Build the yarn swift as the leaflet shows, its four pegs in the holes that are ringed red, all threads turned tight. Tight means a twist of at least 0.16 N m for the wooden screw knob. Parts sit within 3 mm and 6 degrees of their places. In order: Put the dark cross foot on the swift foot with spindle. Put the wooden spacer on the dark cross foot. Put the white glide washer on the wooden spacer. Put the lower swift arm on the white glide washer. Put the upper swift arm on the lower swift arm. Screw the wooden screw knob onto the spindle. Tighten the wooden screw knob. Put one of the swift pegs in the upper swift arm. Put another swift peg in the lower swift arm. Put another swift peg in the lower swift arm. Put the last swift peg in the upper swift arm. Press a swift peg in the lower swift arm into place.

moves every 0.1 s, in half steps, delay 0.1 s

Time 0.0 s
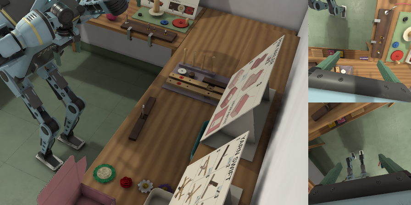C544 R418737562500600500444500417110e359704519 L499745708500600501555499583110e464712642

hold
R500494500e513516492 L500494500e504504501
R499478502e535534486 L499480502e510502503
R499462502e545534488 L499462502498500499500e513492507
R500452500500500497500e541518495 L500450500e510482510
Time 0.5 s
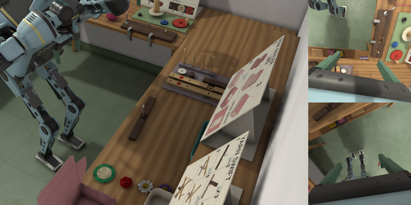C544 R418733562500600500444500417110e362708517 L498742708500600501555499583110e465712643

R500446500e523490502 L500446500e507476510
R498448499e505464506 L500450500e504474508
R500458500e498458506 L500458500e503478507
R503474500500500503500e495464504 L500472500e502484504
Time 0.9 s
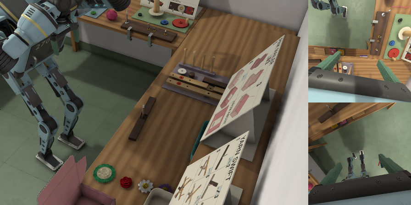C544 R418722562502600499444500417110e367706517 L498730708500600500555500583110e467707645

Re497482500 L501492498502500501500e503500502
R501502498 Le504508501
hold
hold
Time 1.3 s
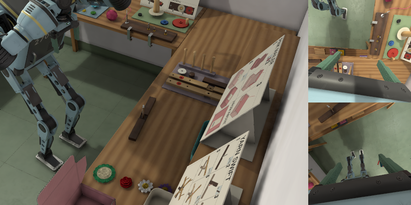C544 R418720562500600499444500417110e367702518 L499728708500600501555499583110e467706645

hold
B502501498
B509505491
L503500500 B520512481
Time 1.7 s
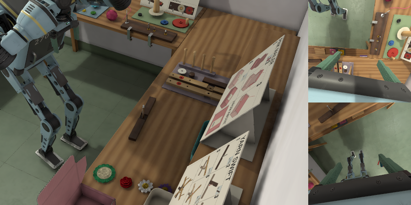C544 R418720561501600499444500417110e367701517 L499728707500600501556499583110e468706645

B531518470
B541523462
B548526455
B553529450
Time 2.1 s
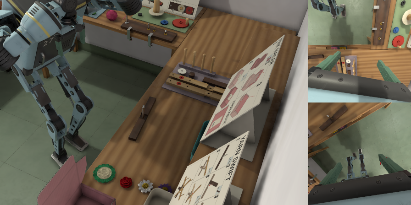C544 R426720555500600499436500423110e370701516 L521728692500600501564499577110e481706635

B555530447
B555530448
B553529450
R498500499 B548527454
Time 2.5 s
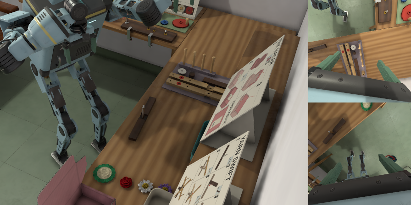C544 R438720541500600499425500434110e375701512 L553728662500600501575499566110e504706612

B541523460
B533518468
B523512478
B511506489
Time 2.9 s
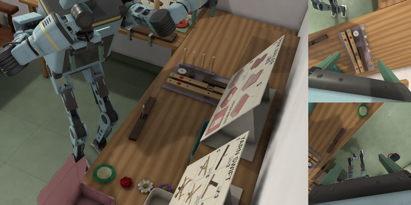C544 R444720530500600499418500443110e379701509 L572728637500600501582499557110e519706592

hold
hold
hold
hold
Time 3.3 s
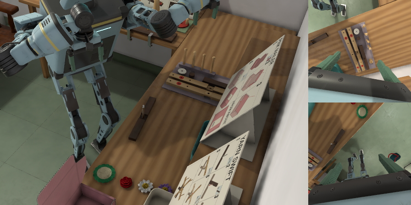C544 R444720530500600499417500444110e380701508 L573728636500600501583499556110e521706589

hold
hold
hold
hold
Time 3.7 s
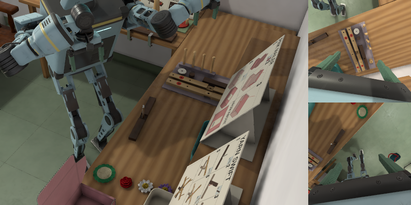C544 R444720530500600499417500444110e380701508 L573728635500600501583499556110e521706589

hold
R497500498 L503504500500500500460
R479500495e476492503 L508522496500500500460e495500497
R457500491e449486505 L517544490500500500460e490496493
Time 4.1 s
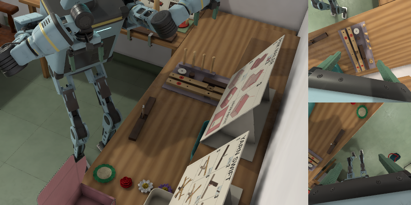C544 R442720529500600499417499444110e377701508 L574730635500600501582499557093e521706588

R438498487e424482510 L529570484500500500460e493510493
R427500482e410482516 L538590481500500500462e505536494
R422500481e405484523 L544606477500502500500e512556494
R420498482e408492525 L546610477500508500500e515560496
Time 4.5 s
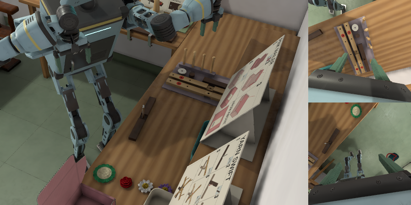C544 R427720526500600499417500444110e359697511 L582749631500600501583500556063e521713587

R420498482e418506522 L540594482504534501500
R420500482499500502500e427518519 L532576486507560500500
R420500482 L527562487509572501500
R420500482e431520527 L523554489509574501500
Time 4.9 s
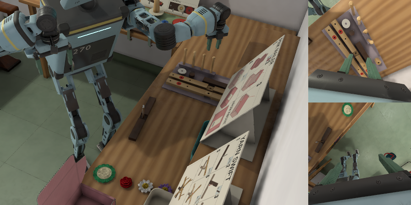C544 R412720523500600499417500444110e345699515 L589765628499600505596499528041e523721587

R421498480e425508540 L523550492508574499500
R424498482e429498547 L522546494510574497500
R439500486e444500541 L520544492510576497500
R463500490e464502526 L520542492508570496500
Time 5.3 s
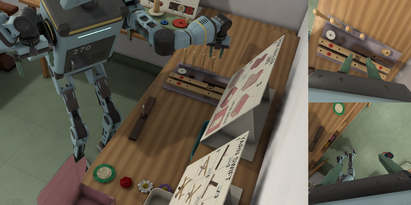C544 R395720519501600500418500443110e330702523 L594776626504599512596500472041e523728586

R484500496e486498512 L513526495505542496500
Re496500502
L500500500500502500500
L500500500
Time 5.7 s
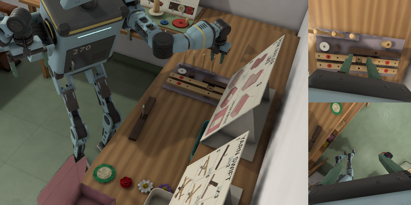C544 R392720518500600500418500443110e325702526 L596780625508599513586500449041e521732586

L500504500500502500500
L507512497501512498500
L511524495502526497500
L517536493505542496500
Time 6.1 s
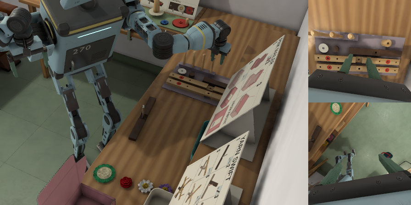C544 R392720518500600499418500443110e325702526 L597782625510599513582500443041e521733586

L520538492506550495500
L518528498503540495500e500588514
L511518498501528496500e503640537
L505516496501524496500e505646555
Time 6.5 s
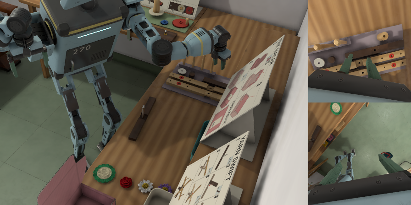C544 R392720518500600500418500443110e325702526 L600789624517598513561500421041e521743587

L505512494500524497500e507614559
L503514495501522498500e510588559
L506514495501522498500e509570556
L511516495500526497500e514572569
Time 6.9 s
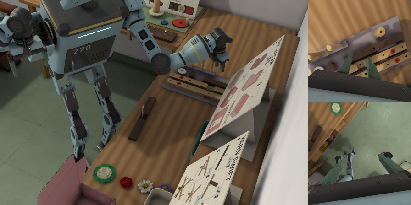C544 R392720518500600499418500443110e325702526 L602792623521597511546500411041e522769599

L513524495500542493500e519590604
L517532493501556491500e522590631
L518538488501566491500e524574645
L519542487499570492500e525552654
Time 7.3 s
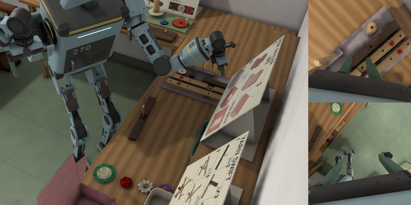C544 R392720518500600499418500443110e325702526 L605797621528596504513500401041e526786619

L518544486497566493500e525530646
L517540487497558493500e526510635
L514534491496544495500e522496607
L511524491495530497500e517490576
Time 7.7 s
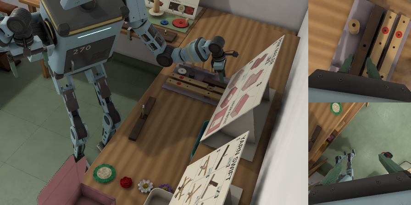C544 R392720518500600500418500443110e325702526 L609807618531595491468501405041e531794650

L506514495497516498500e508492540
Le501498516
hold
hold
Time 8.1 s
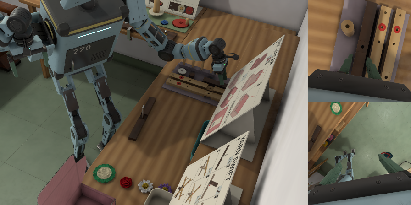C544 R392720518500600499418500443110e325702526 L610809617531594486458501409041e534792660

L505502494
L507508490497500500500e506494505
L505514494e507496515
L501516498e503498517
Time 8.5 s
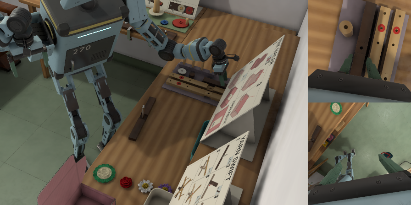C544 R392720518500600499418500443110e325702526 L610811616531594485458499409041e534792661

R500500500 L500520500e500500517
L500524503e498498516
L502528504e498500516
L501530506e498500516
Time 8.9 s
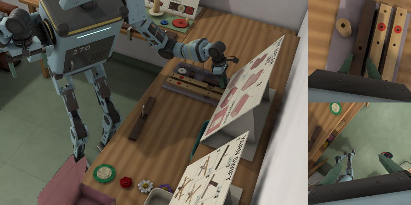C544 R391721517501600500418500443110e325702526 L610813615532593485458500409041e535791665

L502532504500500503483
hold
hold
L508508506500500500500
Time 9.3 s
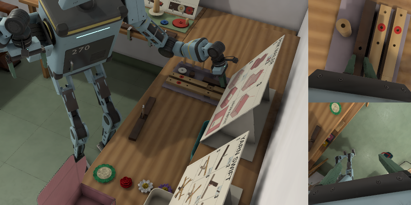C544 R391721517501600500418500443110e325702526 L610813615533593485458501409025e535790666

hold
hold
hold
hold
L503492502500500500500
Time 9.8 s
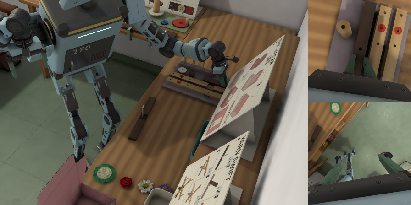C544 R391721517500600500418500443110e325702526 L611812615534593485457501409024e535790666

L503480502499500502516e513486512
R505498503 L504472505500500503500e523476519
L498472506501500506500e525472520
L496482502e515482513
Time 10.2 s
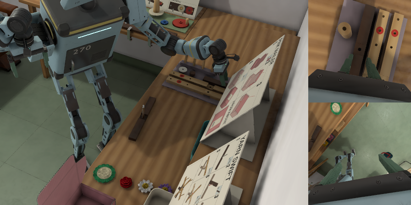C544 R392720518500600499418500443110e325702526 L611809616533593485458501409040e538788669

hold
hold
hold
hold
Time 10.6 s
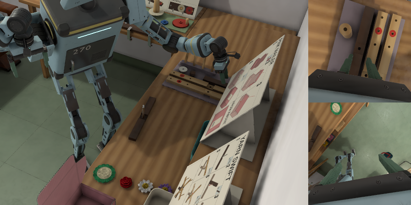C544 R392720518500600499418500443110e325702526 L611807616531594485458500409040e540785670

L500500500e510482520
Le521464542
Le525454547
Le525452545
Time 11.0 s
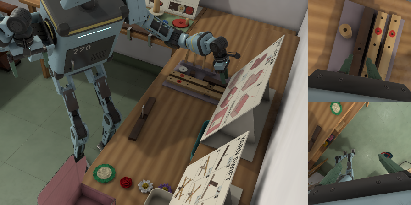C544 R392720518500600499418500443110e325702526 L611807616531594486458500409040e542782675

Le525448540
Le525446537
Le524444532
Le523442526
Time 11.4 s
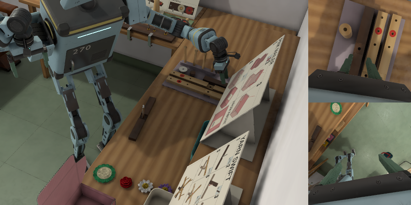C544 R392721518500600500418500443110e325702526 L611807616531594486458500409040e547771684

Le521440522
Le520442517
Le518446513
Le516450509
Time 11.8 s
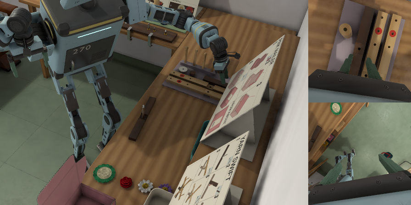C544 R392720518500600499418500443110e325702526 L611807616531594485457500409040e552758689

Le514454505
Le510460503
Le510464500
Le508468499
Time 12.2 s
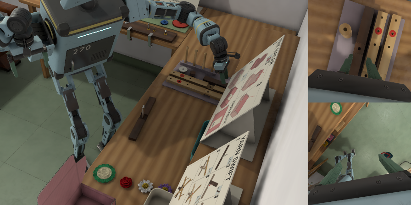C544 R392720518500600499418500443110e325702526 L611807616531594485457500410040e555748690

L500500500e507474497
Le507476497
L500500500
Le503488500
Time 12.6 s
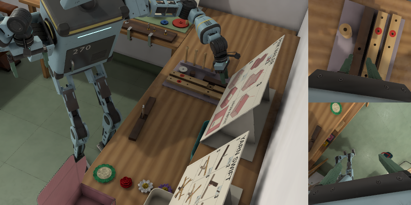C544 R392721518500600500418500443110e325702526 L611807616531594485457500410040e556742690

hold
hold
hold
L500508503
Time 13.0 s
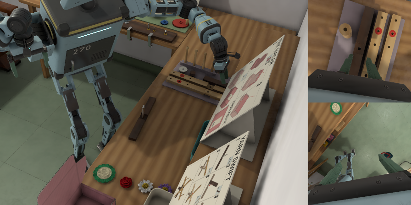C544 R392720518500600499418500443110e325702526 L611807616531594485457500410040e556740690

L501516506500504500500
L500518507502506501500
L499518509
L499518504500502500500
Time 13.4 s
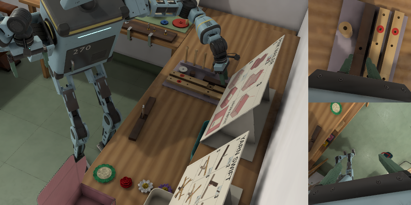C544 R392720518500600499418500443110e325702526 L611810618530594485455500411040e556741690

L502518501
L500520500
L500522500
L500524500
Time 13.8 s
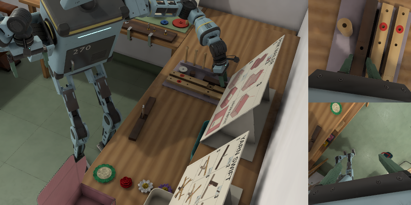C544 R392720518500600499418500443110e325702526 L611814618530594485454500411040e556742690

L500520500
L500512500
hold
hold
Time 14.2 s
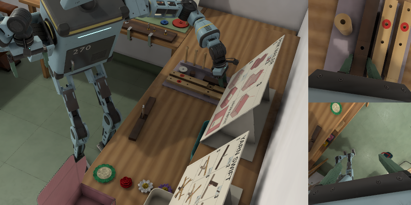C544 R392720518500600499418500443110e325702526 L611818618530594485454500411040e556743689

L500500500500500500484
hold
hold
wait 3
L500482500
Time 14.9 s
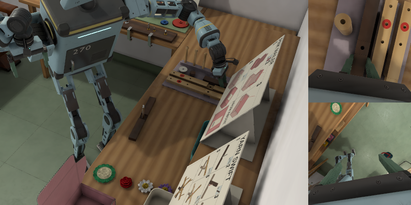C544 R392720518500600499418500443110e325702526 L611818618530594484454500411036e556743689

L498466499
L487454493
L469452485
L444452472
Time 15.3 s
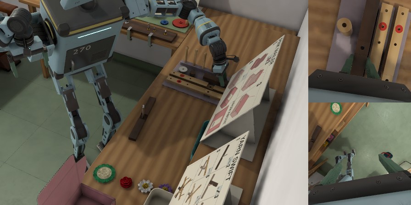C544 R392720518500600499418500443110e325702526 L609810617530594485454500411036e556740691

L416460459500498500500
L400468450500496500500
L395474447500496500500
L391480446500496500500
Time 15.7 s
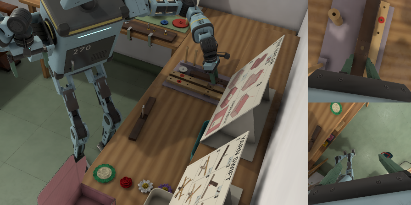C544 R392720518500600499418500443110e325702526 L593803609531594485456500410036e556740691

L391482446500496500500
L391484446500496500500
L391486446502496501500
L391488446502496501500e507548419
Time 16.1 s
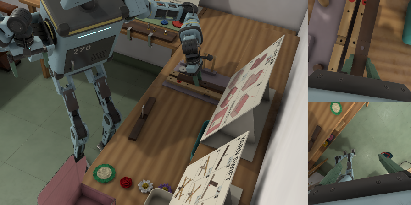C544 R392720518500600499418500443110e325702526 L569799598531594486459500409036e558747682

L391488446500494500500
L389488445500494500500
L389490445500496500500e493528389
L389490445500496500500e496494382
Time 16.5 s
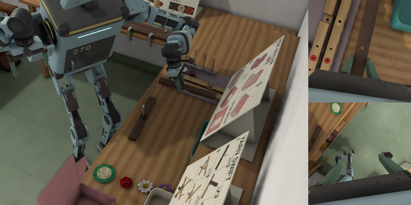C544 R392720518500600499418500443110e325702526 L545796586532594487463500407035e558758662

L389490445500496500500e495474376
L389492445500496500500e487462370
L391490446e476452372
L399490452500496503500e468446383
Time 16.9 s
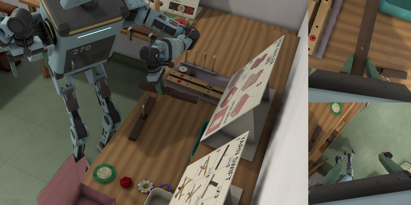C544 R392721518500600500418500443110e325702526 L521794574533594488466500406035e556754635

L410492457e463446397
L432496468500498500500e467454422
L453496476e474464447
L477496488e486482475
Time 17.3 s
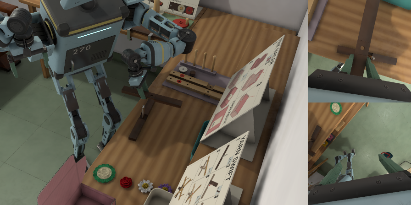C544 R392721518500600500418500443110e325702526 L502793565532594490468500405035e549743613

Le497494493
hold
hold
L491500486e491484486
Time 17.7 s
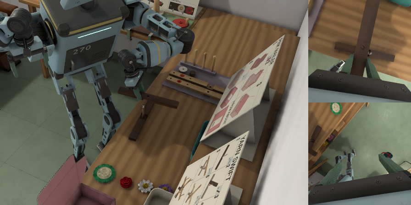C544 R392721518500600500418500443110e325702526 L499792563532594489468500405036e547741609

L479502470e482472470
L474504464e477468464
L478510469e478472469
L487514481e487486483
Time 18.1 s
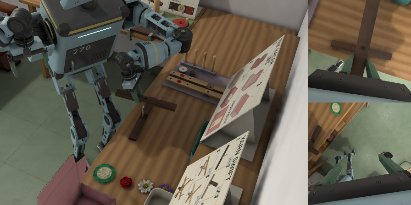C544 R392721518500600500418500443110e325702526 L496793558532594490468500405036e544736604

L496518492e496504495
L500520500e502512501
L500520500e502508501
L500522500
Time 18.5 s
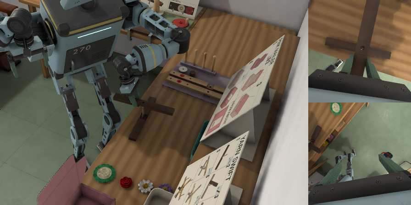C544 R392721518500600500418500443110e325702526 L494797556532594489468500405036e541736602

L500528500
L500536500
L500546500
L500548500
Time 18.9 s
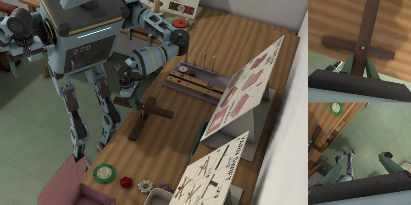C544 R392720518500600499418500443110e325702526 L494803556532594489468500405035e541739602

L500546500
L500536500
L500526500
L500512500
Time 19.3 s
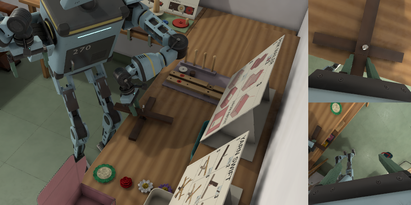C544 R392720518500600499418500443110e325702526 L494813556532594489468500405035e540745602

L500504500499500502500
hold
hold
hold
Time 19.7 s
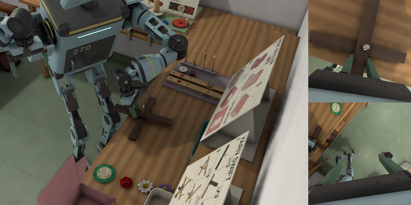C544 R392720518500600499418500443110e325702526 L494815556531594489468499405035e540746602

L499502502
L499506502500500497500
L499510502
L500510500
L498510499
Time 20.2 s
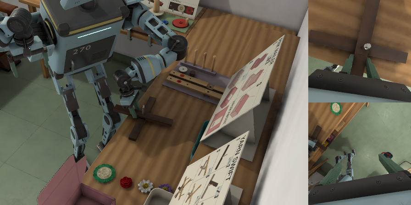C544 R392720518500600499418500443110e325702526 L494816556532594489468500405035e539746602

L498508499
L500504500
hold
hold
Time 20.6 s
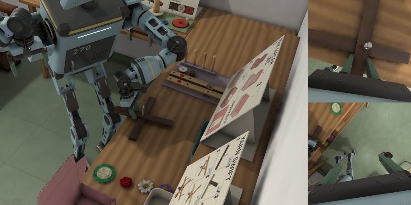C544 R392720518500600499418500443110e325702526 L494818556532594489468500405035e539747602

L500500500
L500504500
L500508500
L500510500
L500508500
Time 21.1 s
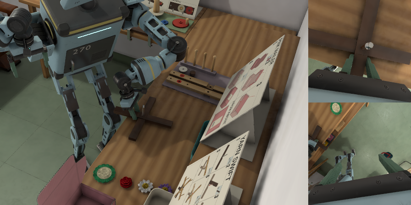C544 R392720518500600499418500443110e325702526 L494819556532594489468500405035e539748602

hold
hold
L500500500
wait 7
L500500500500500500517
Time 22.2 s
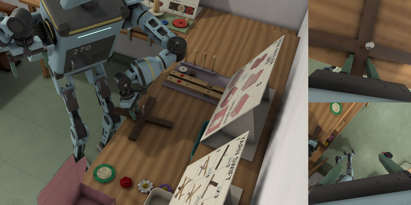C544 R392720518500600499418500443110e325702526 L494820556532594489468500405035e539748602

hold
hold
hold
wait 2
L500480500
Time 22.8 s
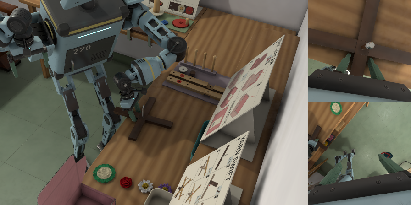C544 R392720518500600499418500443110e325702526 L494820556532594489468500405052e539748602

L500458500
L500446500
L500442500
L499440502
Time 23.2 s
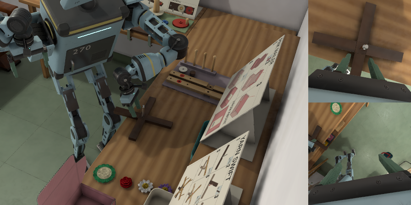C544 R392720518500600499418500443110e325702526 L494811556532594489468499405052e540745602

L505438503
L517434517
L537432534
L565446554500500497500e554458566
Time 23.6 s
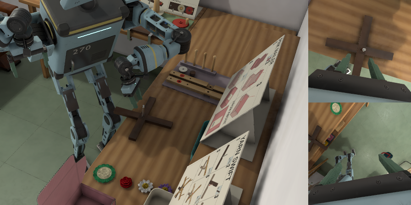C544 R392721518500600500418500443110e325702526 L496796558532594488468499405052e543738604

L586464569
L600480574501498496500
L602492571
L604500567501498496500
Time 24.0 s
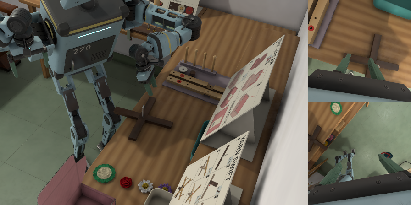C544 R392720518500600499418500443110e325702526 L515789573534593488469500405052e556731623

L607504564499498494500
L608508563498496496500
L609510561498496496504e510492630
L613512559499498494500
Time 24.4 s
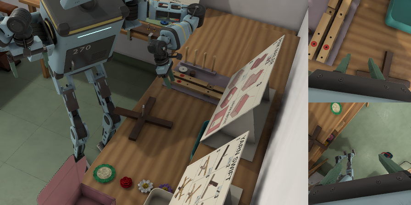C544 R392720518500600500418500443110e325702526 L539791587537592488471499404053e563730651

L612512556499498494500
L612514553501498496500
L614514550499498494500
L615516546499498494500
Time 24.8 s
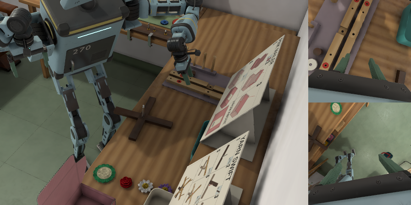C544 R392720518500600499418500443110e325702526 L563793599540591488472500404056e562730676

L616516544499496494500
L616516544498496496500
L617516542498498496500
L617516540499498494500
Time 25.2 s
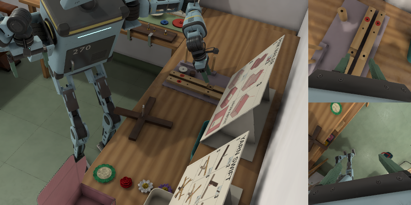C544 R392720518500600499418500443110e325702526 L589797609544589488474500404056e558730689

L618516535499498494500
L620518532498498496500
L619518529498498496500e508498481
L610516525498498496500
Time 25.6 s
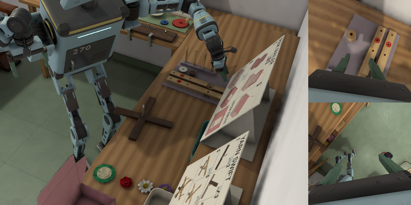C544 R392720518500600499418500443110e325702526 L615801617546588488475500403056e557731691

L598512518
L575512512500500497500
L553506506
L524504500
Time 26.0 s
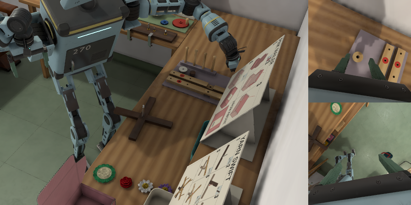C544 R392720518500600499418500443110e325702526 L634804621548587488475501403056e560732684

hold
L500500497
hold
L501502498
L498514499
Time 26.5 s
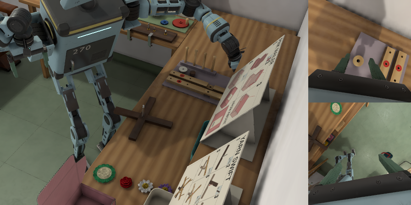C544 R392720518500600499418500443110e325702526 L636804621548587488475501403056e560732682

L497526500498500499500
L499534502
L500534500
L500532500
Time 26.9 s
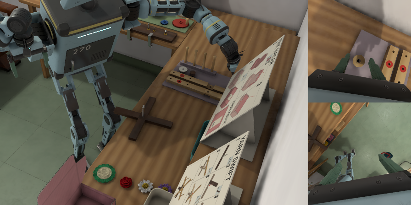C544 R392720518500600499418500443110e325702526 L636810621549586488475500403056e560734681

L500528500
L500516500
hold
L500500500
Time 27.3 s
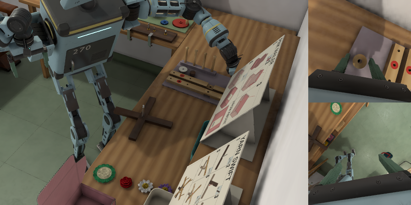C544 R392720518500600499418500443110e325702526 L636815621549586487475500403056e561735679

L500500500500500500468
hold
hold
hold
hold
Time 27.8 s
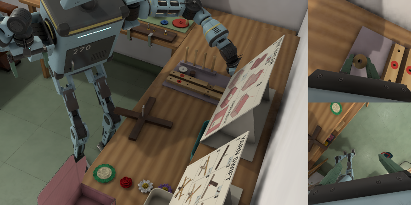C544 R392720518500600499418500443110e325702526 L636815621549586488475500403035e561735679

hold
L500482500
L495464497
L477456488
L454456475
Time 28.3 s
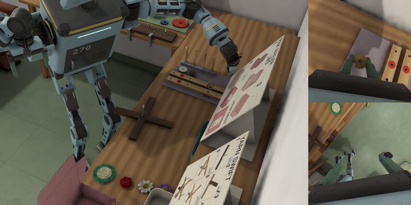C544 R392720518500600499418500443110e325702526 L635811621549586487475500403035e560734681

L429460459
L408466446e499484509
L399472442
L394476439
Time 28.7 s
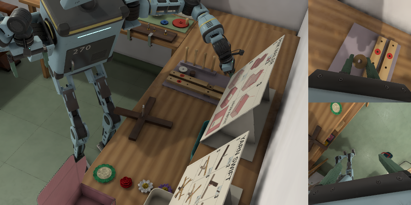C544 R392720518500600500418500443110e325702526 L621802613549586487475500403035e559731685

L391484439
L391486439
L392486437
L392488437e514496443
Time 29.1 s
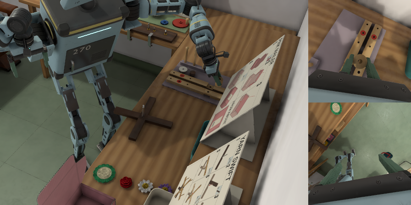C544 R392720518500600499418500443110e325702526 L598798600549586487475500403035e561731681

L392488437e513492433
L392488437
L394490439
L394492439
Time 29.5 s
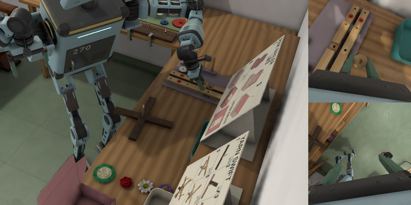C544 R392720518500600499418500443110e325702526 L574795586549586487475499403035e563730667

L391492439500498500500
L391492439e489500389
L392492437e482498388
L392490437e471502386
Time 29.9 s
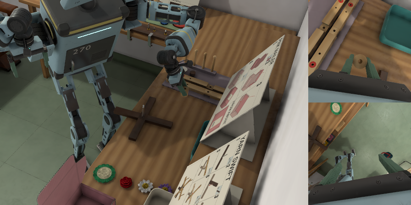C544 R392720518500600499418500443110e325702526 L550793573549586487476499403035e563731645

L392492437e461506386
L394492439e453506390
L400494443e448502401
L412494451e447482413
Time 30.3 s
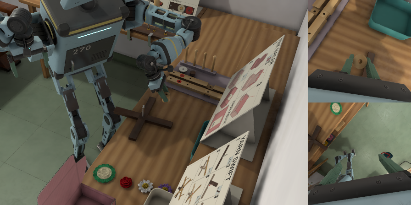C544 R392720518500600499418500443110e325702526 L527791559549586488477499403035e554732620

L434494462e457478437
L454496475e467490457
L478498486
hold
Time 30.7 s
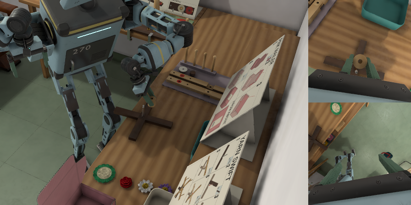C544 R392720518500600499418500443110e325702526 L512790551549586488477499403035e544729605

hold
L500500500
L496500502
L483500507e491488491
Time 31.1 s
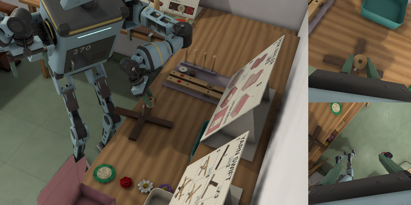C544 R392720518500600499418500443110e325702526 L511790550549586487476499403035e544729604

L467502511e484476481
L463506510502500501500e482486480
L467514511e484504484
L483516507
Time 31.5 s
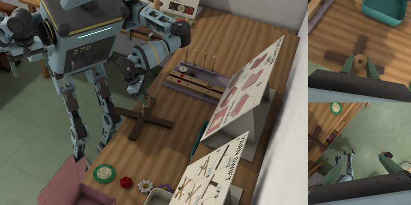C544 R392721518500600500418500443110e325703526 L506791552549586488476500403035e541727601

L495524504
L500530500
L498538499
L500546500
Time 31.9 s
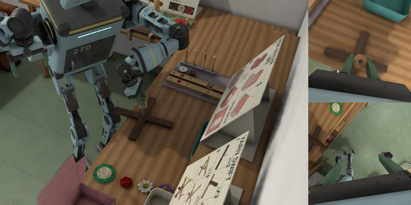C544 R392720518500600499418500443110e325702526 L503795553548587488476500403035e540729600

L500550500
L500550500
L500548500
L500540500
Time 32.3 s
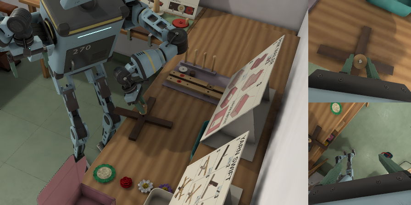C544 R392720518500600499418500443110e325702526 L503806553548587488476500403035e539736599

L500528500
L500514500
hold
L500502500
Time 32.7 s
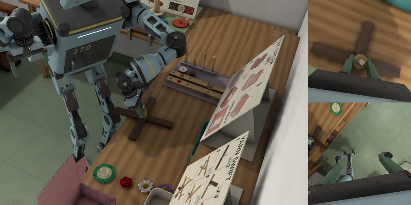C544 R392720518500600499418500443110e325702526 L503812553549587488476500403035e538739599

hold
L500502500500500500521
hold
hold
hold
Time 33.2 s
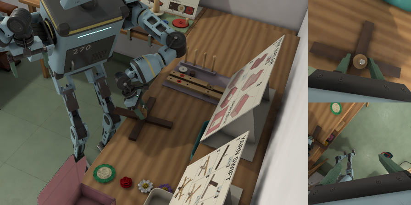C544 R392720518500600499418500443110e325702526 L503812553549587488476500403056e538740599

hold
hold
L500480500
L503458500
L512446501
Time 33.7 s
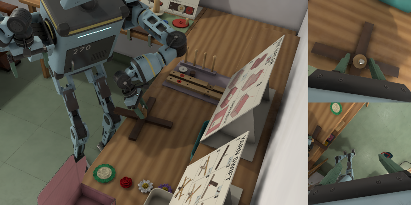C544 R392720518500600500418500443110e325702526 L503809553549587488476500403056e538739599

L528446505e523458519
L561450514502494501500
L589460530502488504500
L602472546501484506500
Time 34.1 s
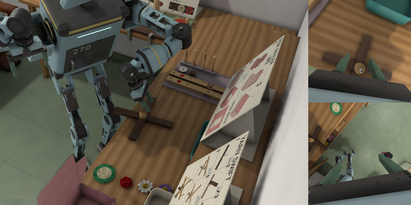C544 R392720518500600500418500443110e325702526 L513798555548587490479500402056e544731604

L602480561499482504500
L595486573500480503500
L589490586502478504500e545486606
L580494594501478506500e537488613
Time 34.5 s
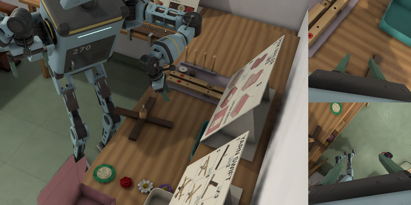C544 R392720518500600500418500443110e325702526 L534794569546589496493500400056e557727625

L569496599501478506500e529494617
L559502606501476506500
L553504612501476506500
L544506618501476506500
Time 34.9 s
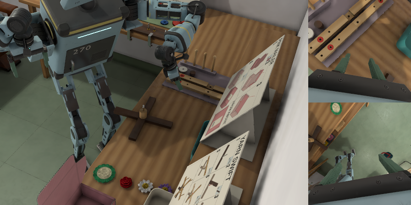C544 R392720518500600500418500443110e325702526 L549794592542591504510500401056e563726650

L535510619498476506500
L528514619498476506500
L521516621499476504500
L514522621499478504500
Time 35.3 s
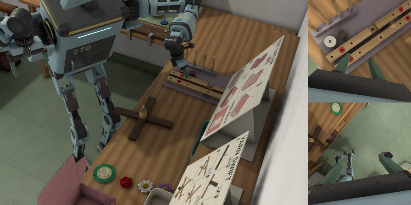C544 R392720518500600500418500443110e325702526 L556796617536593510528499404056e561729680

L508526616499482504500
L503534606499484504500
L499540590500486503500
Re501500498 L498540560500490503500e463506548
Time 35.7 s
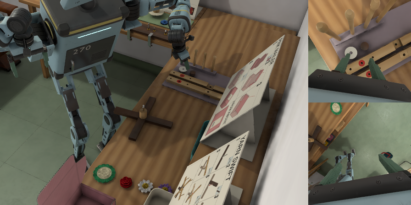C544 R392720518500600499418500443110e325702526 L557803642532594514541500409056e549731706

L497536532
L500520510500498500500
L500508503
hold
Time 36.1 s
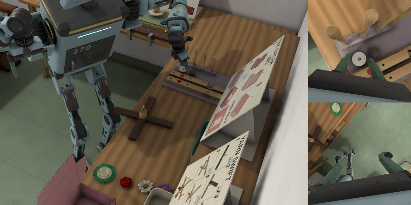C544 R392720518500600499418500443110e325703526 L557809648531594515544500410056e543731713

hold
L498504499
L498510496
L500516497
L501516498
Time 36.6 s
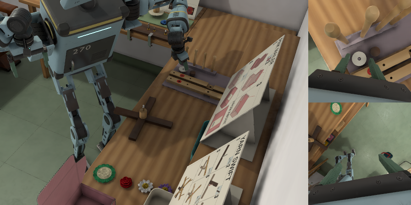C544 R392720518500600499418500443110e325703526 L557810648530594515544500410056e544731712

L500520500
L500522500
L500522500
L500520500
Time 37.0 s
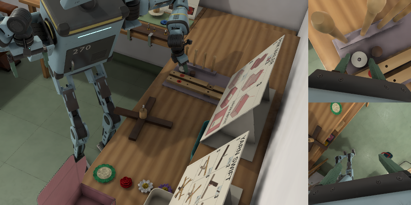C544 R392720518500600499418500443110e325703526 L557814648530594515544500410056e546731710

hold
L500504500
hold
L500500500500500500482
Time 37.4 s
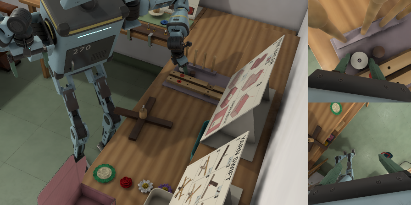C544 R392720518500600499418500443110e325703526 L557817648530594515544500410056e547731708

hold
hold
hold
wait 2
L500480497
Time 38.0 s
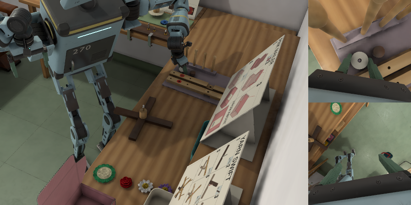C544 R392720518500600499418500443110e325703526 L557817648530594515544500410047e547731708

L497460490
L490450466500502500500
L484448437500508500500
L476448406500514500500
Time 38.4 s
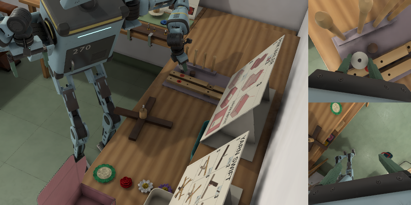C544 R392720518500600499418500443110e325703526 L555808642531594514543500410047e547731708

L466452389500518500500
L455456384501522498500
L448460384500524500500e547476359
L444464386500526500500e532476356
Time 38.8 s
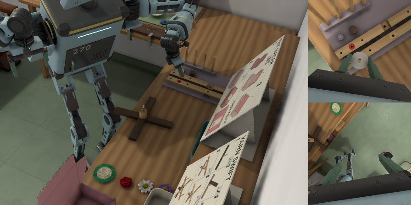C544 R392720518500600499418500443110e325703526 L546797616533594509527500404047e561728678

L441466386500528500500e518476358
L432472389500528503500e502482356
L428474391499528502500e492480364
L420478396500528500500e481482366
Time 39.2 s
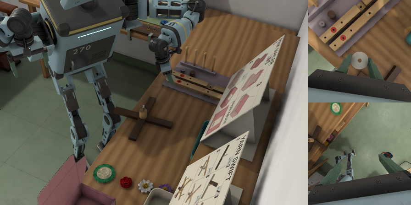C544 R392720518500600499418500443110e325703526 L533791594534594504509501400047e564725654

L414482401500528500500e468486369
L407488406499526502500e457492375
L405496412499524502500e448498384
L406510425497520500500e444508396
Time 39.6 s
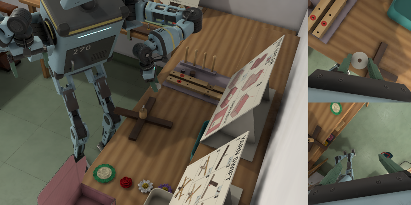C544 R392720518500600499418500443110e325703526 L514788573534594497489501401047e557722625

L414526441498518499500e444516410
L441538462500512500500
L470538483499508502500
L491526496
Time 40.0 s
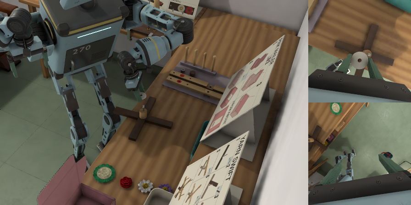C544 R392721518500600500418500443110e325702526 L499794562534594493478501403047e545724606

hold
hold
hold
L508500486
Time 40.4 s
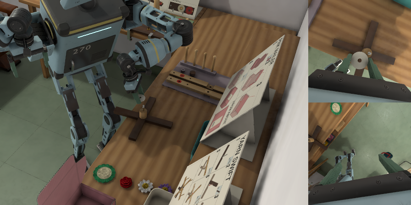C544 R392720518500600499418500443110e325702526 L498796562533594492476500403047e544727605

L515500472
L517502463
L517504463
L513510475501500498500
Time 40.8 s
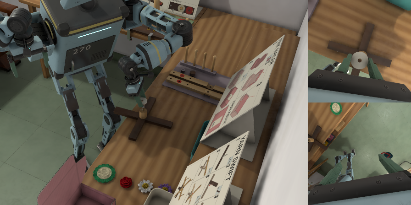C544 R392720518500600499418500443110e325703526 L501796556533594492477500403047e544727604

L505518489
L501522496
L501524498
L500532500
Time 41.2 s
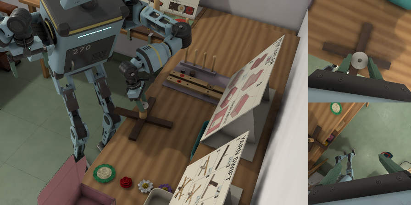C544 R392720518500600499418500443110e325703526 L502800553534594492477501403047e543729603

L500538500
L500534500
L500524500
L500512500
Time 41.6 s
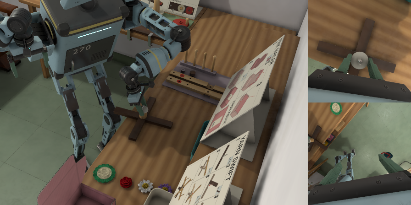C544 R392720518500600499418500443110e325703526 L502807553534594493477501403047e542733602

hold
hold
L500500500500500500517
hold
hold
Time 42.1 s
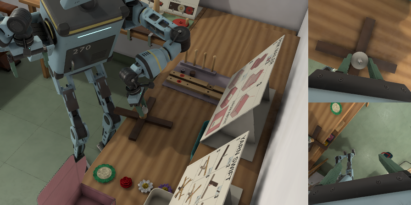C544 R392720518500600499418500443110e325703526 L502808553534594492476501403052e542734602

hold
hold
hold
L502480501
L506458502e508470506
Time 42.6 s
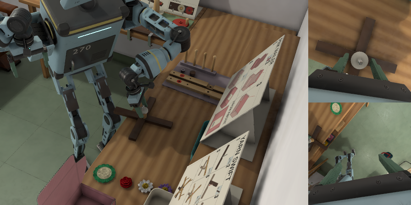C544 R392720518500600499418500443110e325703526 L502808553534594493476501403064e542734602

L533450509e526462529
L565458519502502501500e543468553
L594476530502504501500e554476576
L611492540500506500500e560486598
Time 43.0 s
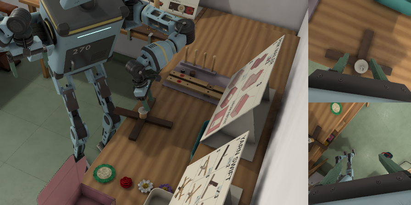C544 R392721518500600500418500443110e325703526 L515798557533594492475501403064e550726613

L617500550500508500500e557490610
L613508559500510500500e547496613
L609512564500510500500e539500617
L606514569500508500480e530506620
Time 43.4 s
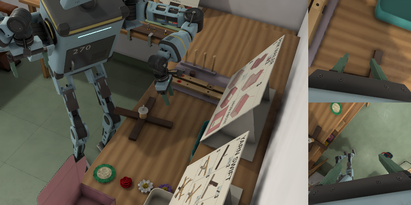C544 R392721518500600500418500443110e325703526 L540799569532594490468501405064e561725637

L602514573500508500500e520506623
L599518578500510500500e510506620
L594520582500510500500e500506616
L589518586500510500500
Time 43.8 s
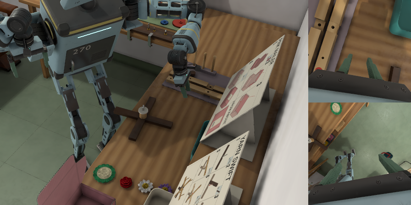C544 R392721518500600500418500443110e325703526 L559802584531594488463500407044e564726657

L584518592498508499500
L579522596500508500500
L568520593500508500500
L556516587500506500500
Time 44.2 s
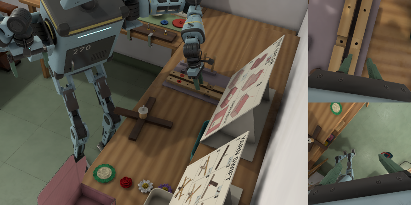C544 R392720518500600499418500443110e325703526 L577807604530594485456500410044e560729682

L540512568
L525510547500502500500
L512504524
hold
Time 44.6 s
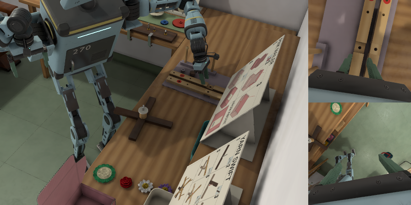C544 R392720518500600499418500443110e325703526 L584809617530594484454500411044e555731696

hold
hold
L500500500
L500502500
L500506500501500498500
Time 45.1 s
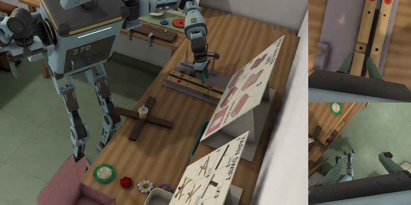C544 R392720518500600499418500443110e325703526 L584809617530594484454500411044e554731697

L501510498
L501514498
L502518501498498499500
L500520503
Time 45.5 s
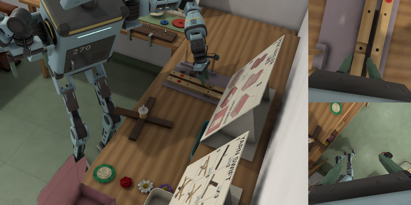C544 R392720518500600499418500443110e325703526 L585811617530594485454500411044e555731696

L500522500500500500500
L500522500
L500520500
L500512500
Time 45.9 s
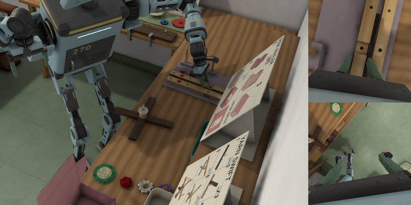C544 R392720518500600499418500443110e325703526 L585816617531594485454500411044e555731694

hold
hold
L500500500500500500480
hold
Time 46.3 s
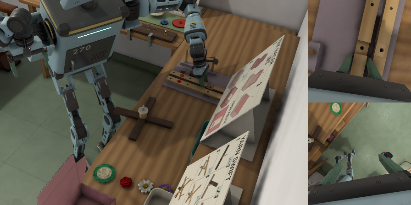C544 R392720518500600499418500443110e325703526 L585817617531594485454500411044e556732694

hold
hold
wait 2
L500482500
L497462498
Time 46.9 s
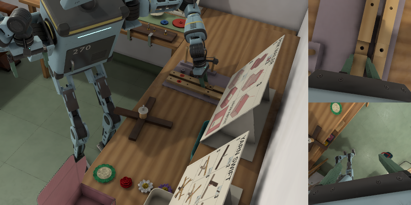C544 R392720518500600499418500443110e325703526 L585817617531594485454500411036e556732694

L485448490500502500500
L466444478500504500500
L439448458498510499500
L413454440498518499500
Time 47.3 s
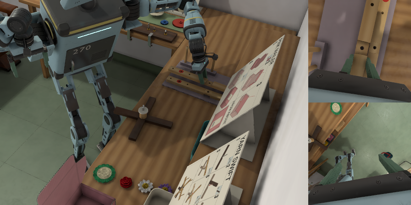C544 R392720518500600499418500443110e325703526 L580806614530594484453500412036e555730695

L398464429501524498500e526486447
L390472426501528498500e528482427
L392476425500530500500e528480417
L390482426499530502500
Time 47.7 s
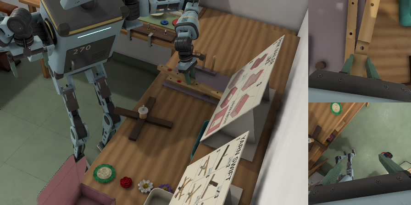C544 R392720518500600499418500443110e325702526 L560799600528594479439501421036e559728685

L389482425500530500500
L389484425500532500500
L387486424500532500500
L389486425499528502500e494486375
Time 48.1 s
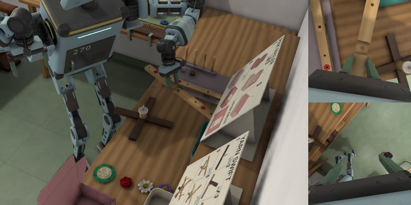C544 R392720518500600499418500443110e325703526 L536796584522594474423501437036e564725662

L394488431499524502500e481488376
L407490438498520499500e478490390
L428492453500514500500e476496414
L450492467499510502500e479496443
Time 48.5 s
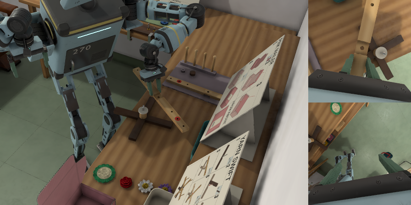C544 R392721518500600500418500443110e325703526 L513793569517594470412501452036e560723635

L476496483
hold
hold
hold
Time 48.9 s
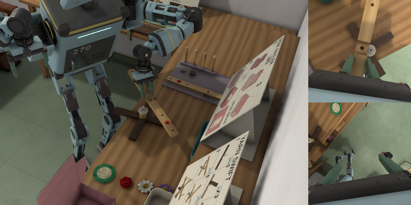C544 R392720518500600499418500443110e325703526 L506793565515594470410500456036e558722627

L483498493
L466500483498500499500
L459504478
L462508480
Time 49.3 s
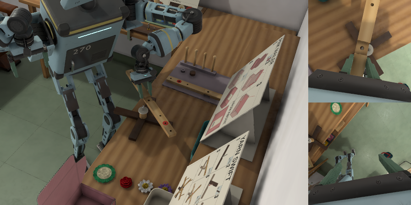C544 R392720518500600499418500443110e325703526 L503793563515594469410500456036e556722623

L478514489
L492520497
L500530500
L500536500
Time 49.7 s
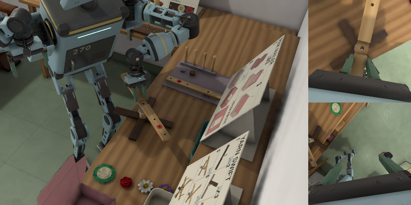C544 R392720518500600499418500443110e325703526 L498796560515594469410500456036e553725617

L500534500
L500526500
L499514502
hold
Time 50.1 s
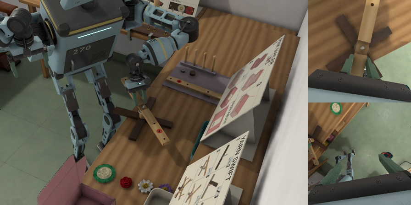C544 R392720518500600499418500443110e325703526 L498803560515594469410500456036e552730616

hold
hold
L500500500500500500515
hold
hold
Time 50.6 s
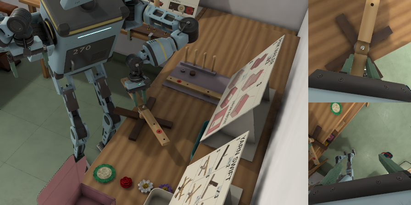C544 R392720518500600499418500443110e325703526 L498803561515594469410500456041e552730616

hold
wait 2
L502480501
L506458502500498500500
L529452514500496500500
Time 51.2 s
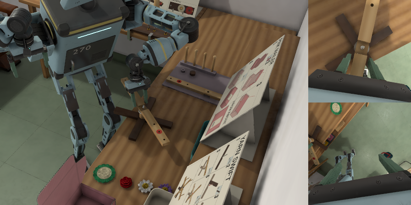C544 R392721518500600500418500443110e325703526 L498802561515594469410500456051e553729616

L557462531501494498500e532468565
L585480546500486500500e538478591
L605498556500480500500e538494611
L613512562502476501500e531506618
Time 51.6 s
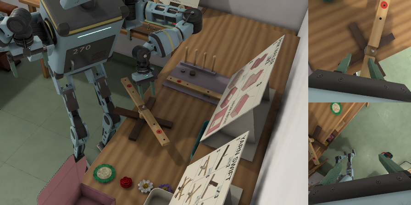C544 R392720518500600499418500443110e325702526 L509794566518594469413500451051e558723629

L613514559500474500500
L610522559500472500500
L609524561500470500500
L612526560501468498500
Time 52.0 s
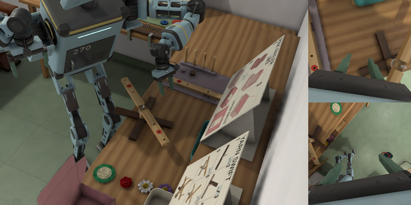C544 R392720518500600499418500443110e325703526 L534797579522594474424500435051e564725655

L610526559503470500500
L610528559502472501500e488508575
L608528558500474500500e487504567
L601526555498476499500
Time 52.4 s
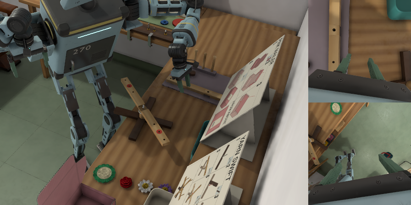C544 R392720518500600499418500443110e325703526 L558803593527594480441500420051e562728674

L588524549500480500500
L568518536500486500500
L547512524
L523506512501496498500
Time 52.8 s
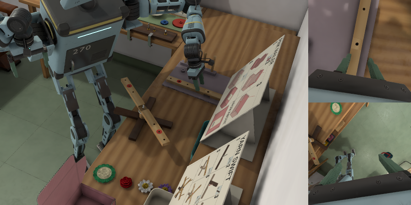C544 R392720518500600499418500443110e325703526 L577808603530594484453500412051e560730684

L506502505
hold
hold
L498516499498502499500
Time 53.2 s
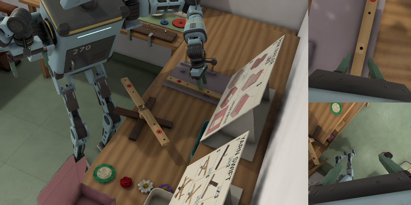C544 R392720518500600499418500443110e325703526 L580809605531594485455501411051e559730685

L498532499
L500538500
L500534500499500502500
L498520499
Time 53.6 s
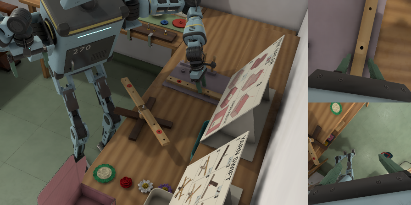C544 R392720518500600499418500443110e325703526 L580814605531594484454500411051e560731683

hold
L500500500
L500500500500500500474
hold
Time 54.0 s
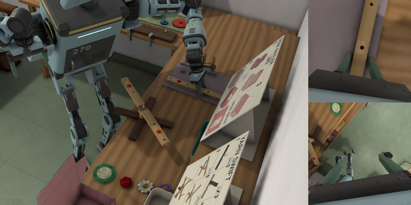C544 R392720518500600499418500443110e325703526 L580817604530594484454500411051e560732683

hold
L500500500
hold
hold
L500484500
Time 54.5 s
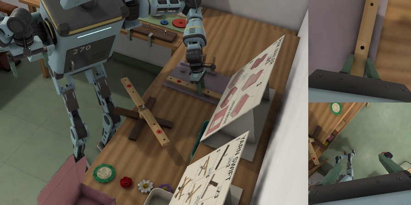C544 R392720518500600499418500443110e325703526 L580817604530594484454500411036e560732683

L498466499
L491452491
L479446485500498497500
L457442467501490498500e509484474
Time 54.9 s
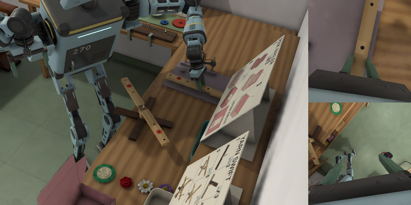C544 R392720518500600499418500443110e325703526 L578810603530594484454500411036e560731684

L436444449500482500500e516478447
L419448437500478500500e518478420
L412454434500474500500e517480404
L410458430500470500500e512478388
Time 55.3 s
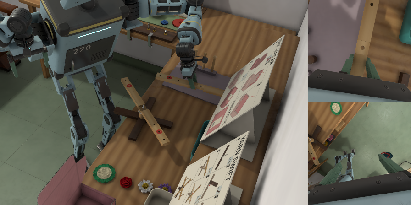C544 R392721518500600499418500443110e325702526 L564798592532594489468500405036e562727674

L410462430500470500500e504478382
L407466431500468500500e492480374
L406472432500466500500e480482370
L408472429498466499500
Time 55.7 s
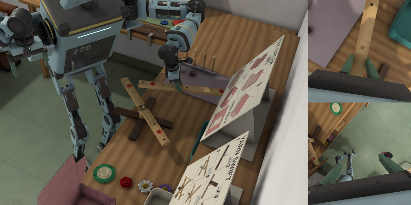C544 R392720518500600499418500443110e325703526 L544790578534594497492500400036e563722648

L405474430498466499500
L403478430500466500500
L404482428500468500500e441492386
L404490428500470500500
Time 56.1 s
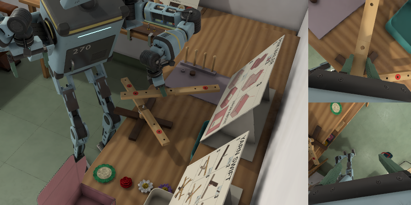C544 R392720518500600499418500443110e325702526 L523785562534594507519500402036e554720620

L405496430500472500500
L413512435500476500500
L428526446498480499500
L453534466498486499500
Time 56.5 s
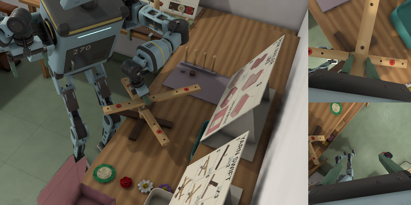C544 R392720518500600499418500443110e325703526 L504786548532594514539501408036e539722599

L477534484497492500500
L494524495e494508495
L501506498500500500500
hold
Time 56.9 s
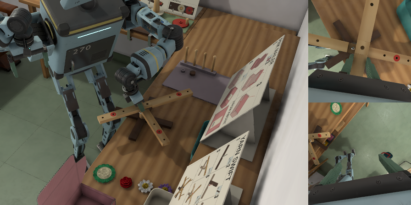C544 R392720518500600499418500443110e325703526 L499792544531594514544499410036e532726593

hold
L490500515
L480502528
L477510528
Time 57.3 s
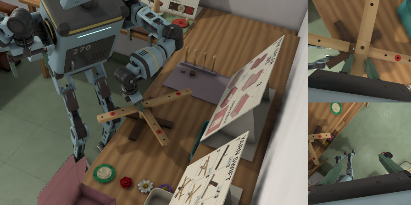C544 R392721518500600500418500443110e325702526 L497792546531594515544500410036e532726593

L483518520501500498500
L492522511
L498518503
L500516500
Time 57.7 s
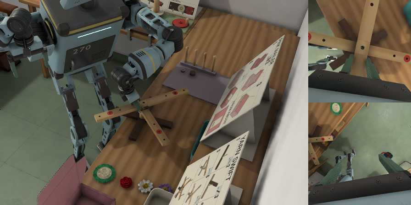C544 R392720518500600500418500443110e325702526 L494796550531594515544500410036e532728593

L500516500
L500510500
hold
hold
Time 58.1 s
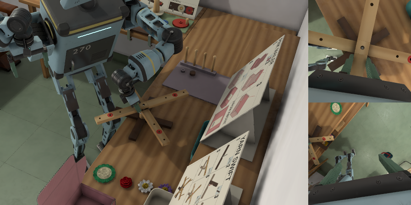C544 R392720518500600499418500443110e325702526 L495799550531594515544500410036e532730593

L500500500
L498504499500500497500
L497506498501500496500
L498508499
L500510500
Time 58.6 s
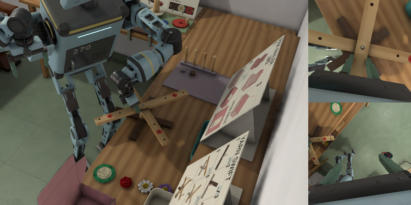C544 R392720518500600499418500443110e325702526 L494800549533593515544499410036e531731592

L502510501
L500506500
L500506500
hold
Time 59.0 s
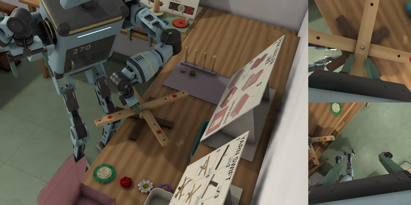C544 R392720518500600499418500443110e325702526 L494801549534593515544499410036e531731592

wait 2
L498506499
hold
L496506499
hold
L496508499
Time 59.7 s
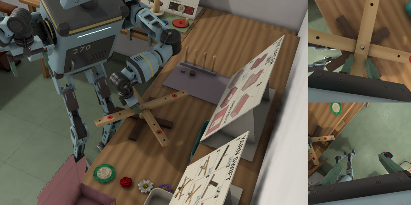C544 R392720518500600499418500443110e325702526 L494801549534593515544499410036e530732592

L496510499500500503500
L497514500
L498514499
L498508499
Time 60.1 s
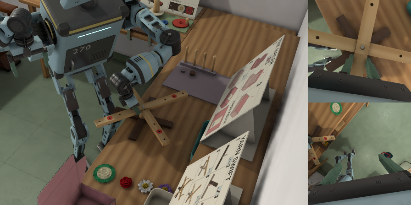C544 R392721518500600500418500443110e325702526 L494803549533593516544499410036e530733592

hold
hold
hold
L500500500500500500500
hold
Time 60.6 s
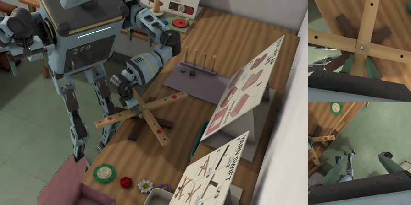C544 R392720518500600499418500443110e325702526 L494804549534593516544499410036e530733592

hold
hold
L500498500
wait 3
L500500500500500500517
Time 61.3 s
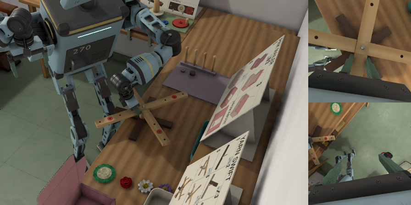C544 R392720518500600499418500443110e325702526 L494803549533593516544499410036e530733592

hold
hold
hold
hold
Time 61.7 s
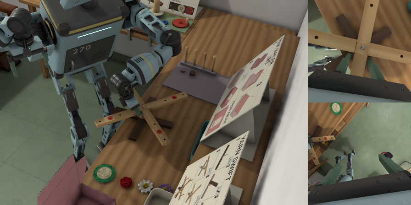C544 R392720518500600499418500443110e325702526 L494803549533593516544499410053e531733592

hold
hold
hold
hold
L498482499
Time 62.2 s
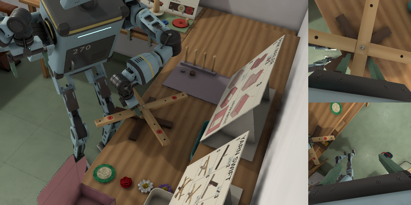C544 R392720518500600499418500443110e325702526 L494803549533593516544499410053e531733592

L500462503
L520452524499496502500
L544454551500488500500
L567462575500478500500
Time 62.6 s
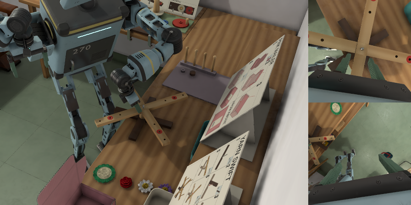C544 R392721518500600500418500443110e325702526 L496797551533593516545499411053e533729594

L580476592502468501500e579480586
L583486597502462501500
L585492598500458500500
L585496598500454500500
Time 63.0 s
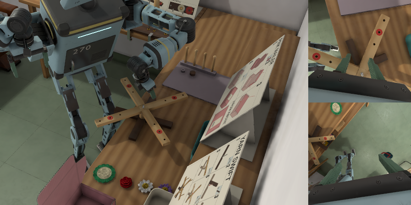C544 R392721518500600500418500443110e325703526 L512791570528593522563499423053e549725611

L584500599502452501496e551498621
L582504598502452501500e542498626
L582506596500450500500e532502631
L580508597500450500500e519510632
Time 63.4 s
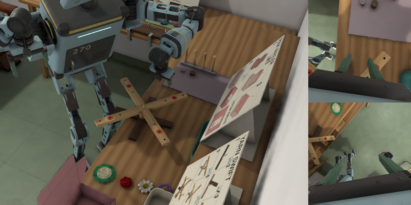C544 R392720518500600499418500443110e325703526 L530790591518594530586499449049e561725638

L582510596500450500500e507506628
L582516596500452500500
L581518593500454500500
L581522593500456500500
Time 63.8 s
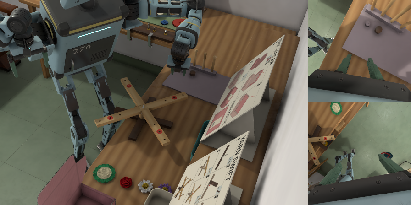C544 R392720518500600499418500443110e325702526 L548793612506594534599500485049e563727667

L578530590500460500500
L570542580500464500500
L560548568500470500500
L540548544500480500500
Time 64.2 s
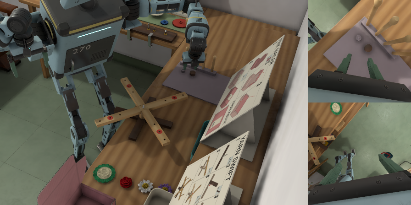C544 R392720518500600499418500443110e325702526 L564800631495594534599500515049e559730687

L519542521498488499500
L505526506
L502508501
hold
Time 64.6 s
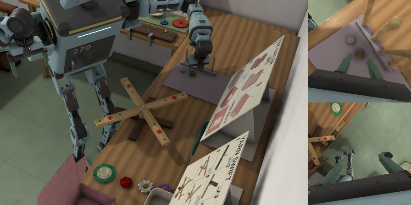C544 R392720518500600499418500443110e325702526 L570808638491594532597500526049e557731690

hold
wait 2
L499510504502496501500
L500522510502494501500
L499528512500494500500
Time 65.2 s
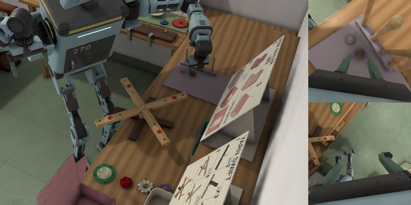C544 R392720518500600499418500443110e325702526 L570809638491594533596500527049e557731690

L497528510500494500500
L496528509
L497524508
L498514506
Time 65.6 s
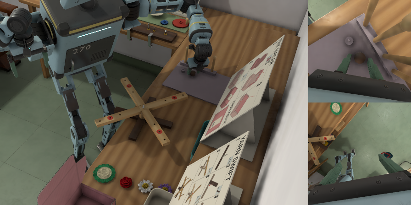C544 R392720518500600499418500443110e325702526 L569816640489594533595500530049e557732690

hold
hold
L500500500500500500473
hold
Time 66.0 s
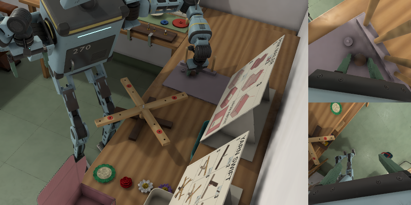C544 R392720518500600499418500443110e325702526 L569817641489594533595500530049e557732690

hold
hold
hold
hold
L500482500
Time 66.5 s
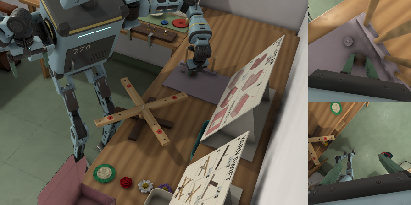C544 R392720518500600499418500443110e325702526 L569817641489594533595500530032e557732690

L498464496500498500500
L484452481500494500500
L468450462501488498500
L449454437501474498500e516490464
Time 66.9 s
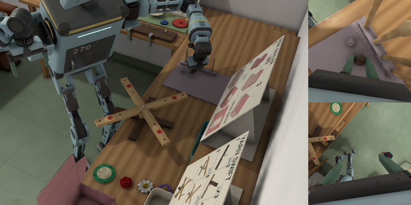C544 R392720518500600499418500443110e325702526 L568811639489594532595500532032e557731691

L432460417502458501500e520492448
L424466406500446500500e520492441
L420474403499438502500e518494434
L420478398499434502500
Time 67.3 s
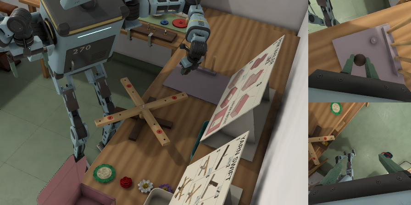C544 R392720518500600499418500443110e325702526 L554802623481594529582499558032e560730681

L420480398499430502500
L420484398499428502500
L419484397500426500500e507498436
L420486396500426500500e505494432
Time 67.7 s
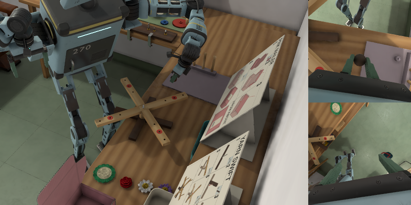C544 R392720518500600499418500443110e325702526 L537797601469594515543499590032e563729667

L421486394497428500500e501494430
L423488395497432500500e498496427
L424488396497438500500e492494418
L430490403499446502500e487492415
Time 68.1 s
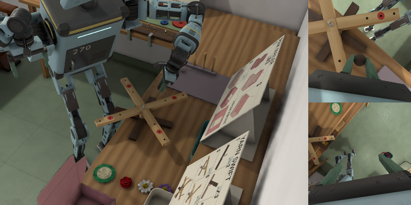C544 R392720518500600499418500443110e325702526 L518794576466594496485499599032e563728647

L439490414500456500500
L453494435498468499500
L468496455497480500500
L486498478
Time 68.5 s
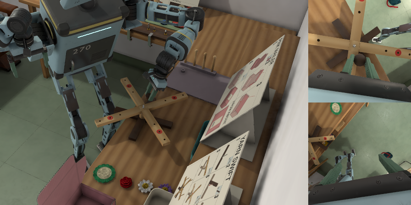C544 R392721518500600500418500443110e325702526 L506792561469594487459499591032e560727634

L495500494
L500500500
hold
L500500497
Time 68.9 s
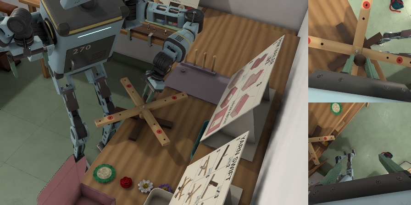C544 R392720518500600499418500443110e325702526 L505792558469594485456499590032e559727632

L491500486
L483502476
L485510477
L490516483
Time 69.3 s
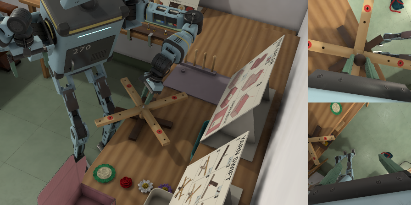C544 R392720518500600499418500443110e325702526 L502792554469594486456499590032e558727629

L496512492498498499500
hold
L499500502500500500500
hold
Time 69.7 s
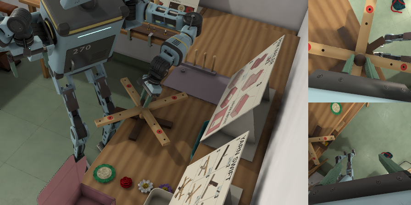C544 R392720518500600499418500443110e325702526 L501794553469594485455500589032e557728626

hold
L500504500
L500508500
L500510500
L500510500
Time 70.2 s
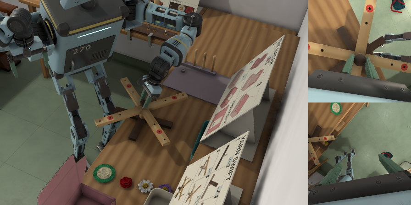C544 R392720518500600499418500443110e325702526 L501795553469594485455499590032e557729626

L500510500
L500510500
hold
hold
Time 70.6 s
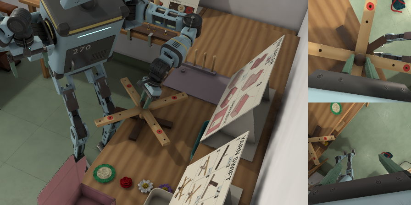C544 R392720518500600499418500443110e325702526 L501797553469594485456499590032e557730626

L500502500500500500516
hold
hold
hold
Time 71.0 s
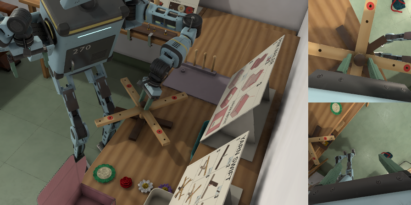C544 R392720518500600499418500443110e325702526 L501798553469594485456499590048e557730626

L500500500501502498500
L500500500504514491500
L500500500507528483500e484480464
L501500498508536479500
L500500500506536477500
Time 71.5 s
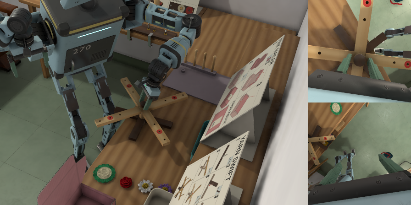C544 R392720518500600499418500443110e325702526 L501798553475597492468499595048e554727620

L502500501505536476500
L502500501502536477500
L500498500500536476500
L500500500501532478500
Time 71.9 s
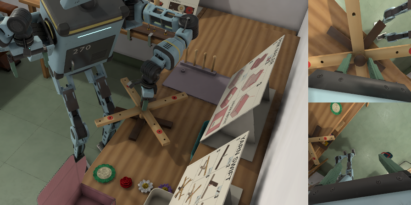C544 R392720518500600499418500443110e325702526 L502798553492600499496500600048e550724613

L501500498499520487500
hold
L502500501
hold
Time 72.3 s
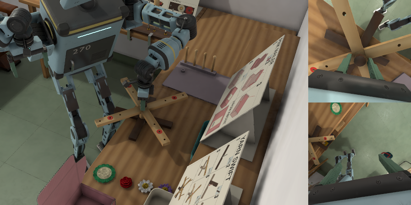C544 R392720518500600499418500443110e325702526 L502798553500600500508500600048e549723611

hold
L499498502500498500500
L499498502500496500473e498490499
hold
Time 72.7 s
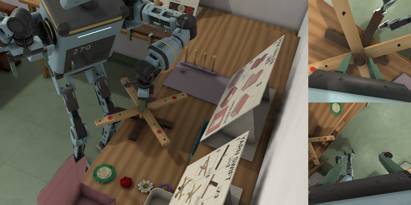C544 R392720518500600499418500443110e325702526 L502797553500600500507500600048e549723611

hold
hold
L500500500500508500500
L500500500500546500500
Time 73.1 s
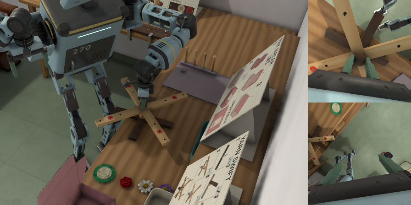C544 R392720518500600499418500443110e325702526 L502797553500600500507500600032e549721611

L500500500500588500500
L500500500500608500500e500500500
L500500500500612500500
L500500500500612500500
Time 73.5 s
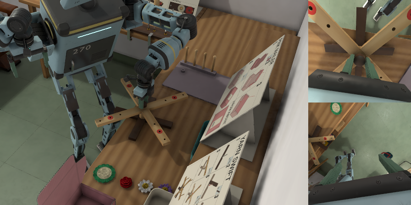C544 R392720518500600499418500443110e325703526 L502797553500600500557500582032e549722611

L500500500500610500500e500498500
L500500500500610500500
L500500500500612500500
L500500500500612500500e500498500
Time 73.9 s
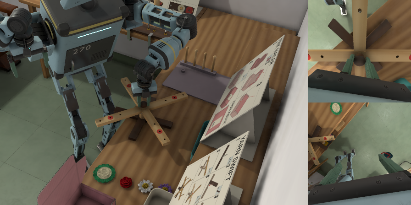C544 R392720518500600499418500443110e325703526 L502797553500600500599500513032e549722611

L500500500500612500500
L500500500500612500500
L500500500500612500500e500500500
L500500500500612500500
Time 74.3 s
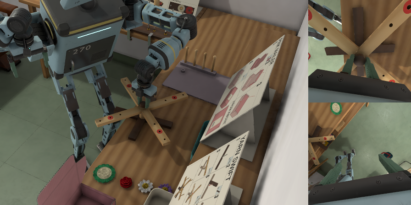C544 R392720518500600499418500443110e325703526 L502797553500600500576500435032e549723611

L500500500500612500500e498498499
L500500500500612500500
L500500500500612500500
L500500500500612500500e500498500
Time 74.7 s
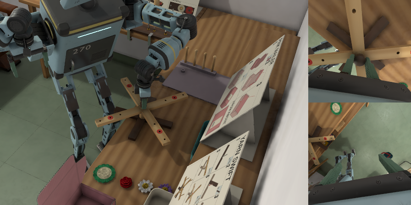C544 R392720518500600499418500443110e325702526 L502797553500600500502500400032e549723611

L500500500500612500500
L499500502500610500500
L499500502500604500500e500500500
L500500500500566500500
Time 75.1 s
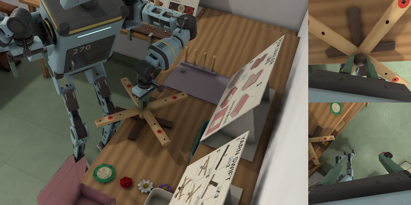C544 R392720518500600500418500443110e325702526 L502797553500600500427500432032e549723611

hold
hold
hold
L499500502500500500510
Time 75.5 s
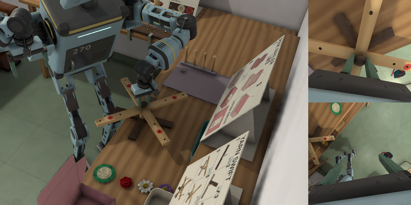C544 R392720518500600499418500443110e325702526 L502797553500600500411500455032e549723611

hold
hold
hold
L501500498500476500500
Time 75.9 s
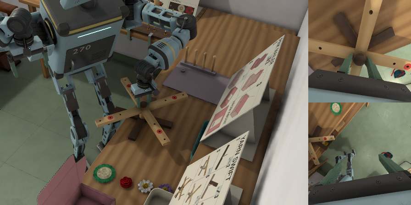C544 R392720518500600499418500443110e325702526 L501797553500600500411500455042e549723611

L501500498500430500500
L500500500500400500500e500496500
L500500500500390500500
L500500500500388500500
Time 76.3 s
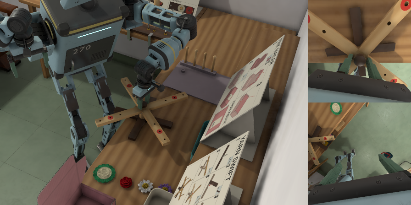C544 R392720518500600499418500443110e325702526 L502797553500600500446500416042e549723611

L500500500500388500500e500498500
L500500500500388500500
L500500500500388500500e500496500
L500500500500388500500
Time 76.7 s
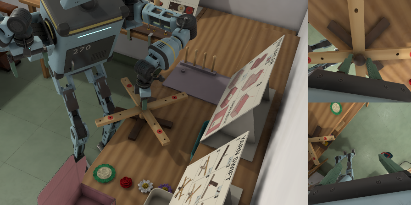C544 R392720518500600499418500443110e325702526 L502798553500600500527500404042e549723611

L500500500500390500500
L500500500500388500500e500498500
L500500500500388500500
L500500500500388500500e498496499
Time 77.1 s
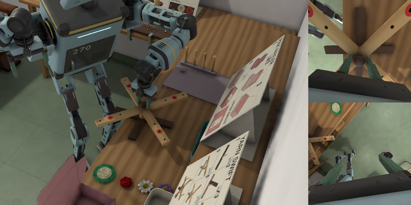C544 R392720518500600499418500443110e325703526 L502797553500600500590500456042e549723611

L500502500500390500500
L500500500500390500500
L499500502500388500500e500498500
L500500500500388500500
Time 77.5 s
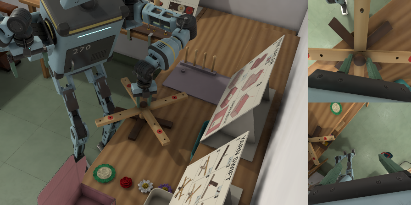C544 R392720518500600499418500443110e325702526 L502798553500600500593500537042e549723611

L500500500500388500500e500496500
L500500500500388500500
L500498500498390499500
L500500500500414500479e500496500
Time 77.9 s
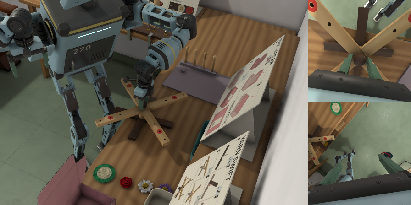C544 R392720518500600499418500443110e325703526 L502797553500600500535500594042e549722611

L500502500500458500500
hold
L500500500500498500500
L500500500500524500500
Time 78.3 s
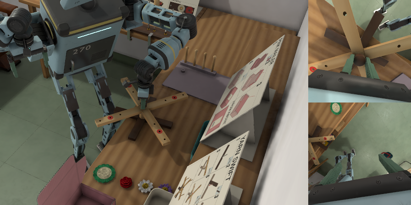C544 R392720518500600499418500443110e325703526 L502798553500600500506500600032e549722611

L500500500500570500500
L500500500500602500500e500502500
L500500500500610500500
L500500500500612500500e498498499
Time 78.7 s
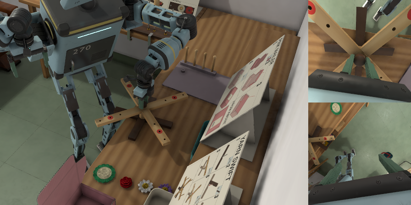C544 R392720518500600499418500443110e325703526 L502798553500600500557500582032e549722611

L500500500500612500500
L500500500500612500500
L500500500500610500500e500498500
L500500500500612500500
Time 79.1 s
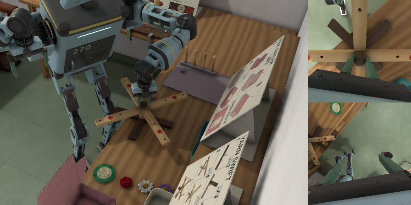C544 R392721518500600499418500443110e325702526 L502798553500600500599500512032e549723611

L500500500500612500500
L500500500500612500500e500500500
L500500500500612500500
L500500500500612500500e500498500
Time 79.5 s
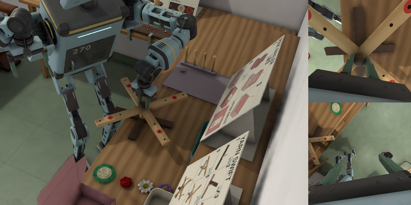C544 R392720518500600499418500443110e325703526 L502798553500600500575500434032e549723611

L500500500500610500500
L500500500500612500500
L500500500500612500500e498498499
L500500500500612500500
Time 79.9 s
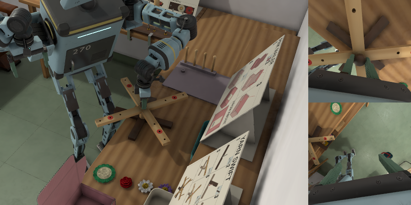C544 R392720518500600499418500443110e325703526 L502798553500600500502500400032e549723611

L500500500500612500500
L500500500500612500500e500500500
L500500500500610500500
L500500500500586500500
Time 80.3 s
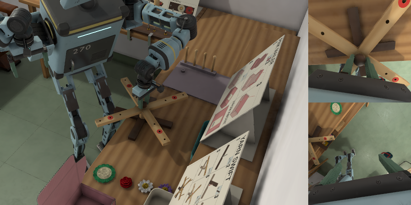C544 R392720518500600499418500443110e325702526 L502798553500600500427499432032e549723611

L500500500500542500500
hold
hold
L500500500500500500510
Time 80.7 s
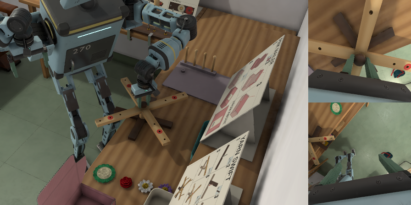C544 R392720518500600499418500443110e325702526 L502798553500600500411500455032e549724611

hold
hold
hold
L500500500500492500500
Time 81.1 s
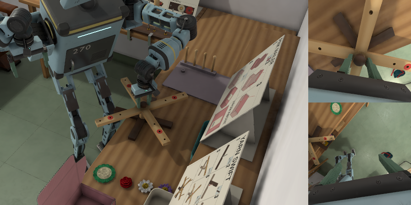C544 R392720518500600499418500443110e325702526 L502798553500600500410500455042e549724611

L500500500500454500500e500494500
L500500500500412500500
L500500500501394498500
L500500500501390498500e500494500
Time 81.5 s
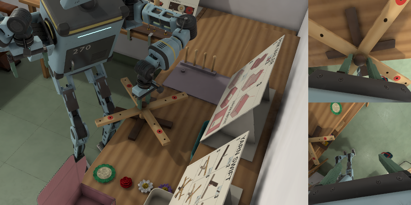C544 R392720518500600499418500443110e325702526 L502798553500600500438500421042e549723611

L500500500500388500500
L500500500500388500500
L500500500500388500500e500498500
L500500500500388500500
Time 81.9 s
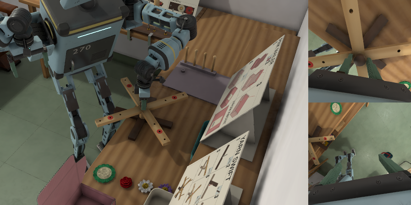C544 R392720518500600499418500443110e325702526 L502798553500600500517500401042e549723611

L500500500500388500500
L500500500500390500500e500498500
L500500500500390500500
L500500500500388500500e500496500
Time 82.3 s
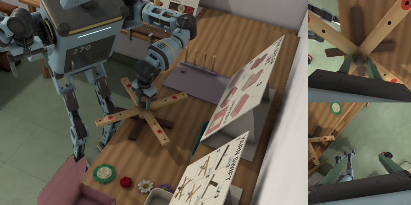C544 R392720518500600499418500443110e325702526 L502798553500600500585500447042e549723611

L500500500500388500500
L500500500500388500500
L499500502500390500500e500498500
L500500500500390500500
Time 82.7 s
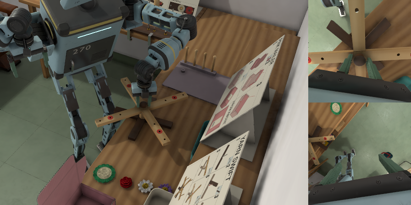C544 R392720518500600499418500443110e325703526 L502798553500600500596500527042e549723611

L500500500500388500500e498496499
L500502500500388500500
L500500500500388500500
L500500500500396500479e500498500
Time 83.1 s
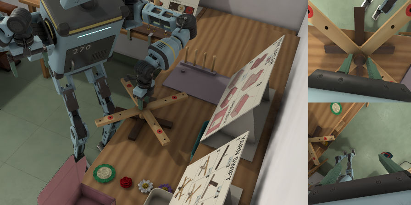C544 R392720518500600499418500443110e325702526 L502798553500600500544500590042e549722611

L500498500500436500500
L500500500500476500500
hold
L500500500500508500500
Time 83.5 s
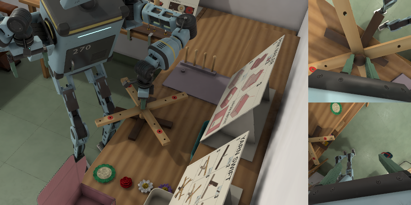C544 R392720518500600499418500443110e325702526 L502798553500600500506500600033e549722611

L500500500500548500500
L500500500500590500500e500500500
L500500500500608500500
L500500500500610500500e500498500
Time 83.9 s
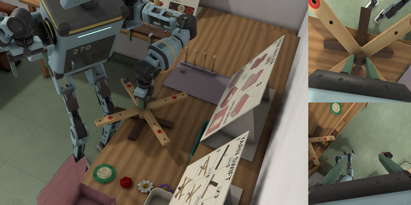C544 R392720518500600499418500443110e325702526 L502798553500600500549500587032e549722611

L500500500500612500500
L500500500500612500500e500500500
L500500500500612500500
L500500500500612500500e500498500
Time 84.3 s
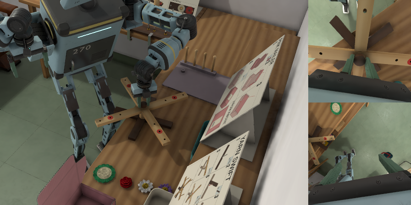C544 R392720518500600499418500443110e325703526 L502798553500600500597500523032e549723611

L500500500500612500500
L500500500500610500500
L500500500500610500500e500498500
L500500500500612500500
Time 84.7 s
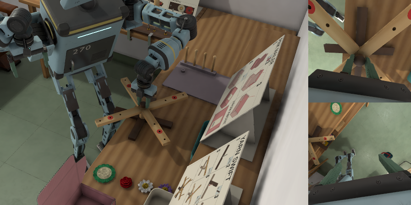C544 R392720518500600499418500443110e325703526 L502798553500600500582500443032e549723611

L500500500500612500500
L500500500500612500500e498498499
L500500500500612500500
L500500500500612500500
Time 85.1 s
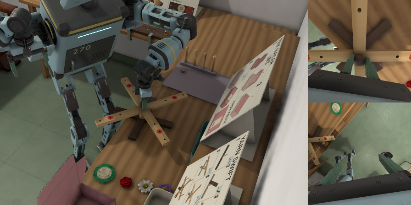C544 R392720518500600499418500443110e325702526 L502798553500600500512500401032e549723611

L500500500500612500500e500500500
L500500500500610500500
L500500500500612500500
L500500500500604500500e500498500
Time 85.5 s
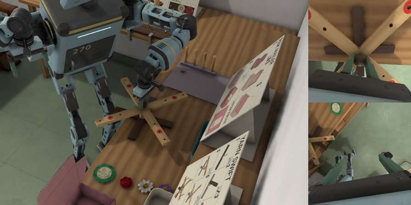C544 R392720518500600499418500443110e325702526 L502798553500600500427500432032e549724611

L500500500500566500500
hold
hold
hold
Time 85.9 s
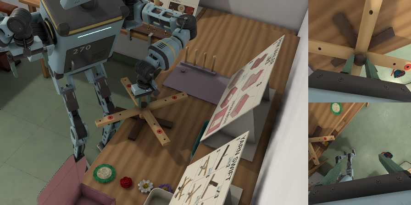C544 R392720518500600499418500443110e325702526 L502798553500600500410500455032e549723611

L500500500500500500510
hold
hold
hold
L500500500500474500500
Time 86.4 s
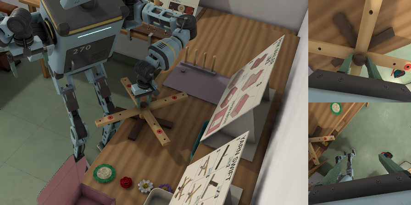C544 R392720518500600499418500443110e325702526 L502798553500600500410500456042e549723611

L500500500500430500500
L500500500500400500500e500498500
L500500500500390500500
L500500500500390500500e498496499
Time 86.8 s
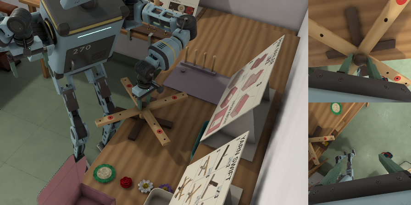C544 R392720518500600499418500443110e325702526 L502798553500600500438499421042e549723611

L500502500500388500500
L500500500500388500500
L499500502502388501500e500496500
L500498500500388500500
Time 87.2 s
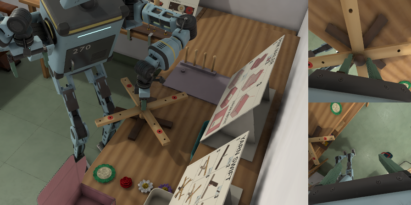C544 R392721518500600499418500443110e325702526 L502798553500600500527500404042e549723611

L500500500500388500500
L500502500500390500500e502502501
L500500500500390500500
L500498500500388500500e500496500
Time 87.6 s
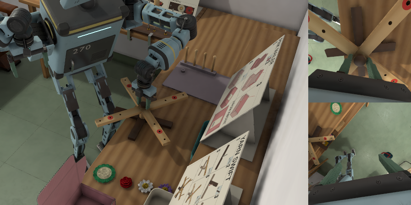C544 R392721518500600500418500443110e325703526 L502798553500600499590500456042e549723611

L500500500500388500500
L500500500500388500500e500498500
L500502500500388500500
L500500500500390500500e500496500
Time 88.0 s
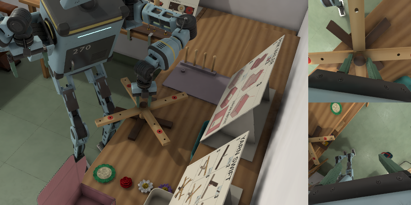C544 R392720518500600499418500443110e325702526 L502798553500600500596500527042e549723611

L500500500500390500500
L500500500500388500500
L500500500500388500500e500498500
L500500500500412500479
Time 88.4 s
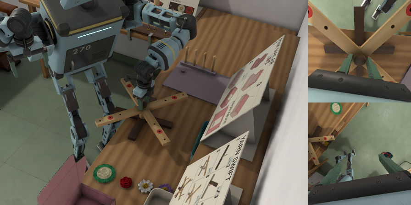C544 R392720518500600499418500443110e325703526 L502798553501600500544500590042e549723611

L500500500500458500500
hold
hold
L500500500500526500500
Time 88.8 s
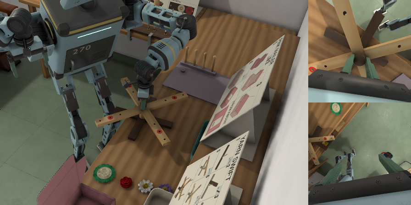C544 R392720518500600499418500443110e325703526 L502798553500600501506499600033e549722611

L500500500500570500500e500498500
L500500500499600502500
L500500500500610500500e500502500
L500500500500612500500
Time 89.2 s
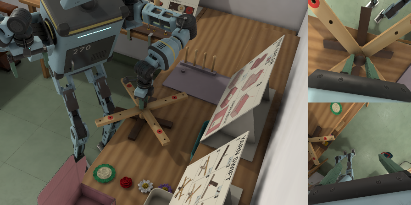C544 R392720518500600499418500443110e325703526 L502798553500600500548500588033e549723611

L500500500499612502500e502498504
L500500500500612500500
L500500500500612500500
L500500500500612500500e500498500
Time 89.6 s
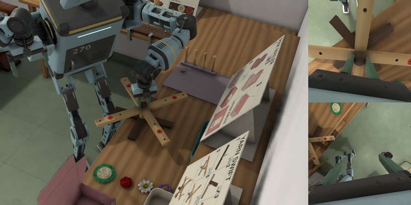C544 R392720518500600499418500443110e325702526 L502798553500600500597500522033e549723611

L500500500500610500500
L500500500500610500500
L500500500500612500500e500500500
L500500500500612500500
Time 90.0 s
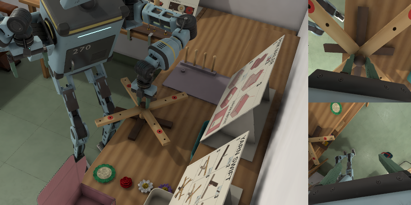C544 R392720518500600500418500443110e325702526 L502798553500600499582500443033e549723611

L500500500501612498500e500498500
L500500500501612498500
L500500500501612498500e500498500
L500500500500612500500
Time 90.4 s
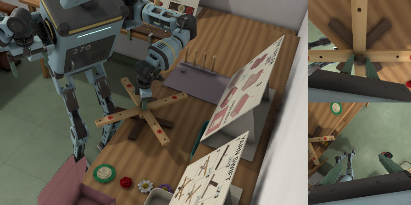C544 R392720518500600499418500443110e325702526 L502798553500600499512499401033e549723611

L500500500502612501500e500498500
L500500500501612498500
L500500500501612498500e498498496
L500500500500586500500
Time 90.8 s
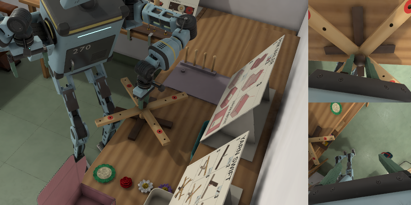C544 R392720518500600499418500443110e325703526 L502798553500600500427500432033e549723611

L500500500500542500500
hold
hold
L500500500500500500510
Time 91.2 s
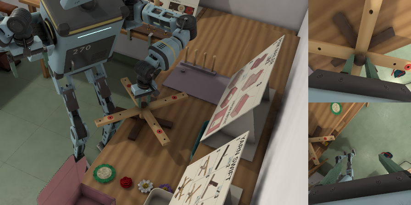C544 R392720518500600499418500443110e325703526 L502798553500600500410500456033e549723611

hold
hold
hold
L500500500500492500500
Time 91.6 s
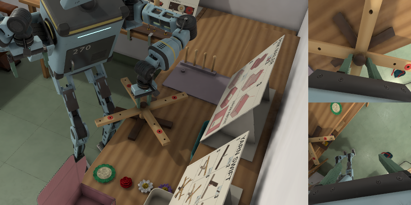C544 R392720518500600499418500443110e325703526 L502798553500600500410500456043e549723611

L500500500500452500500
L500500500500412500500e498496499
L500500500500392500500
L500500500500390500500
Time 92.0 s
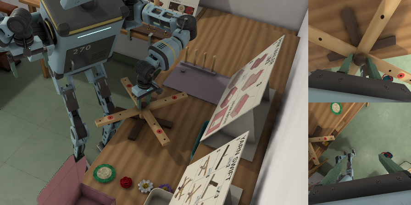C544 R392720518500600499418500443110e325703526 L502798553499600500430500428043e549723611

L502502501500388500500e500498500
L500500500500388500500
L500500500500388500500
L500500500500388500500e500498500
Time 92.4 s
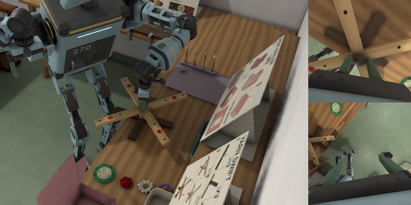C544 R392721518500600500418500443110e325703526 L502798553500600499506499400043e549723611

L500500500500390500500
L500500500502390501500e498494499
L500500500502388501500
L500498500500388500500
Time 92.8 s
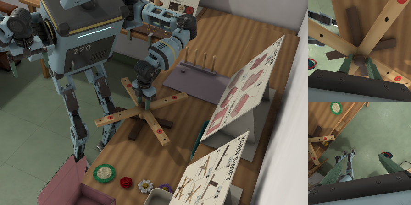C544 R392720518500600499418500443110e325702526 L502798553500600500585500447043e549722611

L500502500500390500500
L500500500500388500500e500496500
L500500500500388500500
L500500500500388500500
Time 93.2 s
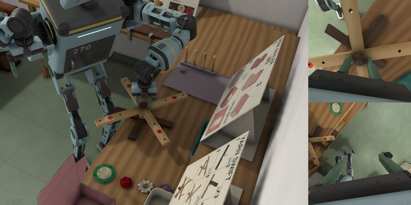C544 R392721518500600499418500443110e325702526 L502798553500600500599500517043e549723611

L500500500500388500500e500498500
L500500500500388500500
L500500500500390500500
L500500500500396500479e500498500
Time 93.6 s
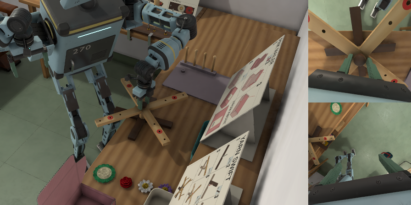C544 R392720518500600499418500443110e325702526 L502798553500600500544500590043e549723611

L500500500500434500500
hold
hold
L500500500500508500500
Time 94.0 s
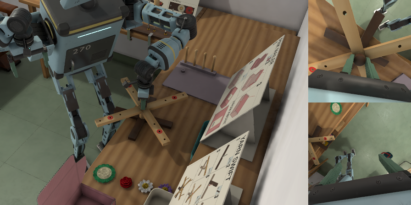C544 R392720518500600499418500443110e325702526 L502798553500600500506500600033e549722611

L500500500500546500500
L500500500500588500500e500500500
L500500500500608500500
L500500500500612500500e500498500
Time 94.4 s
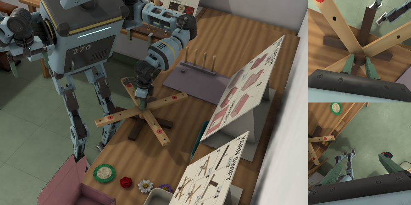C544 R392720518500600499418500443110e325702526 L502798553500600500539500592033e549723611

L500500500500612500500
L500500500500612500500
L500500500500612500500e500498500
L500500500500612500500
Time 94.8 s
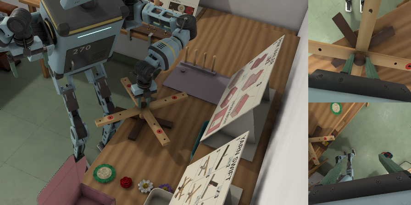C544 R392720518500600499418500443110e325703526 L502798553500600500595500533033e549723611

L500500500500612500500
L500500500500610500500e498498499
L500500500500612500500
L500502500500612500500
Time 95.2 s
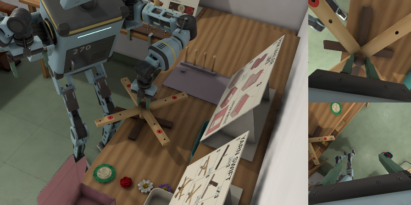C544 R392720518500600499418500443110e325702526 L502798553500600500588500452033e549723611

L502502501500612500500e500500500
L502502501500610500500
L500502500501612498500
L500502500500612500500e500498500
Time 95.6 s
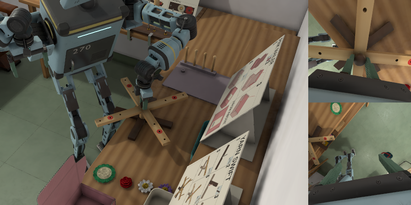C544 R392720518500600499418500443110e325702526 L502798553499600500513500401033e549724611

L500502500500612500500
L500502500500610500500
L500502500500612500500e502500501
L500502500500604500500
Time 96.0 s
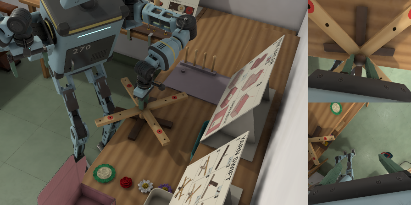C544 R392720518500600499418500443110e325702526 L501798553500600500443500418033e549724611

L500500500500566500500
hold
hold
hold
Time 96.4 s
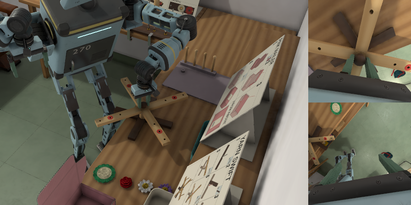C544 R392720518500600499418500443110e325703526 L502798553500600500410500456033e549724611

L500500500500500500510
hold
hold
hold
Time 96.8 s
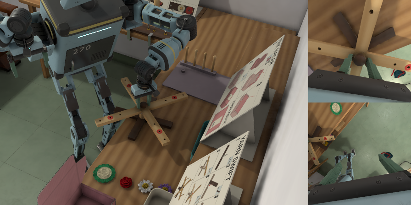C544 R392720518500600499418500443110e325703526 L502798553500600500410500456043e549724611

L500500500500474500500
L500500500500430500500e500496500
L500500500500400500500
L500500500500390500500e498494499
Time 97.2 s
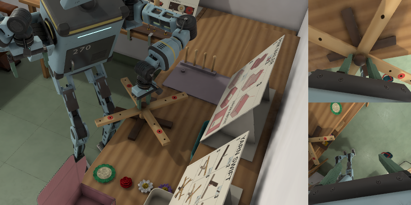C544 R392721518500600500418500443110e325703526 L502798553500600500430500428043e549723611

L500502500500388500500
L501500498500390500500
L500500500500390500500
L500500500500388500500e500496500
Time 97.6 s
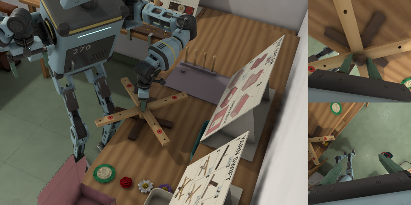C544 R392720518500600499418500443110e325702526 L502798553500600500506500400043e549723611

L500500500500388500500
L500500500500388500500
L500500500500388500500e498498499
L500500500500388500500
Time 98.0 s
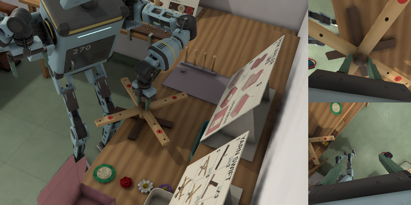C544 R392720518500600499418500443110e325703526 L502799553500600499579500438043e549723611

L500500500500390500500
L500502503502390501500e502500501
L500500500500388500500
L500498500500388500500
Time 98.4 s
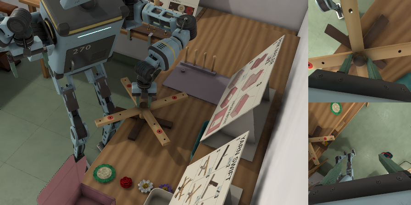C544 R392721518500600500418500443110e325702526 L502799553500600500599500517043e549723611

L500500500500388500500e498496499
L500500500500388500500
L500500500500388500500
L500502500500388500500e500500500
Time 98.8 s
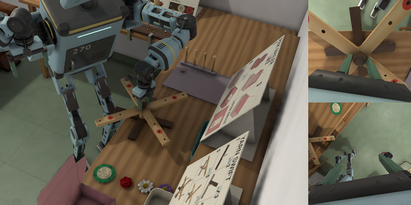C544 R392720518500600499418500443110e325702526 L502798553500600500553500585043e549723611

L500500500500414500478
L500498500500458500500
L500500500
hold
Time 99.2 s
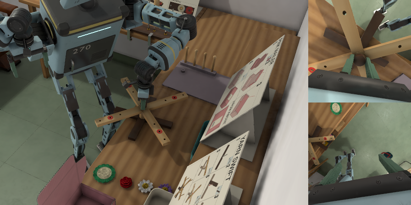C544 R392720518500600499418500443110e325702526 L502798553500600500506500600033e549723611

L500500500500526500500
L500500500500568500500
L500500500500598500500e500498500
L500500500500606500500
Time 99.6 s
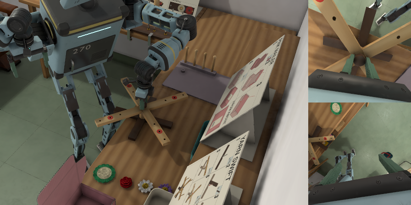C544 R392720518500600499418500443110e325702526 L502798553500600500538500592033e549723611

L500500500500608500500e500498500
L500500500500610500500
L500500500500610500500e500498500
L500500500500608500500
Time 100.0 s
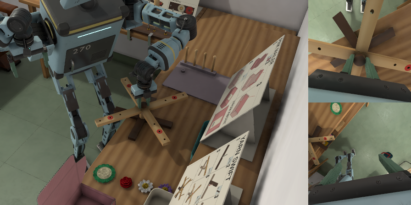C544 R392720518500600499418500443110e325702526 L502799553500600500593500536033e549723611

L500500500500608500500
L500500500500608500500e500498500
L500500500500608500500
L500500500500608500500
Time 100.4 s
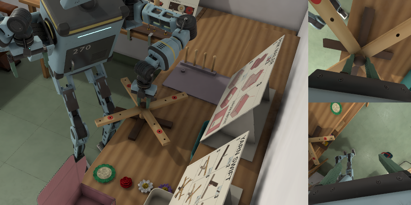C544 R392720518500600499418500443110e325702526 L502799553500600500590500457033e549723611

L500500500500608500500e500498500
L500500500500610500500
L500500500500610500500
L500500500500608500500e498498499
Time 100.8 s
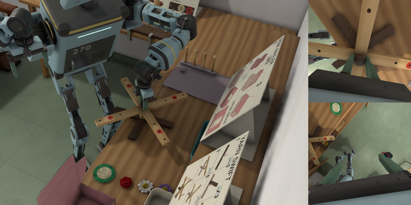C544 R392720518500600499418500443110e325703526 L502799553500600499530500405033e549723611

L500500500500608500500
L500500500500608500500
L500500500500584500500e500498500
L500500500500542500500
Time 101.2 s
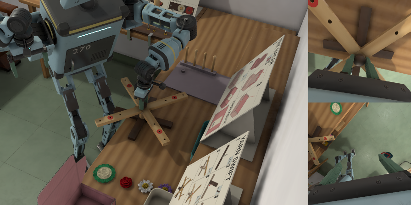C544 R392720518500600499418500443110e325702526 L502799553500600500453499412033e549724611

hold
hold
hold
L500504500501508498500
L500508500501518498500
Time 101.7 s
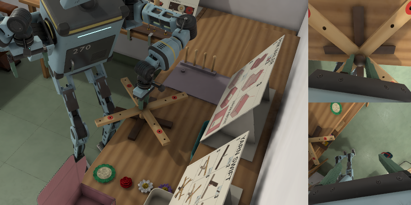C544 R392720518500600499418500443110e325702526 L502799553500600500445499417033e549723611

L500512500500524500500
L500514500500524500500
L500512500500524500500
L500510500502524501500
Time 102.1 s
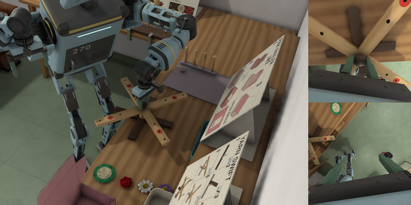C544 R392720518500600499418500443110e325702526 L502799553500600500432500426033e549723611

L500510500502524501500
L500510500500522500500
L500510500500524500500
L500510500500524500500
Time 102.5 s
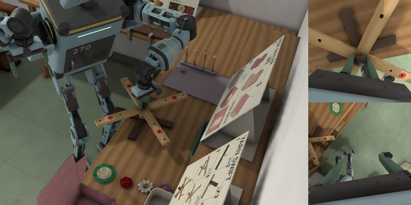C544 R392720518500600499418500443110e325702526 L502799553500600500421500439033e549724611

L500510500500518500500
L500510500500512500500
L500510500500510500500
L500510500500510500500
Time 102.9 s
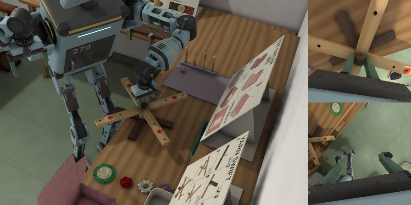C544 R392720518500600499418500443110e325702526 L502799553500600500414500449033e549724611

L500510500500508500500
L500510500500508500500
L500510500500510500500
L501500498500498500500
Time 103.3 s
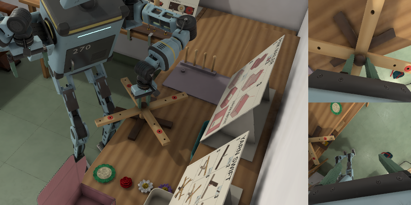C544 R392720518500600499418500443110e325702526 L502799553500600500411500454033e549724611

hold
hold
hold
hold
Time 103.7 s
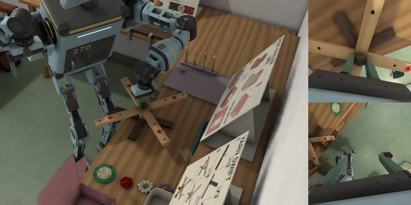C544 R392720518500600499418500443110e325702526 L502799553500600500412500453033e549724611

L500500500500500500520
hold
hold
hold
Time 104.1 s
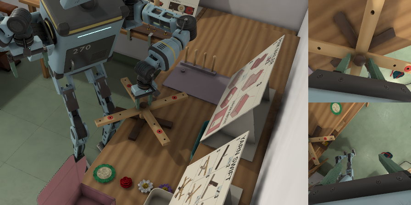C544 R392720518500600499418500443110e325702526 L502799553500600500411500453053e549724611

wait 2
L500480500
L500458503
L507438515500498500500
L517430532500496500500
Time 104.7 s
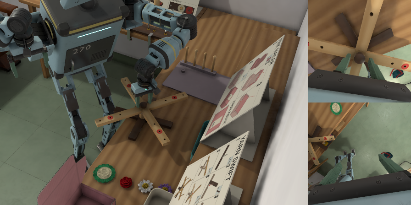C544 R392720518500600499418500443110e325702526 L502793554500600500412500453053e550720613

L533436561500494500500e531462564
L546450587500490500500e541466594
L555464601500488500500e543482612
L556478607503488500500e538498618
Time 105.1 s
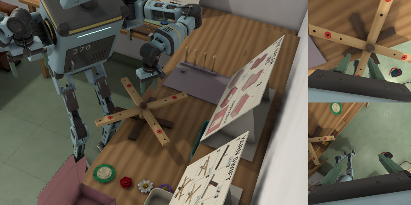C544 R392721518500600500418500443110e325702526 L508781565500600499414499449053e556714626

L558490608503486500500e531504628
L558494608502484501500e520508633
L557500610502484501500
L558502611501484498483
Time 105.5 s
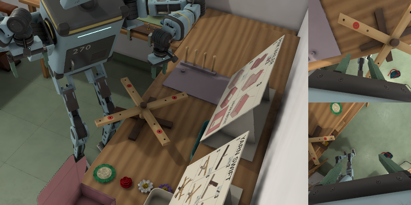C544 R392720518500600500418500443110e325702526 L521777589500600499420499440053e563715653

L559506609501484498500
L558508608502484501500
L559508609502484501500
L559510609501484498500
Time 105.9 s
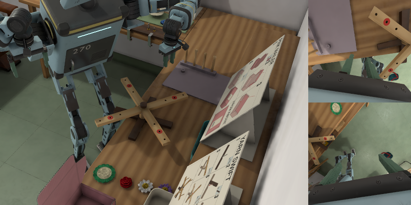C544 R392720518500600500418500443110e325702526 L535778615499600499429499430036e556725693

L557512610501484498500
L557512610503484500500e416548610
L558512608503486500500
L559514606500488500500
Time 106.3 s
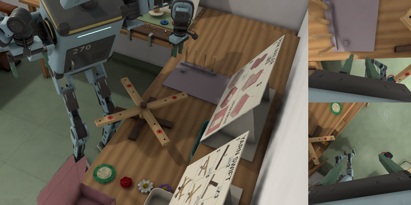C544 R392720518500600500418500443110e325702526 L546780636500600499436499423036e543733713

L554514600500490500500e420526563
L547512588503490500500e437524543
L535508567503492500500e456502530
L527506544e472482522
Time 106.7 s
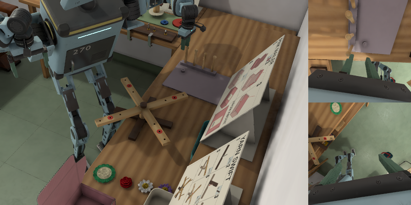C544 R392721518500600500418500443110e325703526 L557783658499600500443499418036e526740727

L512506524
L505498506
hold
hold
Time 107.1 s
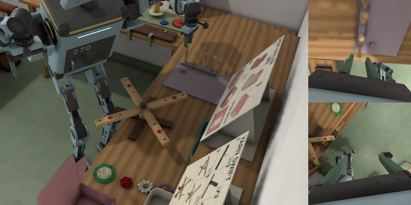C544 R392720518500600499418500443110e325703526 L560783664500600500444500417036e522737730

L501518498
L501536498
L500542500
L500542500
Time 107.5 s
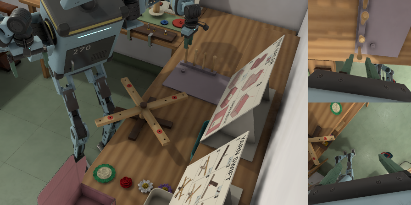C544 R392720518500600499418500443110e325703526 L561787663500600500444500417036e522737730

L500540500e497504500
Re500498500 L500536500e497508500
L500520500
L500506500
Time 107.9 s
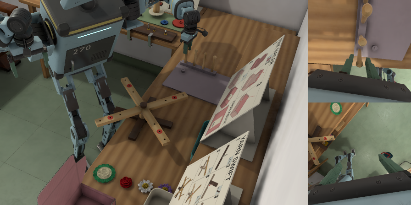C544 R392720518500600499418500443110e325703526 L561796664500600500444500417036e522737730

hold
L500500500498500499479
hold
hold
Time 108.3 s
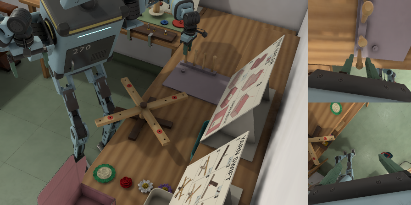C544 R392720518500600499418500443110e325703526 L561797664500600500444500417035e522738730

hold
hold
hold
L500482500500500500497
L500464497
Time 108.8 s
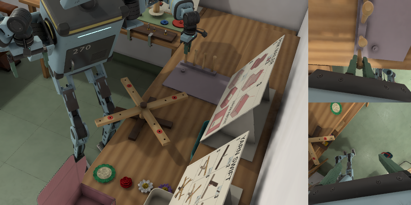C544 R392720518500600499418500443110e325703526 L561797664500600500444500417017e522738730

L495456489
L490456476
L479458448e540496475
L465460418e564494455
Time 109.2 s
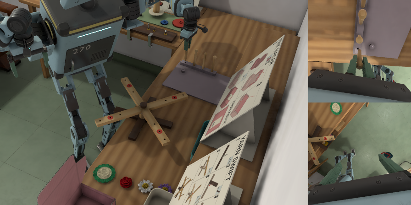C544 R392720518500600499418500443110e325703526 L560788661501600499444500417017e523736729

L454464400e580482440
L448468394e586474424
L442472392e589470411
L441474391
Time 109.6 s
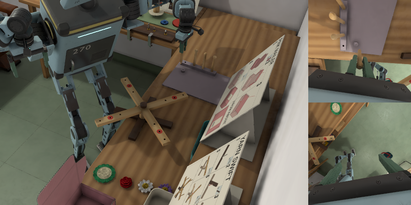C544 R392720518500600499418500443110e325702526 L550780641501600500444500417017e539733717

L439478392
L437480393
L434480393
L433482395e542454355
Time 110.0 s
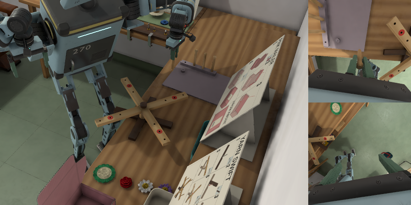C544 R392720518500600499418500443110e325702526 L535774614501600500444500417017e559723684

L431482397e526454354
L429482397e510462352
L426486398e496468354
L425486399e481470358
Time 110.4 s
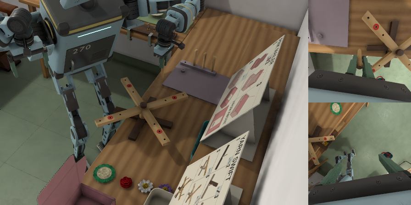C544 R392721518500600499418500443110e325702526 L520771592500600500444500417017e562714652

L424488401e471474366
L421490404e459478372
L418490404e450484378
L416492405e441488384
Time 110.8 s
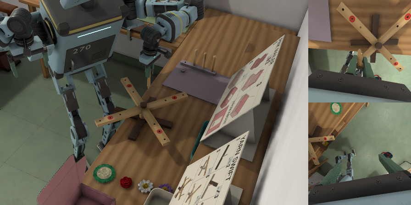C544 R392720518500600499418500443110e325702526 L503768571500600500444500417017e554709623

L413494408e434492393
L412496410499500502500e426494400
L410504413e420498406
L410510416
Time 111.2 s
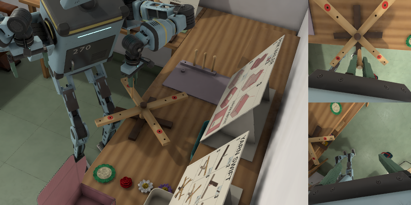C544 R392721518500600500418500443110e325703526 L486767553500600500445500417017e542708606

L415520427
L426528439
L452536461
L478536479e476514483
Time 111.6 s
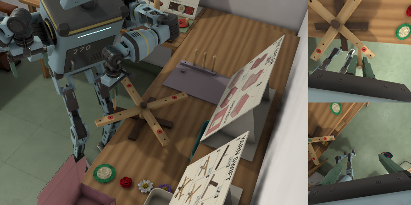C544 R392720518500600499418500443110e325703526 L467771537500600500445500417017e524711589

L494522491
L500508497
hold
hold
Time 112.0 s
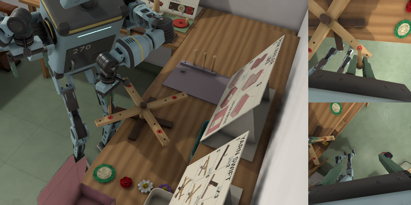C544 R392720518500600499418500443110e325702526 L464776534500600500445499417017e520713586

hold
L502502501
L502506501
L501510498
L501510498
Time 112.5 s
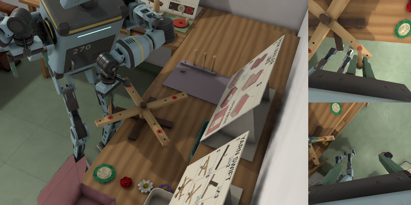C544 R392720518500600499418500443110e325702526 L464777534500600499445499417017e521714587

L501508498
L500508500
L500510500
L500512500
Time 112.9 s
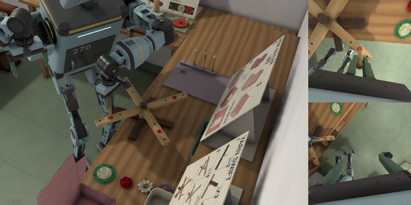C544 R392720518500600499418500443110e325702526 L464779534500600499444499417017e521714586

L500510500
L500510500
L500510500
L500510500
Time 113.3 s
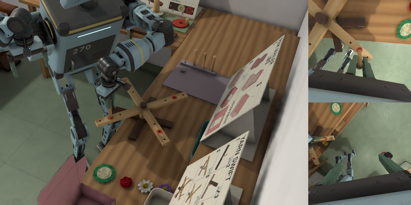C544 R392720518500600499418500443110e325702526 L464781534500600499444499417017e521716586

L500510500
L500510500
hold
hold
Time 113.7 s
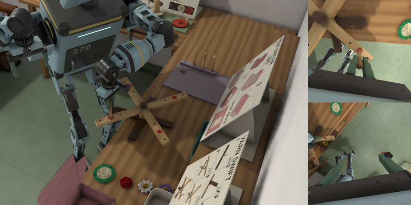C544 R392720518500600499418500443110e325702526 L464784534500600499444499417017e521717586

hold
L500500500500498500519
hold
L500500500500500500500
hold
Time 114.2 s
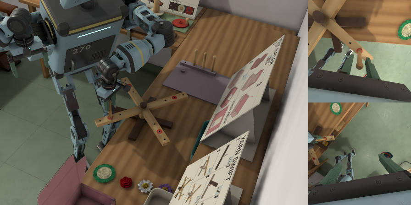C544 R392720518500600499418500443110e325702526 L464784534500600499445499416036e521717586

hold
hold
L500480500
L500458500
L500444503
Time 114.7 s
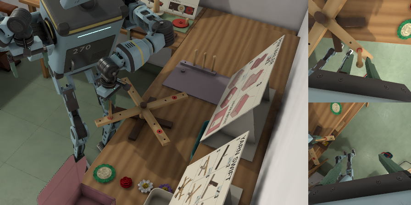C544 R392720518500600499418500443110e325702526 L464781534500600499445499417036e521717586

L507442510e508462513
L530452534
L556468560
L574486582
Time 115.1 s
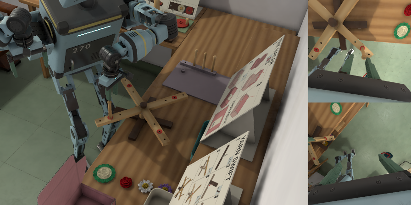C544 R392721518500600499418500443110e325702526 L468770539500600499445499416036e524709590

L581492590e586488579
L583500594e583492589
L584504595e579502596
L584506595e572506606
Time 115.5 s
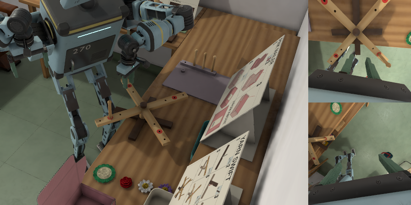C544 R392720518500600500418500443110e325703526 L486768559499600499445499416036e543708606

L584510595e564514610
L584512595e555516618
L584512595
L584512595501502498500
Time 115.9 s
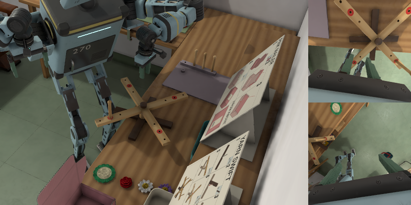C544 R392720518500600500418500443110e325702526 L504770579499600499445499417036e557710631

L584514595
L583516594
L582516596
L583516594
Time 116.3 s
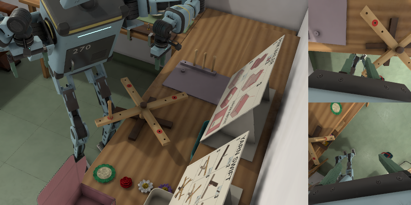C544 R392720518500600500418500443110e325702526 L522773600500600499444499417036e563717662

L583516594
L583516594
L583516594
L584516592e438530603
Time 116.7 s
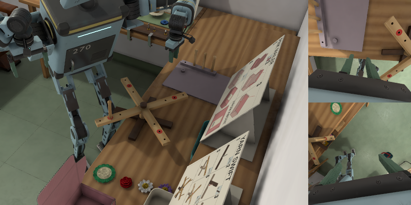C544 R392720518500600500418500443110e325702526 L540777620500600499444499417036e556725693

Re501502498 L583516594e437534591
L583516594e437530578
L582516591e441526561
L576516586
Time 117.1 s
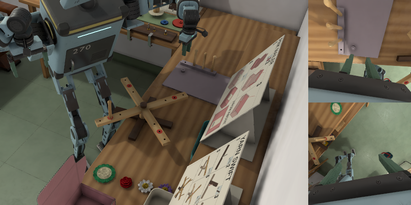C544 R392720518500600499418500443110e325703526 L558780641500600499444499417036e542732714

L568514576
L554512558
L536506538
L519502518
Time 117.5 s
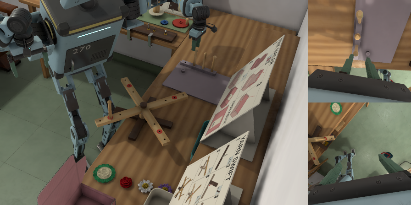C544 R392720518500600499418500443110e325703526 L571783656500600499444499417036e533735722

hold
hold
L500500500
L500504500
L500518500502500501500e501504498
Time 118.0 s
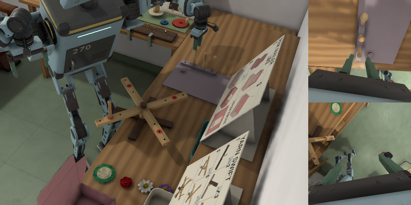C544 R392720518500600499418500443110e325703526 L573783657500600500444500417036e533734723

L501532498e502506497
L501540498e501502498
L501542498
L500542500
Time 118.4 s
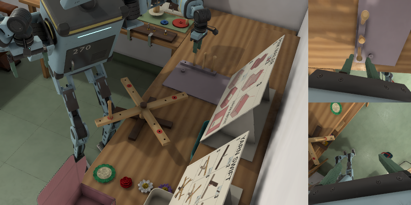C544 R392720518500600499418500443110e325703526 L573791657500600501444500417036e533735723

L500536500
L500520500
L500506500
L500500500
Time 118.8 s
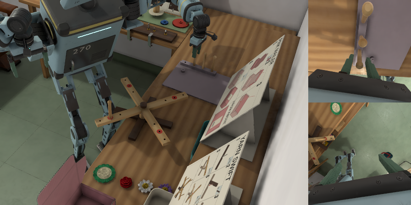C544 R392720518500600499418500443110e325703526 L573797657500600501444500417036e533734722

L500500500500500500479
hold
hold
hold
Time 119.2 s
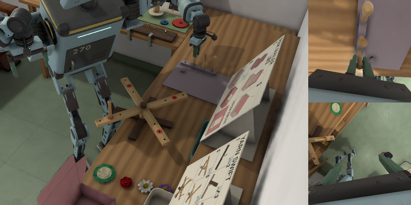C544 R392720518500600499418500443110e325703526 L573797657500600500444500417017e533734722

hold
L500500500500500500497
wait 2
L500482500
L500464500e497508500
L498452496
L495446487
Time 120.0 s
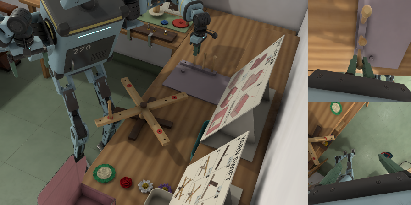C544 R392720518500600499418500443110e325703526 L573793657500600500444500417017e533735723

L485440460
L476438431
L467448405
L461462390
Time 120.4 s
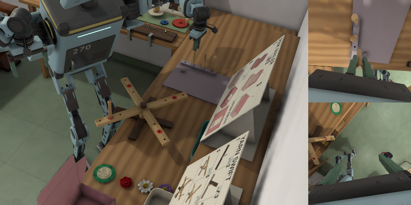C544 R392720518500600499418500443110e325703526 L570780649500600500444500417017e538733718

L457476385
L456482382
L456486380
L456492380e552468387
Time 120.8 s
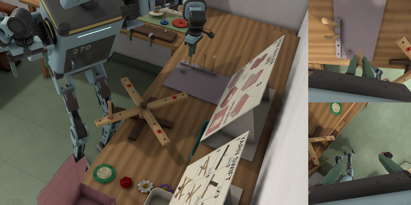C544 R392720518500600499418500443110e325703526 L561774624500600501444501417017e553727700

L458496381e542466383
L458496381e532464380
L456500382
L456498380
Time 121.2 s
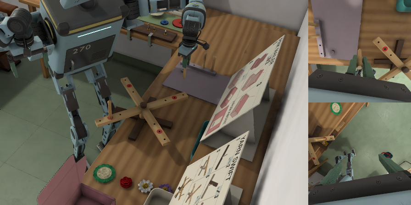C544 R392721518500600500418500443110e325703526 L551773598500600501444501417017e562720674

L456502380
L456504380
L458504381e480492380
L458504381e469490382
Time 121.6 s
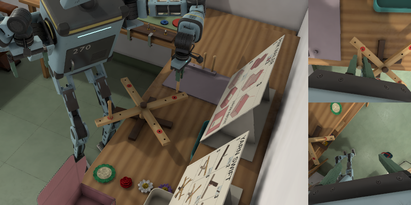C544 R392720518500600499418500443110e325703526 L542773572500600501444500417017e562717646

L458504381497500500500e459492382
L456506380
L456510382
L458508381
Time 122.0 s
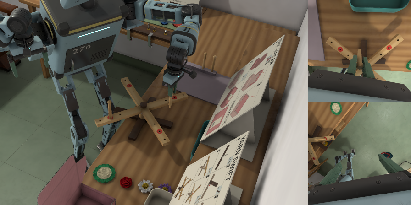C544 R392721518500600499418500443110e325703526 L532774546499600500445500417017e553715620

L462508389
L467506402
L475504425e434506438
L485504450e450502457
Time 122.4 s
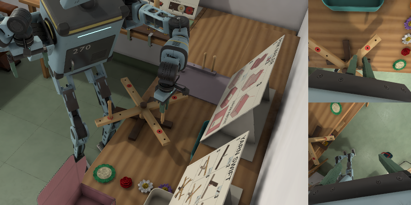C544 R392720518500600499418500443110e325703526 L523776522499600500445500417017e537719598

L494502474
hold
hold
hold
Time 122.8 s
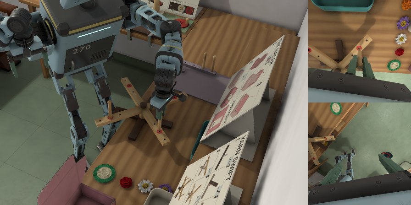C544 R392720518500600499418500443110e325703526 L521776515499600500444500417017e530719592

hold
hold
L502500501
L503504500
L504508501
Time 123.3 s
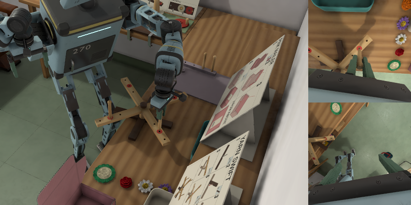C544 R392720518500600499418500443110e325703526 L521776515500600500444499417017e530719592

L503508502502500501500
L502508501
L500510500
L500510500
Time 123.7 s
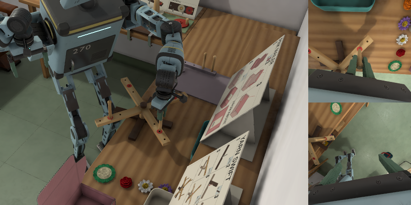C544 R392720518500600499418500443110e325703526 L522778515499600500444500417017e530720592

L500510500
L500510500
L500510500
L500510500
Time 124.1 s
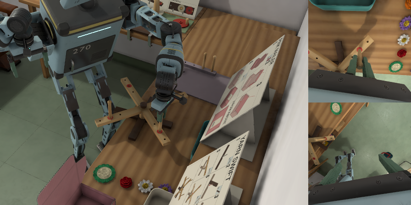C544 R392720518500600499418500443110e325703526 L522781515499600500444500417017e530722592

L500510500
L500510500
L500510500
L500508500
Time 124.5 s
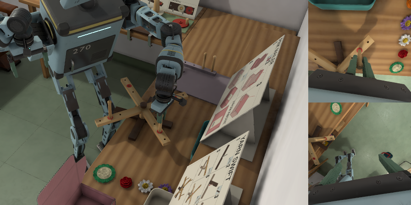C544 R392720518500600499418500443110e325703526 L522783515499600500444500417017e530723592

hold
L500502500
hold
hold
L500500500500500500519
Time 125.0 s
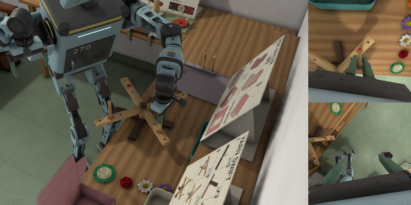C544 R392720518500600499418500443110e325703526 L522784515499600500444500417017e530723592

hold
hold
hold
hold
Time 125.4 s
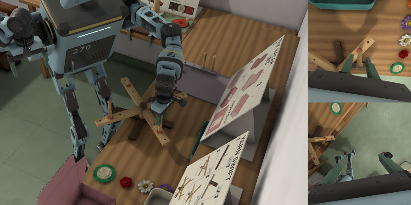C544 R392720518500600499418500443110e325703526 L522784515499600500444500417036e530723592

hold
L500478500
L500456500
L500442503
L505444511e508464513
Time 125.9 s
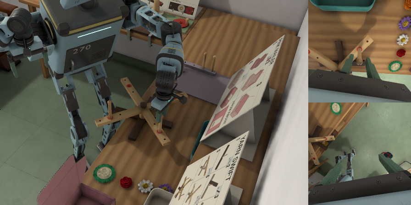C544 R392720518500600499418500443110e325703526 L522777515499600500444500417036e530721592

L518454540500498500500
L536466573
L549482599499496502500
L554494610499494502500e583488604
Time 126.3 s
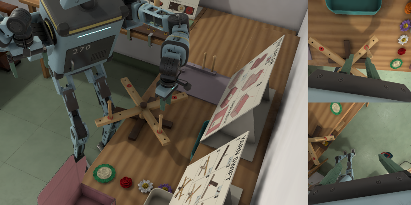C544 R392720518500600500418500443110e325703526 L528768529499600499446499416036e543714605

L554502613502492501500
L553506615503492500500
L554512617502490501500
L555512616500490500500e544506618
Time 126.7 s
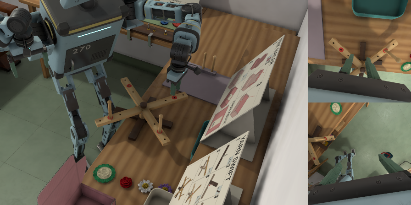C544 R392721518500600500418500443110e325703526 L540769554499600499451499413036e557714629

L553514615502490501500e532504617
L553514615502490501500
L553516615503490500500
L553518615501490498500
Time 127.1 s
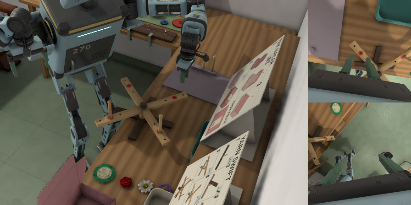C544 R392720518500600499418500443110e325702526 L550772576499600499457499410036e562716649

L554516613500490500500
L554516613502490501500
L552518613502490501500
L553518612500490500500
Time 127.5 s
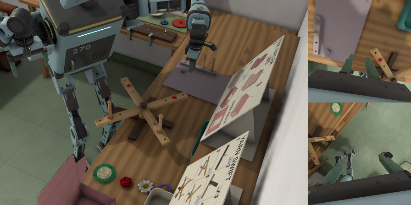C544 R392720518500600500418500443110e325703526 L562775600499600499464499407036e562721675

L553516612501490498500
L553518612501492498500
L553518612500492500500
L551518611500492500500e451522575
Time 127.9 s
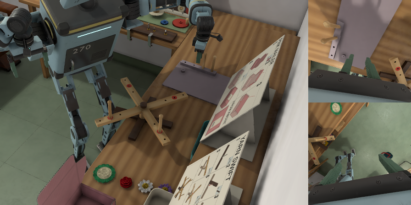C544 R392720518500600500418500443110e325702526 L573779625500600499471499404036e554727697

L549518604501494498500e455524563
Re499496502 L544516593501494498500e463522552
L533510571
L523508546500498500500
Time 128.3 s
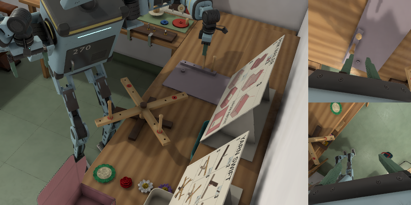C544 R392720518500600499418500443110e325702526 L584782648500600499475499403036e543732713

L511506525502498501500
hold
hold
hold
L498518499
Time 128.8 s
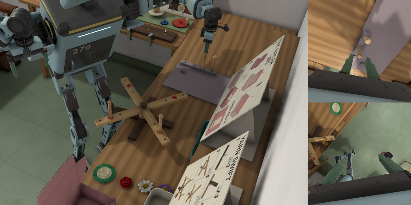C544 R392720518500600500418500443110e325702526 L585783651500600499476499403036e542732715

L498536499
L500544500
L502542501501500498500
L500540500
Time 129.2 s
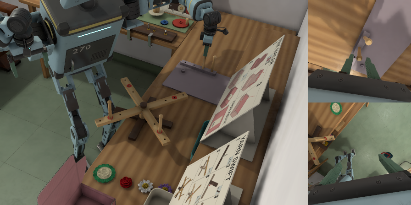C544 R392720518500600499418500443110e325702526 L585789651500600500476500403036e542732715

L498536499
L500522500
hold
hold
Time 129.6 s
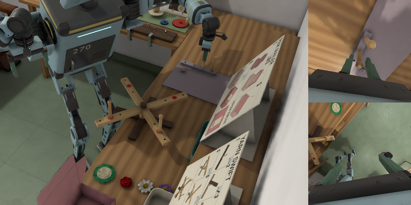C544 R392720518500600499418500443110e325702526 L585797651500600500476500403036e542731714

L500500500500500500479
hold
hold
hold
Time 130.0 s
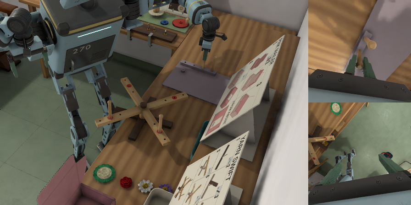C544 R392720518500600499418500443110e325702526 L585797651500600500476500403017e542731714

hold
L500500500500500500497
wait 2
L500482500
L498464499
L495454494e498508499
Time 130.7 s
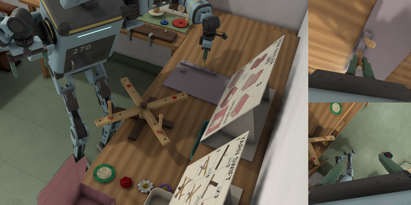C544 R392720518500600499418500443110e325702526 L585794651500600500476500403017e542731714

L489450485
L469448461
L448448435
L430452423
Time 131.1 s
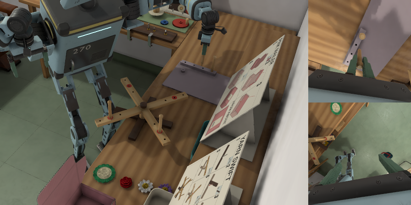C544 R392720518500600499418500443110e325702526 L580783645500600500476500403017e543732713

L418458419
L410466420
L404470424
L401474429
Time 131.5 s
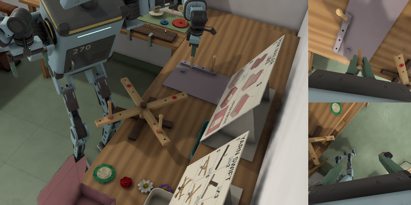C544 R392720518500600499418500443110e325702526 L562774627501600500476500403017e550728705

L397478431
Re500500500 L395480434e536470420
L392482437e533464410
L390486441e528460399
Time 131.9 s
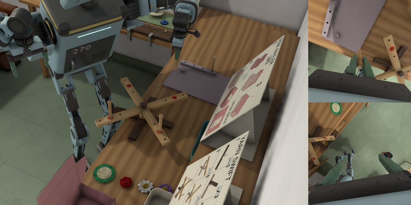C544 R392720518500600499418500443110e325702526 L539769613501600500476500403017e558723689

L385490444e523464386
L382492448e514460377
L383496450e504462370
L381502454e491464361
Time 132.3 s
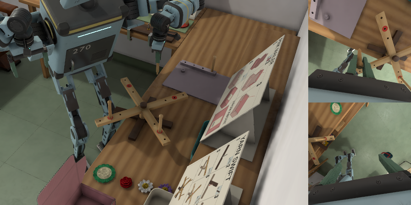C544 R392720518500600499418500443110e325702526 L515767601501600500476500403017e562715665

L382510459499500502500e475468356
L390518465e468474369
L404530473
L436538483
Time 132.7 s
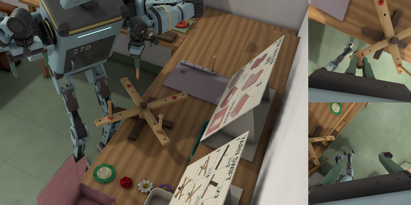C544 R392721518500600500418500443110e325702526 L490770593501600500476500403017e558707635

L465536490
L488522496
L497508498
hold
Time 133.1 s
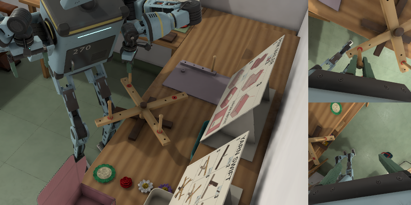C544 R392720518500600499418500443110e325703526 L483776592500600500476500403017e553710622

hold
hold
L498504499
L496506499
L496508499
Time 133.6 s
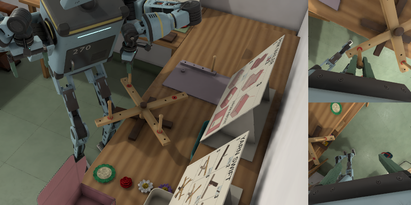C544 R392720518500600499418500443110e325703526 L483777591500600499476499403017e553710622

L496508499499500502500
L496508499
L500508500
L500510500
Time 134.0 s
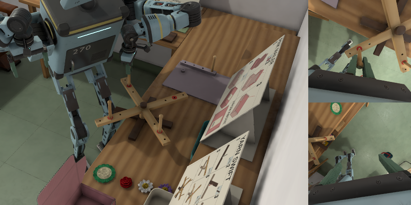C544 R392720518500600499418500443110e325703526 L482778591499600499476499403017e553711621

L500510500
L500510500
L500510500
L500512500
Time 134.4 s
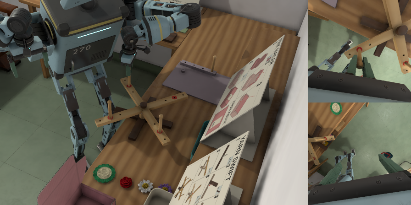C544 R392720518500600499418500443110e325703526 L482781591499600499476499403017e553713621

L500512500
L500510500
L500508500
hold
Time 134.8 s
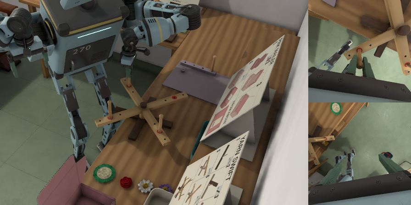C544 R392720518500600499418500443110e325703526 L482783591499600499476499403017e553714620

L500502500
hold
hold
L500500500500500500519
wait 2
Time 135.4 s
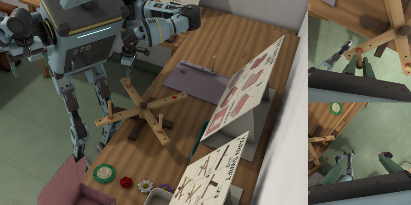C544 R392720518500600499418500443110e325703526 L482783591499600499476499403027e553715620

hold
hold
hold
hold
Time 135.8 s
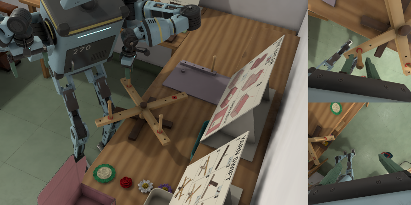C544 R392720518500600499418500443110e325703526 L482783591499600499476499403036e553715620

L500478500
L500454500
L504442501e501458516
L515442503
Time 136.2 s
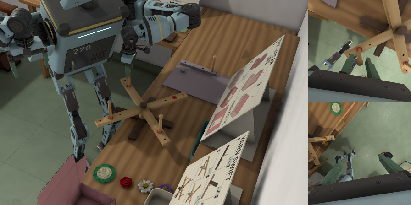C544 R392720518500600499418500443110e325703526 L482779591499600499476499403036e553712621

L550454509
L589470517
L613486524
L624496530
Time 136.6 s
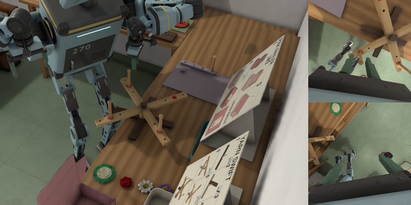C544 R392721518500600500418500443110e325702526 L493769593499600499476499403036e558708636

L626504534501500498500e517532638
L625508538e502532627
L624512540e494534619
L623514544
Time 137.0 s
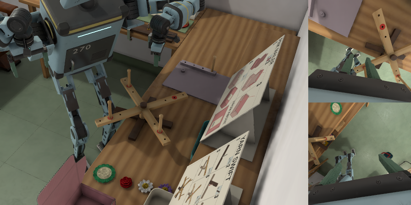C544 R392721518500600500418500443110e325703526 L523769601499600499476499403036e562718672

L623516549
L621518550
L619520554
L617522557
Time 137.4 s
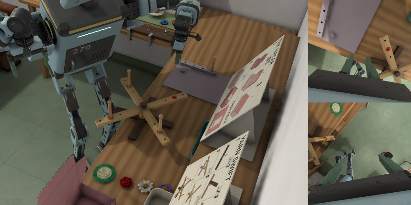C544 R392720518500600499418500443110e325702526 L546772611499600499476499403036e558723687

L614522560
L613522562
L611524568
L606526571
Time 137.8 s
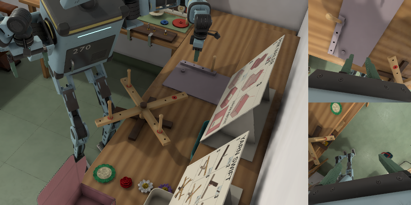C544 R392720518500600499418500443110e325702526 L571777624499600499476499403036e553727699

L598524573
L584522568
L564518555
L542512538e494506505
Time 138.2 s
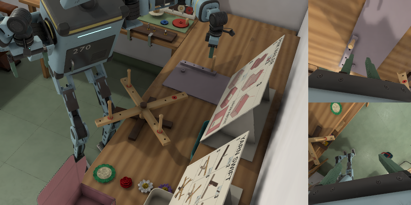C544 R392720518500600499418500443110e325702526 L592782639499600499476499403036e550728704

L520506520e496506502
L505502506501500498500e497504500
Le498500499
hold
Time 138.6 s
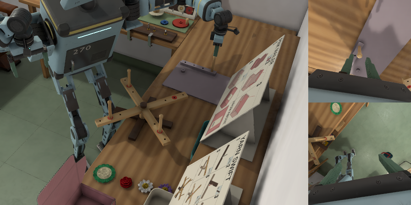C544 R392720518500600499418500443110e325703526 L597783645500600500476499403036e549729705

L501500498
L501504498
L501518498
L501532498
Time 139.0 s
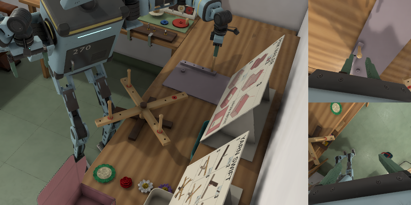C544 R392720518500600499418500443110e325703526 L597784645500600500476500403036e549729705

L501542498
L501542498
L500540500
L500536500
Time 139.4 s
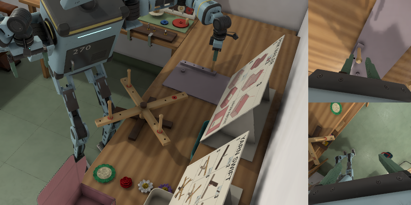C544 R392720518500600499418500443110e325703526 L598792644500600500476500403036e550729704

L500522500
hold
hold
L500500500501500498479
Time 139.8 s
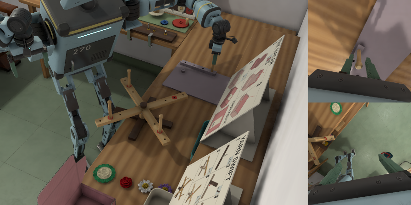C544 R392720518500600499418500443110e325703526 L598797644500600500476500403036e550729704

hold
L500500500500500500500
hold
hold
L500500500500500500497
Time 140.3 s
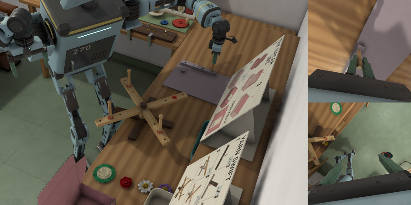C544 R392720518500600499418500443110e325703526 L598797644501600500476500403017e550729704

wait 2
L500484500
L500464500
L498452499
L492446494
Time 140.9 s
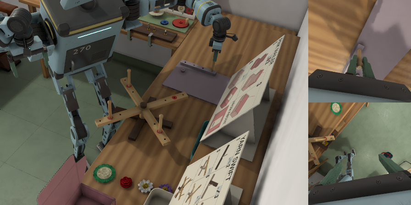C544 R392720518500600499418500443110e325703526 L598792644501600500476500403017e550729704

L479434475
L462428453
L444440428
L430458413
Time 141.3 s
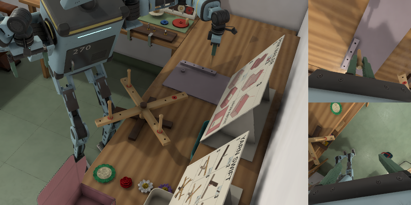C544 R392720518500600499418500443110e325703526 L592777637501600500476500403017e550728703

L424474406499500502500
L422486402
L421494401
L422498402e530488423
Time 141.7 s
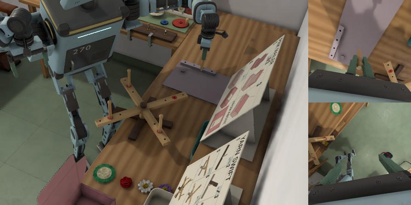C544 R392720518500600499418500443110e325703526 L575773616501600499476500403017e556727693

L422502402e527482418
L422506402e523484410
L421508404e518490402
L421510404497500500500e512494401
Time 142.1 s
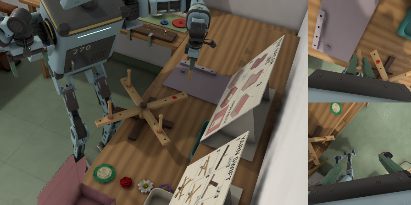C544 R392720518500600499418500443110e325703526 L558773595500600499476500403017e562724675

L428510409e506494403
L435508419
L450508439
L468508459
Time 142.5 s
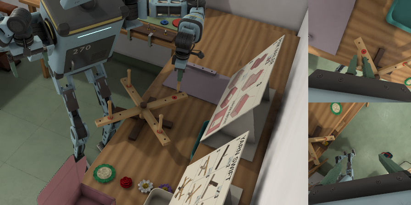C544 R392720518500600499418500443110e325702526 L543775576500600499476499403017e563722653

L485502480
L495500494
hold
hold
L500502500
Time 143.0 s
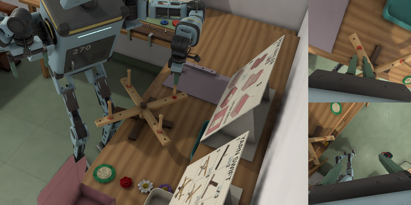C544 R392720518500600499418500443110e325703526 L540776572500600498476498403017e563723647

L502504501
L504508501
L503508500
L503508500
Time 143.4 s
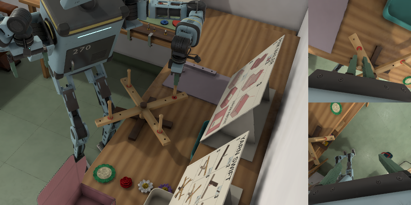C544 R392720518500600499418500443110e325703526 L540777572500600498476498403017e563723647

L503508500
L502510501
L500510500
L500510500
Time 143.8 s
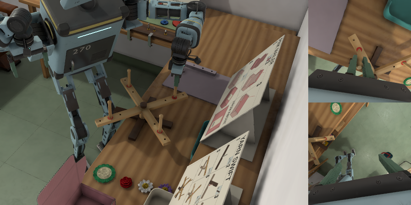C544 R392720518500600499418500443110e325703526 L540779572500600498476498403017e563724647

L500510500
L500510500
L500510500
L500510500
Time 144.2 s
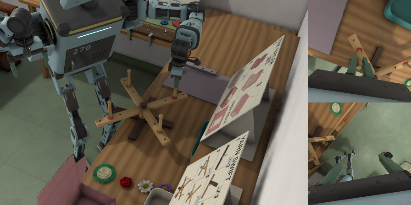C544 R392720518500600499418500443110e325703526 L540781572500600498476498403017e563725647

L500510500
L500510500
hold
L500502500
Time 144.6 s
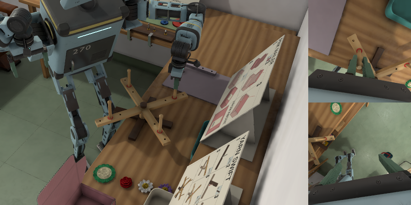C544 R392720518500600499418500443110e325703526 L540783572500600498476498403017e563726647

hold
hold
L501500496
L502500494
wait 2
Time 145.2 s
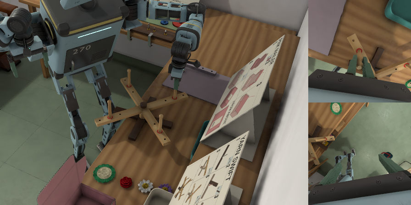C544 R392720518500600499418500443110e325703526 L541783572500600498476498403017e563726646

hold
L500500500500500500519
hold
hold
hold
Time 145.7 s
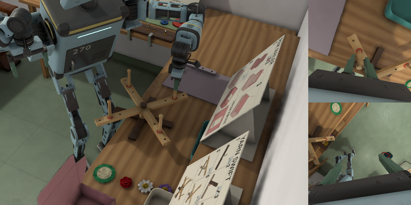C544 R392720518500600499418500443110e325703526 L541783572500600498476498403035e563726646

hold
hold
hold
L500480500
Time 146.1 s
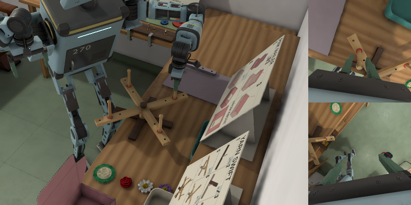C544 R392720518500600499418500443110e325703526 L541783572500600498476498403036e563726646

L500460500e500480503
L500446500e498472499
L499444504e499476504
L495436521e500474520
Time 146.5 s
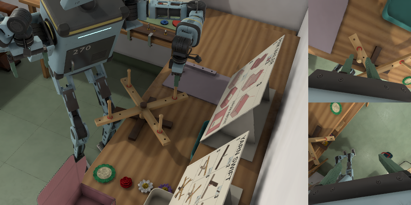C544 R392720518500600499418500443110e325703526 L541773572500600498476498403036e563721647

L492434546
L486438574
L482452598
L480462611
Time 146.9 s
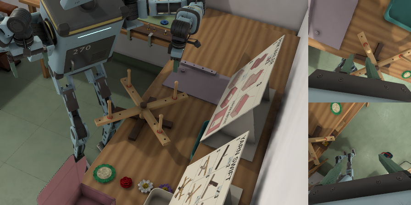C544 R392721518500600500418500443110e325703526 L538761584500600498476498403036e563718655

L478470612
L479478605
L480484594
L486490571
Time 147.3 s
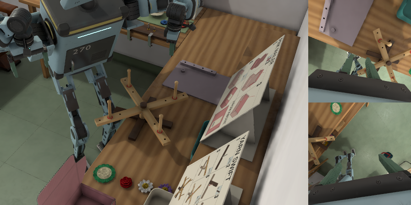C544 R392720518500600500418500443110e325703526 L534755607500600497476498403036e561719675

L491492547
L494496525
hold
hold
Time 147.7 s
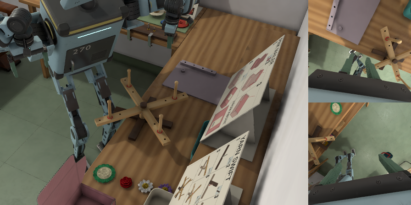C544 R392720518500600500418500443110e325703526 L532753616500600498477498403036e559720686

hold
L480500490e503488485
L455500477
L428500463
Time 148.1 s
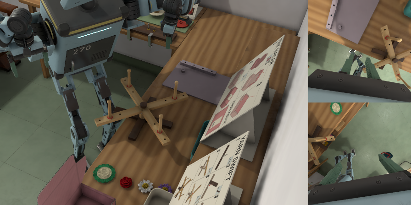C544 R392720518500600499418500443110e325703526 L527753614500600498476498403036e560718681

L409502452502500501500
L396506445e509456374
L390510443502500501500e495452359
L388518444e481458351
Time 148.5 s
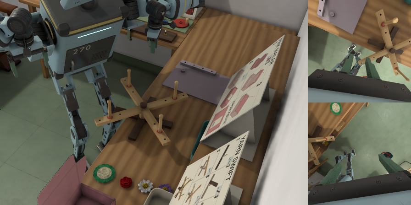C544 R392720518500600499418500443110e325703526 L509754604500600499476499403036e562712663

L391528446502500501500e468470352
L406544452
L426558462
L456556476
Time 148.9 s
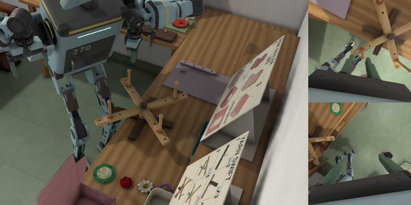C544 R392721518500600499418500443110e325703526 L487762593500600501476501403036e556705632

L481548489
L495528497
hold
hold
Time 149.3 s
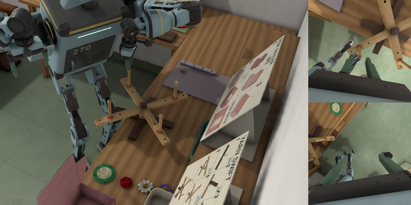C544 R392720518500600499418500443110e325703526 L483770591500600500476500403036e553710622

hold
L498516499
L496534499
L496544499
L498544499e497518490
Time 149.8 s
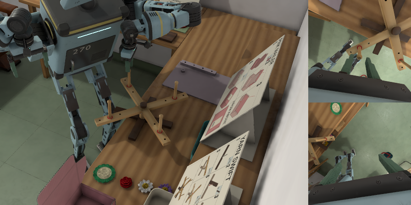C544 R392720518500600499418500443110e325703526 L482773591500600500476500403036e553712621

L500540500e497516493
L500534500e499518494
L502522501e501514498
Le500506500
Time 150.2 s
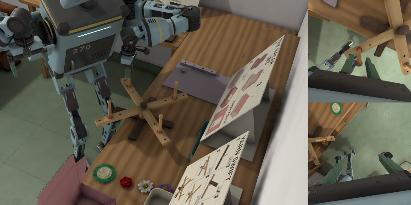C544 R392721518500600499418500443110e325702526 L482782591500600500476500403036e553716619

L500500500
L500500500500500500479
hold
hold
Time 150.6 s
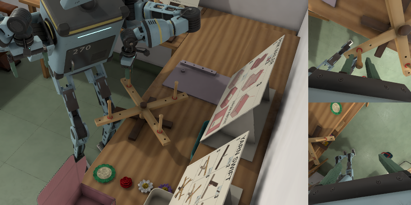C544 R392720518500600499418500443110e325703526 L482783591500600500476500403034e553717619

hold
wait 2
L502500501500500500497
L503500502
L503500502
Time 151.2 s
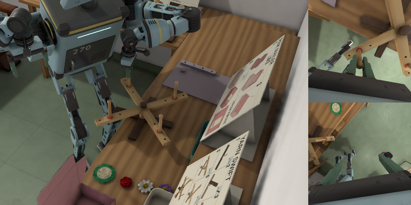C544 R392720518500600499418500443110e325703526 L482783591499600500476500403017e554717620

hold
hold
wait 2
L502500501
L504500501
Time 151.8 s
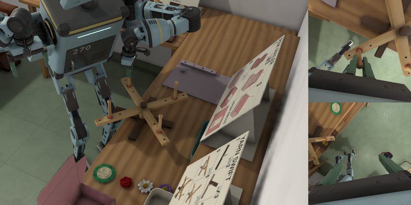C544 R392720518500600499418500443110e325703526 L483783591500600500476500403017e554717620

hold
hold
hold
L500500500500500500519
hold
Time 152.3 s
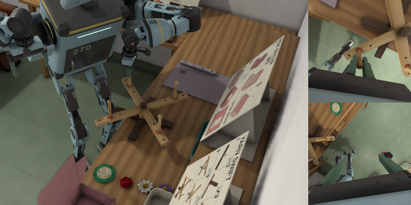C544 R392720518500600499418500443110e325703526 L483783591500600500476500403017e554717621

hold
hold
hold
hold
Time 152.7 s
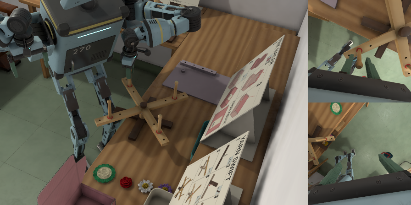C544 R392720518500600499418500443110e325703526 L483783591499600500476500403036e554717621

hold
L500480500
L500458500
L500446500
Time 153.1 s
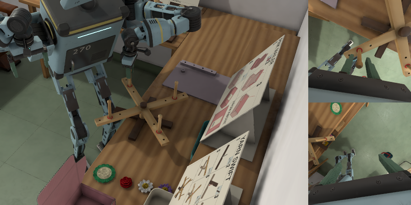C544 R392720518500600499418500443110e325703526 L483782592499600500476500403036e554716621

L503444502
L519438511
L539434521
L567440533
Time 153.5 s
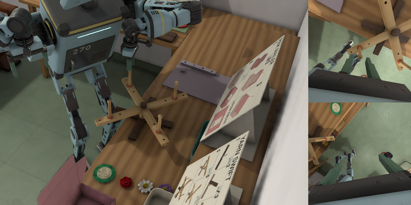C544 R392721518500600500418500443110e325703526 L486767593500600500476500403036e556708630

L589450544e534500628
L600462550e526508642
L601470551
L595478549
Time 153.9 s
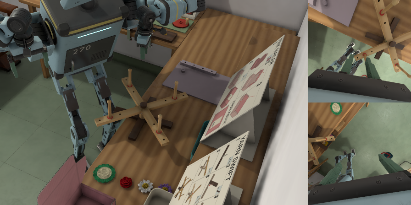C544 R392720518500600500418500443110e325703526 L503758601499600500476500403036e561709651

L585482543
L565488532
L545494520
L523498509
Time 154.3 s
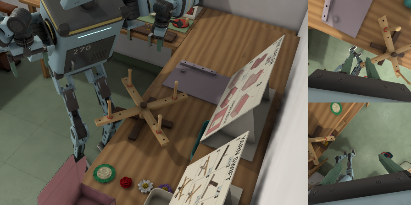C544 R392720518500600499418500443110e325703526 L522753611499600500476500403036e561716676

L508500503
hold
hold
hold
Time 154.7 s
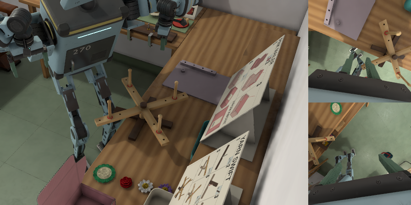C544 R392720518500600499418500443110e325703526 L524753612500600500476500403036e561716677

hold
hold
hold
hold
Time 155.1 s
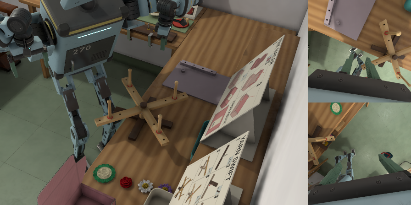C544 R392720518500600499418500443110e325703526 L524753612500600500476500403036e561716677

hold
hold
hold
hold
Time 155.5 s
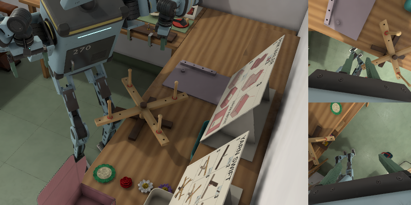C544 R392720518500600499418500443110e325703526 L524753612500600500476500403036e561716676

done
